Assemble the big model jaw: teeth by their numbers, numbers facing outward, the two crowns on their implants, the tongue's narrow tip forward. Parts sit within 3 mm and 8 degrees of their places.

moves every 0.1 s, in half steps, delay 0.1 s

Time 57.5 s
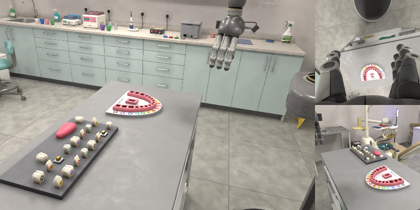C526 R579563500500600500449500414153t500408676i530590678m500590678r470590678e644441448

hold
B504500505
B515500518
B530501535
R492502501 B542502550
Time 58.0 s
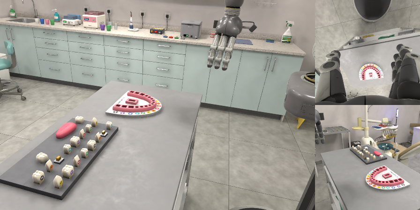C526 R567563497500600500456500410153t500408676i530590678m500590678r470590678e638441450

B551503559
B555503563
R499500498 B554503562
B548503557
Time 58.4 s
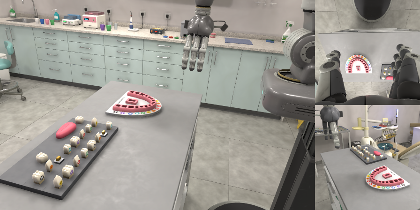C526 R538563489500600500472500404153t500408676i530590678m500590678r470590678e614441455

B539502546
B527501530
B512501514
R506498503
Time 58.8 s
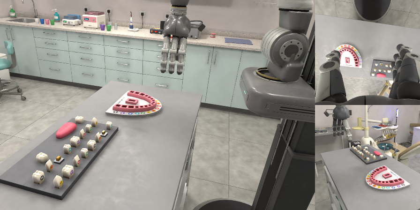C526 R522564481501600500482500402153t500408676i530590678m500590678r470590678e601441455

hold
hold
hold
hold
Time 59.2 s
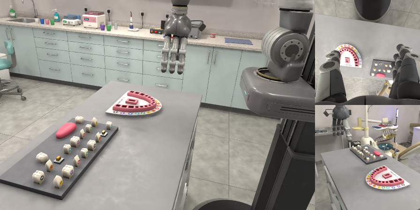C526 R522563481500600500482500402153t500408676i530590678m500590678r470590678e601441455

hold
hold
hold
B500500500
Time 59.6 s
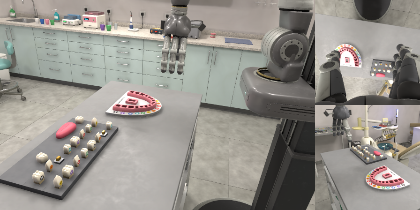C526 R522563481500600500482500402153t500408676i530590678m500590678r470590678e601441455

Ri500504498r500504498
Ri500515493r500515493
Ri500524487r500524487
Ri500527483r500527483
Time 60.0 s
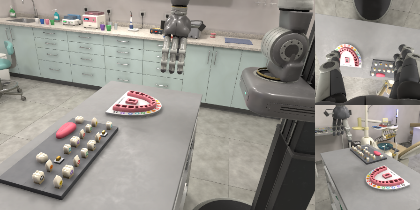C526 R522563481500600500482500402153t500408676i530608669m500590678r470608669e601441455

Ri500521485r500521485
hold
hold
hold
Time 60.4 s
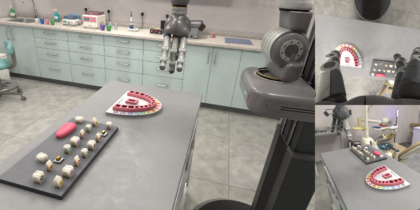C526 R522563481500600500482500402153t500407676i530625657m500590678r470625657e601441455

R498496498t500503500m500498500
R491494493t500511500m500489500
R482502484500504500500t500512500m500488500
R471512475500508500500t500510499m500489499
R460520466498514502500t500508499m500490499
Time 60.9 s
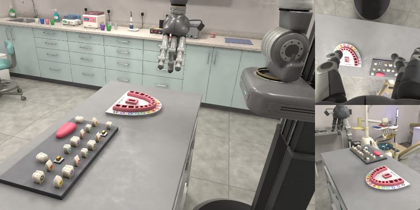C526 R520563479500600500480500402137t500418676i530625657m500579679r470625657e598441455

R454524461498520502500t500507500m500489500
R451524457498524502500t500507500m500488500
R445526451498526504500t500507500m500488500
R445528449498526504500t500507500m500488500
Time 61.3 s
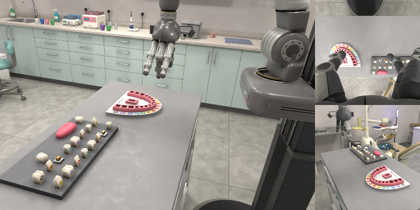C526 R509569470499600499464499407116t500426676i530625657m500565678r470625657e588443453

R445526451498526504500t500508500m500488500
R445526451496526504500t500508499m500488500
R445528451496526504500t500509500m500488500
R445528451498526504500t500509500m500488500
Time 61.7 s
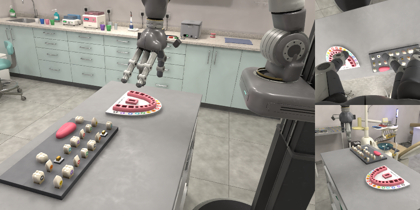C526 R495576457496600498443496418090t500436676i530625657m500549678r470625657e576447450

R443526452496526504500t500510500m500488500
R445526451496526504500t500510500m500495500
R445526451496526504500t500510500m500495500
R445526451496526504500t500511500
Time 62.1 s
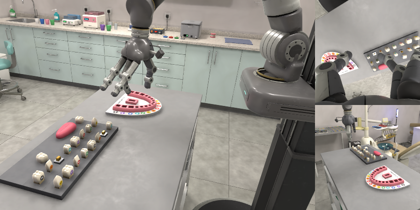C526 R484581448494600498429494429071t500445676i530625657m500539678r470625657e565452445

R445528451496526502500t500511500
R445528451496526502500t500512500
R445528453496526504500t500504499i500499501m500492498r500499501
R445526451496526504500t500503500i500500499m500499500r500500499
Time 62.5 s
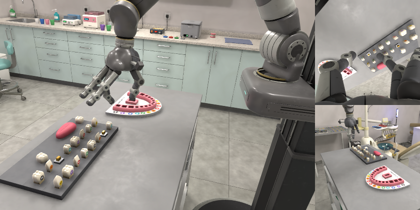C526 R471587437492600497417492446056t500458676i530625657m500537678r470625657e554459439

R445526451496526504500t500504499i500499500m500496499r500499500
R445526451494526503500t500503500i500501499m500503501r500501499e462540464
R445526451494526503500i500503497r500503497
R445526451496526504500i500503497r500503497
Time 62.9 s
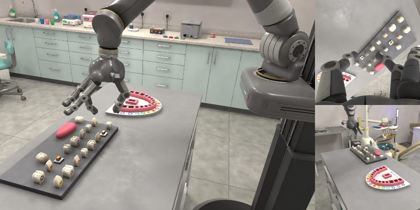C526 R459593426490599495407489464050t500461676i530621661m500534678r470621661e545469431

R445528453496526504500i500505496r500505496
R445528451494526503500i500503497m500501500r500503497
R443526454494526503500
R443526452494526505500i500505496r500505496
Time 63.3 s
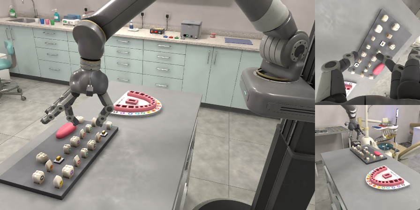C526 R446599415488599495402487485052t500461676i530621660m500536678r470621660e537480424

R445528451494526505500i500505496r500505496
R447528453494526503500
R447526453494526503500i500502498r500502498
R447524455494524503500
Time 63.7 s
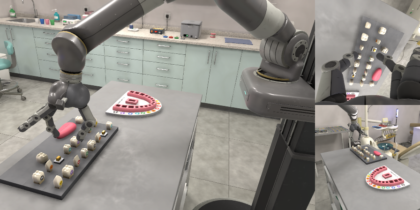C526 R434606404486599494401486505052t500461676i530624657m500536678r470624657e531494418

R452522459494522503500
R456520464496520502500
R460520468496516502500
R467518471496512502500
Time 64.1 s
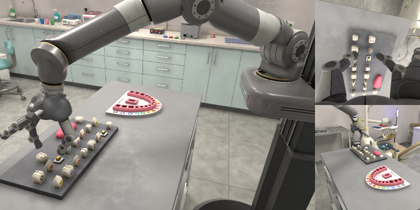C526 R424610395484599493404486522052t500461676i530625657m500536678r470625657e525509415

R471514475496508502500
R478512482498504502500
R485514488
R491514495
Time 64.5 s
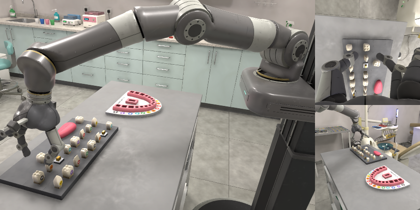C526 R418614390483598493405486528052t500461676i530625657m500536678r470625657e522520415

R498512500
hold
hold
hold
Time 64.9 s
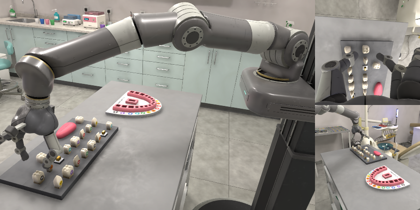C526 R417616390483598493405485528052t500461676i530625657m500536678r470625657e522521415

R496528500t500505500m500495500
R494554501
R496560502t500505500m500495500
R498546500t500505500m500495500
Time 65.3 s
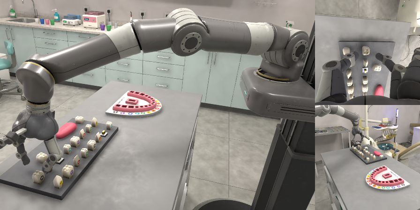C526 R416625390483598493405486528043t500465676i530625657m500532678r470625657e521529416

R500534500t500505500m500495500
R500528500t500505500m500495500
R500518498t500505500m500495500
R500510500t500505500m500495500
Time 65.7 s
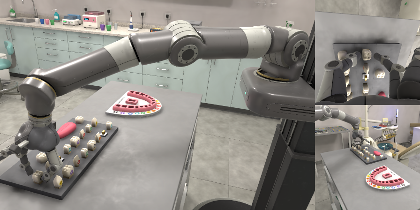C526 R416631390483598493405485528032t500471676i530625657m500526678r470625657e520534417

Rt500504500m500495500
Rt500504500m500495500
Rt500504500m500495500
R500498500t500502500m500497499
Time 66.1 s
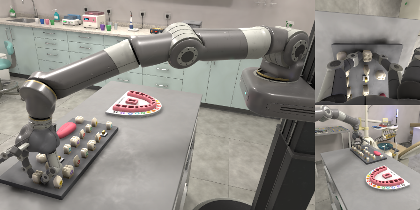C526 R416632390483598493405485528024t500475676i530625657m500522679r470625657e520534417

R500486500t500507498i500495504m500489496r500495504
R502468502t500512496i500493506m500481492r500493506
R503444506t500514494i500493506m500479491r500493506
R506428517t500515495i500492506m500479492r500492506
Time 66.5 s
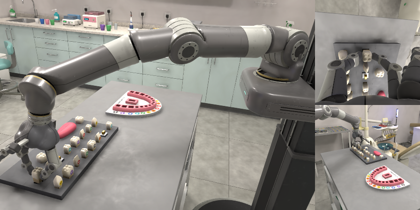C526 R417623391482598492405485528021t500476675i530618663m500520677r470618663e521527416

R515428545500492500500i500492506r500492506
R524438572502484498500i500492506r500492506
R530456593502478498500i500492505r500492505
R531476603502474498500i500492505r500492505e508430543
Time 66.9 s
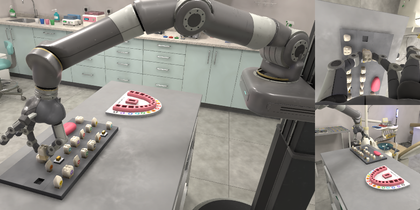C526 R422611408484598491402485514021t500476676i530608670m500520677r470608670e524507422

R533492605502474496500i500493504r500493504e505448548
R533498603504474496500t500514495i500492504r500492504e502458556
R531500605504474498500e502464560
R533500607502472498500i500494503r500495503e502468562
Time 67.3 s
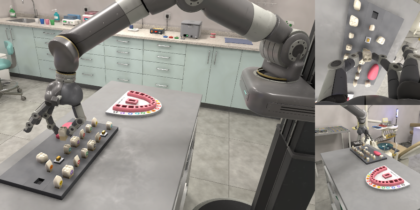C526 R428611428487599490401486496021t500476676i530600674m500520677r470600674e525496434

R533500605502472498500i500495502r500495502
R533498603502474498500
R533498605502474496500
R533500605502474496500
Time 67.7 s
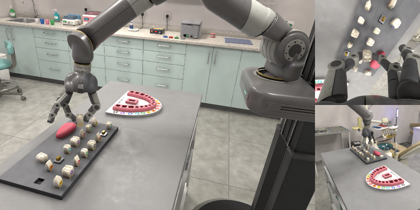C526 R436610451491599489404488475021t500476676i530595676m500520677r470595676e526490448

R531500605500474498500
R533500605500472498500
R533500605500472498500
R533500605500474500500
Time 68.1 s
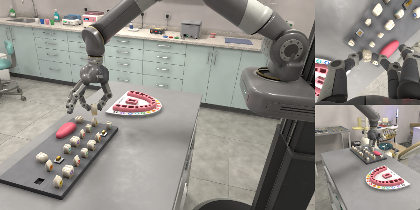C526 R444611477494599487412489453021t500476676i530595676m500520677r470595676e528488463

R533500605500474500500
R533498605500474498500
R531500603500474498500
R531500603500474498500
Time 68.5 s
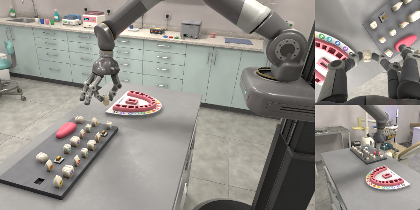C526 R451611501498599485424489436021t500476676i530595676m500520677r470595676e530489478

R533500605498474498500e510520555
R533500605498474500500
R533500605498472500500
R533500605498472498500
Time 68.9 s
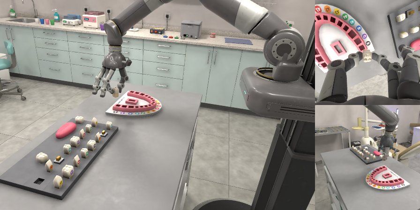C526 R458610521501599484437488423021t500476676i530595676m500520677r470595676e533494491

R533500605498474498500
R533500601498474500500
R530500599498474500500
R530500595498476500500
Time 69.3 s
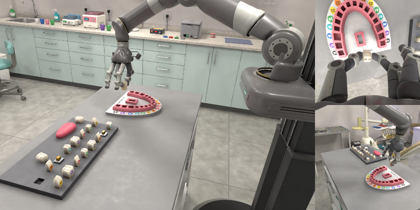C526 R465610544505598482454486412021t500476676i530595676m500520677r470595676e536503504

R527504584498480500500
R521508570500484500500
R516514555500490500500
R512520541500494500500
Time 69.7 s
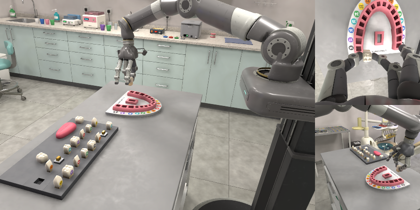C526 R471613561507598481466485407021t500476676i530595676m500520677r470595676e538515512

R508522523
R503518510
R500510502
hold
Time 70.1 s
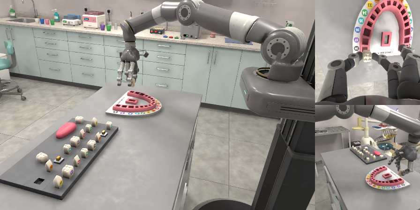C526 R472616563507598482467485407021t500476676i530595676m500520677r470595676e538520514

hold
hold
R500512498504500502500
R500526498506498501500
R500530498
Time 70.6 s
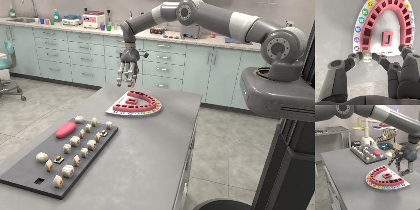C526 R472618563507598484467487407021t500476676i530595676m500520677r470595676e538519514

R500528500
R500522500
R500516500
R500516500
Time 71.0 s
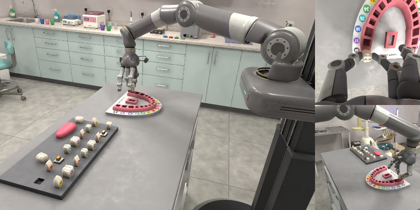C526 R471624563507599484467487406021t500476676i530595676m500520677r470595676e538522514

R500518500
R500518500
R500516500
R500512500
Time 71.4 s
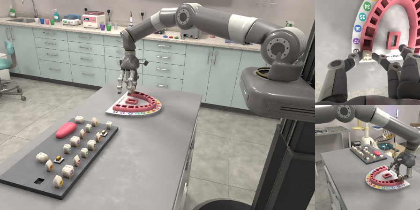C526 R471628563507599485468487406021t500476676i530595676m500520677r470595676e537525514

R500510500
hold
hold
hold
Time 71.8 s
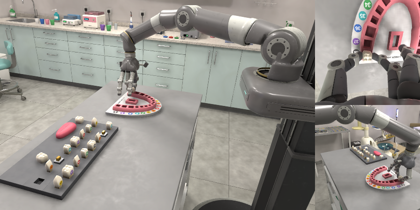C526 R471629563507599485468487406021t500476676i530595676m500520678r470595676e537526514

Rt500507498m500490497
R500500500t500499500m500499500
Rt500498500m500501500
R500500500t500497500m500502500
R500498500t500497500m500503500
R500492500t500492500i500508496m500509500r500509496
R500480500t500491500i500516491m500511500r500516491
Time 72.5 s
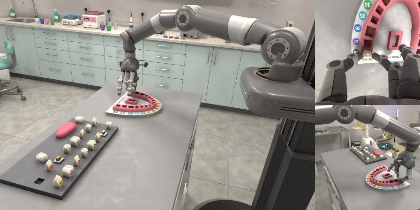C526 R471628563507599485468487406035t500470676i530599674m500527678r470600674e537525514

R500468496i500517491r500517490
R499452486i500516490r500516489
R493440471500502500500i500513490r500513491
R487452437502512500500i500511491r500510493
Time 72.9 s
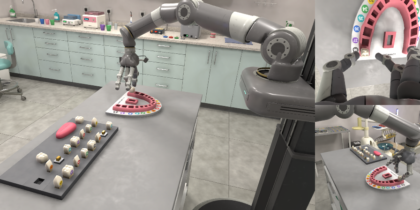C526 R470617559506599485466488407046t500464676i530618662m500534678r470619661e538515512

R480472408504522498500r500507494
R477486394504526498500
R477494392504528498500e483442433
R479496392504528498500i500501499r500503497
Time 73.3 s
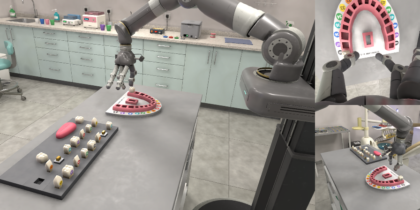C526 R465615535505599487447491416047t500464676i530624658m500534678r470619662e535499500

R479498392504528500500r500503497
R479500392504530500500r500503497
R479500394504530498500
R477498392504528500500r500503497
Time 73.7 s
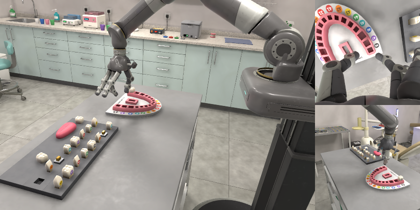C526 R461614515503599490431494428047t500464676i530624657m500534678r470618663e532490485

R477498392504528500500r500503497
R479500392504528500500
R479500392502528500500r500505496
R479500394502530500500
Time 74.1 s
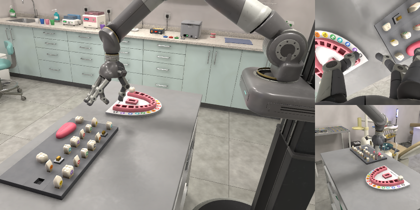C526 R455614487501600492415497447047t500464676i530624657m500534678r470617664e530486470

R477498394504530502500
R479500392504528502500r500505496e494496420
R479500392502528502500r500505496e494502420
R477500392502528500500
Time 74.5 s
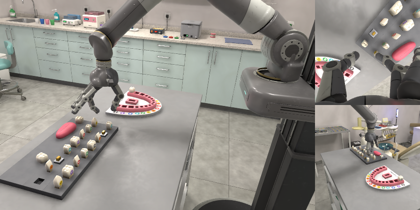C526 R450614463499600495405497467047t500464676i530624657m500534678r470623658e529485453

R477500394502528502500
R479500392502530502500
R479500392502530502500r500502498
R477500392502528502500
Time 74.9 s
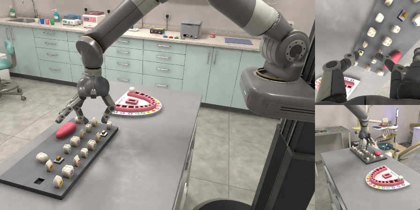C526 R445614439497600498401497490047t500464676i530624657m500534678r470623659e528488437

R479500394502528502500
R479500392502528504500r500503497
R479500392502528504500
R477500398502528504500
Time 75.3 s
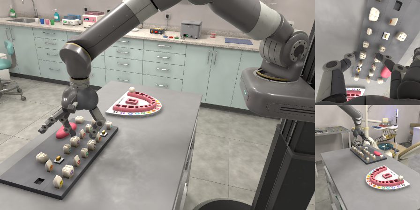C526 R441614418495600500401495509047t500464676i530624657m500534678r470623659e529495421

R480504404500526504500
R483514417500520502500
R487524433500514502500
R490534459
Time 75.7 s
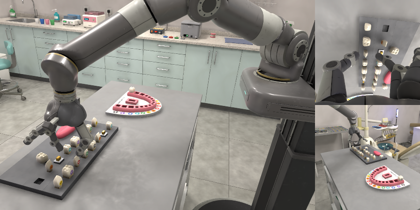C526 R437617400494600502404493526047t500464676i530624657m500534678r470623659e529504411

R496538480
R499532494
R498522498
R498512500
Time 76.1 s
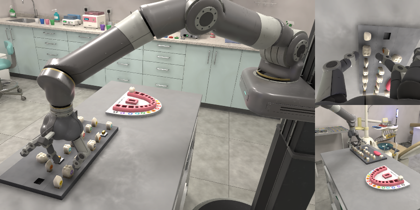C526 R436624397494600502404493526047t500464676i530624657m500534678r470623659e527510410

hold
hold
hold
R502514500500502500500t500504500m500496500r500502498
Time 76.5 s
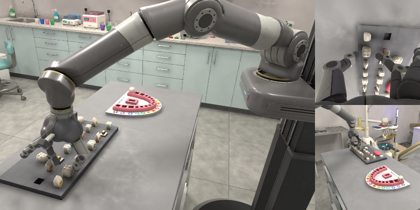C526 R436625397493600502404493526047t500464676i530624657m500534678r470623659e527510410

R502528500t500505500m500495500
R500530500t500505500m500495500
R498522500t500505500m500495500
R500514500t500505500m500495500
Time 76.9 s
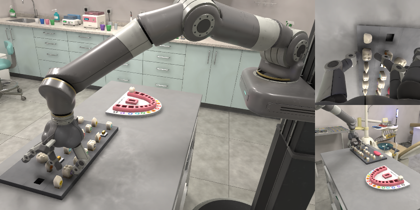C526 R436631397494600502404493527036t500469676i530624657m500528678r470622660e526514410

R500508500t500505500m500495500
Rt500505500m500495500
Rt500505500m500495500
Rt500501500m500495500
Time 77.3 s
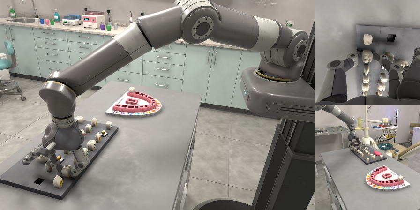C526 R436632397493600502404493527026t500474676i530624657m500523678r470621660e526515410

R502496500t500503499i500499501m500495498
R500484500t500508497i500495504m500487495r500499500
R500468502t500514495i500493506m500480492r500496504
R503446508t500514495i500492506m500480492r500493506e514464497
R506430517t500515495i500492506m500479492r500493505
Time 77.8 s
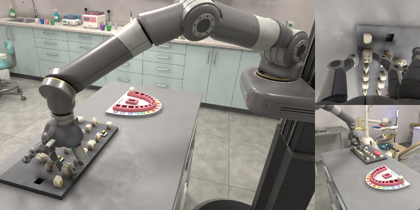C526 R437625398493600502404493527023t500475675i530618662m500521678r470616664e528510409

R510428543500492500500i500492506r500493505
R518438575500484498500i500492505r500494504
R524458596500478498500t500514495i500492505r500493504
R527476602500474498500i500492505
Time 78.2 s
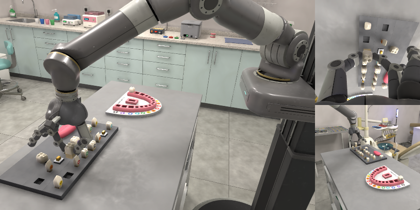C526 R439612409493600501402493518023t500476675i530609668m500521678r470609669e531494417

R527490604502474498500i500492505r500494503
R527498604502474498500i500492504r500494503
R529500606500474498500i500491504r500494503
R527498608500474498500i500493503r500494503
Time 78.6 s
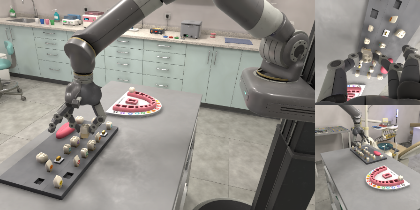C526 R446611432494600500400494498023t500475675i530600674m500521678r470601673e532485431

R527498608500474498500
R527500606500472498500r500496502e502480560
R529500606500472498500
R527500606500474498500
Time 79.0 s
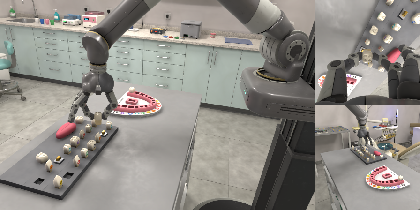C526 R453610459495600498404494474023t500475675i530595676m500521678r470596676e532480445

R527500606500474500500
R527500606502474500500
R529500604500474500500
R527498606500474500500
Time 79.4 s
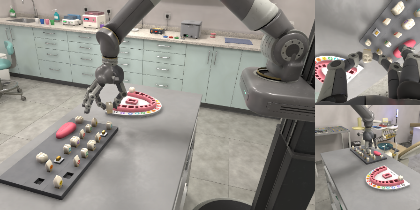C526 R459611482495600497411494455023t500475675i530595676m500521678r470595676e534478461

R527498608500474500500
R527500604500474500500
R527500606500474500500
R527500606500472500500
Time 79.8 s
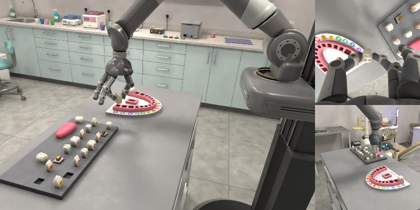C526 R465611506496600496422494437023t500475675i530595676m500521678r470595676e537479476

R529500608500472500500
R527500606500474500500e514518559
R527500604500474500500e514522557
R527500604500474500500e516522561
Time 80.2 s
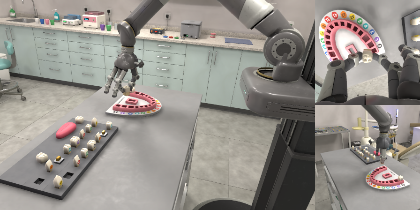C526 R471611529497600495438494422023t500475675i530595676m500521678r470595676e541483491

R527500602500474502500e516524561
R526500596500476502500
R523502582500480500500
R517506571500484500500
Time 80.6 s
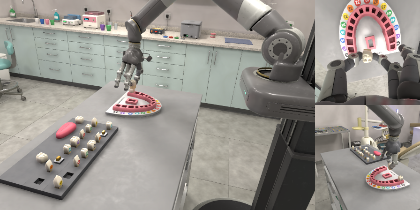C526 R477611550497600494453493412023t500475675i530595676m500521678r470595676e544488503

R514514557500490500500
R512520541
R506520521502498502500
R503518510
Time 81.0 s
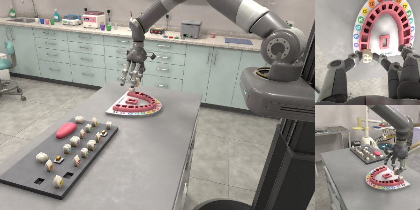C526 R479614560497600493457493410023t500475675i530595676m500521678r470595676e545494509

hold
R500502500500500500500
hold
hold
R500514500
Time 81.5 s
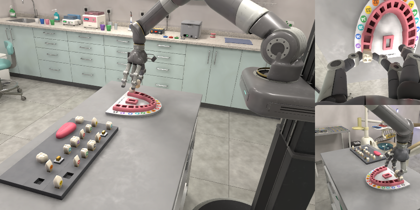C526 R479616560497600494458493410023t500475675i530595676m500521678r470595676e545495509

R500528500
R500534500
R498528500
R500520498
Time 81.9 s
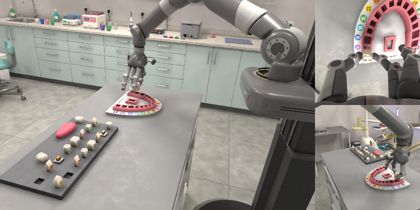C526 R479622560497600494458493410023t500475675i530595676m500521678r470595676e544499511

R500516498
R500516500
R500518502
R500518500
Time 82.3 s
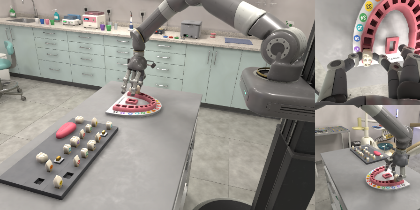C526 R479626560497600494458493410023t500475675i530595676m500521678r470595676e543501511

R500516500
R500512500
R500508500
R500504500
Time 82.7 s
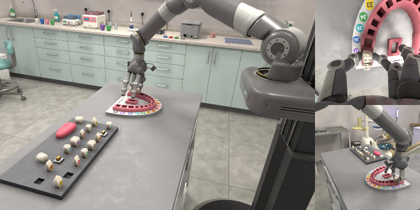C526 R479629560497600494458493410023t500476675i530595676m500521678r470595676e543503512

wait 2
Rt500507498m500489497
Rt500499500m500499500
R500500500t500498500m500501500
Rt500497500m500502500
R500498500t500497500m500503500
R500494500t500494500i500509496m500507500r500508496
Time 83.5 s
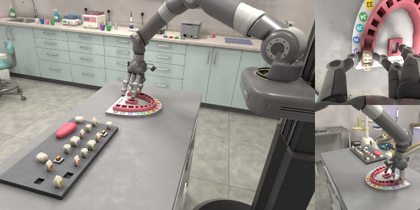C526 R479629560497600494458493410028t500473676i530595676m500524678r470595676e543503512

R500480500t500495500i500516492r500517491
R500466498i500517491r500520487
R497450488i500516489r500519487
R491442473498502498500i500515489
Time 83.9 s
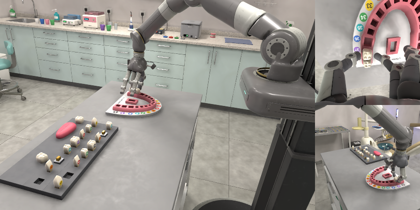C526 R479624560497600494458493410039t500468676i530611668m500530678r470612667e544498510

R476452442500510498500i500511491r500509493
R467472413500520498500i500507494
R461486397500528500500
R461492397502530500500e473472432
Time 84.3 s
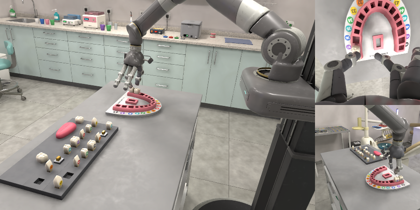C526 R473615545497600494448493415040t500468676i530623658m500530678r470624658e541489500

R461498397500528498500r500501499e471482429
R459500398500528498500
R461500397500530500500
R461500397500530500500
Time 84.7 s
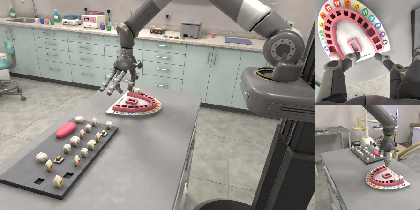C526 R464614522496600496430494429040t500468676i530624657m500530678r470623658e535485484

R461500397500528500500r500502498
R461500397500528500500
R461500397500528500500
R461500397500530500500
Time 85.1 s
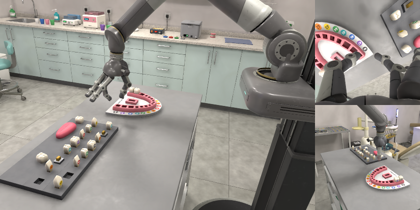C526 R455614497495600497414494449040t500468676i530624657m500530678r470623659e531485470

R461500397500530500500
R461500397500528500500
R461500397500528500500
R461500397500528502500
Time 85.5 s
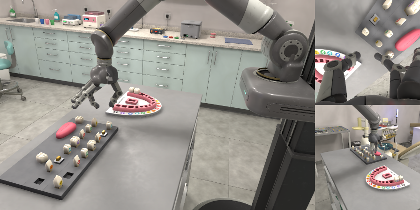C526 R447614477495600498406495467040t500468676i530624657m500530678r470623659e527488455

R461500399500530502500e488522427
R459498400500530500500
R461500395500528500500
R461500397500528502500
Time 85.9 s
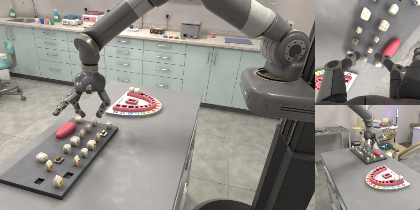C526 R437614451495600500400495492040t500468676i530624657m500530678r470623659e525494439

R461500399500528502500
R461500399498528502500
R462502401498528502500
R464504409500526502500
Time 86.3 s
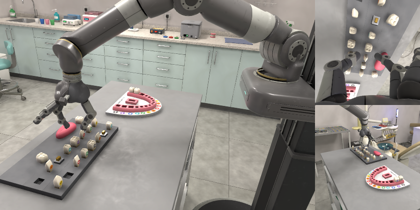C526 R429614431494600501401494512040t500468676i530624657m500530678r470623659e523504427

R470512421500520502500
R475524436500514502500
R484534461
R492538481498502502500
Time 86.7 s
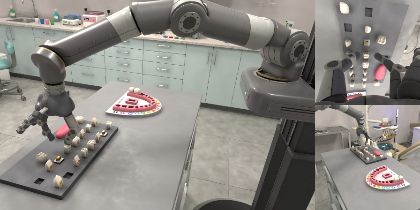C526 R423618415494600503404493526040t500468676i530624657m500530678r470623659e520518422

R497532492
R498522498
R500510500
hold
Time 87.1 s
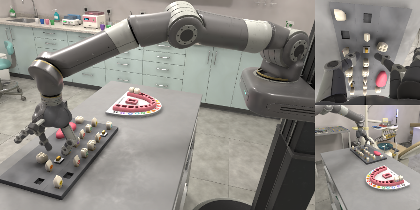C526 R423625413493600502404493527040t500468676i530624657m500530678r470623659e520521422

hold
hold
R498512500500498500500t500504500m500496500r500502498
R500524500t500511500m500489500
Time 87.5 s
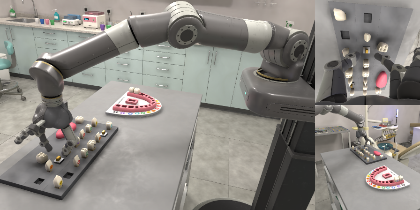C526 R423625413493600502404493526039t500468676i530624657m500530678r470623659e520522422

R500526502t500503500i500499501m500494499r500501499
R500522502t500502500i500501500m500498500r500503498
R500518500t500504500m500496500
R500514500
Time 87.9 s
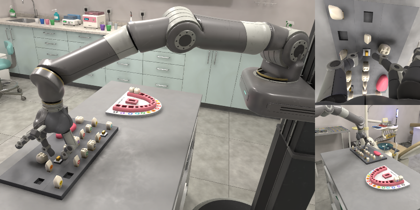C526 R423630414493600502404493526028t500473676i530625657m500524678r470623659e519525422

R500508500
R500504500t500503499i500499501m500495498r500501500
Rt500507498i500495505m500488496r500494505
Rt500501500i500499501m500498500r500499501
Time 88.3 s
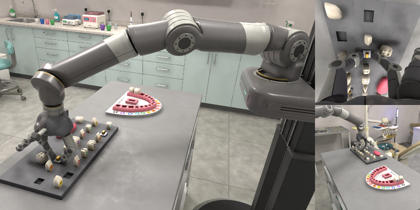C526 R422632413493600502404493526014t500479675i530624658m500516676r470624658e519526422

Rt500504499i500498502m500495499r500498502
R502500500t500498501i500503497m500507502r500503497
Rm500505502r500505496
R500500500r500505496
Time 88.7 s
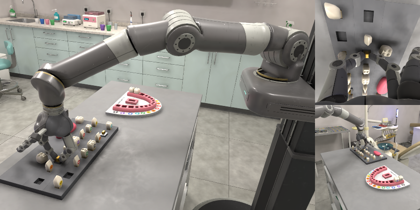C526 R423632413493600502404493526012t500480675i530622659m500516677r470620661e519526422

Rt500503501m500497501
Rm500495500r500503497
Rt500504500m500494499
Rt500499500m500494500
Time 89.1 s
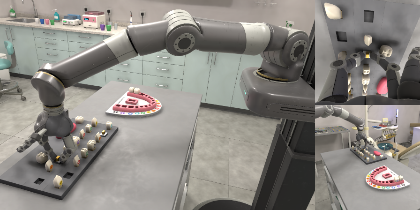C526 R423632413493600502404493526011t500481676i530622659m500515678r470624657e519526422

Rm500498500
Rt500504499i500502498m500496498r500499501
Rt500507498i500499501m500492496r500494505
Rt500509497i500495504m500489495r500493506
Ri500492506r500492506
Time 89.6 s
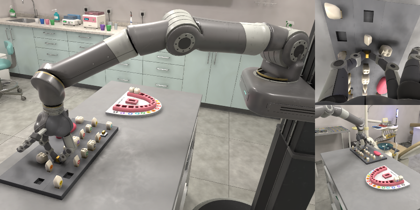C526 R423632414493600502404493526007t500483676i530620661m500513678r470620661e519526422

Rt500507497i500491507m500489495r500492506
R500500500i500492506r500492506
Ri500492505r500492505
R500498500i500496502r500492505
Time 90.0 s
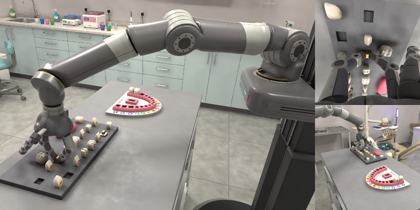C526 R423632413493600502404493526006t500484675i530611668m500513678r470612667e519526422

Ri500497502m500488495r500492505
Ri500494503r500492505
R500498500r500492505
R500496500
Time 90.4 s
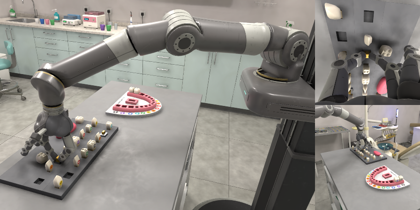C526 R423632413493600502404493526006t500484675i530602673m500513678r470601674e519526422

R500494500t500506498i500496502r500496502
R500486500i500495502
R500474500
R502456504
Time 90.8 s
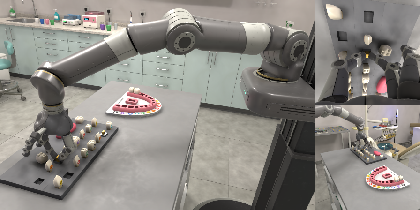C526 R422630413493600502404493526006t500483675i530597675m500513678r470597676e519524422

R507438511i500498501r500499500
R515430533500496498500
R526434560500488498500e518418514
R535450583500480498500r500499500
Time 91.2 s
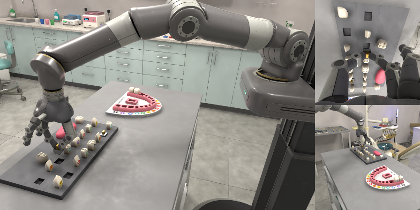C526 R426615420493600501403493521006t500483675i530595676m500513678r470596676e522509423

R542470594502476498500
R544488598502474498500
R544496598500474498500
R545498600500474498500
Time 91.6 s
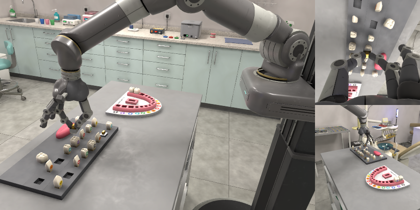C526 R435611442493600500400493502006t500483675i530595676m500513678r470595676e526493434

R545498600500474498500
R545500600500474498500
R545500600500474498500
R544500600502474498500
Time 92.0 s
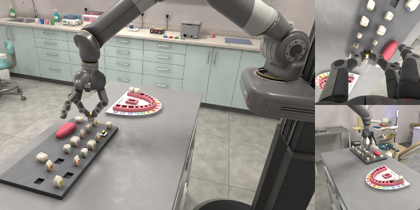C526 R444611461494600499402494484006t500483675i530595676m500513678r470595676e529485448

R544498600502474500500
R544500598500476500500e514482557
R544500600500474498500
R544500598500474498500
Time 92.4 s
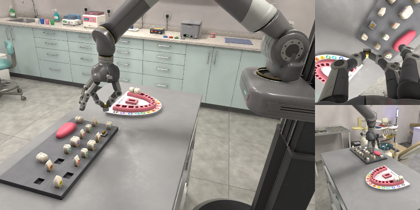C526 R455611486495600498408494462006t500483675i530595676m500513678r470595676e532481461

R543498600500474500500
R545498602500474500500
R544500600500476500500
R544500598500476500500
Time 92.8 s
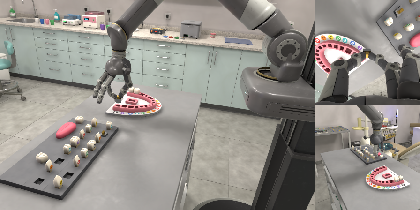C526 R465611508495600497417494444006t500483675i530595676m500513678r470595676e537479476

R545500600500474500500
R544500600500474500500
R544500600500474500500
R542500596500474500500e522512554
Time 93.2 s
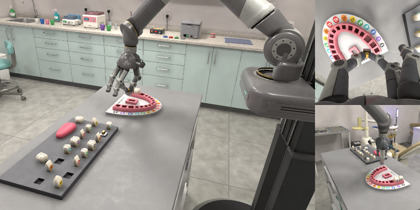C526 R474611528495600496429494430006t500483675i530595676m500513678r470595676e542480491

R542500592500476500500e519516552
R537500583500478500500e521516550
R534504573500482500500e517518545
R528512559500488500500e510520535
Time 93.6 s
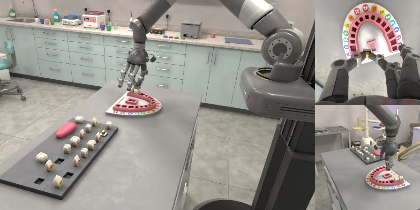C526 R483611547496600494443493418006t500483675i530595676m500513678r470595676e547484502

R519518544500494500500
R513522529
R505520514
R502514504502500502500
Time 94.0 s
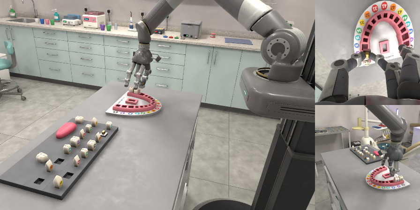C526 R487615556497600494446493416006t500483675i530595676m500513678r470595676e547488506

R500506500
hold
hold
hold
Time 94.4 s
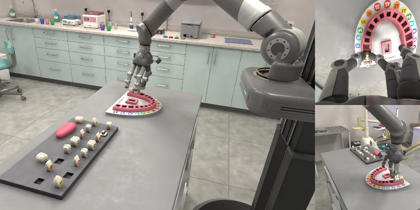C526 R487616556496600494446493416006t500483675i530595676m500513678r470595676e548488507

R500512500
R500526500500498500500
R500532500
R500526500500500500500
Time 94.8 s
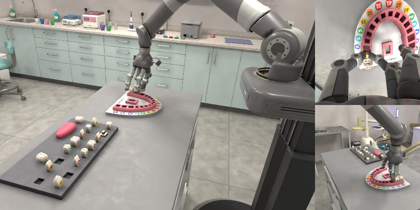C526 R487621556496600494447493416006t500483675i530595676m500513678r470595676e546491508

R500520498
R500516498
R500516500
R500518500
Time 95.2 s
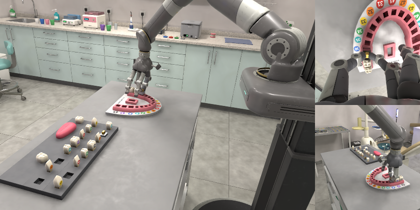C526 R487625556496600494447493416006t500483675i530595676m500513678r470595676e545493509

R500516500
R500512500
R500508500
R500506500
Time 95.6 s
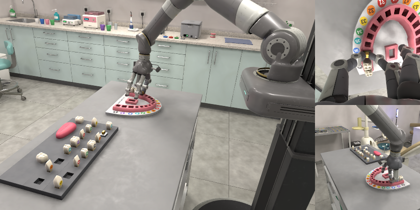C526 R487628556496600494447493416006t500484675i530595676m500513678r470595676e545495509

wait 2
Rt500503499m500494497
Rt500499500m500499500
R500502500t500498500m500502500
Rt500497500m500503500
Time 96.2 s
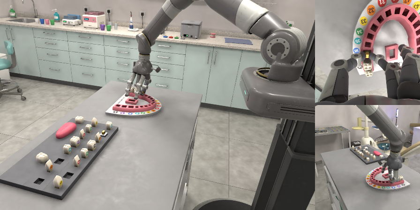C526 R486628556496600495447493416007t500483675i530595676m500514678r470595676e545495509

R502498500t500495500m500504499
R502494500t500490501i500509496m500509500r500509496
R500482500t500484501i500517491m500515501r500519490
R498468496t500488501i500517490m500513501r500520488
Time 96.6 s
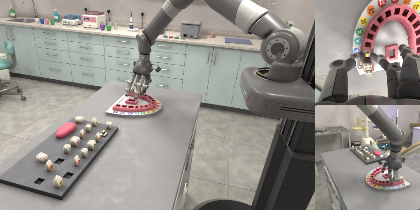C526 R487626556496600494447493416025t500474676i530603673m500523678r470604672e545494509

R495452486i500515490m500508500r500516489
R487444473500502500500t500497500i500514490r500512490
R474454444500512498500i500511491r500509493
R461474416500520498500i500507494
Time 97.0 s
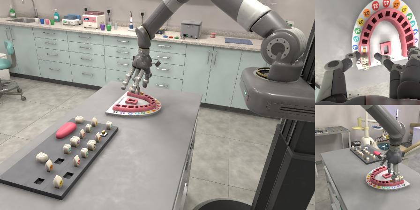C526 R484616550496600495443493418040t500467676i530621660m500530678r470622659e546486503

R454490400500526498500r500503498
R454496400500528498500i500502498
R456498402500528500500e469488431
R456498402500530500500e469492429
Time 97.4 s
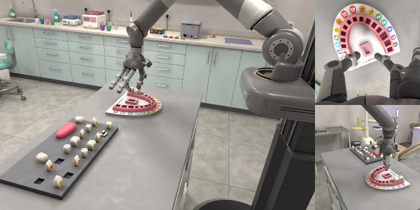C526 R474614530496600495429494430041t500467676i530624657m500531678r470624658e540482489

R454500400500530500500r500501499
R455500400500528500500
R456500402500528500500
R454500402500528500500
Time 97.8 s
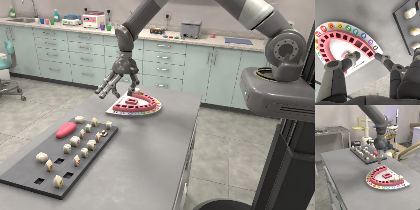C526 R464614508495600497415494448041t500467676i530624657m500531678r470623658e534482474

R453500400500528500500r500502498
R455500400500528500500
R456500402500528500500
R454500402500528500500
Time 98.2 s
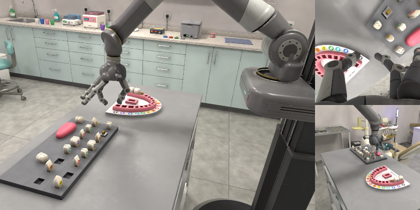C526 R454614486495600498406494468041t500467676i530624657m500531678r470623659e530484459

R454500400500528500500
R456500402500530500500
R456500402500530502500
R456500402500528502500
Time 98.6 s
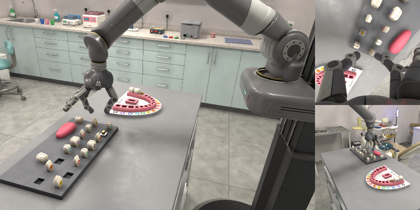C526 R444614464495600499401495490041t500467676i530624657m500531678r470623659e526490444

R454500402500528502500e489538433
R454500400500528502500
R458500404500526502500
R461502414500524502500
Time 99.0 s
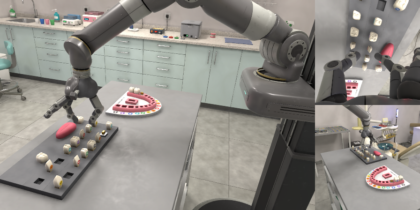C526 R433614440494600501401494515041t500467676i530624657m500531678r470623659e524499431

R466514427498520502500
R472526441498514502500
R482536462
R490538481
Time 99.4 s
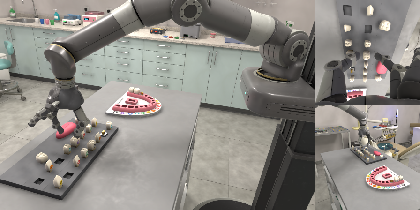C526 R427618427494600502404493526041t500467676i530624657m500531678r470623659e521510425

R495532494
R498522500
R500510500
hold
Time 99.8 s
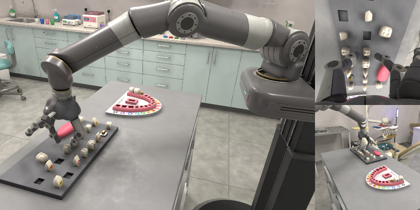C526 R426625425493600502404493525041t500467676i530624657m500531678r470623659e520514425

hold
R500516502500502500500t500505500m500496500r500502498
R500530502m500495500
R500532500t500505500m500495500
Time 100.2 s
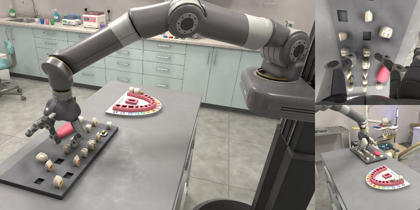C526 R426627426493600502404493526037t500469676i530624657m500529678r470622659e520516425

R500522500t500505500m500495500
R502514500t500505500m500495500
R502508500t500505500m500495500
Rt500505500m500495500
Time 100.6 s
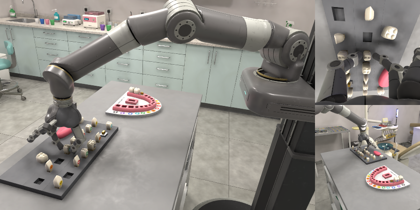C526 R426632426493600502404493526025t500475676i530624657m500523678r470622660e519518425

Rt500505500m500495500
Rt500502500m500499500
R500498500t500505498i500498502m500492497r500502498
R500486500t500510496i500494505m500484493r500498502
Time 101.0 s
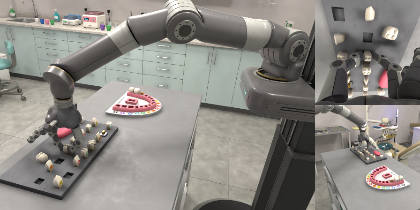C526 R426631425493600502404493526019t500478676i530624658m500520678r470621660e519518425

R500468502t500514494i500493506m500478490r500494505
R503446508i500492506m500479491r500492506
R508430515500498500500t500514495i500492506m500479492r500492506
R522428540500492500500i500492506r500494504
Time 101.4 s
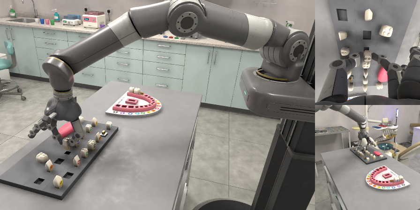C526 R427619428493600501403493525017t500479675i530614665m500519677r470609669e521510425

R535438565500486500500i500492505r500498501
R543458584500480498500i500492505e522430534
R548476594500476498500i500492505r500502498
R550490597502474498500i500492505
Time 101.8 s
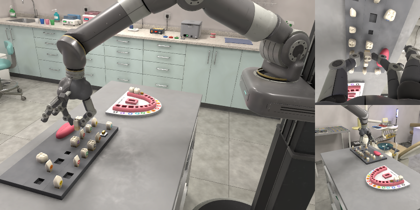C526 R436611444492600500401492511017t500479675i530606671m500519677r470603673e526493433

R550496595502474498500i500492504
R550500595500474498500i500493504
R550500595500474498500
R550500597500476498500i500496502
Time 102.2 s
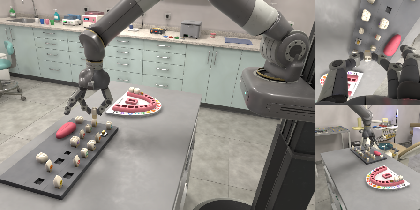C526 R447611466493600499401493491017t500479675i530597675m500519677r470602674e530484446

R550500595500476498500
R550500595500474498500
R550500597502474498500
R550498595500476500500e518484556
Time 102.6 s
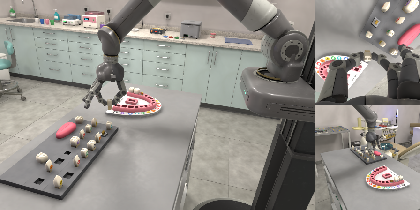C526 R458611487494600498404494471017t500479675i530594677m500519677r470602674e534479461

R550500595500476500500
R550500595500474498500
R550500595500474498500
R550500597500476500500
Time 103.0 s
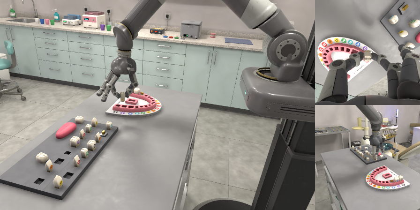C526 R470611508495600497412494453017t500479675i530594677m500519677r470602674e538477474

R550500595500476500500
R550498595500474500500
R550498595500474500500
R548500592500476500500
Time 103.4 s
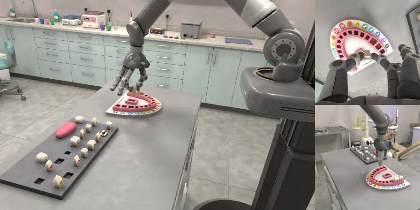C526 R481611529495600496423494436017t500479675i530594677m500519677r470602674e544477489

R545502586500478500500
R540504574500480500500
R535506565500484502500
R525512550500490502500e509514527
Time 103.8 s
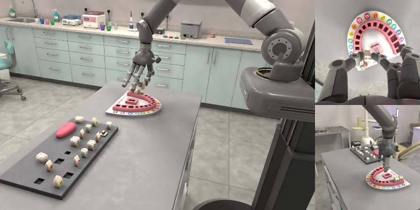C526 R491612548495600494435493424017t500479675i530594677m500519677r470602674e550479500

R518520536
R510522521
R505516510502500500500
R502508502
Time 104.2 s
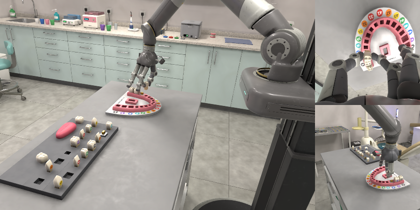C526 R493616552495600494436493424017t500479675i530594677m500519677r470602674e550482503

hold
hold
R502516500
R502530500
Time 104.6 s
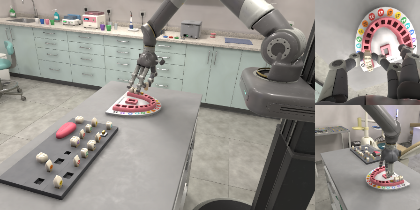C526 R493617552495600495436493424017t500479675i530594677m500519677r470602674e549483504

R500534500
R500526500
R502522498
R500516500
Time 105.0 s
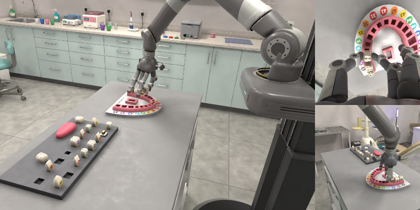C526 R493624552496600495436493424017t500479675i530594677m500519677r470602674e548487505

R500516500
R500518500
R500518500
R500516500
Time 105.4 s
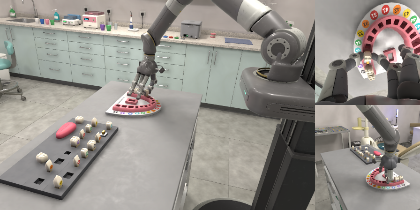C526 R493628552496600495436493424017t500479675i530594677m500519677r470602674e547489507

R500512500
R500508500
R500504500
hold
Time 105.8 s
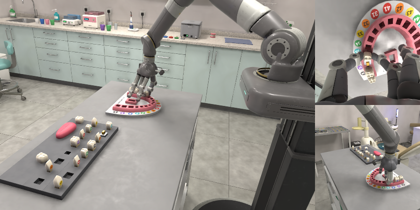C526 R493629552495600495436493424017t500479675i530594677m500519677r470602674e546490507

hold
Rt500507498m500489497r500503498
R502502500t500499500m500499500r500501500
Rt500498500m500501500
R500500500t500497500m500502500
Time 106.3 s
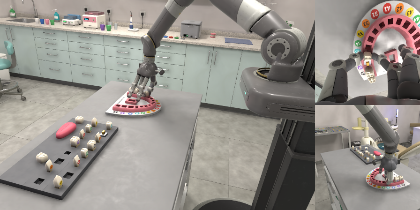C526 R493629552495600495436493424020t500478676i530594677m500521678r470601674e546490507

R500498500t500496500m500503500
R500494500t500492500i500509496m500508500r500507496
R502482500t500491500i500517491m500509500r500513491
R500468498i500517490r500511492
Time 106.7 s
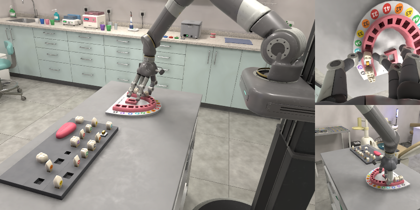C526 R493627552495600495436493424036t500470676i530606671m500529678r470610669e547489507

R497450490i500515490m500503500r500510492
R492442477i500513490r500512491
R478452446500508500500i500511491r500510492
R467470415500518498500i500508494r500507494
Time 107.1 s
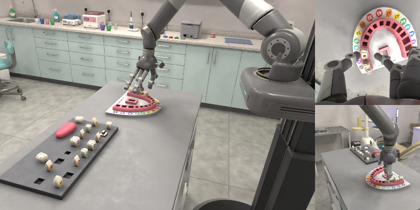C526 R491617546495600495434493425040t500467676i530620661m500530678r470621660e548481500

R462486401500524498500
R461494399500526498500
R464498401500526498500e473486430
R463500399500526500500i500501499e475490430
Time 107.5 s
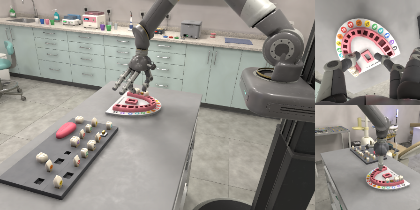C526 R481615521495600496419494442040t500467676i530623659m500530678r470624657e543476486

R461500399500526500500i500502498e479492432
R463498399500526500500e479496432
R461498399500526500500
R461500399500526500500
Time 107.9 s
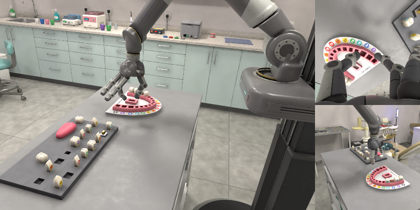C526 R474614502494600498410494458040t500467676i530623659m500530678r470624657e539475470

R461502399500524500500
R464500401500524500500
R463500399500526500500
R462500401500526500500
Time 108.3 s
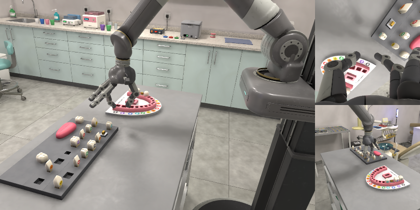C526 R465615479494600499403494476040t500467676i530623659m500530678r470624657e535476455

R461500399500526500500
R464500401500526500500
R461500399498526502500e492520426
R462500401500526502500e495524428
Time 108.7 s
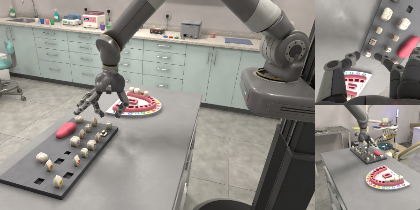C526 R457614457494600500400494497040t500467676i530623659m500530678r470624657e533480439

R463500399500524502500e495526432
R464500401500524502500
R464500405500524502500
R467504413500522500500
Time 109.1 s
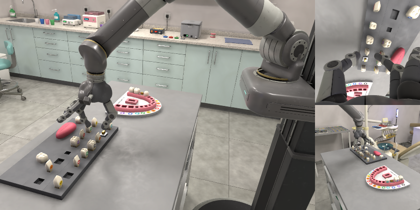C526 R448615435494600502402493516040t500467676i530623659m500530678r470624657e532487424

R472514424498518500500
R478526442498512502500
R486534463
R492538481
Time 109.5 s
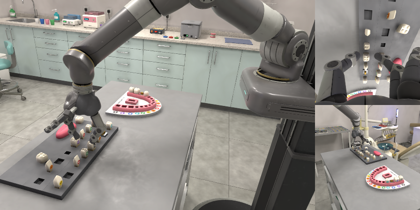C526 R443620422494600502404493526040t500467676i530623659m500530678r470624657e530496417

R497532494
R498520500
R500510502
hold
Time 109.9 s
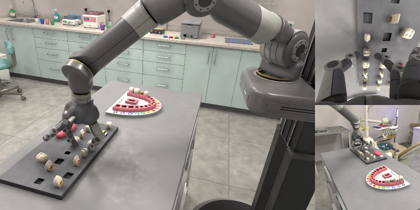C526 R443625421493600502404493526040t500467676i530623659m500530678r470624657e528499417

hold
hold
R502514500t500505500i500502498m500495500
R502528500
R500530500t500505500m500495500
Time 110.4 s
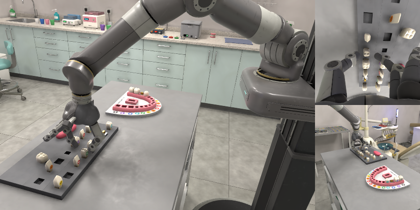C526 R443628421493600501404493526034t500470676i530622659m500527678r470624657e528501417

R500524500t500505500m500495500
R502514500t500505500m500495500
R502508500t500505500m500495500
Rt500505500m500495500
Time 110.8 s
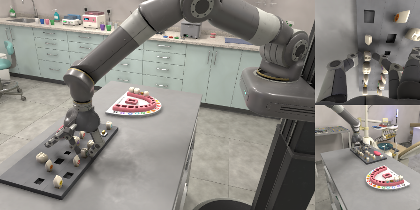C526 R443631421493600502404493526024t500475676i530622660m500522678r470624657e527503417

Rt500505500m500495500
Rt500501500m500495500
R500498502t500504498i500502498m500492497r500499502
R500486502500502500500t500509496i500498501m500485493r500494505
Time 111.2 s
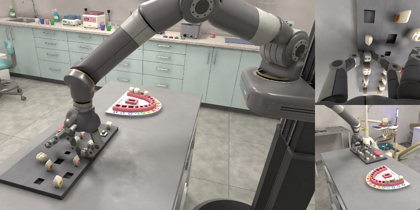C526 R443632421493600501404493526018t500477676i530622660m500519679r470625657e527503417

R500470502t500514494i500494505m500479490r500493506
R502448504i500493506r500490508
R505432514500498500500t500514495i500494504m500480492r500493505
R516430539500494500500i500495503r500496503
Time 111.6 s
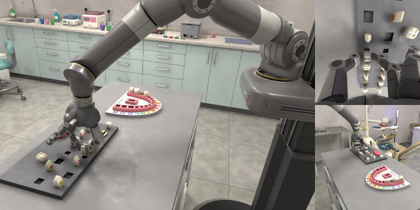C526 R443623422493600501404493526016t500478675i530614666m500517677r470612667e530496418

R527436564500488500500i500495503r500498501
R535454583500482498500i500493505e518446540
R538474593500480498500i500492505e513456547
R540490596502478498500i500495503r500503498e508464557
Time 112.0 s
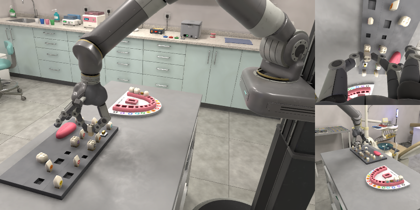C526 R451611439492600500401493514016t500478675i530605672m500517677r470604673e534483427

R540496598502476498500i500500499e506468562
R542500596500478498500i500499500e506474562
R540500596500478498500i500497501
R540500598500478498500i500495503
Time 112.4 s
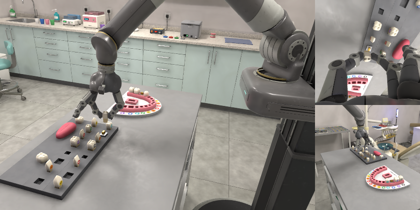C526 R459611458493600500400493498016t500479675i530603673m500517677r470605672e536476441

R542500598500478498500i500495502r500503498
R542500598500478500500
R542500596500478500500
R540498598502478500500i500497501
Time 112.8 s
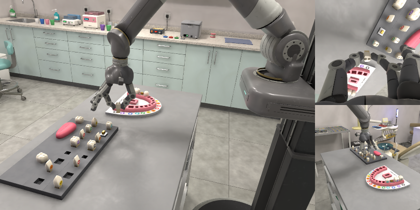C526 R468611480493600498402493480016t500479675i530597675m500517677r470605672e539472457

R540500598502478498500
R540500596500478498500
R540500596500478500500
R542500596500478500500e518500560
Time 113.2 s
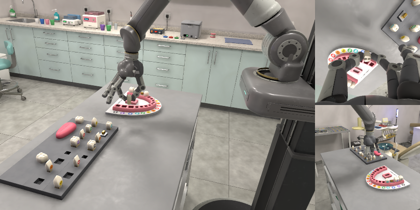C526 R477611501494600498407494464016t500479675i530595676m500517677r470605672e542471471

R542500598500478500500e518502558
R540500596500478500500e518504560
R540500596500478500500e521506562
R538500593500478500500e520510558
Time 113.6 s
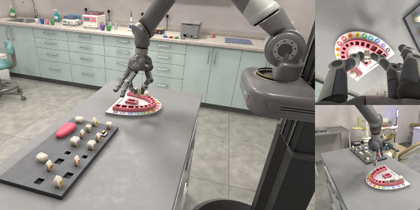C526 R487611526495600496416494446016t500479675i530595676m500517677r470605672e547472485

R537500585500480500500e519512552
R532502575500484502500e517512547
R527506564500486500500
R519514550500492500500
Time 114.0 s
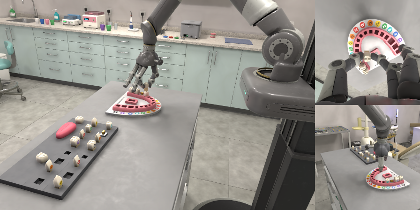C526 R495611543495600495424493435016t500479675i530595676m500517677r470605672e550475496

R514522535500496500500
R510520519
R505516508
R500508502
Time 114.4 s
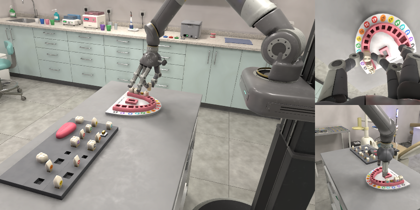C526 R497616548495600495426493434016t500479675i530595676m500517677r470605672e550478500

hold
R500500500
hold
R500502500
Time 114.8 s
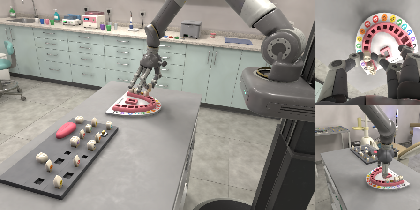C526 R497616548495600495426493434016t500479675i530595676m500517677r470605672e550479500

R500514500
R500528498
R500532498
R500528500
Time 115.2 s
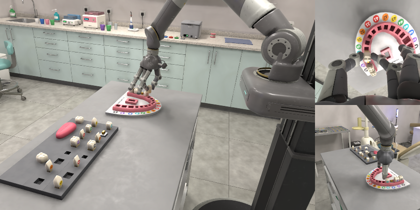C526 R497620548495600495425493434016t500479675i530595676m500517677r470605672e549481502

R500520500
R502518500
R500516500
R500516500
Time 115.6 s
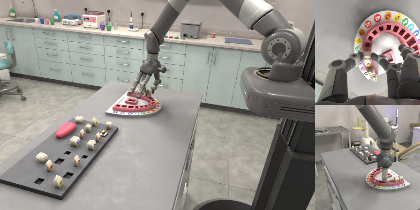C526 R497625548495600495425493434016t500479675i530595676m500517677r470605672e548484503

R500518500
R500518500
R500514500
R500508500
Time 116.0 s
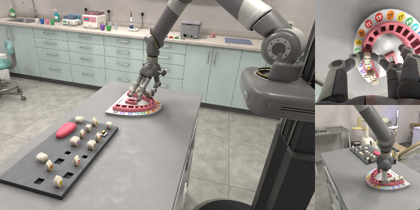C526 R497629548495600495425493434016t500479675i530595676m500517677r470605672e547486504

R500504500
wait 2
Rt500507498m500490496r500501499
R500500500t500499500m500499500r500501500
Rt500498500m500501500r500501500
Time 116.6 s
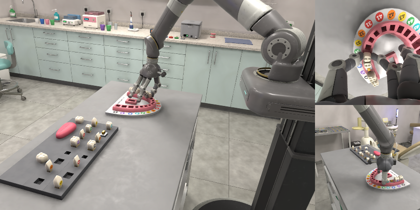C526 R497629548495600495425493434017t500478675i530595676m500518678r470604673e546487504

Rt500497500m500502500
R502498500t500497500m500503500
R502494500t500492500i500509496m500509500r500505496
R500482500t500492500i500519490m500510500r500512491
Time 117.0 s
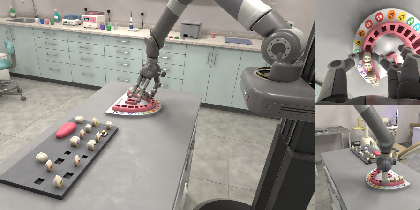C526 R497629548495600495426493434026t500474675i530596675m500523678r470605672e547486504

R498468498t500494500i500520488r500510493
R493450491i500516489r500517487
R486442479500502500500i500513490m500501500
R463452454498512500500i500509493r500508494
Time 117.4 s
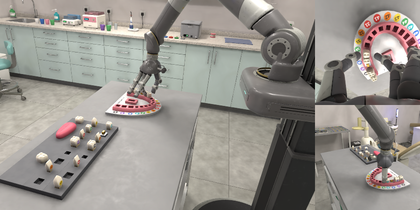C526 R496621546495600495425493434039t500468675i530617663m500530678r470615665e549480500

R444470429496524500500i500506495r500505496
R435486418496532498500r500505496e466496439
R433492414496534498500r500504496
R433498414494534499500
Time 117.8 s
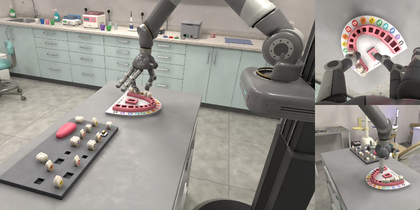C526 R484615531494600494414492450039t500468675i530624657m500530678r470623659e543478488

R435500416494536501500
R435500416494536501500
R435500416494536499500
R433500414494536499500
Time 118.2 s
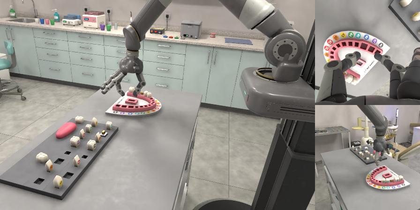C526 R469614512492599491403490476039t500468675i530624657m500530678r470624657e536481476

R435500416494534499500
R435500416494534499500
R435500416494534501500
R437500420494534501500e474526444
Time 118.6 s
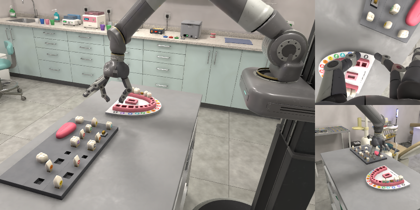C526 R452614491491599489401492507039t500468675i530624657m500530678r470624657e530486465

R442504426494532499500
R449512435496524498500
R458522448498516500500
R475532468498508502500
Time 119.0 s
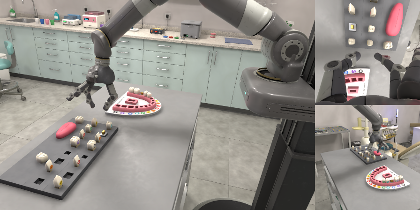C526 R442616478490599488403494525039t500468675i530624657m500530678r470624657e524493455

R488538485
R495532494
R500522498
R500510500
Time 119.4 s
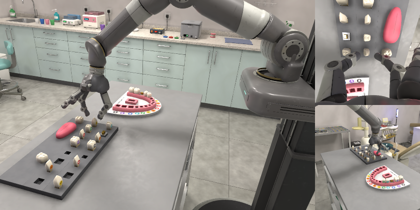C526 R439624474489599487404493527039t500468675i530624657m500530678r470624657e522498455

hold
hold
hold
R500516500t500504500m500495500
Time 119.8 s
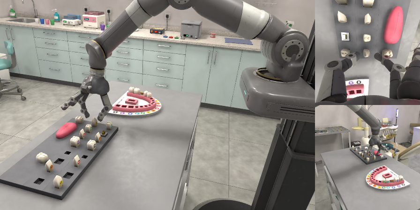C526 R439624474489599487404493527039t500468675i530624657m500530678r470624657e522498455

R502532500
R502532500500502500500
R500522502t500504500m500495500
R500514500500500500500t500504500m500495500
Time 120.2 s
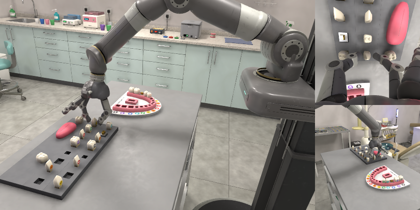C526 R439631474489599488404493528030t500472675i530624657m500525678r470624657e520502456

R500508500t500504500
Rt500504500m500495500
Rt500504500m500495500
R500500500t500504500m500495500
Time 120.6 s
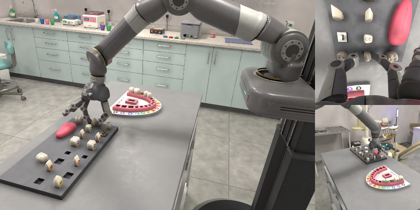C526 R439632474489599487404493528019t500477675i530624657m500519678r470624657e520503456

R500498500t500501500m500499500
R500486500t500504499i500498502m500493497r500498502
R500470502t500509497i500493506m500484494r500494505
R505448506t500513495i500493506m500478491r500493506
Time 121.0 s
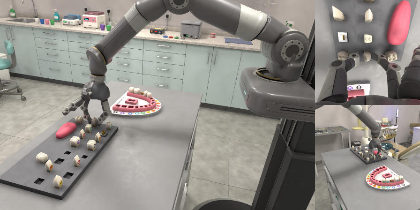C526 R439629474489599487404493528016t500478676i530622659m500517678r470622659e521500456

R511434511500498500500i500492506m500480492r500492506
R527430531500492500500t500514495i500492506m500480492r500492506
R546436554500486498500i500492506r500492506
R560456570502478498500t500514495i500492505r500492505
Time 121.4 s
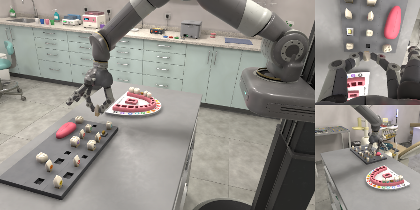C526 R447613483490599487402492520015t500478675i530611668m500516678r470612667e527489459

R566476576502472498500i500492505r500492505
R568490577500472498500i500492505m500480491r500492505
R569496581500472498500i500492505r500492505e523480548
R571500581500470498500i500493504r500492504
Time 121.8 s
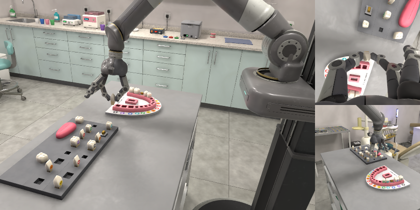C526 R462611501493599486400493498015t500478675i530602674m500516678r470602673e533481470

R571500579500470498500
R569500579500472498500r500495502
R569500581500472498500
R569500579500472500500
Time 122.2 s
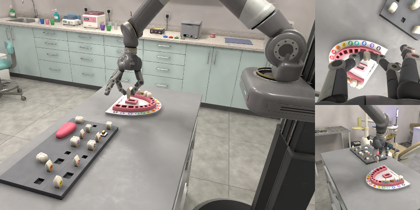C526 R476611516497599485403493478015t500478675i530599675m500516678r470596675e539479482

R569500579500472500500i500498500r500498501
R568500575500474498500
R562500572500476498500i500498501
R553502563500478500500i500498501
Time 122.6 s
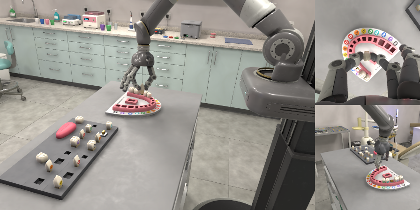C526 R491611533500599484409493458015t500478675i530597675m500516678r470595676e546478493

R546506552500482500500
R536514538500490498500
R525520530500496498500
R514522517
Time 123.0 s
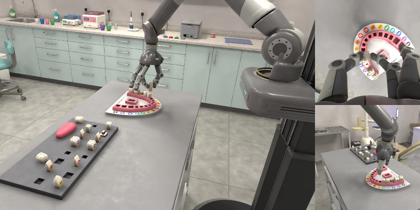C526 R500614543502599484414493450015t500478675i530595676m500516678r470595676e549480499

R507518507
R502510502
hold
hold
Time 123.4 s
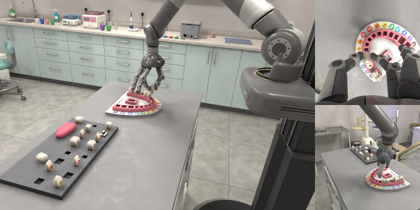C526 R500616543502599484413494450015t500478675i530595676m500516678r470595676e548481501

hold
R500512500
R500526500e488516503
R500532500e488518503
R500528498e493516507
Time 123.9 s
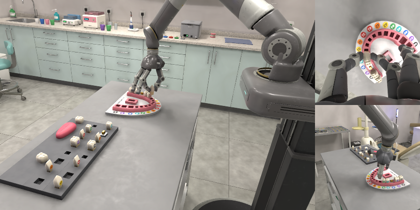C526 R500620543502599484413494450015t500478675i530595676m500516678r470595676e546484501

R500520498e495512507
R500516500e494510505
R500516500e494510505
R500518500e496510504
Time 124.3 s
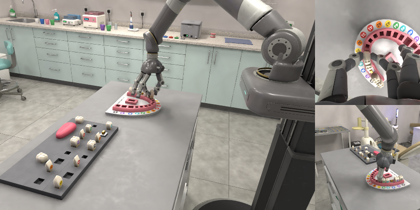C526 R500625543502599484413494450015t500478675i530595676m500516678r470595676e545487502

R502518500e496510504
R502518500e496510504
R500514500e496508504
R500508500e498504502
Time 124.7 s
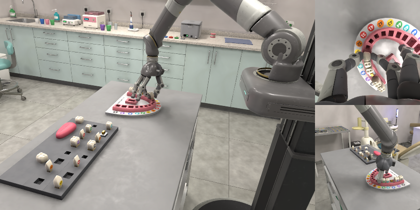C526 R500629543502599484413494450015t500478675i530595676m500516678r470595676e544489504

R500504500e500502500
Re500502500
hold
hold
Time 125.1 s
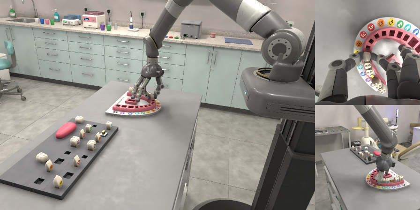C526 R500629543502599484413494450015t500478675i530595676m500516677r470595676e544489504

R502502500t500507498m500490497
Rt500499500m500499500
R500500500t500498500m500501500
Rt500497500m500502500
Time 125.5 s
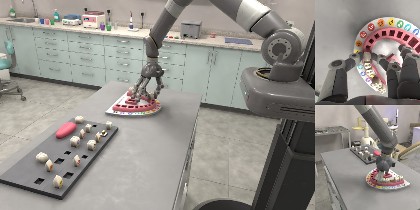C526 R500629543502599484413494450019t500476675i530595676m500518678r470595676e544489504

R500498500t500496500m500503500
R502494500t500492500i500509496m500510500r500509496
R502482500i500517491r500519490
R500470498t500496500i500520488r500519489
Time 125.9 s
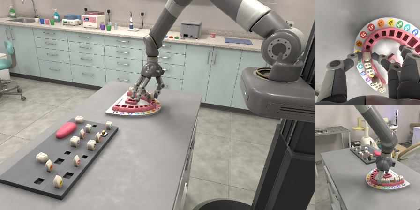C526 R500627543502599484413494450032t500470676i530603673m500526678r470604672e545488503

R495454492i500519487r500515490
R490444483i500513490r500511492
R475452454502506500500i500508493r500509492
R462468425502514500500i500504497r500506495
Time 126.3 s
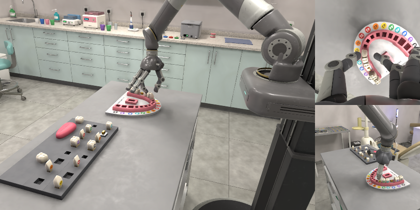C526 R496616536501599485412494453036t500469676i530620661m500528678r470620661e547480497

R452484408504520500500i500505496r500505496
R452492406506522497500r500504497
R454498408506522497500i500502498r500503497e473488428
R454500408504522500500e475492430
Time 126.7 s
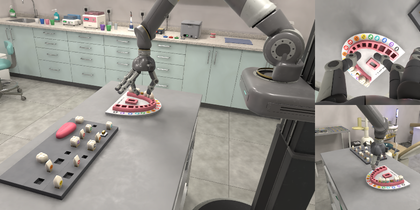C526 R487614518500599488406496467036t500469676i530624658m500528678r470623658e542476483

R452500406504522502500r500502498
R452498408504522502500
R454498408504522502500i500503497
R454500408504522500500r500504497
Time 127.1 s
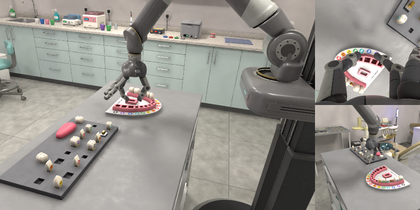C526 R477614498498600492401496484036t500469676i530623659m500528678r470622659e538475468

R452500408506522499500
R452500408506524501500r500502498
R454500406504522504500
R454500408504522504500
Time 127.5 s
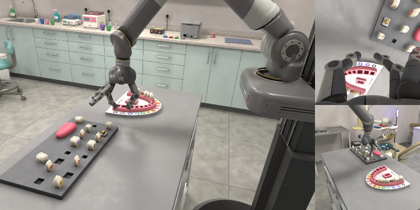C526 R465614475496600497400496504036t500469676i530622659m500528678r470625656e535477452

R452500408504522502500e490520423
R455502410504522502500e490524425
R457502412502522504500e493526432
R460504422502520504500
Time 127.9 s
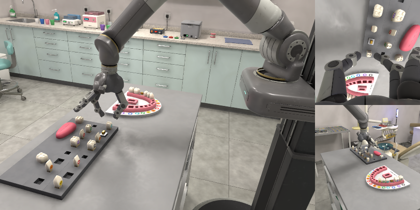C526 R456615457494600500402494519036t500469676i530622659m500528678r470625656e533482436

R467516435502514502500
R473528451502508502500
R485536469
R492536485
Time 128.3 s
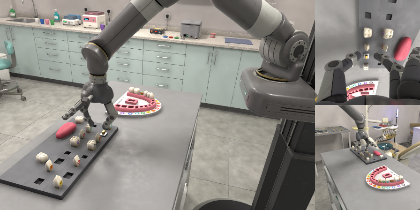C526 R450620446494600503404493526036t500469676i530622659m500528678r470625656e530490428

R497528494
R500520500
hold
R500502502
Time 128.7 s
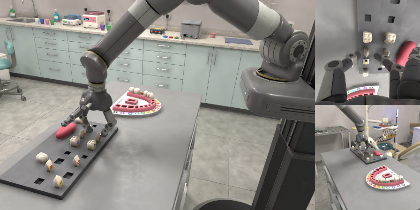C526 R450625445493600502404493526036t500469676i530622659m500528678r470625656e528492427

hold
hold
R500516500t500504500i500502498m500496500
R502530500m500495500
R500530500t500504500m500495500
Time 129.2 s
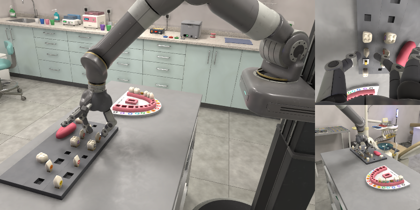C526 R450627445493600502404493526033t500471676i530622660m500527678r470625656e527494428

R500522500t500504500i500503497m500495500
R502514500t500504500m500495500
R500508500t500504500m500495500
Rt500504500m500495500
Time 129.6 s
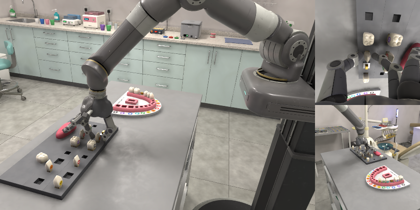C526 R450632445493600502404493526022t500475676i530621660m500521678r470625656e526497428

Rt500504500m500495500
Rt500504500m500495500
R500496500t500499500m500499500
R500484500t500504498i500502498m500492496r500497503
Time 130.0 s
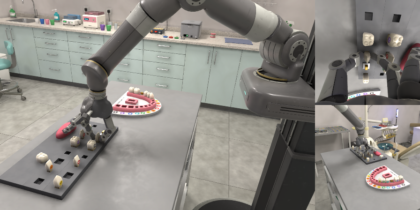C526 R449632445493600502404493526016t500478676i530621660m500517679r470625656e526496428

R502468502t500510496i500499501m500484492r500493506
R505448506t500514494i500495504m500479490r500493506
R510434515498498500500t500514495i500493506m500481492r500492506
R522430540498496500500i500492506r500492506
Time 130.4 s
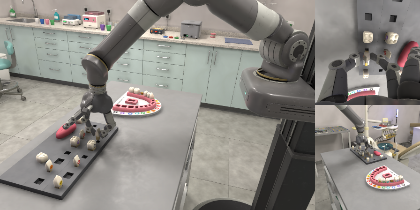C526 R450623446493600502404493526012t500479675i530617663m500515677r470619662e530489429

R535436567500492498500i500493505r500492506
R547456582500486498500r500492505
R552478591500484498500i500499501r500492505
R552492593500484498500r500492505e515468551
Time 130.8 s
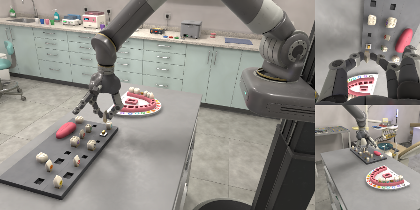C526 R460611463493600501402493516012t500480675i530607671m500515677r470608670e536477440

R552496593500484500500r500492505
R554500595502484500500r500493504
R554500595502484498500
R552500593500484498500
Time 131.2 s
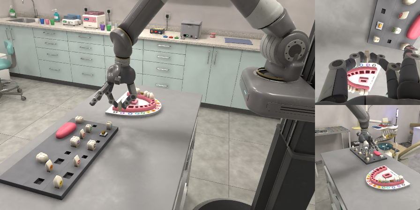C526 R472611484493600500400493503012t500480675i530608670m500515677r470600675e539472453

R554500595500484498500
R554500595500484500500r500498501
R554500595500484500500
R554500593500484500500
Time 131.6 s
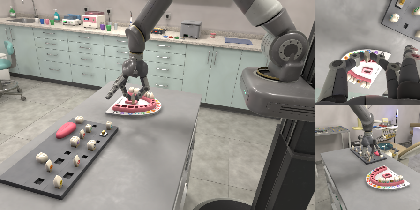C526 R482611503493600499401493492012t500480675i530608670m500515677r470598675e543469468

R552498593500486500500
R551498589500486500500
R549500585500486500500e519502548
R542504574502488500500
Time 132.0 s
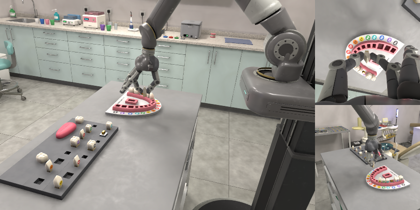C526 R494611523493600498402493480012t500480675i530608670m500515677r470598676e548469481

R535508563502490500500
R527514547500494500500
R522518536
R512520521
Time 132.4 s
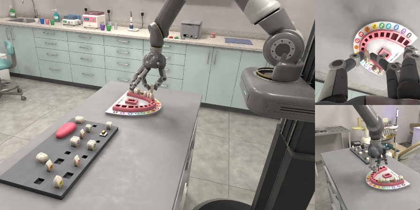C526 R501613536493600498404493474012t500480675i530608670m500515677r470598676e550471489

R505518508502498500500
R500510502
R500502500500500500500
hold
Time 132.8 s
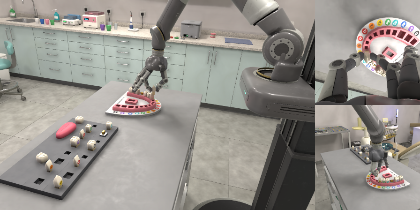C526 R502616538493600498404493473012t500480675i530608670m500515677r470598676e550472490

hold
R500514498502500498500
R500530496504498496500
R498532498
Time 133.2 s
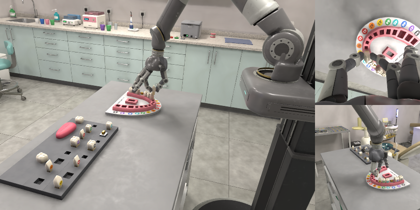C526 R503619537495600499404495473012t500480675i530608670m500515677r470598676e547474490

R498526500
R502522500
R500518500
R500516500
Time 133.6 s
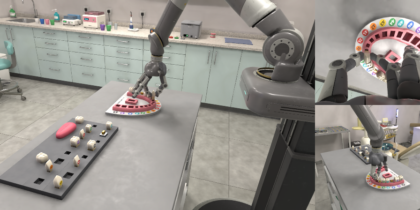C526 R502624537495600500404495472012t500480675i530608670m500515677r470598676e545477492

R500516500
R502516500
R500516500
R500514500
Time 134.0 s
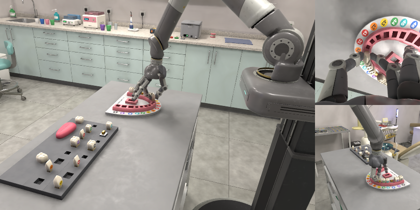C526 R502628537495600500404495473012t500480675i530608670m500515677r470598676e544480493

R500510500
hold
hold
Rt500510496m500486494
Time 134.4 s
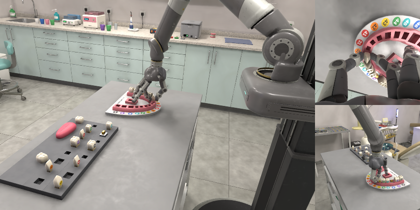C526 R502629537495600500404495473012t500480675i530608670m500515677r470598676e544481493

Rt500503499m500495498
Rt500499500m500501500
R500498500t500498500m500502500
R500496500t500497500m500503500
R500492500t500496500m500503500
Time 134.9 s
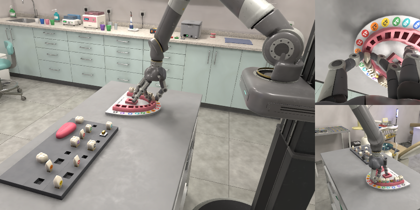C526 R502629537495600500404495473017t500478675i530608670m500518677r470598676e544480493

R500482500t500491500i500508494m500510500r500513492
R500470498t500494500r500520487
R495454492i500509493r500520487
R486444483t500498501i500510492r500514490
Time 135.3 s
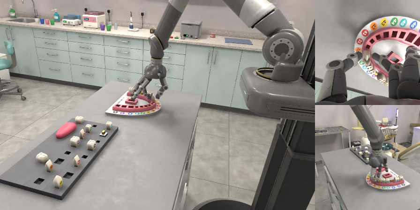C526 R502622537495600500404495472033t500471675i530616665m500527678r470615665e546476491

R467452457500506500500i500508493r500509493
R447470433500510502500i500506495
R437484420500512502500r500503497
R435494418500514502500i500504497r500502498e473502436
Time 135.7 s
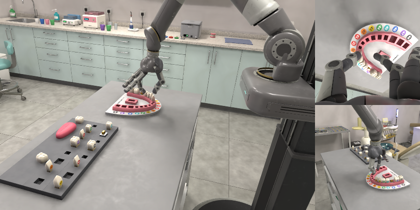C526 R493615526494600500403494477035t500470676i530622659m500528678r470623658e545472480

R435498418500516504500i500502498e471506437
R435500418500516504500
R435500418500516504500
R437500418500516504500i500502498
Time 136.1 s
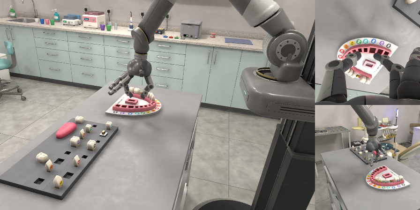C526 R479615508492600502401492490035t500469676i530623659m500528678r470624657e539474466

R437498418499514506500
R437500418499514506500i500503497
R435500420501516506500
R435500418500516504500
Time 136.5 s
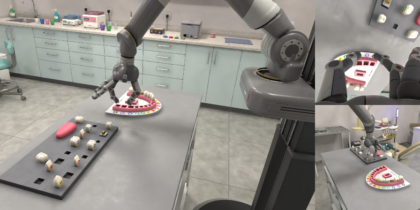C526 R465614490488599502401488502035t500469676i530622659m500528678r470624657e535477454

R437500416498514504500
R437500418499514506500
R437500420499514506500e484532439
R435500420499514506500
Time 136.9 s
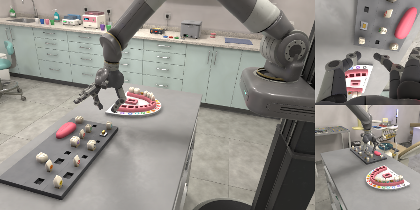C526 R449614470485599503402485515035t500469676i530622659m500528678r470624657e531483441

R440502422501514506500
R444504429500512504500
R454516442498510504500
R463528456498506504500
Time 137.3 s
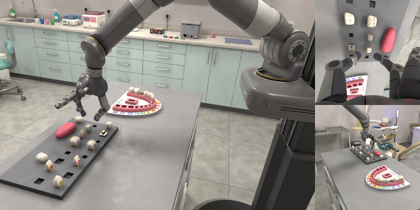C526 R437615455483598505404482524035t500470676i530622659m500528678r470625657e527492430

R479536472
R490536485
R495528494
R500520500
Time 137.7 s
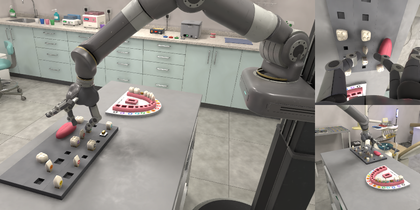C526 R433623450482598505405481525035t500470676i530622659m500528678r470625657e524499429

R500510502
hold
hold
hold
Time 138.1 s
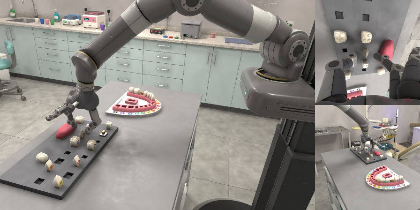C526 R433625450482598505405481525035t500470676i530622659m500528678r470625657e524500429

R500514500500502500500t500506500i500502498m500496501
R500528500
R500530500t500506500m500496501
R500522500t500506500i500503497m500494500
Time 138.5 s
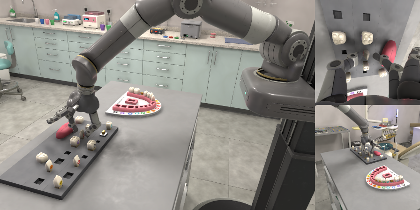C526 R433630450482598505405481526026t500475676i530621660m500524679r470625657e523503429

R502514502t500506500m500494500
R502508500t500506500m500494500
R500504500t500506500m500494500
Rt500506500m500494500
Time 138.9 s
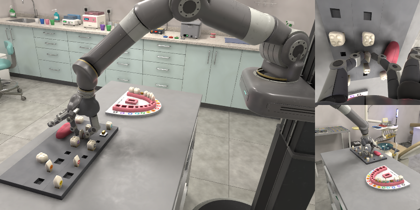C526 R433632450482598505405481526014t500481676i530621661m500518679r470625657e522504429

Rt500503499m500494498r500499501
R500498500t500508496i500501499m500486493r500494505
R500486500t500513494i500497503m500478490r500493506
R500468500t500514493i500493505m500478490r500492506
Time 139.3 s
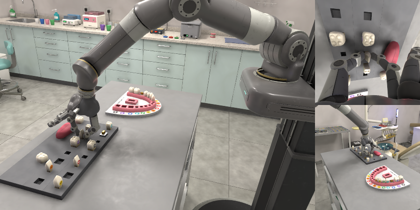C526 R433631450482598505405481526012t500481676i530619662m500516678r470620661e523503429

R505446506t500515494i500492506r500492506
R512430515i500492506r500492506
R530428537500498500500i500492505r500492505
R548438559500496500500i500494504r500492505
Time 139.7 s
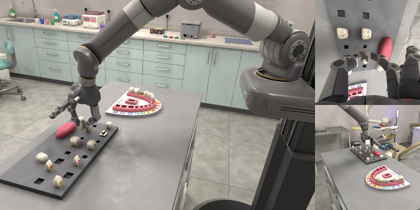C526 R438615455481598505405480525011t500482676i530607670m500516678r470609669e528492431

R562458574500496498500i500497502r500492505
R569478579500494498500i500496502r500492505e526448542
R571492583500494498500i500497501r500492505
R571498583500494498500
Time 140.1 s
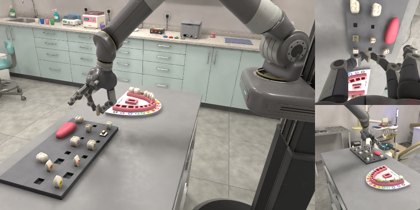C526 R453611473481598504404481521011t500482676i530603673m500516678r470600674e534479441

R571500583500494498500i500496502r500496502
R571500585500496498500i500494503r500499500
R571500585500496500500
R571500583500494500500i500496502r500498500
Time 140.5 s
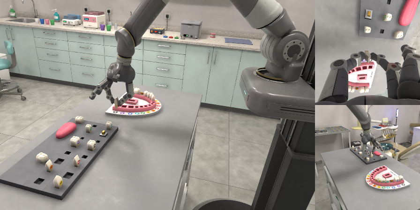C526 R467611489481598503403481517011t500482676i530598675m500516678r470598675e540471455

R571500585500494498500i500497501r500497501
R569500583500494498500
R569500583500494500500
R571500583500496498500e530486555
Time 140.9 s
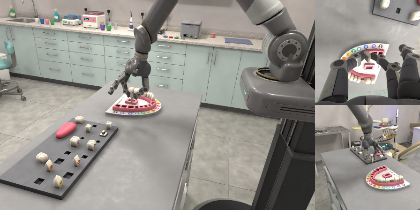C526 R482611508481598502403481513011t500482676i530595676m500516678r470595676e547467470

R569498581500496498500e527490549
R564500576500494500500
R557504566
R548506557500498500500
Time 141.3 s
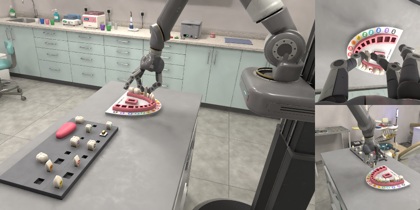C526 R498611526481598501402481509011t500482676i530595676m500516678r470595676e553465481

R537512542500498498500
R527520531
R516522518502500500500
R507518509
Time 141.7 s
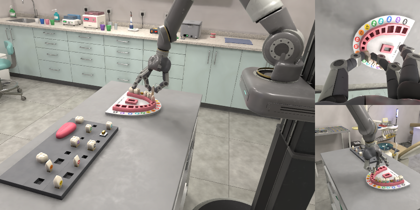C526 R503615532481598501402481508011t500482676i530595676m500516678r470595676e555467488

R502510502
hold
hold
hold
R500514500498498496500
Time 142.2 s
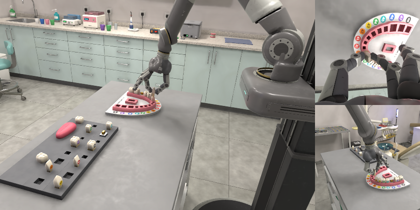C526 R503616532481598502402481508011t500482676i530595676m500516678r470595676e554467489

R502528500497498494500
R500532500498500496500
R500526500
R502520500
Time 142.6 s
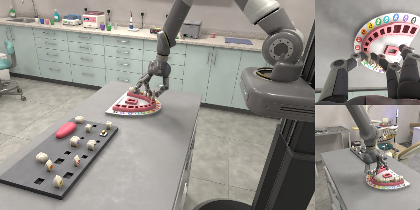C526 R503622532484599500402484508011t500482676i530595676m500516678r470595676e551472491

R500516500
R500516500
R500518500
R500518500
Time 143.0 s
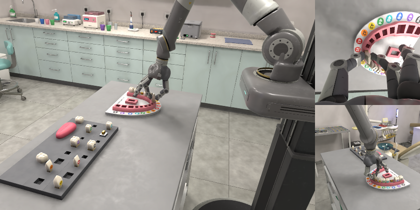C526 R504626532484599500402484508011t500482676i530595676m500516678r470595676e550474493

R500516500
R500514500
R500510500
hold
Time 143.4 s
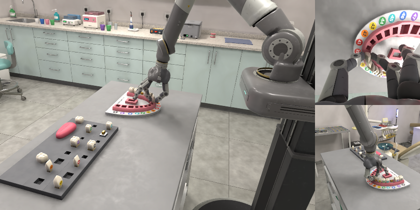C526 R504629532484599500402484508011t500482676i530595676m500516678r470595676e549476495

hold
Rt500507497m500489496
R500500500t500499500m500499500
Rt500498500m500501500
R500498500t500497500m500502500
Rt500497500m500503500
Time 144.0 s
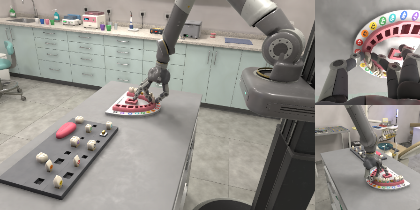C526 R504629532484599500402484508016t500479676i530595676m500519678r470595676e549476495

R500494500t500492500i500508496m500508500r500509496
R500482500t500491500i500518490m500509500r500517491
R500468498i500520488r500517490
R497452490i500518488r500516489
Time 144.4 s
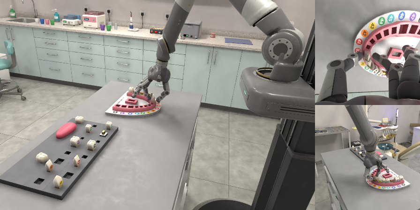C526 R504624532484599500402484508033t500471676i530613666m500527678r470611668e550473493

R488442477i500513490r500514489
R473454449500502498500r500511492e495472436
R460472422i500505496r500507495e480482426
R450486407500504496500e476490426
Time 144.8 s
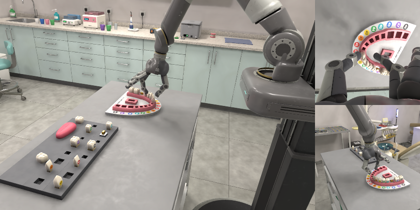C526 R498615522484599500402484509035t500470676i530623658m500528678r470624658e550467480

R450492405e477496430
R452498406500504498500r500501499
R452500406500504498500
R450500405500504498500
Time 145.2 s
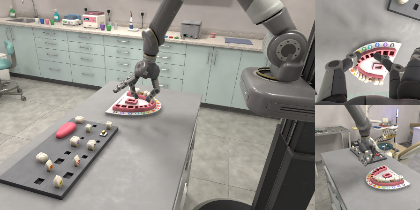C526 R486614498487599500402487513035t500470676i530625657m500528678r470623659e545467465

R452500406500504498500
R452500404500504498500
R452500404500504498500
R450500405500504498500
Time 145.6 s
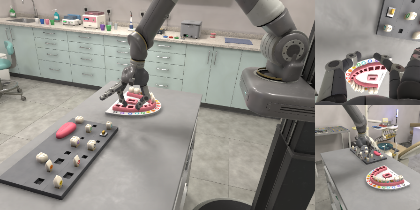C526 R475614477488599501402488516035t500470676i530625657m500528678r470623658e541470450

R450500407500504498500
R452500408500504498500e487524433
R452500406500504498500e489526433
R452500404500504500500e490528439
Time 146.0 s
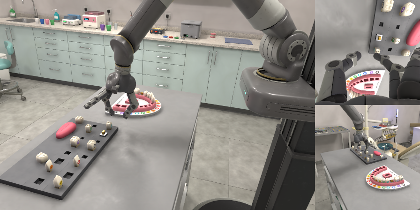C526 R465614459490600501402490519035t500470676i530625657m500528678r470623658e538475435

R452500406500504500500e492530443
R452500406500504498500e490534447
R452500406e491538449
R450500407500504500500
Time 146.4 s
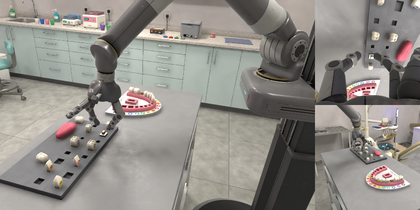C526 R453614435492600502403492522035t500470676i530625657m500528678r470623658e536483423

R452500406500504500500
R455500410500504498500
R457504418
R463516433498502500500
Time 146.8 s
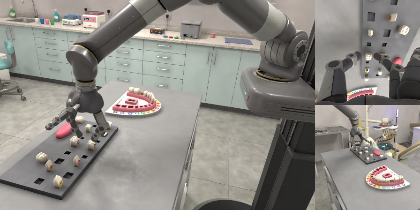C526 R443615416493600502403493525035t500470676i530625657m500528678r470623658e533494413

R472526445
R482534466
R490538483
R496532496
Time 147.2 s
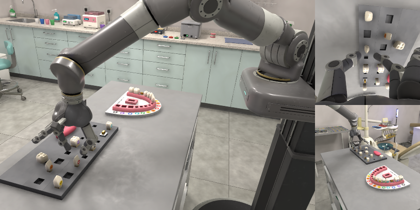C526 R440622409494600502404493526035t500470676i530625657m500528678r470623658e530503411

R498520502
R500510502
R502502500
hold
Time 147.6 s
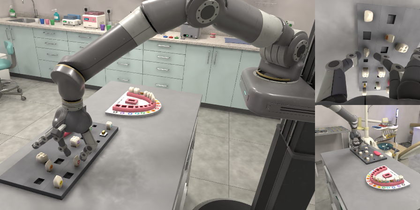C526 R440625409493600502404493526035t500470676i530625657m500528678r470623658e529505411

hold
R500516500500502500500t500504500m500495500
R500530500t500505500
R500530500t500505500m500495500
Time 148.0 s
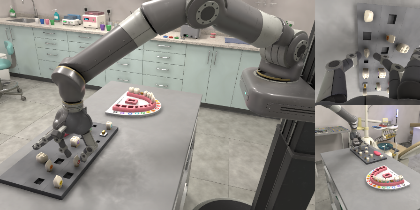C526 R440628409493600502404493526029t500472676i530625657m500525678r470623658e528507411

R502522500t500505500m500495500
R502514500t500505500m500495500
R500508500t500505500m500495500
Rt500505500m500495500
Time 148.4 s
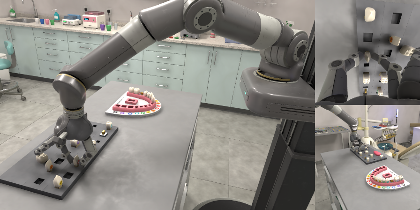C526 R440632409493600502404493527018t500478676i530625657m500519678r470623658e527509411

Rt500505500m500495500
Rt500502500m500498500
R500498502t500504498i500499501m500492496r500500499
R500486500t500509496i500495504m500483493r500497503
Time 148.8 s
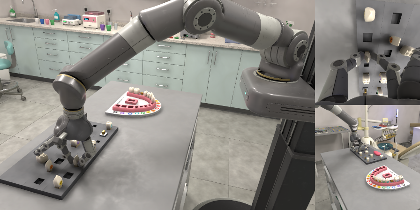C526 R440632409493600502404493527014t500480676i530624657m500517678r470623659e527509411

R502468502t500514494i500491507m500478490r500493506
R505444508i500492506r500492506
R508428517i500492506r500491506e520450500
R522428542i500492505r500493505
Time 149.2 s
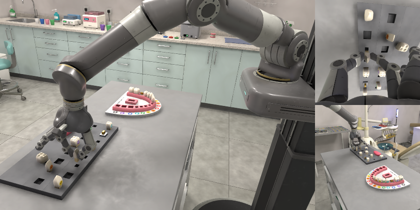C526 R441618412493600501404493526011t500481675i530614666m500515678r470611667e531501411

R535440567500502500500i500492505r500492505
R543460586500504498500i500492505r500492505
R548478596500506498500i500492505
R550492595500506498500i500492505r500494503
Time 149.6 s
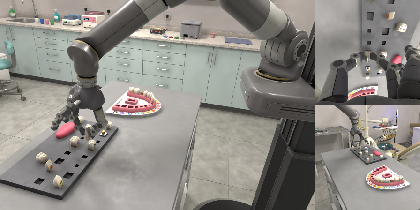C526 R451611431493600501405493530011t500481675i530604672m500515678r470604672e536486418

R552496597502506498500i500491504r500495502
R550498597502506498500
R550500597i500495502r500495502
R550500597500504500500
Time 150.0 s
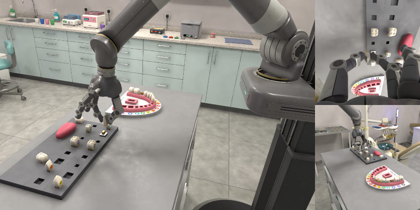C526 R461611450493600502406493533011t500481675i530596675m500515678r470598674e538477428

R550500599500506500500e508476541
R550500599502506500500e506482542
R550500597502506498500e507482548
R550500597500506498500e507482552
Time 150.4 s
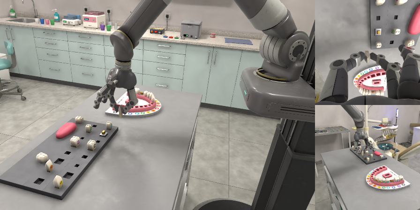C526 R474611474493600502407493537011t500481675i530595676m500515678r470596676e540472439

R550500597500506500500
R552500597
R550498597502504498500
R550500597502506498500
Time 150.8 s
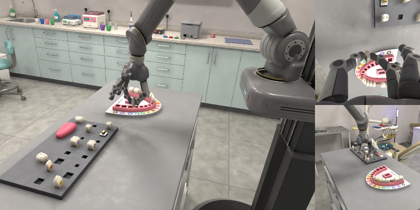C526 R485611496494600503409493541011t500481675i530595676m500515678r470596676e542469451

R548500596500506500500
R550500593500506500500
R547500590
R540502578502504500500e504504542
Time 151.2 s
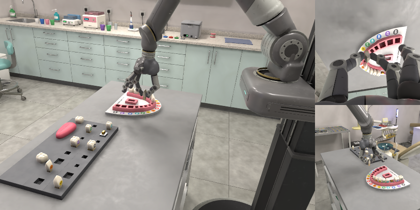C526 R496611516494600503410493544011t500481675i530595676m500515678r470596676e544468464

R533506567502504500500e502506534
R525514552e497510532
R520518538e495512529
R512520521e494512521
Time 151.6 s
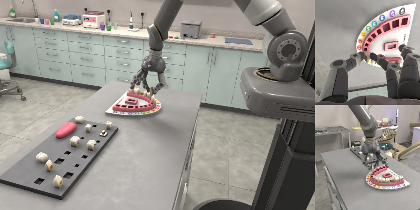C526 R501613526494600503411493545011t500481675i530595676m500515678r470596676e544470472

R505518508e493510513
R502510502e494506505
Re498502500
hold
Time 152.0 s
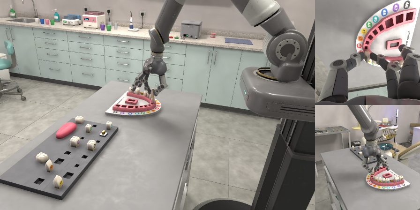C526 R502616527494600504411493545011t500481675i530595676m500515678r470596676e543471473

R500500500
R500502500
R500514498
R500526498
R500530498
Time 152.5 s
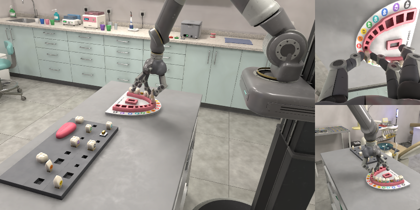C526 R502618527494600504411493545011t500481675i530595676m500515678r470596676e542473474

R500528500
R500522500
R500518500
R500516500
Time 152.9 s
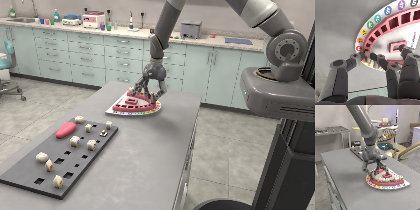C526 R502624527494600504411493545011t500481675i530595676m500515678r470596676e540476476

R500516500
R500516500
R500516500
R500514500
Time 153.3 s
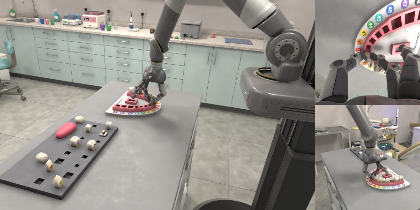C526 R502628527494600504411493545011t500481675i530595676m500515678r470596676e538478478

R500510500
hold
hold
Rt500511496m500485494r500499501
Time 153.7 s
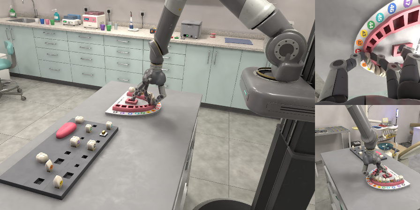C526 R501629527494600504411493545011t500481675i530595676m500515678r470596676e538479478

R500500500t500504499m500495498r500499500
Rt500499500m500501500r500500499
R500498500t500498500m500502500r500501500
R500496500t500496500m500502500r500501500
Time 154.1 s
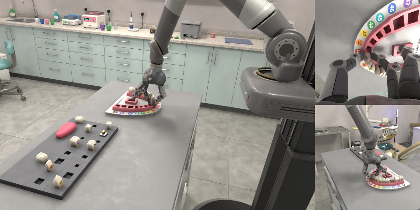C526 R501629527494600504411493545016t500479676i530595676m500518678r470596675e538479478

R500494500t500496500m500503500
R500482500t500490500i500514493m500510500r500513493
R500468498t500492500i500517491r500517490
R495452492i500517490r500520488
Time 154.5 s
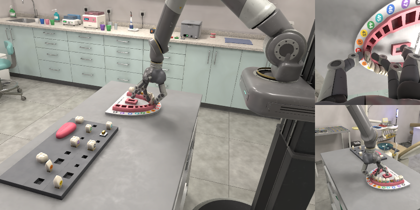C526 R501624527494600504411493545032t500471676i530608669m500526678r470609669e540476477

R488444479498500500500i500516489r500516489
R469454451i500513490r500511491e507478449
R452470427498498500500i500509493r500506495e493490436
R443486413498496498500r500504496e490498439
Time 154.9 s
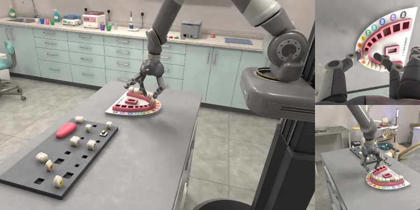C526 R493615514493600502411493544035t500470676i530623658m500528678r470621660e541471467

R441494412500496500500i500502498e488504445
R443498413498496500500e487508447
R443498413498494500500i500501499r500505496
R442502409498494500500r500503497
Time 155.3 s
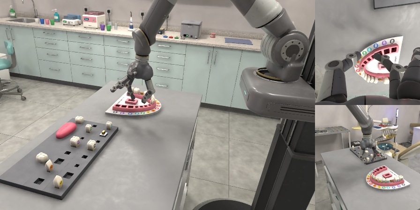C526 R480614495493600501409493541035t500470676i530624657m500528678r470623658e539472454

R443502411498496500500r500503497
R443500413498496502500
R443500411496496502500
R443500411496496502500
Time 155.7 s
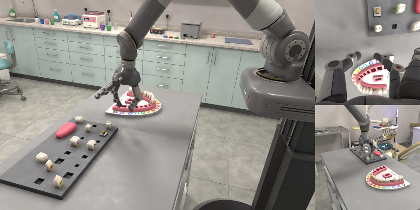C526 R467614475493600499408494538035t500470676i530625657m500528678r470625657e536476444

R443498413498494500500
R443500413498494500500
R443500411498496502500
R443500411498496502500
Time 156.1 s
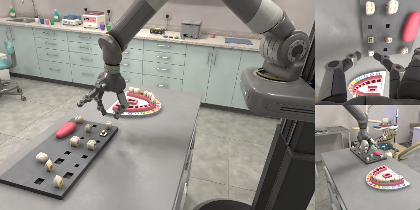C526 R456614458493600498407494535035t500470676i530625657m500528678r470625657e533482435

R443498411498496502500e488534457
R443500413496496502500e486538459
R443500413496496502500
R443500413498494502500
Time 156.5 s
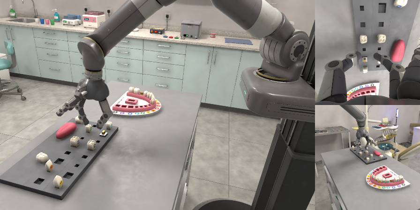C526 R442614436492600496406494532035t500470676i530625657m500528678r470625657e530490426

R443500411498494502500
R443500411498496502500
R443500411496496502500
R445502417496496502500
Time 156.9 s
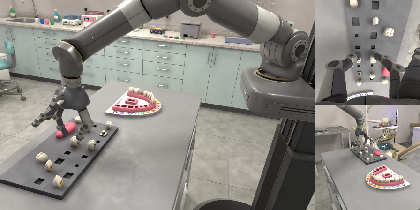C526 R429614416492599494404494529035t500470676i530625657m500528678r470625657e525503420

R450506425498496502500
R457516436
R467526449498498502500
R479534468
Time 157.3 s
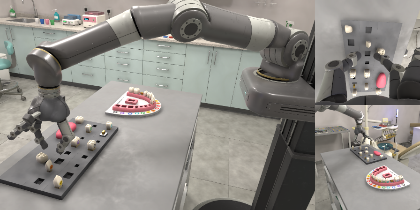C526 R421618404492599494404494527035t500470676i530625657m500528678r470625657e521520419

R488536485
R494530497
R498520500
R500510500
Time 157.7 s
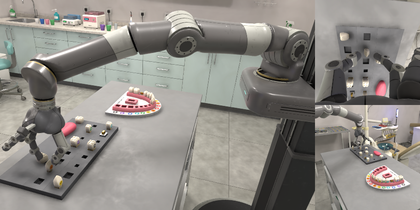C526 R420625402491599493404493527035t500470676i530625657m500528678r470625657e519527420

hold
hold
hold
R500514502t500504500m500495500
R500530502
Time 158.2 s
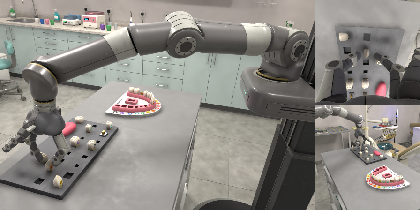C526 R420626402491599493404493527034t500470676i530625657m500527678r470625657e519528420

R500532500t500504500m500495500
R500522500t500504500m500495500
R500512500t500504500m500495500
R500506500t500504500m500495500
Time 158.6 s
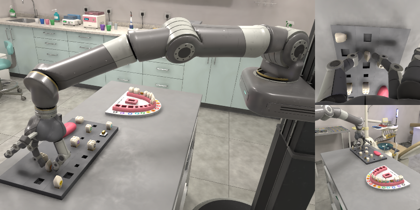C526 R420631402491599493404493527024t500475676i530625657m500522678r470625657e519532420

Rt500504500m500495500
Rt500504500m500495500
R500500500t500504500m500495500
R500498500t500502500m500496499
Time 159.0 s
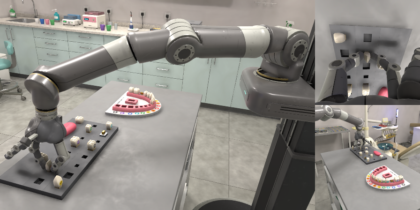C526 R420632402491599493404493527016t500478676i530625657m500517678r470625657e519532420

R500484502t500506498i500496504m500488495r500495504
R500468502t500512495i500493506m500481491r500493506
R505444506t500514494i500493506m500479490r500493506
R512432515t500515494i500492506m500479491r500492506
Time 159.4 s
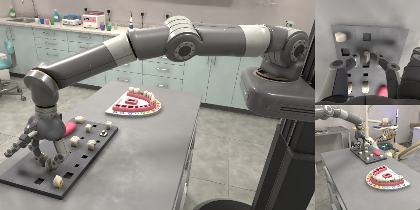C526 R420627402491599493404493527012t500479676i530620661m500515678r470620661e520526420

R524428536500502500500t500514495i500492506r500492506
R538438560500506500500i500492506r500492506e528396497
R550456579500510498500i500492505r500492505e533402505
R557476589500512498500i500492505r500492505e528416513
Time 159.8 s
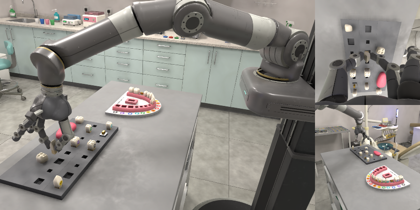C526 R428612414490599493405492531012t500480675i530610669m500515678r470610669e525504420

R560492590500512498500i500493504r500492505
R560498592502512498500i500492504r500492505
R560500592502512498500
R560500592502514498500i500494503
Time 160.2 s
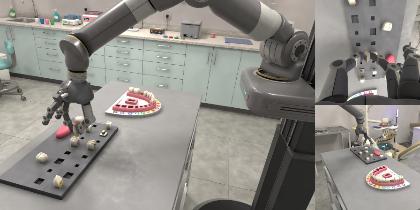C526 R441611435489599494409493540012t500480675i530600674m500515678r470600674e531489425

R560500592502514498500i500494503
R558498591500512498500
R558500591500512498500
R560500592500512498500
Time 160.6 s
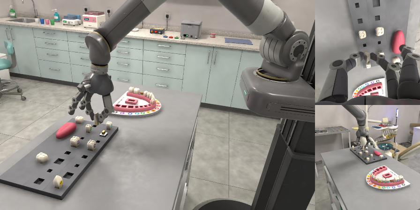C526 R452611452489599495412493548012t500480675i530595676m500515678r470599675e534480434

R560500592502512500500e516472535
R560500590502514500500e513476533
R560500590500514498500e512478539
R558500593500512498500
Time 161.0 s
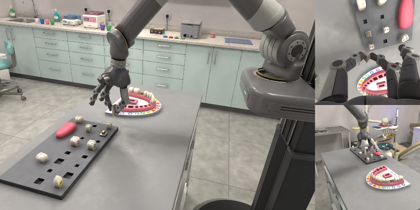C526 R466611473489599496418493557012t500480675i530595676m500515678r470599675e538474443

R558500595500512500500
R560498590500512500500
R562498590502512498500
R560500590502514498500
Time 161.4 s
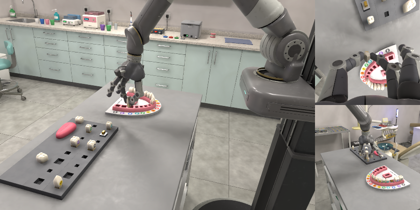C526 R481611496489599498424493565012t500480675i530595676m500515678r470599675e541470454

R555500589500512500500
R553502585500512500500
R548502575500510500500
R543506562500508500500e503504532
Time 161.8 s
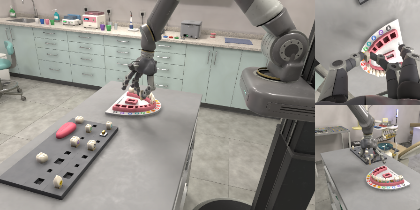C526 R491611513489599498430493571012t500480675i530595676m500515678r470599675e543469465

R533512549
R524518538502502500500
R512520523
R507520509
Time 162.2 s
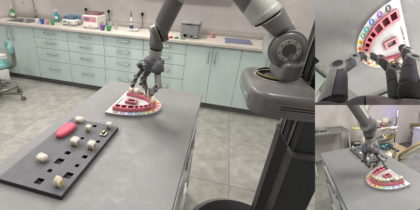C526 R498614523488599499432493573012t500480675i530595676m500515678r470599675e543471470

R502512502
hold
hold
R500514500
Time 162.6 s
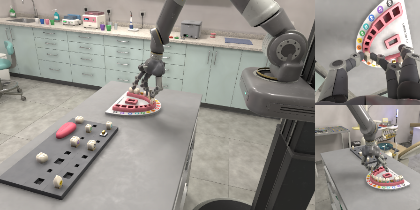C526 R499616523488599499432493573012t500480675i530595676m500515678r470599675e542472471

R498528500
R498530500
R500526498
R502522498
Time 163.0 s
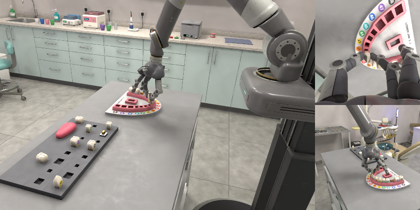C526 R498621523488599499432493573012t500480675i530595676m500515678r470599675e540475474

R502518500
R500516502
R500516500
R500516498
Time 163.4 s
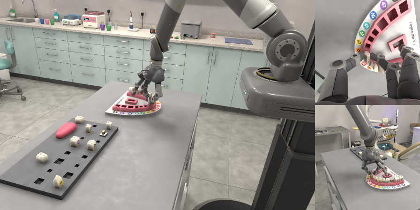C526 R498626523488599499432493573012t500480675i530595676m500515678r470599675e538477475

R500516500
R500514502
R500510500
hold
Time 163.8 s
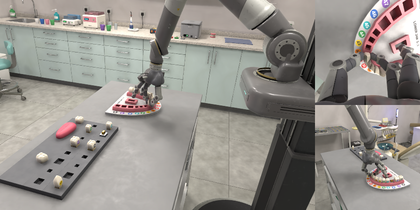C526 R498629523488599499432493573012t500480675i530595676m500515678r470599675e537479477

hold
hold
hold
Rt500507497m500489496
R500500500t500501500m500499500
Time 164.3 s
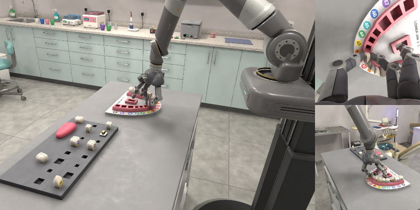C526 R498629523488599499432493573012t500480675i530595676m500515678r470599675e537479477

Rt500498500m500501500
R500498500t500497500m500502500
Rt500496500m500503500
R500494500t500492500i500509496m500509500r500507496
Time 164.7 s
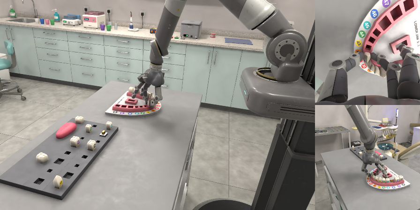C526 R498629523488599499432493573017t500477676i530595676m500518678r470599675e537479477

R500482500t500490500i500517491m500512500r500514491
R500468498t500493500i500522486r500519487
R495450490i500518487r500517488
R490442477i500512491r500512491
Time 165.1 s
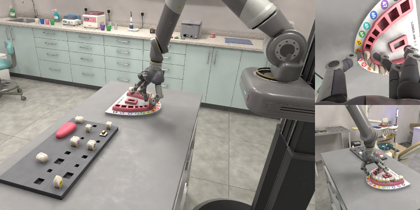C526 R498622522488599499432492573038t500469676i530616664m500529678r470617663e540475473

R474454446500496498500i500508493r500507494
R462472420500492498500
R454486404502490498500i500502498r500502498
R454494402502488498500i500503497
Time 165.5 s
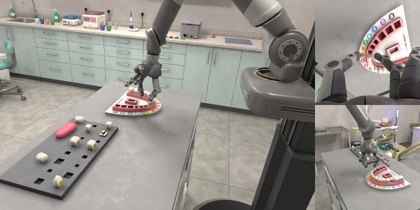C526 R492615509489599499429493570039t500468676i530620661m500530678r470623658e541470461

R456498402502488500500i500503497e491504433
R456500404502488500500i500505496
R454500402502488500500i500503497
R454500402502488500500
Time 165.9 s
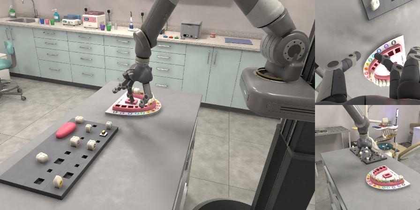C526 R482614488490599500423492563039t500468676i530620661m500530678r470624657e540471446

R454500404500488498500i500505496
R454500404500488498500i500505496
R454500404502488500500
R456500402502488500500i500503497
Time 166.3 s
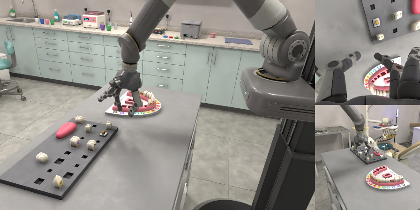C526 R471614466491600500417492556039t500468676i530623659m500530678r470624657e539475434

R456500402502488500500
R454500404500490500500
R454500404500488500500e496532446
R454500404502488500500e496534446
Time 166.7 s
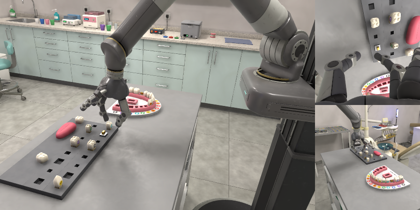C526 R460614442492600500412492547039t500468676i530624657m500530678r470624657e538481422

R456500402502488500500e493534454
R454500402500488500500e492538459
R454500404500488500500
R454500404502488500500
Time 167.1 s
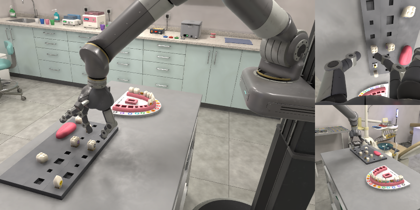C526 R451614423492600501409493540039t500468676i530625657m500530678r470624657e536490412

R456500404502488500500
R456500404500488500500
R457500410500490500500
R459504416500490500500
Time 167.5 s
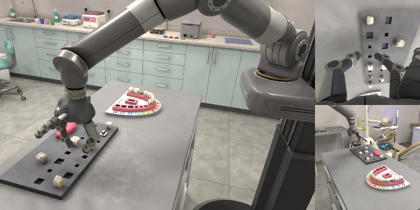C526 R440614399493600502405493531039t500468676i530625657m500530678r470624657e533502406

R466514425500492500500
R472524441500494500500
R482532464
R490536481
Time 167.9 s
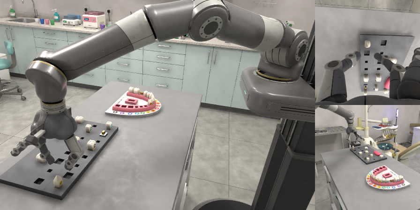C526 R434619386494600503404494526039t500468676i530625657m500530678r470624657e529517404

R495530494
R498522500498500502500
hold
hold
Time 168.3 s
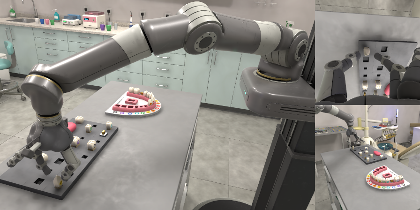C526 R433624385493600502404493527039t500468676i530625657m500530678r470624657e528520404

hold
hold
R500518500t500504500m500495500
R502532500t500505500
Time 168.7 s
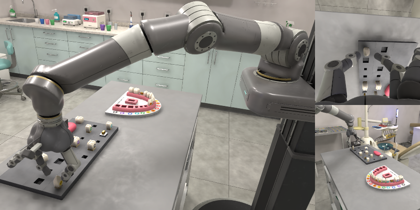C526 R433626385493600502404493527037t500469676i530625657m500529678r470624657e528521404

R500534502m500495500
R498522500t500505500m500495500
R502516500t500504500m500495500
R502508500t500504500m500495500
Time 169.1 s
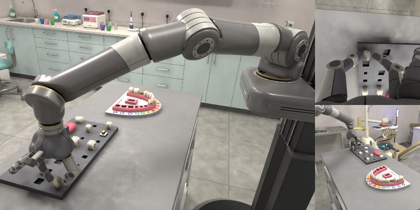C526 R433631385493600502404493527027t500474676i530625657m500523678r470624657e527525404

Rt500504500m500495500
R500500500t500504500m500495500
Rt500504500m500495500
R500498500t500502499i500499501m500495498
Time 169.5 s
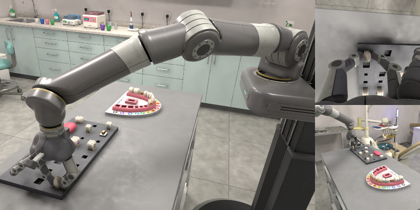C526 R433632385493600502404493527018t500478676i530625657m500519679r470624657e527525404

R500486500t500507497i500494505m500487494r500495504
R500470500t500512495i500493506m500480491r500493506
R503448506t500514495i500492506m500480491r500492506
R508434515t500514495i500492506m500480492r500492506
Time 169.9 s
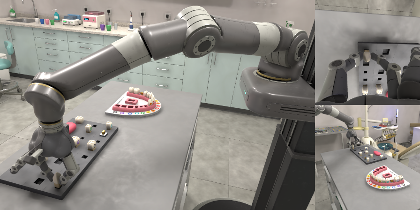C526 R433626385493600502404493526015t500478675i530618662m500517677r470618662e528520404

R516430537500504500500i500492506r500492506e520428498
R526436562500510500500i500492505r500492505e526416503
R534454581500514498500i500492505m500479491r500492505e526420513
R541474590500516498500i500492505r500492505
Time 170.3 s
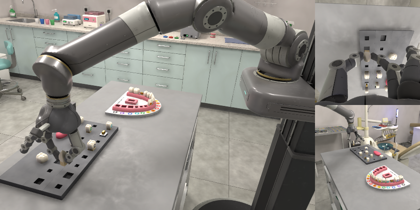C526 R440612400493600502406493534015t500479675i530607670m500517678r470607670e533502405

R542488594500516498500i500492505r500492505
R542496596502518498500i500492505r500492505
R542500596502518498500i500493503r500493504
R542500596500518498500
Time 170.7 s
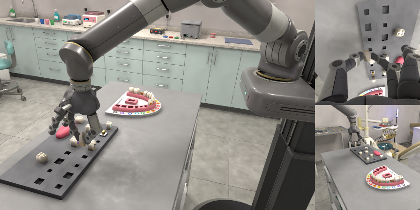C526 R448611419494600502411493545015t500479675i530599675m500517678r470599675e537490411

R544498596500516498500
R544500596502516500500i500498501r500499500e509470525
R542500594502518500500e506476523
R542500594502518498500e503476530
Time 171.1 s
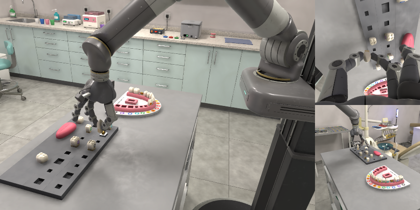C526 R459611442494600503419493558015t500479675i530595676m500517678r470596676e538482418

R542500596500518498500r500498500e502478536
R542500598500518500500e502480536
R542498594500516500500
R542498594502516498500
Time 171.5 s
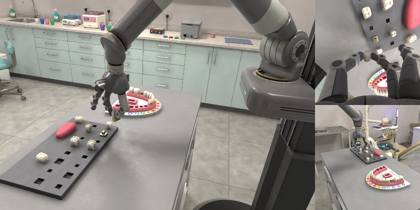C526 R467611461495600504426493567015t500479675i530595676m500517678r470594676e539477426

R542500594502518498500
R542500596500518500500
R544500596500518500500
R542500596502516500500
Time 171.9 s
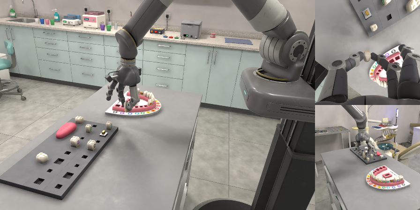C526 R477611482496600504436494576015t500479675i530595676m500517678r470594676e538474436

R542500594502516500500
R542500594500518500500
R541500590500518500500e494502543
R537500585502516500500e494504537
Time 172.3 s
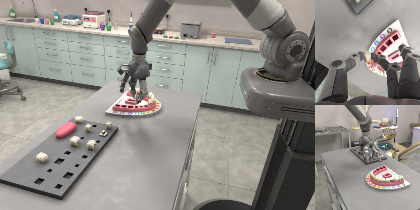C526 R486611503496600505446493584015t500479675i530595676m500517678r470594676e538474447

R531502571502512500500e494506537
R528506561500510500500e494506535
R523514548
R516520535502502500500
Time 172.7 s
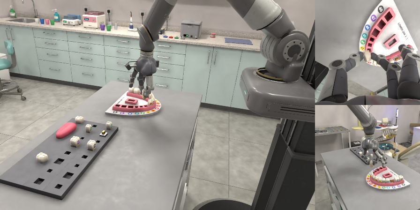C526 R493613517497600506453493588015t500479675i530595676m500517678r470594676e536475455

R508520519
R503516508
R500510502
R500502500
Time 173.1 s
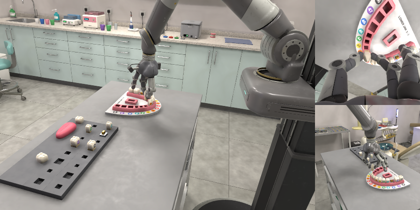C526 R494616520497600506453493588015t500479675i530595676m500517678r470594676e535477457

hold
hold
R500514498
R498528498
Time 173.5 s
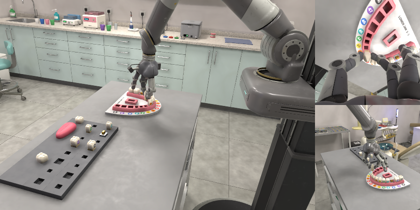C526 R494617520497600507453493588015t500479675i530595676m500517678r470594676e534478457

R498530498
R500526500
R502522500
R500518500
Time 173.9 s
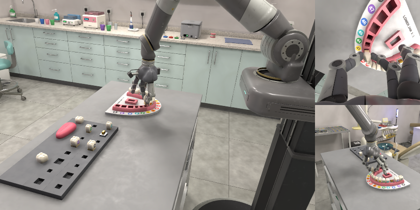C526 R493624520497600507453493588015t500479675i530595676m500517678r470594676e532481459

R500516500
R500516500
R500518500
R500518500
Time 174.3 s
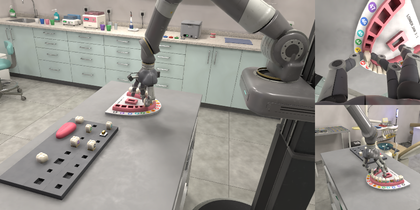C526 R493628520497600507453493588015t500479675i530595676m500517678r470594676e530483460

R500514500m500480492
R500508500
hold
hold
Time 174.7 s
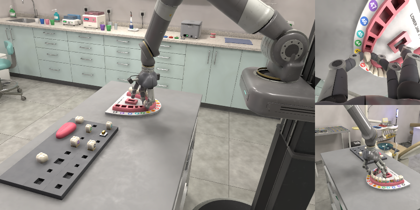C526 R493629520497600507453493588015t500479675i530595676m500517678r470594676e530485461

R500500500498500500500t500510496m500485494
Rt500504499m500495498
Rt500499500m500501500
R500498500t500498500m500502500
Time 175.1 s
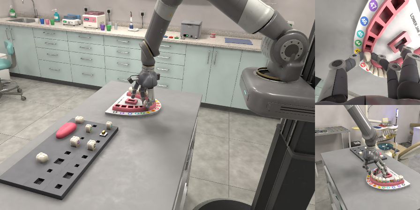C526 R493629520497600506453493588017t500478675i530595676m500519678r470594676e530484462

R500496500t500496500m500502500
R500492500t500495500m500503500
R500482500t500490500i500515492m500511500r500514493
R500468498t500492500i500520489m500510500r500517491
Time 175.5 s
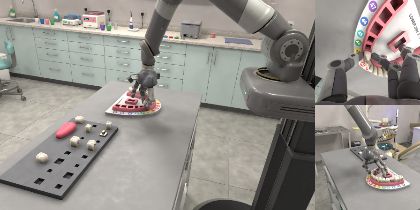C526 R493627520497600506453493588027t500473676i530598675m500523678r470597675e531483461

R493452493i500520488r500521488
R482444482500498500500i500515489r500515490
R459454456498488500500i500511491r500512491
R437472436498478502500r500508493e504494461
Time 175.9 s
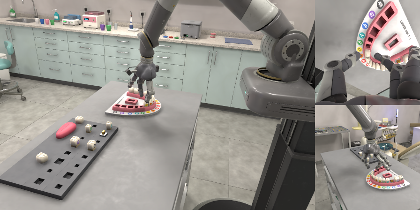C526 R489616515496600505450493586040t500467676i530620661m500530678r470619662e534477456

R426486425496470504500e497504466
R424494423496466504500i500502498e496506478
R424498425496466504500e492510485
R426500425497466506500
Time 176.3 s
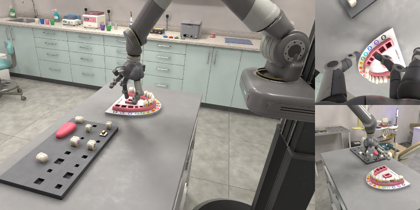C526 R470614496491600501428493569040t500467676i530624657m500530678r470624657e533479450

R426500425497466506500r500501500
R426500425497466506500
R424500425497466508500
R426500425499468508500
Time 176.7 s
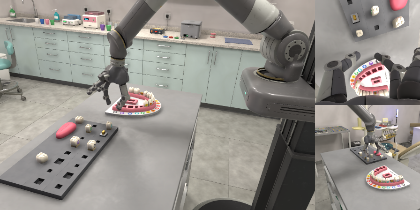C526 R455615481488599497414491551040t500467676i530624657m500530678r470625657e530483447

R428500429499468508500
R433504433499470508500
R444514443499478508500
R457526454499486506500
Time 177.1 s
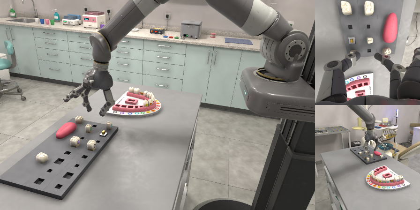C526 R440616466484598493406487531040t500467676i530624657m500530678r470625657e527489445

R471534471498492504500
R484538486
R496532496
R500522500
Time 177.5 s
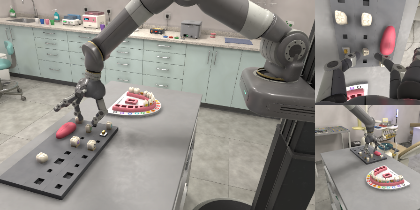C526 R436624462483598492405486528040t500467676i530624657m500530678r470625657e523496444

hold
hold
hold
hold
R500516502t500504500m500495500
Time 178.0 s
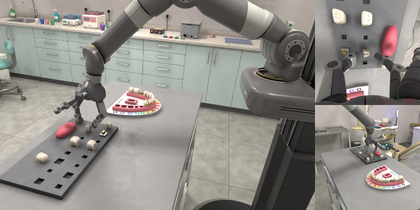C526 R436625462482598492405485528040t500467676i530624657m500530678r470625657e523496445

R500530502e490522497
R500532500500498500500t500504500m500495500
R500522500t500504500m500495500
R500512500t500504500m500495500
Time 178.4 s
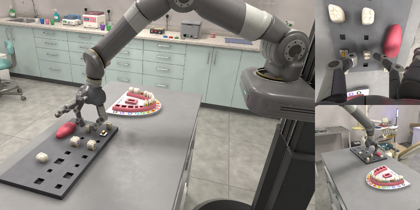C526 R436630462483598492405485527031t500471675i530625657m500525678r470625657e521500445

R502508500t500504500m500495500
Rt500504500m500495500
Rt500504500m500495500
Rt500504500m500495500
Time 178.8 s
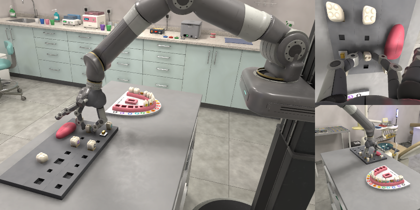C526 R436632462483598492405485527020t500476675i530625657m500519678r470625657e521501445

R500498500t500499500m500499499
R500488500t500504499i500497502m500491497r500498502
R500472502t500510496i500493506m500483493r500494505
R502450504t500514495i500492506m500479491r500493506
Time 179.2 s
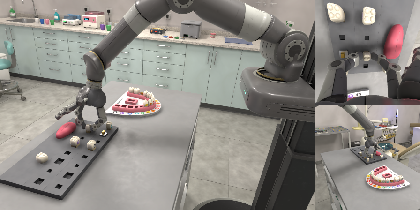C526 R436629462482598492405485527017t500476676i530622659m500516677r470623659e522499445

R509434509500502500500i500492506m500481492r500493506
R527432527502510498500t500515495i500492506m500481492r500492506
R543438544502518498500i500492505r500492506
R550454553500528498500t500514495i500492505r500492506
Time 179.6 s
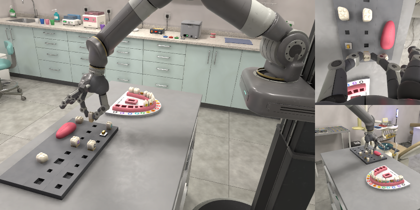C526 R442615468482598494407485534016t500477675i530612667m500516677r470613666e528487444

R554472559500534496500i500492505r500492505
R556488559500534496500i500493504r500495503
R557496561500534498500i500493504
R557498563500536498500i500493504r500496502
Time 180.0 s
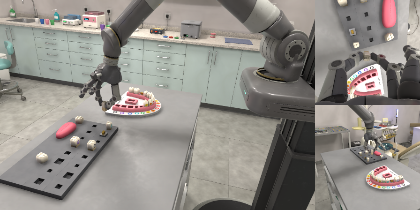C526 R456611483482598499421487560016t500477675i530602672m500516677r470606671e533479446

R557498561502536498500e512486497
R556500559502534498500i500494503r500495503e510488497
R556500557502534500500r500495502
R557500563500536500500
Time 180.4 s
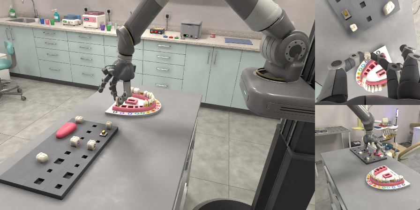C526 R468611496483598504440486579016t500477675i530596676m500516677r470599674e536476447

R557500563500536500500
R557500561502534500500r500496502
R556502557502534500500
R552504553500530502500
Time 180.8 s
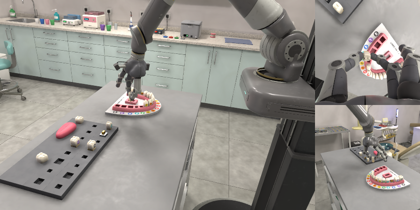C526 R479611508484598508461486591016t500477675i530595676m500516677r470596676e538473450

R545508548500524502500
R536514538502516500500
R525520528502508500500
R514520515
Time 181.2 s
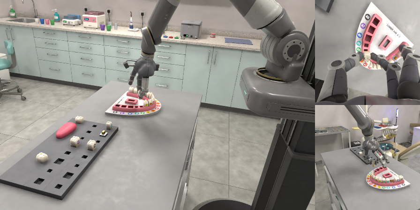C526 R488614517484598511473485595016t500477675i530595676m500516677r470595677e538473455

R507516507
R502510502
hold
hold
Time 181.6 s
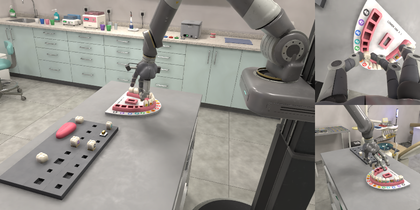C526 R488616517484598511473485595016t500477675i530595676m500516677r470595677e537474457

hold
R500512500496500496500
R498526502491498495500
R496532502492498497500
R500528500
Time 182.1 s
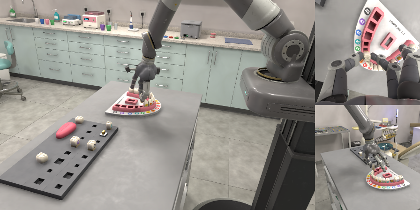C526 R488620518487599507472489595016t500477675i530595676m500516677r470595677e534478460

R500520500500500500500e488514501
R500516500
R500516500
R500518500
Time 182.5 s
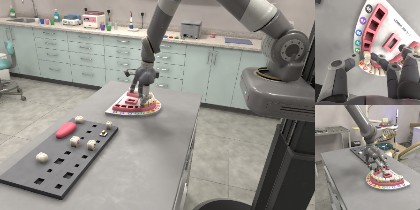C526 R488625518487599506472490596016t500477675i530595676m500516677r470595677e532481461

R502518500
R500516500
R500512500
R500508500
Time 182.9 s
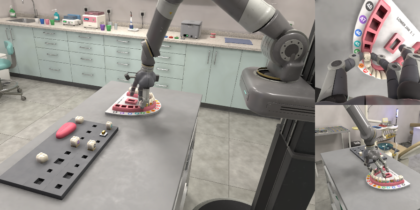C526 R488629518487599506472490596016t500477675i530595676m500516677r470595677e531483462

R500504500
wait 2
Rt500507498m500490497
R500500498t500499500m500499500
Rt500498500m500501500
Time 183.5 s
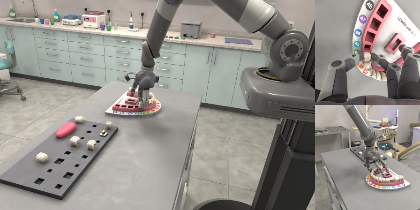C526 R488629518487599506472490596017t500477676i530595676m500517678r470595677e531483462

Rt500497500m500502500
R500498500t500497500m500503500
R500494500t500492500i500508496m500510500r500509496
R500482500t500492500i500519490m500512500r500517491
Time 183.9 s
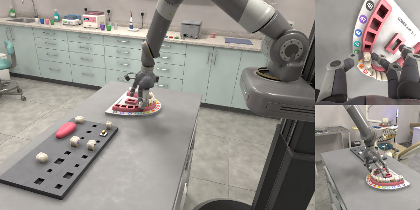C526 R488628518487599506472490596030t500471676i530599674m500524678r470600675e531483462

R500468498t500494500i500520488r500517490
R495452494i500518488m500505500r500514491
R490446485500498500500i500512491r500511491
R476456464502488498500i500508493r500510491
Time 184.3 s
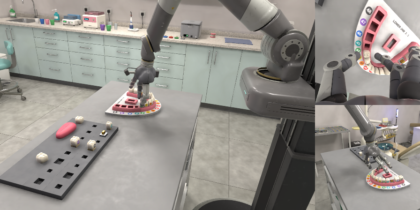C526 R486618515486599506470490595041t500467676i530621660m500531678r470617663e535477458

R464472445502476496500i500504496r500508493
R462486444504468496500r500506495
R466492447504464496500i500502498
R467496451502464496500
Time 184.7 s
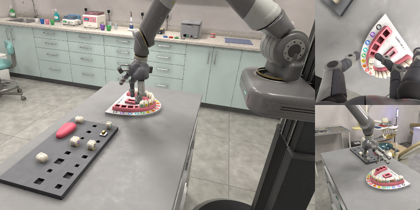C526 R479615504488599506451489586041t500467676i530624657m500531678r470624657e536475450

R467498451502466496500
R467500449502466496500
R467500449502466496500
R467500449502464496500
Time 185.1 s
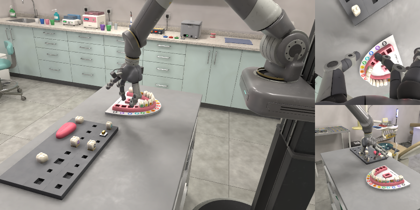C526 R472614493490599504429490570041t500467676i530624657m500531678r470624657e535477447

R467500449502464496500e494512479
R467500451502466498500
R467500449502466498500
R469502451502466496500
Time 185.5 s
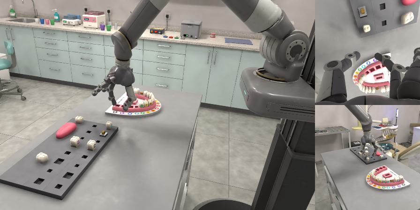C526 R463614480492600503411491545041t500467676i530624657m500531678r470624657e533479443

R467506451500466496500
R467516451500472498500
R472526459500480500500
R481534470500488500500
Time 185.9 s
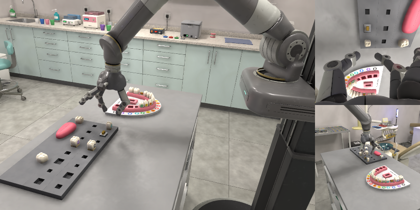C526 R457618471493600502404493528041t500467676i530624657m500531678r470624657e530484440

R491536487
R497530494
R500520500
R500508500
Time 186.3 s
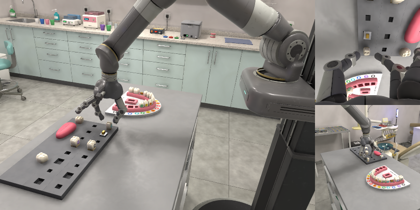C526 R456625469494600502404493526041t500467676i530624657m500531678r470624657e528488440

hold
hold
R500516500t500504500m500496500
R500530500500502500500t500505500m500495500
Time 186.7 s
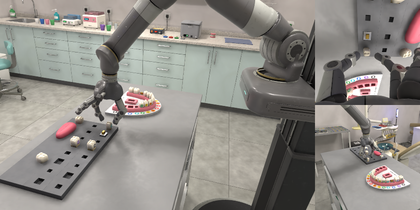C526 R456626469493600502404493526040t500467676i530624657m500530678r470624657e527489440

R500530502m500495500
R500522500t500505500m500495500
R500514500t500504500m500495500
R500508500t500504500m500495500
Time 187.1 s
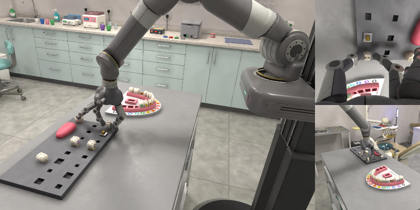C526 R456631469494600502404493527028t500473676i530624657m500524678r470624657e525493441

Rt500504500m500495500
Rt500504500m500495500
Rt500504500m500495500
R500498500t500501500m500499499
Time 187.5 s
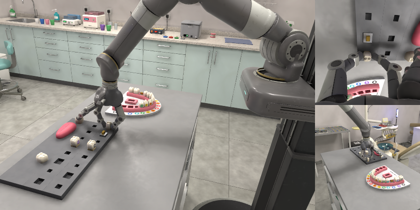C526 R456632469493600502404493527020t500477676i530624657m500520679r470624657e525493441

R500486500t500505498i500498502m500491496r500497502
R500468502t500510496i500495504m500483493r500493506
R505446506t500514494i500493506m500479491r500492506
R509432513500502500500t500513495i500492506r500492506e526458497
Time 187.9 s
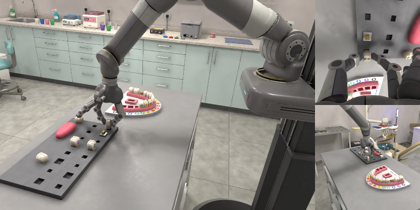C526 R457623470493600502404493527017t500478675i530619661m500518677r470617663e528488440

R517434530500512500500t500513495i500492506m500480492r500492506e526460499
R525446544498524498500i500492506r500492505e522466504
R525462548498534498500i500492505r500492505e515478505
R523478546500536498500i500492505r500492505
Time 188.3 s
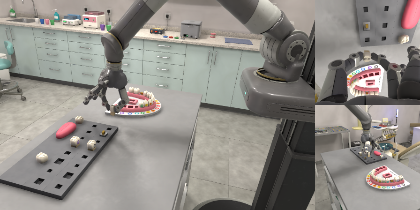C526 R462612479494600502411493546017t500478675i530609668m500518677r470608669e533481441

R525488544500536498500i500492505r500492504
R525492544500538498500i500492504r500492504
R525494548500538498500i500492504r500493504
R525498546500536500500i500493504
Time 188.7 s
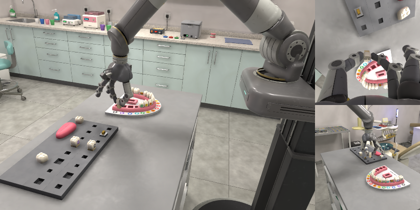C526 R467611489496600504428494569017t500478675i530600673m500518677r470599674e533480442

R525500546502536500500r500496503
R525498546502536500500i500496503r500496502
R525500544500536500500
R527500545500536500500
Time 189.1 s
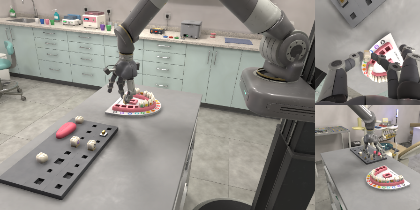C526 R472611498496600505447494585017t500478675i530596676m500518677r470595676e533480444

R525500546502536500500
R525500548502536500500
R527504547500536500500
R527508547500534500500
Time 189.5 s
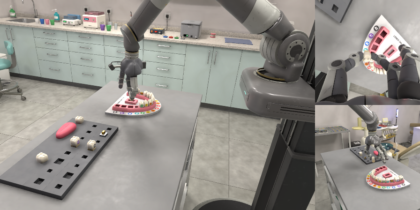C526 R479611510498600506476494597017t500478675i530595677m500518677r470594676e531482446

R522514542502524500500
R517518532502512500500
R512520521
R505518510500502500500
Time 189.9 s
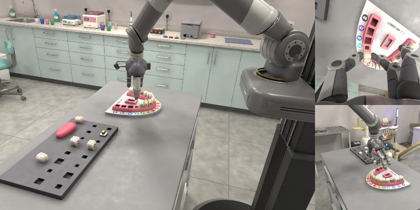C526 R482615516499600507485493599017t500478675i530595677m500518677r470594676e529484449

R502510502
hold
R500500500
hold
R500502500
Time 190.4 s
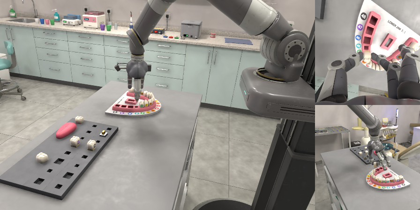C526 R482616516499600507485493599017t500478675i530595677m500518677r470594676e529485450

R500514500
R500528498e488520501
R500532500e486522501
R498528500
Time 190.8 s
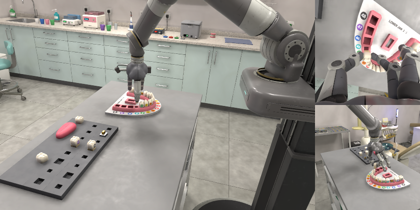C526 R482620516499600507485493599017t500478675i530595677m500518677r470594676e527488450

R500522500
R500516500
R500516498
R500518498
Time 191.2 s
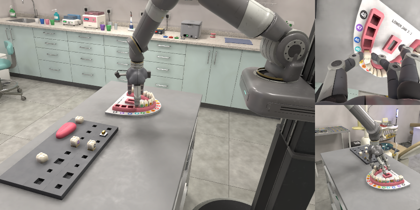C526 R482625516499600507485493599017t500478675i530595677m500518677r470594676e525491451

R500518500
R500516500
R500512500
R500510500
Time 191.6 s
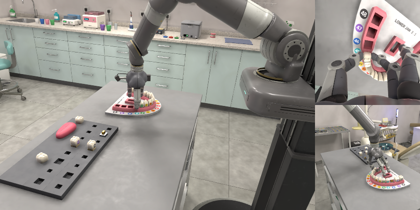C526 R482629516499600507485493599017t500478675i530595677m500518677r470594676e524493452

hold
hold
R502502500t500510497m500485495
Rt500503499m500495498
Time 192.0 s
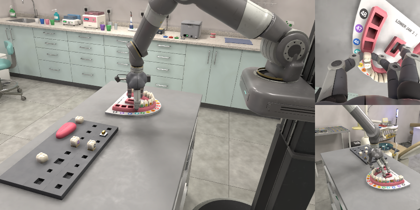C526 R482629516499600507485493599017t500478675i530595677m500518677r470594676e524493452

Rt500499500m500501500
R502500500t500498500m500502500
R500498500t500496500m500502500
R500494500t500495500m500503500
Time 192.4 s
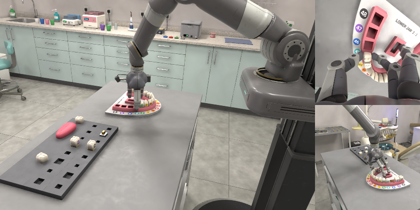C526 R482629516499600507485493599021t500476675i530595677m500521678r470594676e524493452

R500484500t500494500i500514492m500506500r500515492
R500470498t500496500i500521487r500520489
R497452492i500522486m500504500r500522487
R492442483500498500500i500516489r500516488
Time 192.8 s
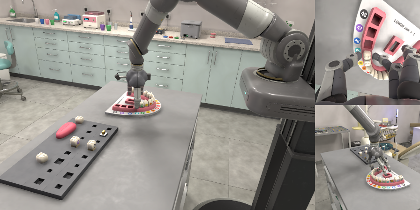C526 R482624516499600507485493599032t500471675i530610668m500526678r470610668e526489450

R480452462498486500500i500510492r500510492
R472470443498474498500i500506495r500505496
R470484439500468498500r500503497
R472492443500466500500t500500501i500504496r500505496
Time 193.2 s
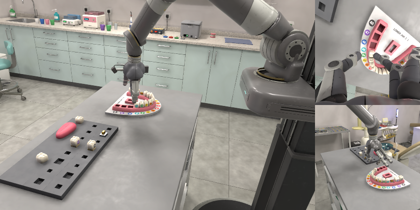C526 R476615505498600506469493595034t500471675i530623659m500527678r470622660e530483445

R472496445498466500500i500502498
R472498447498466498500e504498481
R472500445500464500500i500503497e502500480
R474500442500464500500
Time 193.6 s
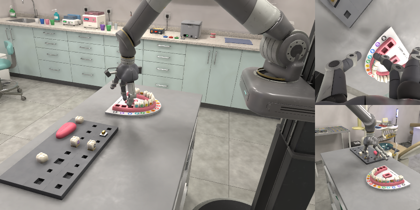C526 R471614494497600505448494585034t500470676i530622659m500527678r470624657e531482441

R474500446500464500500
R472500447500466500500
R472500445498466500500
R474498444498466500500
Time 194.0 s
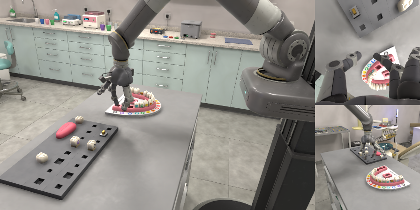C526 R464615480496600504424494565034t500470676i530622659m500527678r470624657e532482438

R474498446500464502500
R472500447500464502500
R472502445500466500500
R474506444500468500500
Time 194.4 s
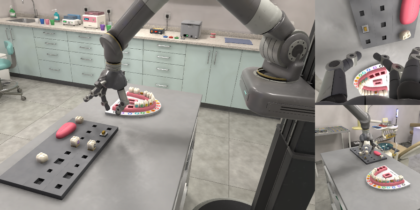C526 R458615468494600503409494542034t500470676i530622659m500527678r470624657e532483436

R475516448500472502500
R477526454500478502500
R485534469500488500500
R490536483
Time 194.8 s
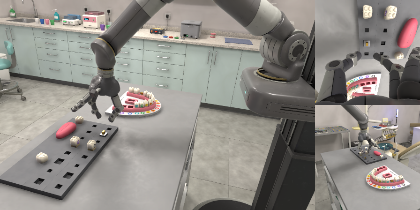C526 R453619458494600502404493526034t500470676i530622659m500527678r470624657e530487433

R497530494
R500520500
hold
hold
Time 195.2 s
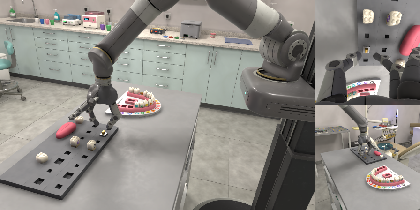C526 R453625457494600502404493526034t500470676i530622659m500527678r470624657e528490433

R500500500
R500500500
R500502500t500505500i500502498m500497500
R500510500m500496500
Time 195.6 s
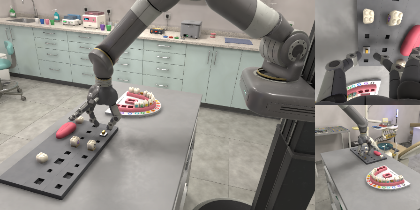C526 R453625457494600502404493526032t500471676i530622659m500527678r470624657e528490433

R500522500500502502500t500506500m500496500
R498526500t500505500i500503497m500496500e491518495
R500524500500500500500t500504500m500496500e491518495
R500518500t500502500m500499500
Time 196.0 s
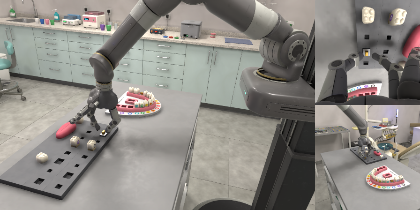C526 R452630457493600502404493527020t500478676i530621660m500521678r470624657e526494433

R500512500t500506498i500502498m500493498r500497502
R500508500t500502500i500504497m500498500r500500499
R502506500t500505498i500502498m500494498r500498502
Rt500498500i500504496m500501501r500503498
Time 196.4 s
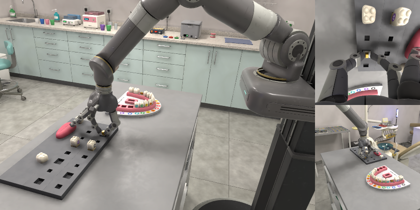C526 R452632457493600502404493527013t500481675i530622659m500518677r470623658e525495433

Rt500497501
Rr500501499
Rt500497502
Rt500498501m500497501
Rt500499500m500496500
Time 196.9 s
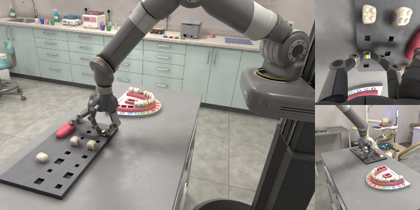C526 R453632457493600502404493527017t500478676i530625657m500518678r470625657e525495433

Rt500500499m500495500
Rm500494500
Rt500503499m500498499
R500500500t500506499i500496503m500494497r500496503
Rt500507498i500493506m500492496r500493506
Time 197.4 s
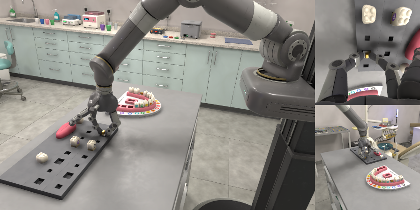C526 R453632457493600502404493527010t500480675i530624658m500513678r470624658e525495433

Rt500505499i500493506m500494498r500493506
Rt500504499i500493505m500494498r500492506
R500500500i500492506m500493497r500492506
Rt500505498i500492505m500491496r500492506
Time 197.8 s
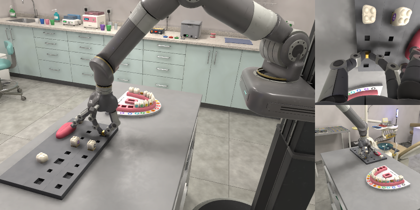C526 R453632457493600502404493527007t500482675i530613666m500512677r470613666e525495433

R500498500t500506498i500492505m500490496r500492505
Ri500492505r500492505
Ri500492505r500492505
R500498502i500492504r500492504
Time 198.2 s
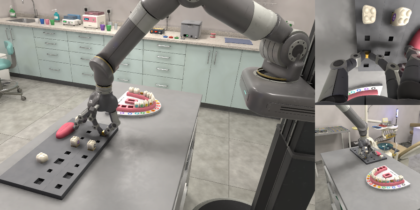C526 R453632457493600502404493527007t500482675i530604672m500512677r470604672e525495433

R500496502i500492504r500494503
R500492500i500493504m500490496r500496502
R500480500i500495503r500495502
R500466502
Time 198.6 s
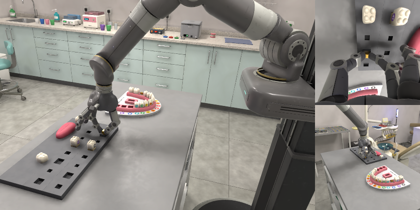C526 R453630457493600502404493527007t500482675i530596676m500512677r470598675e526493433

R503446508
R506434516500502500500
R511436533500514498500
R519448548498526498500
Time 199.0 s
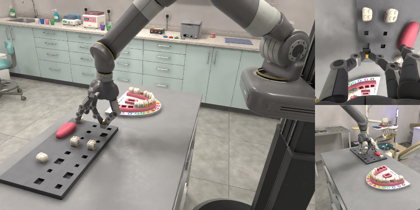C526 R454617461493600502405493531007t500482675i530595676m500512677r470595676e531485434

R520466554498532498500
R520480554500536498500
R517488550500538498500
R519492548500536498500
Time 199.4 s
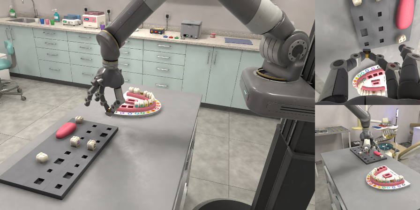C526 R459611474495600503419494558007t500482675i530595676m500512677r470595676e533482436

R519496552500536500500
R519498552500536500500e496506502
R519500552500536498500
R519500550500536498500
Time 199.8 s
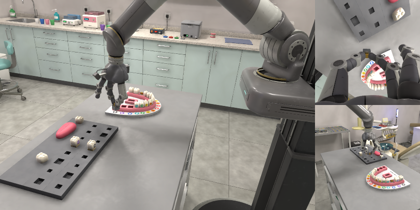C526 R463611486496600504439495579007t500482675i530595676m500512677r470595676e532483438

R519500552502536500500
R519500552502536500500
R519500552502538500500
R519500550500536500500
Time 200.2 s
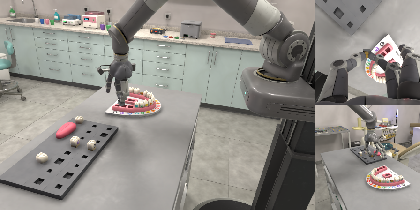C526 R467611496498600506460494592007t500482675i530595676m500512677r470595676e530484440

R519500552500536500500
R519500552502536500500
R519504552502536500500
R519508550502532502500
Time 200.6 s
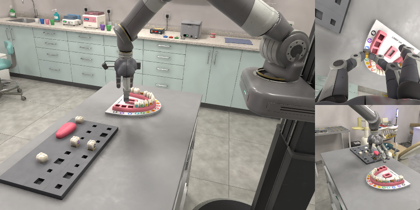C526 R472611507499600506487494599007t500482675i530595676m500512677r470595676e528487443

R517514547502522502500
R514520537500512500500
R508522521
R503518508
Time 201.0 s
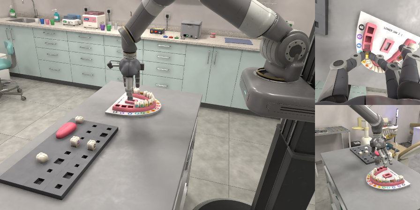C526 R475615516500600507499493600007t500482675i530595676m500512677r470595676e526490448

R500510502
R500502500
hold
hold
R500512500
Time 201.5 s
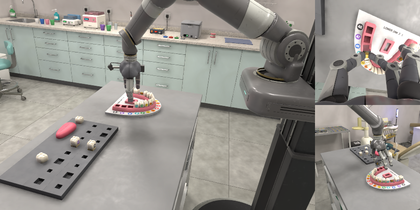C526 R475616516500600507499493600007t500482675i530595676m500512677r470595676e526491448

R498526500
R498530500
R500526502e490520497
R502520500e492516497
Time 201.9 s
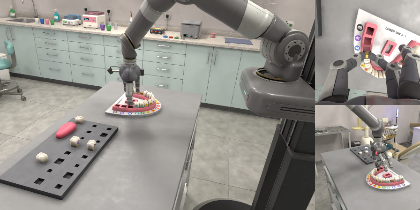C526 R474622516500600507498493600007t500482675i530595676m500512677r470595676e523495448

R500516500
R500516500
R502518500
R500516500
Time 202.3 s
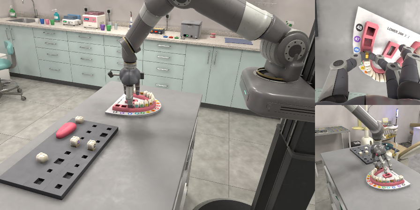C526 R474626516500600507499493600007t500483675i530595676m500512677r470595676e522497449

R500514500
R500510500
hold
R500504500m500489495
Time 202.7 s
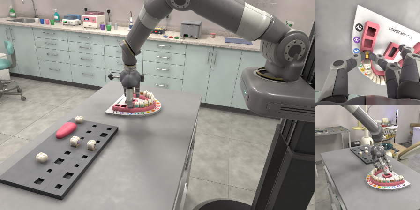C526 R474628516500600507499493600006t500483675i530595676m500512677r470595676e522498449

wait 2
Rt500502500m500494498
R500502500t500499500m500499500
Rt500498500m500502500
R500500500t500497500m500503500
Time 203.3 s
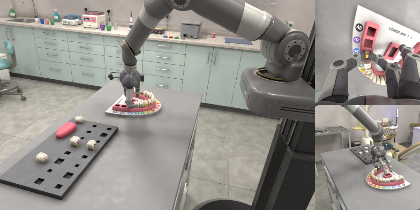C526 R474628516500600507498493600009t500482675i530595676m500514678r470595676e522498450

R500498498t500495500m500504499
R500494498t500490501i500508496m500510500r500509496
R500482500t500483501i500517491m500518501r500517491
R500468500t500486501i500522486m500516501r500517490
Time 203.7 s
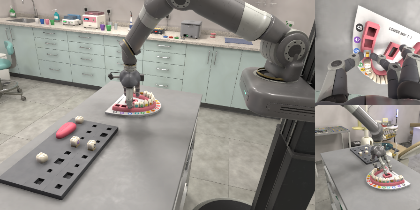C526 R474625516500600507499493600033t500470676i530607670m500527678r470606671e522497449

R495454490r500516489
R488446477500498500500i500513490r500514489
R473456455502486500500m500502500r500511492
R463476433506474497500i500506495r500507495
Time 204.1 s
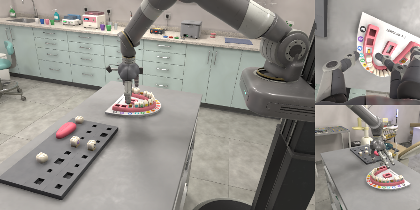C526 R471616511499600508494492600046t500464676i530622659m500533678r470621660e526491444

R458488426506468495500
R460494428506464497500
R463498431506464497500r500500499
R461500434506464497500
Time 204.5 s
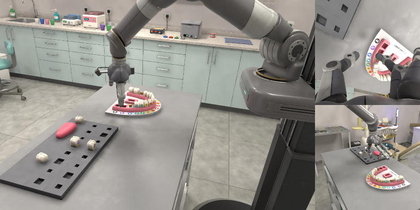C526 R462614495499599512468488594047t500464676i530624657m500534678r470623659e527490435

R461502432508464495500r500503497
R461500430508466495500e502518458
R461500432506466495500r500505496e502518460
R461500432506464495500r500505496
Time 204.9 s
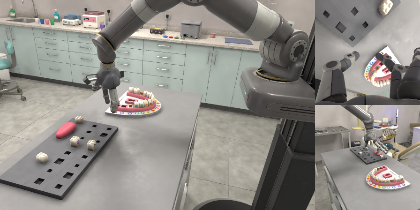C526 R452614478498598517440485579047t500464676i530624657m500534678r470623658e528494426

R461500432506466495500r500503497
R461500432508466495500
R463500431507466493500
R463500429505464493500
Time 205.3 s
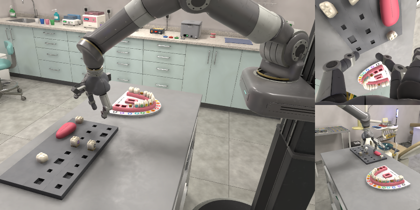C526 R444614462498598522421485559047t500464676i530624657m500534678r470623659e527499420

R461500432505466493500r500503497
R461502432507466493500
R461502432507466493500
R463504433507466493500
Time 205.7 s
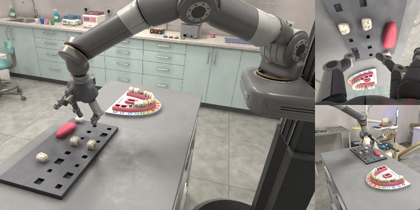C526 R435615447497596526407487535047t500464676i530624657m500534678r470622659e526505416

R466514441505472493500
R471526449504482496500
R480536466502490498500
R490538483
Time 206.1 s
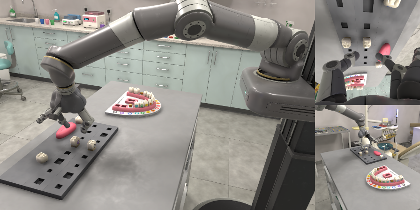C526 R430620438497596529403490523047t500464676i530624657m500534678r470622659e523516414

R495530494
R498522500
hold
hold
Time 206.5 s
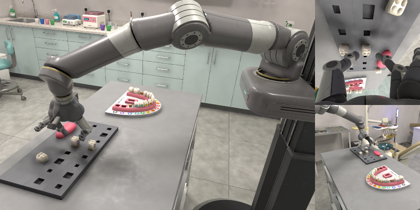C526 R429625437497596529403490523047t500464676i530624657m500534678r470622659e522520415

R500500500
hold
hold
hold
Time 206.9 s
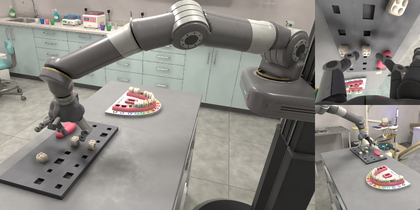C526 R429625437496596528403490523047t500464676i530624657m500534678r470622659e522520415

R500514500t500505500m500495500r500502498
R500528500
R500530500t500505500m500495500
R500522500t500505500m500495500r500503497
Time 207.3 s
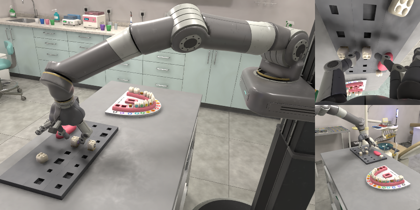C526 R429630437497596529403490523038t500468676i530624657m500529678r470621660e522523415

R502514500t500505500m500495500
R500506500t500505500m500495500
R500502500t500505500m500495500
Rt500505500m500495500
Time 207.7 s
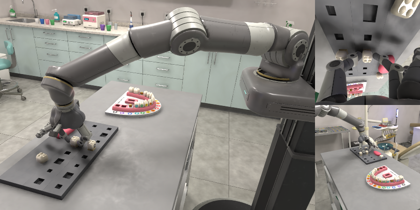C526 R429632437497596528403490523027t500473676i530624657m500524678r470621661e521524415

Rt500501500m500499500
R500498500t500505498i500498502m500491497r500503498
R500486500t500510496i500494505m500483493r500499501
R500468500t500514495i500493506m500478491r500494505
R503444506t500509497i500492506m500486495r500492506
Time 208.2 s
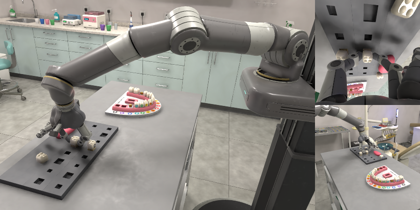C526 R429628437496596528403489523023t500475675i530620661m500522677r470620661e522522415

R508430517500502500500t500505498i500492506m500492497r500491507e514450495
R516430539498512500500t500506498i500492506m500491497r500493505e512446503
R526442556496524500500t500505498i500492505m500492497r500492505
R529460565494532501500i500492505r500495504
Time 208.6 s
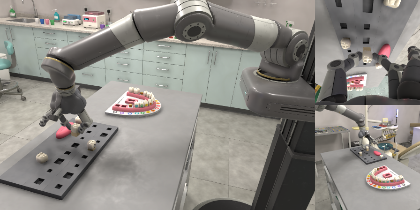C526 R432616443497596527405489529024t500475676i530612667m500522677r470611668e525510416

R529478567494536501500t500507498i500492505m500489497r500495503
R529490567496538500500t500506498i500492505m500492498r500495503
R529494565496538500500t500507498i500492504m500490497r500497502
R529496567496538500500t500509497i500494503m500487496r500497502
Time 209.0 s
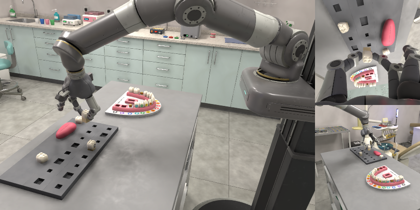C526 R438611457503597523417490555024t500475675i530602673m500522678r470604672e525504421

R529498569498538498500t500510497i500495502m500485495r500498501
R529500567498538498500t500512496i500496502m500483494r500500499
R529502565498536498500t500513496m500481493r500500499
R529498567500536498500t500514495m500480492r500498501e491506525
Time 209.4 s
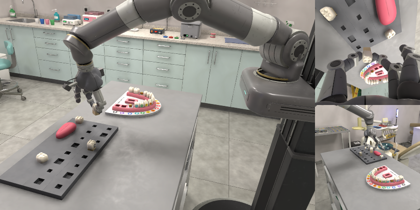C526 R445611472510598519437492577023t500475675i530596676m500521677r470602673e523503428

R529498567500538498500r500494503
R529500567502538498500t500514495
R531502567502536498500
R531500567502536496500
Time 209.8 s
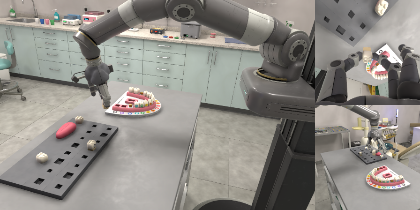C526 R452611487517597516461492592023t500475675i530595676m500521677r470597675e521505434

R529500567502536496500r500498501
R529500565502536496500
R529500567504536496500
R529502565504536496500
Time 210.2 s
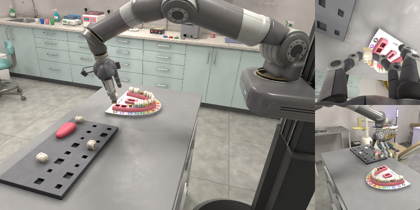C526 R459611502523597511488492599023t500475675i530595676m500521677r470596676e518508443

R528506561504532498500
R523514552504520498500
R518520538502510498500
R508520521500504500500t500512496m500483494r500499500e495518511
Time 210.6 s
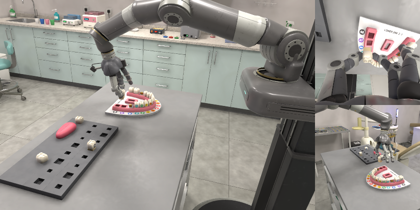C526 R465614515528596508509489599023t500475675i530595676m500521677r470595676e517512451

R503518510t500507498i500499500m500489497
R502510502t500506499m500492498r500499500
Rt500506498
Rm500491497
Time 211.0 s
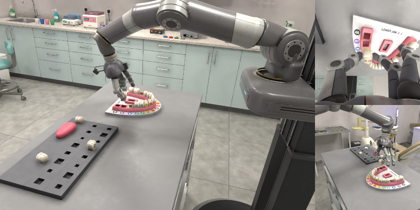C526 R465616516527596508509489599024t500475676i530593677m500522678r470594677e516514451

Ri500501500
R500502500
R500514500
R500528500
R500532500
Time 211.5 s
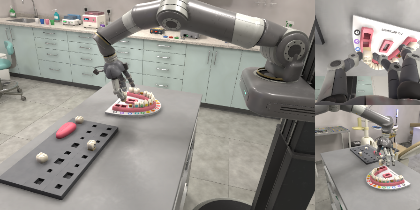C526 R465618516527596508509489599024t500475676i530595676m500522678r470594677e516515451

R500528500
R500520500
R500516500
R500516500
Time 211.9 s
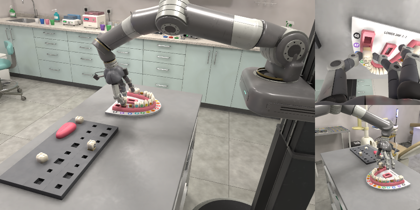C526 R465624516527596508509489599024t500475676i530595676m500522678r470594677e515518452

R500518500
R500518500
R500516500
R500512500
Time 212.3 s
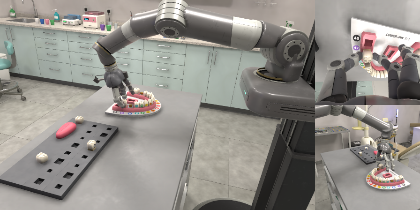C526 R465628516527596508509489599024t500475676i530595676m500522678r470594677e515521453

R500510500
hold
Rt500507498m500489497r500501500
Rt500508498m500487496
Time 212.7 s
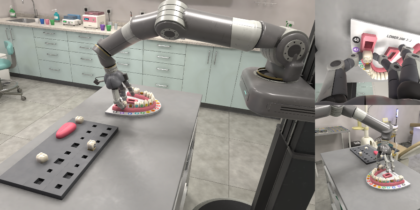C526 R465629516527596508509489599024t500476675i530595676m500522678r470595676e515522453

Rt500510497m500485495
Rt500508498m500488496
Rt500502499m500496499
R502502500t500499500m500501500
Rt500497500m500502500
R500500500t500496500m500503500
R500498500t500495500m500504500
R500494500t500492500i500515492m500508500r500514492
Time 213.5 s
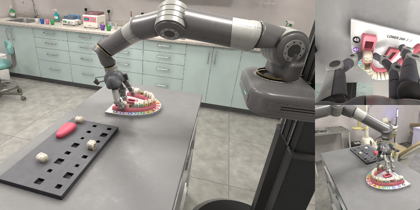C526 R465629516527596508509489599031t500472675i530595676m500526678r470595677e515521453

R500482500i500517491r500517491
R500468498i500517490r500517490
R499452490i500515489r500516489
R496442478500498500500i500513490r500512491
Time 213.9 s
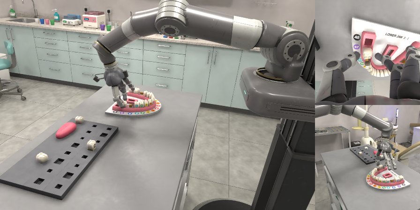C526 R465621515527596508509489599044t500465675i530617664m500533678r470617663e516517451

R489452455496488502500i500510492r500509492
R485470435492476503500r500505496
R485484429490470503500i500502498r500504496e512470461
R485492433490466505500r500503497e512472463
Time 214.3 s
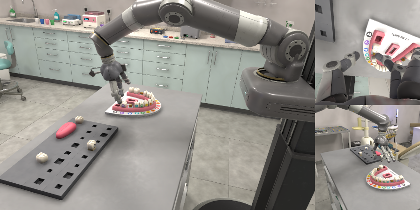C526 R462615501523597507490495599045t500465675i530624658m500533678r470621660e518508443

R487498435491466507500i500501499r500505496e515470466
R487498435491466507500
R485498435492466505500r500504496
R485498435492466505500r500501499
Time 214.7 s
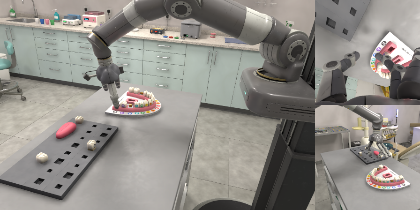C526 R458614486516598506464500593045t500465675i530625657m500533678r470625657e522502437

R487500437493466507500
R487500435493466507500
R487498435495468507500
R485500435495466507500
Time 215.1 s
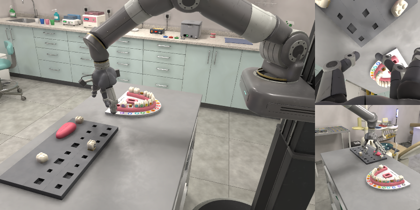C526 R455614472510599505441502581045t500465675i530625657m500533678r470625657e525497432

R485500437495466507500
R485500437495466507500
R485500435497466508500
R487500435497466508500e513486474
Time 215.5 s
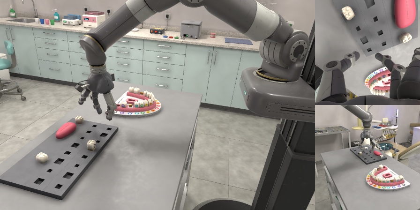C526 R452615458503600504421500562045t500465675i530625657m500533678r470625657e528493428

R487498435497466508500
R487500437499466508500
R485502435499466506500
R485504437499466506500
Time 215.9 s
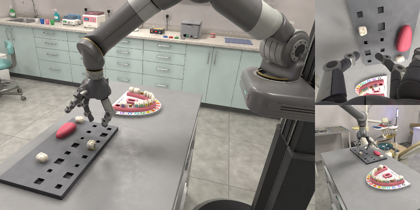C526 R449615445497600503409496542045t500465675i530625657m500533678r470625657e530491423

R486514439499472506500
R488526447501480506500
R492534465500490504500
R496538482
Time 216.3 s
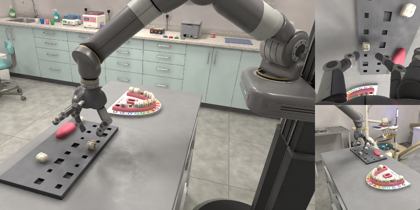C526 R446620434493600502404493527045t500465675i530625657m500533678r470625657e530493420

R499530494
R500520500
R500510500
hold
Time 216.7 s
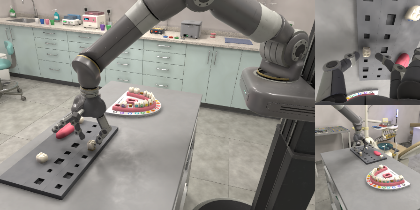C526 R446625433493600502404493527045t500465675i530625657m500533678r470625657e529496419

hold
hold
R500514502t500504500m500495500
R500528502
R502530500t500504500m500495500
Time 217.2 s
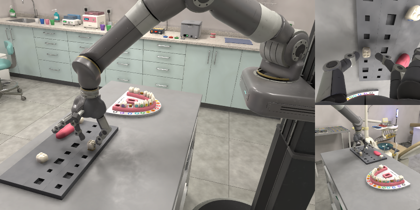C526 R446627433493600502404493527041t500467675i530625657m500531678r470625657e528498420

R502522500t500504500m500495500
R500514500t500504500m500495500
R500508500t500504500m500495500
R500504500t500504500m500495500
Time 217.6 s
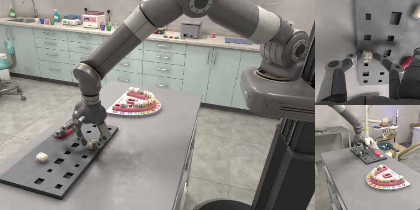C526 R446632433493600502404493527029t500472675i530625657m500524678r470625657e527500420

Rt500504500m500495500
Rt500504500m500495500
R500496500t500501500m500497499
R500484500t500506498i500495504m500489496r500495504
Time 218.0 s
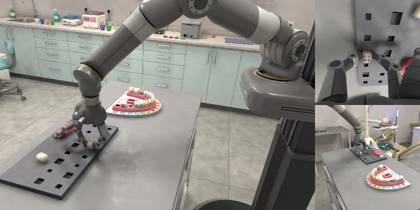C526 R446632433493600502404493527024t500474676i530625657m500521679r470625657e527500420

R500470502t500511496i500493506m500481492r500493506
R503448508t500513495i500493506m500479491r500493506
R504432516t500514495i500492506m500479491r500492506
R506432536500512498500i500492506r500492506e517464508
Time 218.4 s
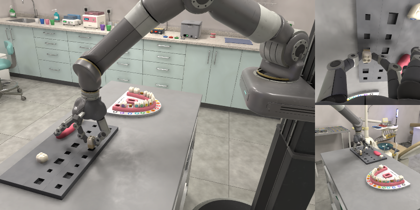C526 R446623434493600502404492527021t500475675i530618663m500519677r470618663e530493421

R508442555500524498500i500492506r500492506e513470513
R507460564498530498500i500492505r500492505e506480516
R507476566498534498500i500492505r500492505e500490516
R509490563500536498500i500492505r500492505
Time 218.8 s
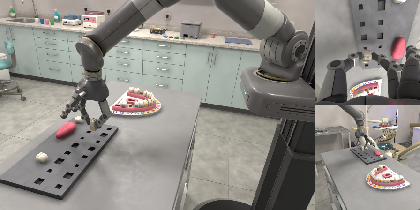C526 R448612446494600502411493544021t500475675i530608670m500519677r470608670e532488424

R508494561500536498500i500492505r500492504
R509496563500536498500
R509498565500536498500
R509500565500536500500i500499500m500480492r500495502
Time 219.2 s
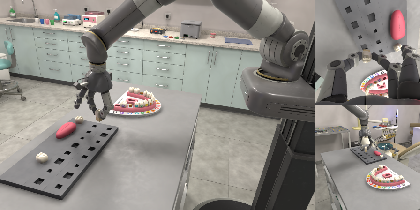C526 R450611460496600503426495567021t500475675i530600675m500519677r470599674e530489428

R509500563502536500500
R509500563502536500500
R509500563500536500500i500498501
R509500565500536500500
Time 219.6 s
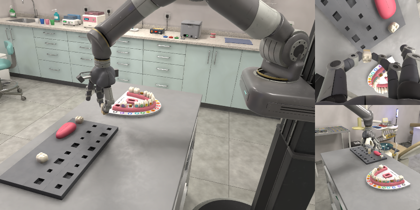C526 R452611476497600504451495587021t500475675i530599675m500519677r470595676e528491432

R509498565500536500500
R509498563502536500500
R509500565502536500500e488520515
R511500565502536500500
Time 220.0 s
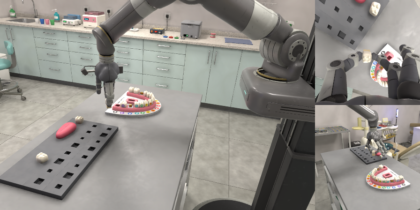C526 R454610489499600505474494596021t500475675i530597676m500519677r470595676e525494436

R509500565502536500500
R509500563500536502500
R511502565500536502500
R509502563502534500500
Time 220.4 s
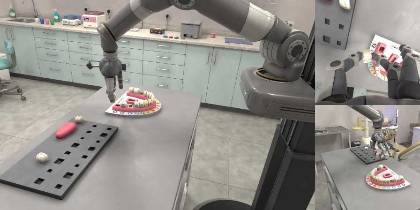C526 R456611503500600506502494600021t500475675i530597676m500519677r470595676e522498442

R508506561502530500500
R507514550502520500500
R504518540502510502500
R502520524
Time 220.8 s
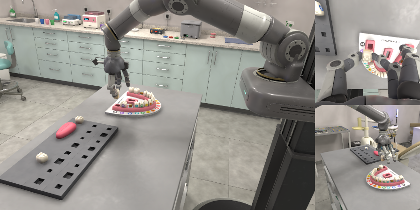C526 R458613516502600507522493597021t500475675i530597676m500519677r470595676e520503448

R501518510
R500510502500500500500
hold
hold
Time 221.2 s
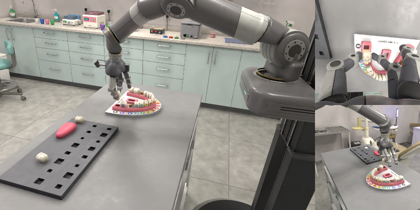C526 R458616518501600507522493597021t500475675i530597676m500519677r470595676e519504449

R502500500
R502502500
R500514500
R498528502
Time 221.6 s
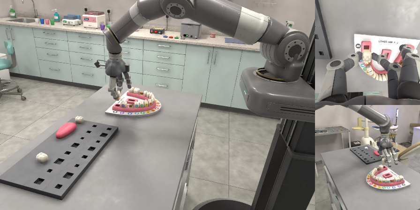C526 R458618518501600507522493597021t500475675i530597676m500519677r470595676e519505449

R498532502
R500528500
R502520498
R500516500
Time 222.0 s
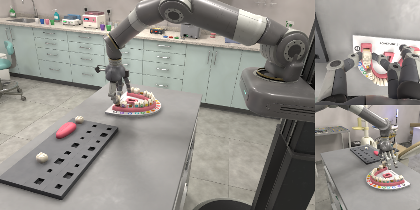C526 R458624518501600507522493597021t500475675i530597676m500519677r470595676e518508450

R500516500
R500516500e496514496
R500516500
R500518500
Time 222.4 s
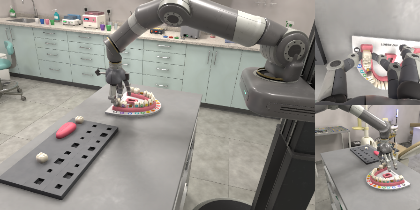C526 R458627518501600507522493597021t500475675i530597676m500519677r470595676e517511450

R500514500
R500510500
hold
hold
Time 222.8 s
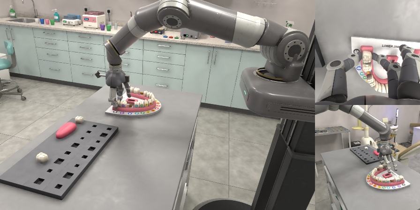C526 R458629518501600507522493597021t500475675i530597676m500519677r470595676e517512451

Rt500507498m500490497
R500500500t500499500m500499500
Rt500498500m500501500
R500500500t500497500m500502500
R500498500t500496500m500503500
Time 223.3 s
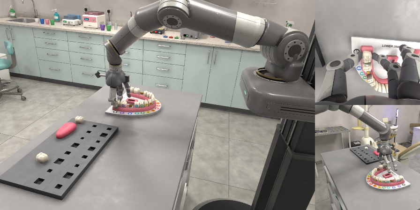C526 R458629518501600507522493597025t500473675i530597676m500521678r470595676e517512451

R500494500t500492500i500508496m500510500r500509496
R500482500t500489501i500516490m500514500r500517491
R500468498i500516490r500517490
R497450490i500516489r500516489
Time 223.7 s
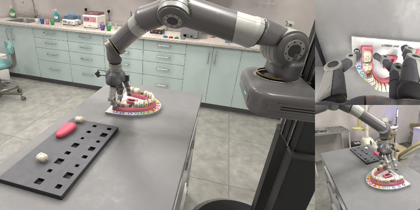C526 R458627518501600507522493597044t500465676i530607670m500532678r470606671e517510450

R491440475500504500500i500513490r500514489
R482452444496514498500t500499500i500510492r500511492
R473470416494522497500i500506495r500507495
R466484403494528497500
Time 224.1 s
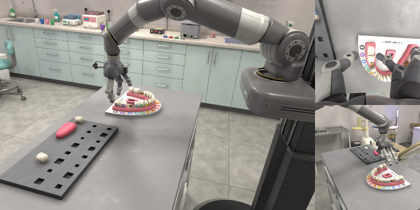C526 R455616509502600505529495595051t500462676i530622659m500536678r470623658e520505443

R463492399492532497500
R466496401492534497500r500500499e496526460
R466498401492534497500
R465500399491532495500r500503497
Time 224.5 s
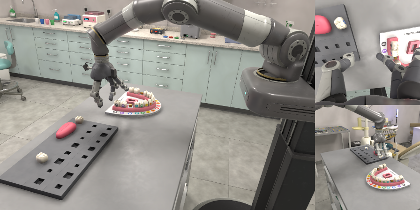C526 R446614484505600498555499584052t500462676i530624657m500536678r470621660e519509434

R466498401491532495500
R466498407493532495500r500505496
R469498411493530495500r500505496
R471500419494526497500r500503497
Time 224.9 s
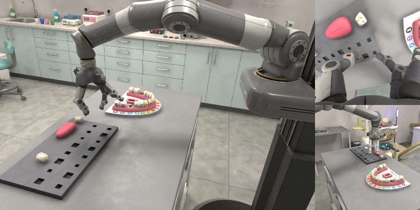C526 R439613462508599492574500568052t500462676i530624657m500536678r470624657e519515429

R477500432494520497500r500500499
R482498446496514498500r500501499
R486500459r500503497
R492508477498502500500r500503497
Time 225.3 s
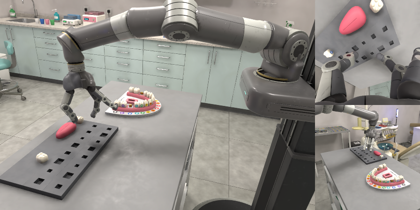C526 R434613450509599489581500559052t500462676i530624657m500536678r470622659e519519427

R497514492r500504497
hold
Rr500503497
Rr500501499
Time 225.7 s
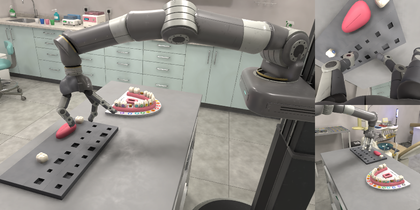C526 R434615449509599488581500558052t500462676i530624657m500536678r470625657e518520427

R500500500
R498500500
R495496494
R490492485502498502500
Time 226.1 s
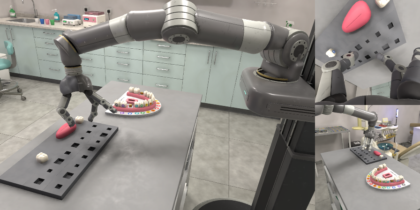C526 R434615448509599488581500558052t500462676i530624657m500536678r470625657e518520427

R481494470507492507500
R471498455509486513500e506508465
R467500449512480517500e511510455
R467500449516478518500
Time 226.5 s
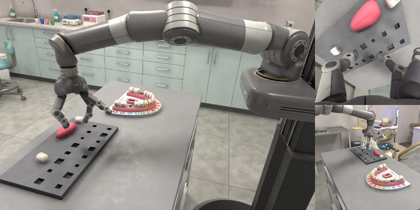C526 R429614441503600493576502565052t500462676i530624657m500536678r470625657e520522420

R469500451516478518500
R469500451518478518500
R469500451518476518500
R469500449520476518500
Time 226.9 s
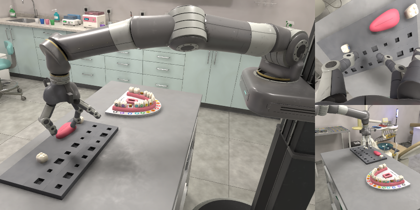C526 R421614430490599506563502578052t500462676i530624657m500536678r470625657e524523410

R469502451520478518500
R469504451520480516500
R467508453518482514500
R469514455515484510500
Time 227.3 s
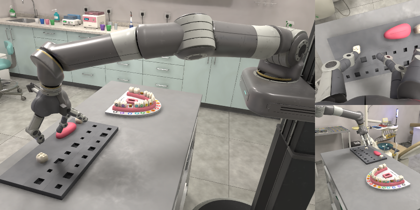C526 R413615418475595518548496588052t500462676i530624657m500536678r470625657e527529403

R476522466
R486528481502498504500
R493526493500500502500
R500518496
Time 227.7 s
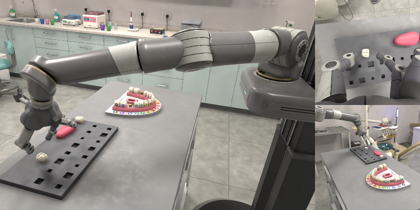C526 R409620413471593521544493589052t500462676i530624657m500536678r470625657e525536405

R500508500
hold
hold
hold
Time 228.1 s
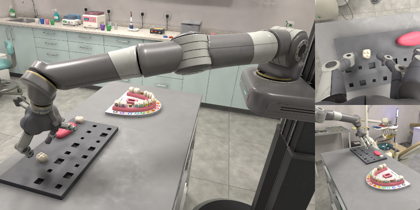C526 R409622413471593521545493589052t500462676i530624657m500536678r470625657e525537405

R500524500t500505500m500496500
R500548500500502500500m500495500
R500550502t500505500m500495500
R498534500t500506500m500495500
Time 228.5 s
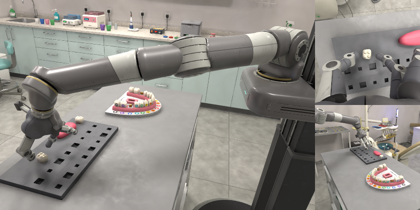C526 R409628413472593522545493589045t500465676i530624657m500533678r470625657e524542407

R502522500t500506500m500495500
R500512500t500506500m500495500
R500506500t500505500m500495500
Rt500505500m500495500
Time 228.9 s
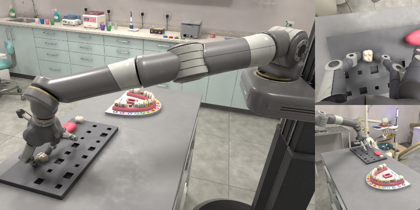C526 R409632412471593521545494589032t500471676i530624657m500526678r470625657e524544408

Rt500505500m500495500
Rt500505500m500495500
Rt500502499m500497499
R503504506t500507497i500496504m500489496r500495504
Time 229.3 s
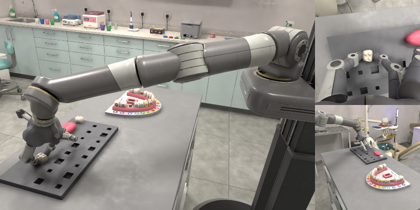C526 R409632412471593521545494589026t500474676i530624657m500523678r470625657e524543408

R503490506t500513495i500493506m500481492r500493506
R502472504t500515495i500493506m500479492r500493506
R505446508t500510497i500492506m500486495r500492506
R512432517502498498500t500506499i500492506m500492498r500492506
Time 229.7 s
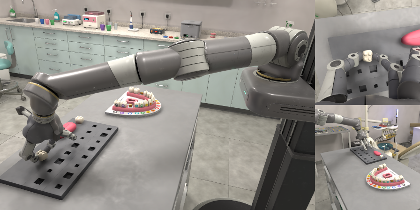C526 R409626414471593521545494589024t500475675i530617664m500522677r470617663e525538405

R519438530503486494500i500492506r500492506e512444479
R524458538507472487500t500506498i500492505r500492505e511450489
R524476540507466485500t500507498i500493505m500490497r500492505e506458499
R522484536507466485500t500508497i500495503m500487496r500492505
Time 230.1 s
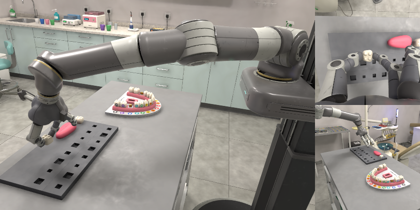C526 R414616421475595520528488595025t500475676i530607671m500523678r470607670e528527402

R520488534507466485500t500510497i500496502m500485495r500492505
R520492534507466485500t500511496i500499500m500483494r500493504
R520496536505466487500t500512496i500498501m500481493r500496502
R522496534505466487500t500514495i500496502m500479492
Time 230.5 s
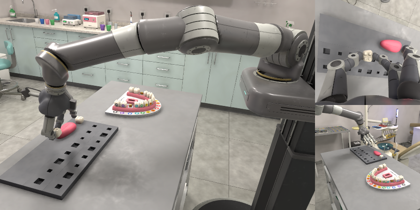C526 R419614429479596518500482598024t500475676i530604672m500522678r470599675e527520405

R522496534505466485500r500499500
R522498534503466486500r500498500
R522500536503466486500i500497501r500498501
R520498534503466488500i500497501r500497501
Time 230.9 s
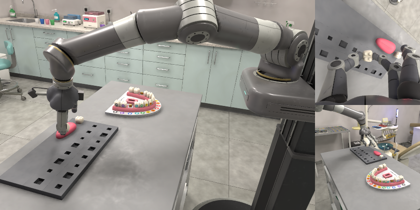C526 R424614436485598515472481594023t500475676i530599675m500522678r470597675e526514410

R522498534503466488500
R522498534503466488500i500497501
R522500536501466488500
R520500534501464488500
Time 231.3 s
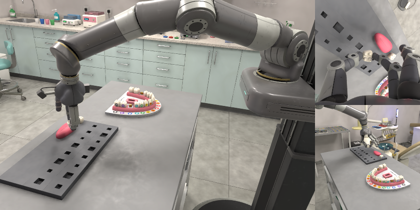C526 R429614445490599513443484580023t500475676i530595676m500522678r470594676e525509415

R520500536501464488500
R520498534499466488500
R522500534499466488500
R522500534499464488500e498488522
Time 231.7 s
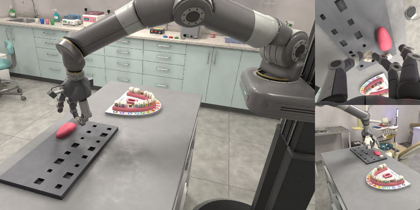C526 R433614451495599511424489564023t500475676i530595676m500522678r470594676e524505422

R522498534499464490500
R522500534499466490500
R522500536497466488500
R520498536497464488500
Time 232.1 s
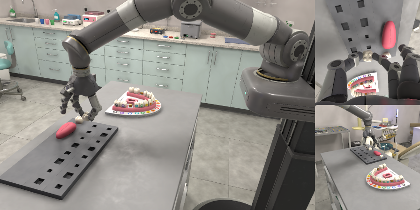C526 R438614459500600509409496541023t500475676i530595676m500522678r470594676e523502428

R520500534497464490500
R522500534495464490500
R520498536495466490500
R520500536495466490500
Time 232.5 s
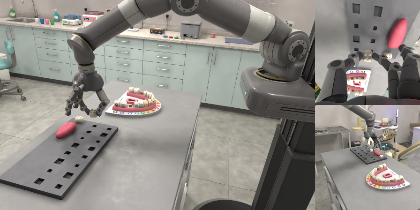C526 R443614467505600507401504514023t500475676i530595676m500522678r470594676e523500435

R522500534495464490500
R522500534495464490500
R522498534495464492500
R520500534493464493500
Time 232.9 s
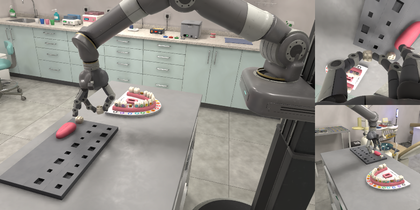C526 R447614474510599505402511485023t500475676i530595676m500522678r470594676e522498443

R520500534493466491500
R522500534493466491500
R522500534491464493500
R522500534491464493500
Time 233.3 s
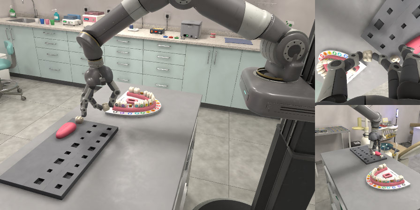C526 R453614483516599502412515455023t500475676i530595676m500522678r470594676e522497451

R520500534491466493500
R520498536491466493500
R522498536489466493500e499504528
R522500534489466493500e499506526
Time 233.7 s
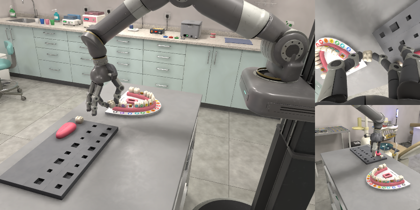C526 R458614490521598499428515432023t500475676i530595676m500522678r470594676e523497458

R522502534489464493500
R520500534489464493500
R520500534489466493500
R522500534489466493500
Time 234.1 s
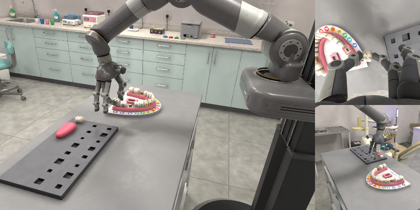C526 R462614498526596497450511414023t500475676i530595676m500522678r470594676e523498465

R522500534487466493500
R522500534487466495500
R520500534487466495500
R520500534485466495500
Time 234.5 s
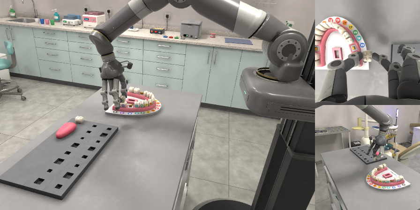C526 R467614505531595495476503403023t500475676i530595676m500522678r470594676e524499472

R522502536485466495500
R524506538485468495500
R522510536489476495500
R522516534494486497500
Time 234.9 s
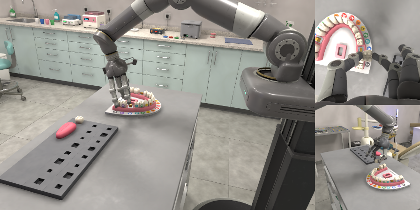C526 R472616513535593493497494400023t500475676i530595676m500522678r470594676e525502480

R514520523
R507518511500498500500t500511496m500483493
Rt500507497i500499501m500489496r500499500
R500502500t500506498m500491497
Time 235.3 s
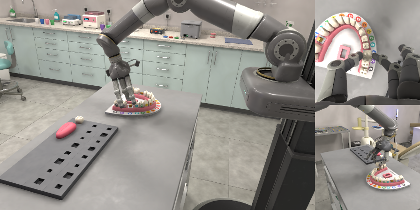C526 R473619516535593493498494400024t500475676i530595676m500522678r470593676e525504482

Ri500499500
Rm500491497r500501500
R502502500
R500510500
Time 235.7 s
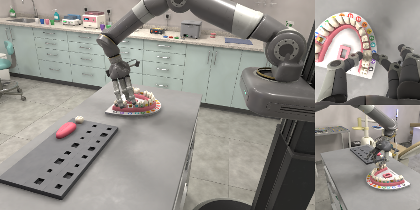C526 R474619516535593493498494400024t500475676i530593676m500522678r470594676e525503482

R500516500
R500520502
R500518502
R500516500
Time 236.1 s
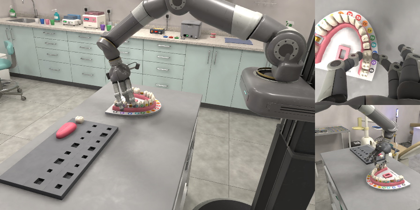C526 R474623516536593493498494400024t500475676i530594676m500522678r470594676e524506482

R500514500
R500514500
R500514500
R500512500
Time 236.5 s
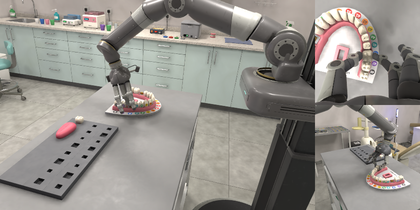C526 R474627516536593493498494400024t500475676i530594676m500522678r470594676e523508483

R500510500
R500508500
R500506500
Ri500501500m500490497
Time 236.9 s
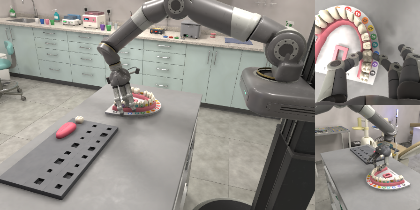C526 R474628516535593494498494400024t500475675i530595676m500522678r470594676e523509483

Rt500508498m500487496
R500504500t500510497m500485495
Rt500511497m500483494
Rt500509497m500486495
Rt500503499m500495499
Rt500499500m500501500
R500502500t500497500m500502500
Rt500496500m500503500
R500500498t500495500m500504500
R500494500t500488500i500515492m500512500r500515492
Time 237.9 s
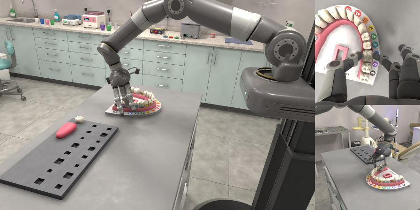C526 R473628516535593493498494400034t500471676i530595676m500527678r470595676e523509483

R500482500t500490500i500517491m500510500r500520489
R500470500i500517490r500522486
R493456495i500516489r500515489
R485448488500500502500i500513490m500501500r500511491
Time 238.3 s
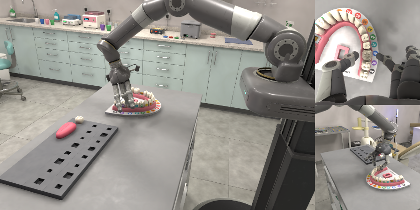C526 R473622516535593493498494400051t500462676i530615665m500536678r470617663e524506482

R459456472499500508500
R435472454496500517500i500504496r500504497e496492478
R424486446496500522500i500505496e496492478
R422494444497500526500r500501499e499490486
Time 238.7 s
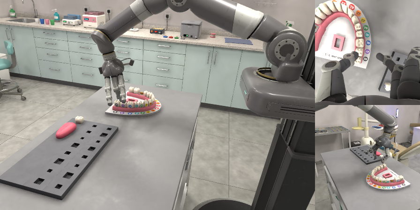C526 R458615505522597491499491400051t500462676i530623659m500536678r470624657e524502478

R420496444495500529500i500504497e499492488
R420498444495500529500i500501499
R420500446495500529500
R422500446495500531500
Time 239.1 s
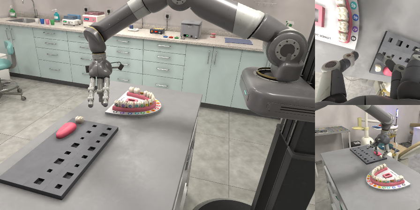C526 R440615493502599488501488401051t500462676i530623658m500536678r470624657e523502475

R426500449495500529500
R431500453495500527500i500502498
R439508458496500521500
R450512467497500514500
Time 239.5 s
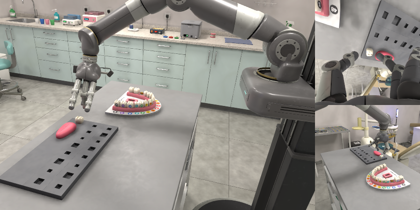C526 R425615483486598485504485401051t500462676i530623659m500536678r470624657e522504474

R465522475499500510500i500503497
R478528486
R491526493
R496518498
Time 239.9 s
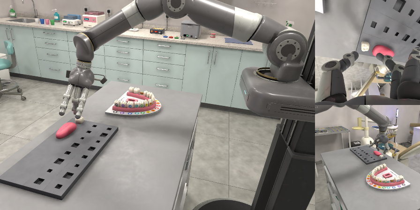C526 R421620480483597485504485401051t500462676i530622659m500536678r470624657e520510472

hold
hold
hold
R502526500500502500500t500505500i500502498m500495500
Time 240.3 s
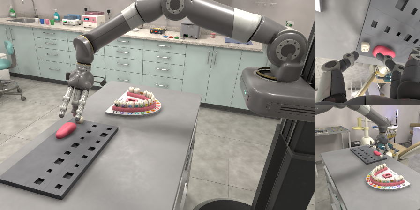C526 R421621480483597485504485401051t500462676i530622659m500536678r470624657e520510473

R502550502
R500552500m500495500
R498534500t500505500i500503497m500495500
R500520500t500505500m500495500
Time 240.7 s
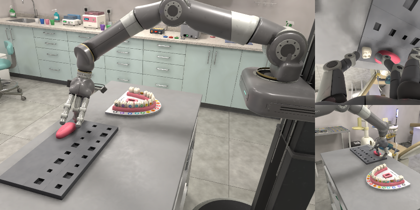C526 R421631480483597485503485401041t500467676i530621660m500530678r470624657e518516473

R502512500m500495500
R500506500t500504500m500495500
Rt500501500m500495500
Rt500499500m500495500
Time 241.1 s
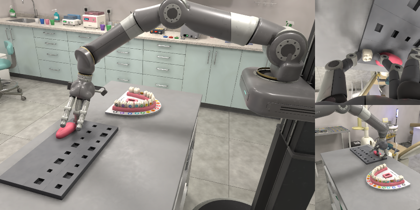C526 R421632480482597485503485401030t500470676i530621660m500524678r470624657e518517473

Rm500495500
Rm500495500
R500498500m500495500
R500488500t500503499i500503497m500496498r500499501
R500472502t500509498i500500499m500489495r500496504
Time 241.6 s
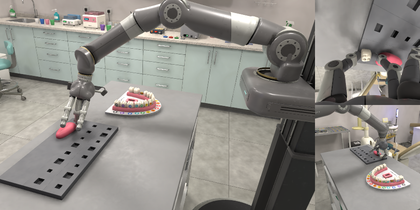C526 R421632480483597485503485401028t500469676i530621660m500520678r470624657e518517473

R505450506t500515496i500496503m500482492r500493506
R511438513t500515495i500494505m500481492r500492506
R528438533500506500500i500495504m500481492r500492506
R546446556500510498500i500496503m500480492r500492506e530432517
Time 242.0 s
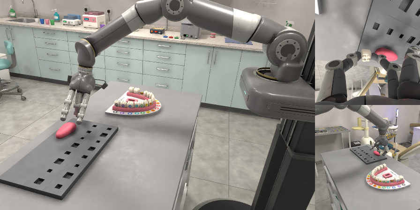C526 R424620484482597486501486401024t500472675i530612667m500519677r470616664e522506475

R560462570500514498500t500514496r500492505
R564480576500516498500i500497502r500492505
R566492576500518498500r500492505
R566498578500518498500i500498501r500492505
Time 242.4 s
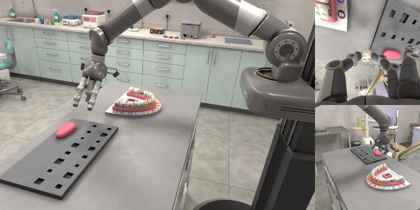C526 R436614498481597487491486401024t500472675i530609670m500519677r470607669e529493481

R566500578500518498500r500492505
R566500578500518500500i500498501r500492504
R566500578500518500500i500496502
R566498578500516498500e529478527
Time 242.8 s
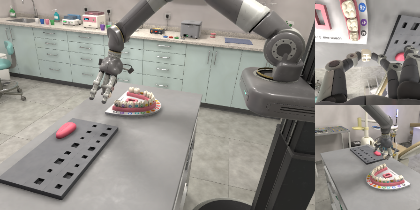C526 R451614515479597490477485404024t500472675i530607671m500519677r470598675e537486489

R566498578500516498500i500496502r500498501
R566500578502518500500i500495502r500498501
R568502577502518500500
R566500576500518500500i500495502
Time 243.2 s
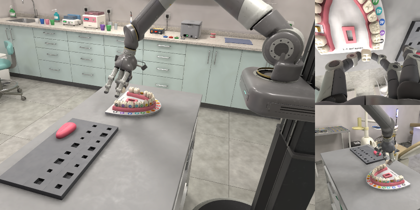C526 R466614532478597493465486408024t500472675i530600674m500519677r470595676e544482496

R562500572500516500500i500495502
R555500567500514500500
R550502557500514500500
R543506550500512500500
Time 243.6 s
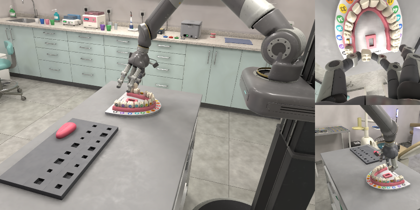C526 R480614549477597496452485413024t500472675i530595676m500519677r470595676e551481503

R532510539e510506517
R523516528500502500500e503510514
R514518517
R507516509
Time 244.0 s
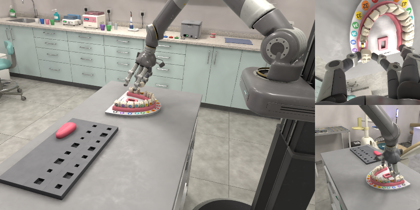C526 R486617556477597496450485415024t500472675i530595676m500519677r470595676e552483507

hold
R500502500
hold
hold
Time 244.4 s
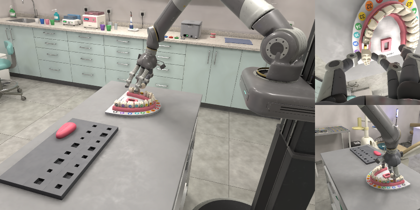C526 R486619556477597497450485415024t500472675i530595676m500519677r470595676e552483507

R500510496504502498500
R497518494506504495500
R498520496
R498518500502502500500
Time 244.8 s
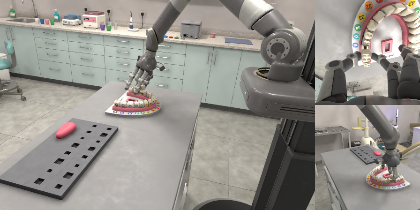C526 R486622556479598499448488415024t500472675i530595676m500519677r470595676e550485506

R502518500
R500516498
R500514500
R500512500
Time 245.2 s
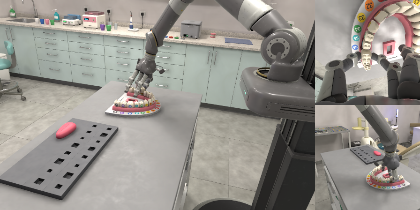C526 R486626556479598500448489416024t500472675i530595676m500519677r470595676e549487507

R500512500
R500512500
R500510500
R500506500
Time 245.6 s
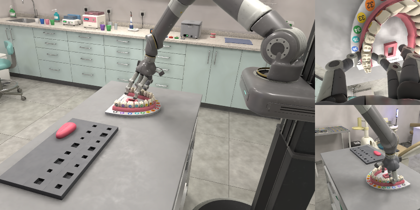C526 R486628556479598500448488416024t500472675i530595676m500519677r470595676e548488508

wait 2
Rt500507498m500490497
Rt500501500m500499500
R502500500t500498500m500501500
Rt500497500m500502500
R500498500t500496500m500503500
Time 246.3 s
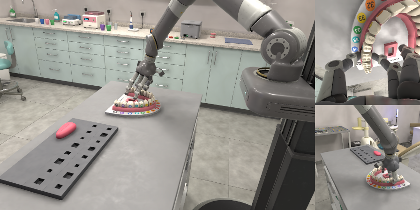C526 R486628556479598500448488416029t500469676i530595676m500521678r470595676e548488508

R500494500t500492500i500508496m500512500r500509496
R500480500t500484500i500516491m500520500r500517491
R498468498t500478500i500517491m500526500r500520488
R491452489t500473500i500516490m500528500r500519487
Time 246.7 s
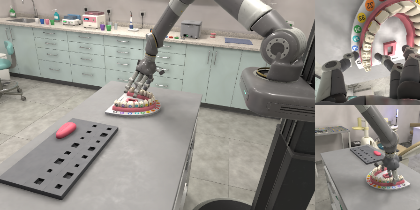C526 R486623556479598500448489416068t500452676i530611668m500543678r470612667e549486507

R484446478498504500500t500471500i500513490m500528500r500513490
R472460463496518498500t500477500i500511491m500525500r500508493
R465480453494530497500t500485500r500504497
R463490454494536499500r500505496
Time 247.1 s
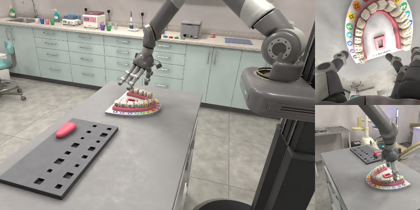C526 R480616548479598500437487423119t500428676i530623658m500570678r470620661e547481499

R468494459494536499500i500502499
R472496461494536499500r500502498e469502455
R470498459494536499500t500500499e471504455
R467500457494536499500r500502498e474506458
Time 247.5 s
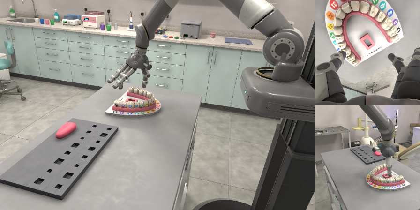C526 R473615539480598501418484445124t500426676i530625657m500572678r470623659e541481489

R470500459494536499500e476506458
R470500461494534501500e476506458
R470500461494534501500
R470500459494536499500
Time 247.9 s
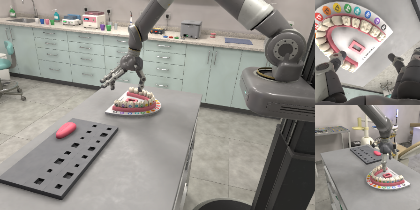C526 R466615529481598501405482474124t500426676i530625657m500572678r470623659e535482479

R470500459494536499500
R470500459494536501500
R470500461494536501500
R470500461494536501500
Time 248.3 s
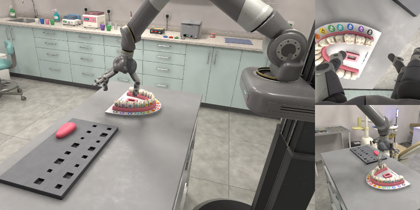C526 R460615521482598502402482499124t500426676i530624657m500572678r470623659e531485470

R470500459494536499500
R470500459494534499500
R468500459496534500500
R470500461496536500500
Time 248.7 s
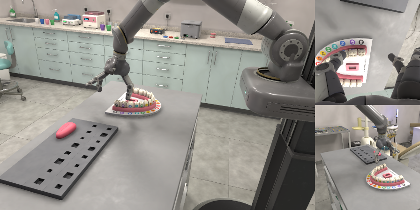C526 R453615512483599502405483527124t500426676i530624657m500572678r470623659e527488461

R470500461494536501500
R470500459494536501500
R470500461496536500500
R470500459496536500500
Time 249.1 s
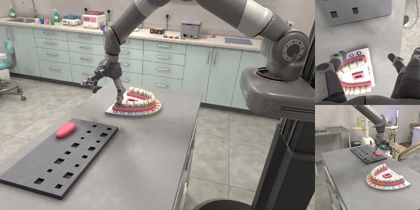C526 R446615503484599503417485554124t500426676i530624657m500572678r470623659e524493453

R470500459494536501500
R470500459494536501500
R470500461496536500500e490530461
R470500461496536500500e490532463
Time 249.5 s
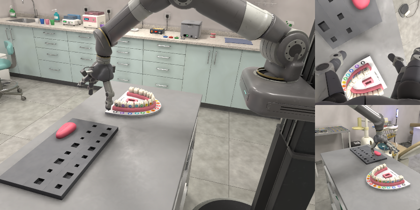C526 R438615493485599504438487578124t500426676i530624657m500572678r470623659e522498444

R470500459494534501500e491528471
R470500461494534501500
R470500461496536500500
R468500459496536500500
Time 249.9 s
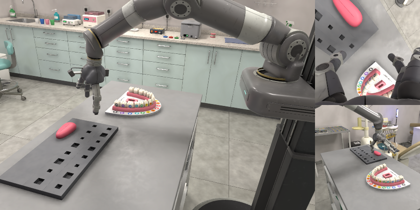C526 R431615484486599504462491592124t500426676i530624657m500572678r470623659e520505438

R467500457496536502500
R470500461496536502500
R470500461496536500500
R470500461494536501500
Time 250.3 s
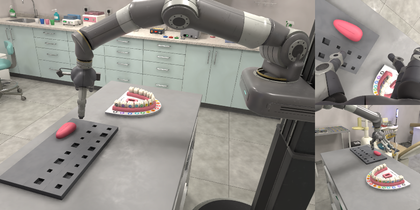C526 R424615475487599505490494599124t500426676i530624657m500572678r470623659e519512433

R470500461494536503500
R470500461496536502500
R470500459496536500500
R467504457496534500500
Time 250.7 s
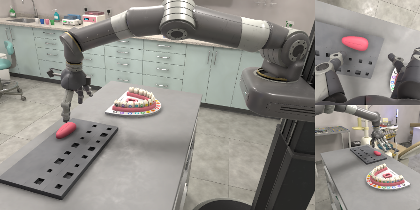C526 R418614467488599505515497599124t500426676i530624657m500572678r470623659e517520432

R468510459496530502500
R472518465498520502500
R479526474
R489526487
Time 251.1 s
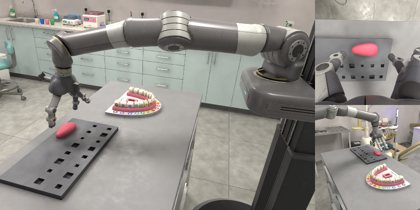C526 R413618459488599506530498595124t500426676i530624657m500572678r470623659e515530434

R496520498
R500510500498500502500
hold
hold
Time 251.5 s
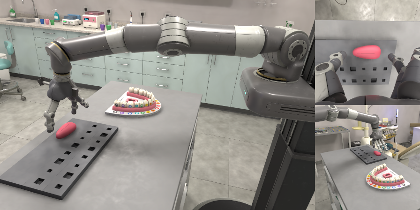C526 R412621459487599505531499595124t500426676i530624657m500572678r470623659e515531435

hold
R506526499498496500500t500504500m500496500r500502498
R510550499498494500500t500505500m500495500
R508552499m500495500
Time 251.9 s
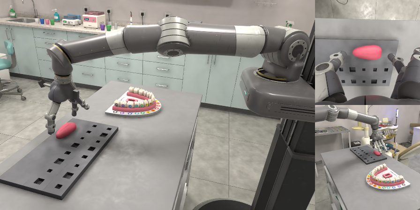C526 R413627459487599504528500596118t500428675i530624657m500570678r470622659e515533435

R502538500t500503500m500495500
R500524500m500495500
R500512502t500502500m500495500
Rt500503500m500495500
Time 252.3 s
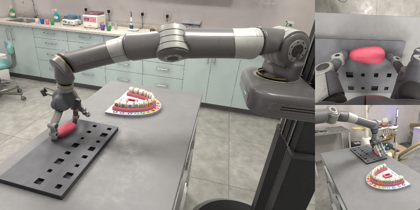C526 R413633459487599504528500596110t500431675i530624657m500564678r470622660e515536435

Rt500504500m500495500
Rt500504500m500495500
Rt500500501m500498500
Rt500506501i500498501m500489500r500501499
Rt500512501i500495505m500480500r500498502
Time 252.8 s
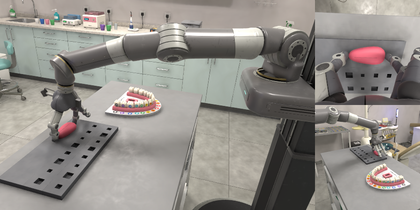C526 R413633459487599504528499596106t500432676i530624657m500561678r470622660e515536435

R500488500t500516501i500493506m500475499r500494505
R500470500t500516501i500492506m500477499r500492506
R502448502t500519500i500492506m500475498r500491506e505470485
R509432509500498500500i500492506r500493505e504454483
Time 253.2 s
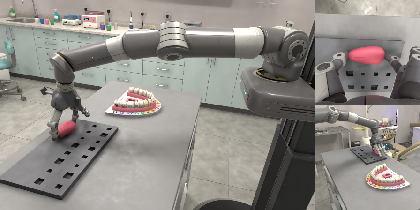C526 R413627459487599504528500596102t500433676i530615665m500559678r470613667e515532433

R521428528500490498500i500492505r500492505e509438489
R533432543500482498500i500492505r500492505e511432491
R542452554500474498500i500492505e510436501
R544470556502466496500i500492505r500495503
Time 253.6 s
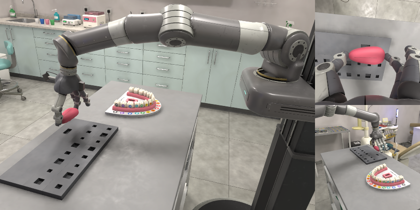C526 R419614466487599503518500598102t500434676i530606671m500559678r470605672e518518431

R544484558502464496500
R544492558500466496500
R546496558500466498500
R546496560500464498500
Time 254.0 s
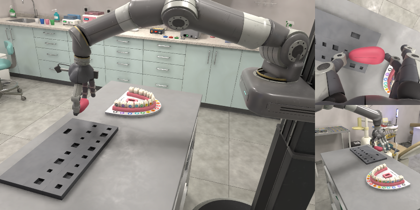C526 R430611480488599499488499599102t500434676i530600675m500559678r470601674e520507437

R546498558500464498500
R546500560500466498500
R546500560500466498500
R546498558500466498500
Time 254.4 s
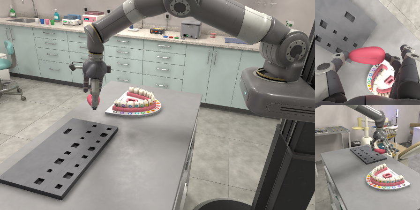C526 R440611493490599496461500592102t500434676i530599675m500559678r470601674e521500446

R546498558500464500500e506478540
R546498558500464500500
R546498560500466500500
R546500560500466500500
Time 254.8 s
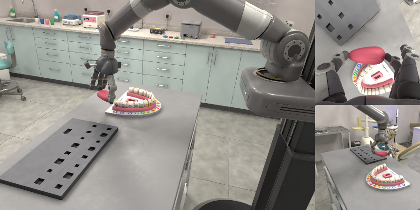C526 R449611504491599494440500580102t500434676i530599675m500559678r470601674e524494455

R544498560498466500500
R546500558498466500500
R544498558498466500500
R546498560498466500500
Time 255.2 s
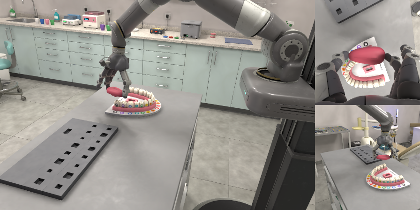C526 R460611517492599490421500561102t500434676i530599675m500559678r470601674e527491467

R546500560498464502500
R546500558498466502500
R544504556498470502500
R539512550498474502500e510506539
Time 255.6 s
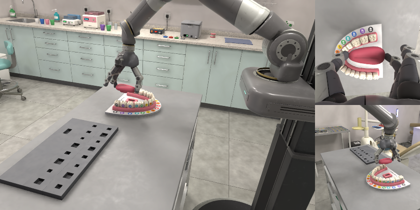C526 R470611530494599487407499538102t500434676i530599675m500559678r470601674e531489479

R530520537500484500500
R521526524500494500500
R509524513
R505518506
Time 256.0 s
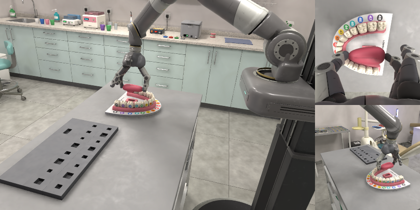C526 R476616538494599486404499528102t500434676i530599675m500559678r470601674e531492484

R502508502
hold
R500498500
hold
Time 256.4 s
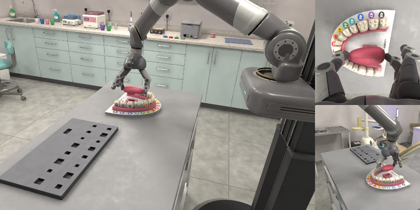C526 R476617538494599486404499528102t500434676i530599675m500559678r470601674e531493484

R500502500
R500516498504502502500
R500532498506502501500
R498534498504502502500
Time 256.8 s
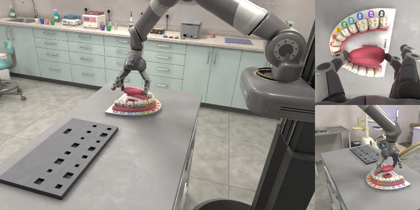C526 R476621538494599488404497529102t500434676i530599675m500559678r470601674e530494484

R498530500
R500522500
R502516500
R500514500
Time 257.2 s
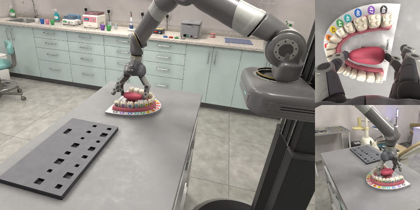C526 R476627538493599489404497529102t500434676i530599675m500559678r470601674e529497485

R500514500
R500512500
R500512500
R500508500
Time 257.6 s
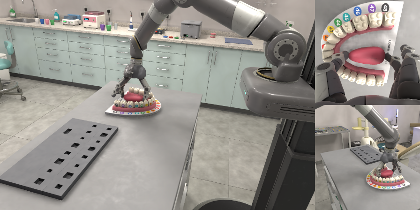C526 R476630538493599489404497529102t500434676i530599675m500559678r470601674e528499485

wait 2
Rt500509501m500487500
Rt500499500m500499500
Rt500501500m500499500
R500498500t500501500m500499500
R500496500t500491500i500522485r500522485
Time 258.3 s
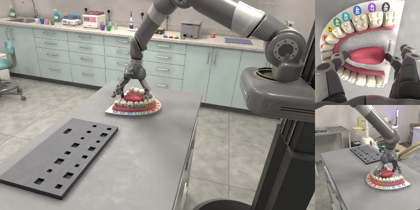C526 R476630538493599489404497529105t500433676i530599675m500561678r470601674e528499485

R500492500t500495501i500523484m500492500r500521485
R500482500t500500501i500511492m500488500r500510493
R500468500t500505502i500496503m500486500r500495503
R502448500t500505501i500492506m500489500r500492506
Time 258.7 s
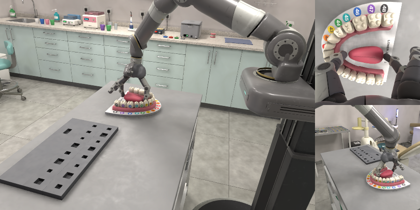C526 R476625538493599489404497529099t500430677i530614665m500551678r470614665e529496485

R506430503t500503499i500509493m500515500r500509493
R514418515
R523412530m500515500e526458499
R535424549e525468511
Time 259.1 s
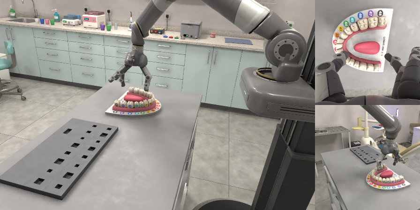C526 R479609541493599489404496529111t500432676i530623658m500566678r470624658e534486483

R544444558e525478524
R544464560
R540476554
R533482545
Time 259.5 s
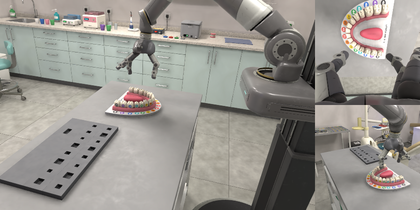C526 R489599555493599489404496529111t500432676i530624657m500566678r470625657e540482488

R526488536
R519492524
R512496515
R507498507
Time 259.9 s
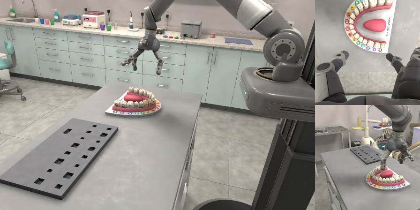C526 R492597560493599489404497529111t500432676i530624657m500566678r470625657e542482492

hold
hold
hold
R500498500
hold
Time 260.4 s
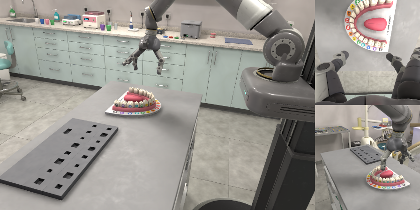C526 R493597560493599489404497529111t500432676i530624657m500566678r470625657e542482492

hold
hold
hold
hold
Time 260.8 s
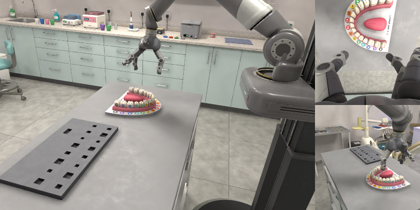C526 R493597560493599489404497529111t500432676i530624657m500566678r470625657e542482492

hold
hold
hold
hold
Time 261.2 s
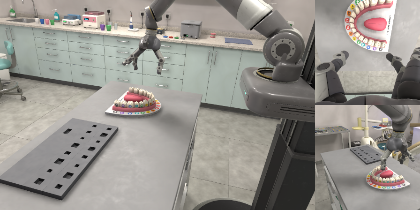C526 R493597560493599489404497529111t500432676i530624657m500566678r470625657e542482492

done
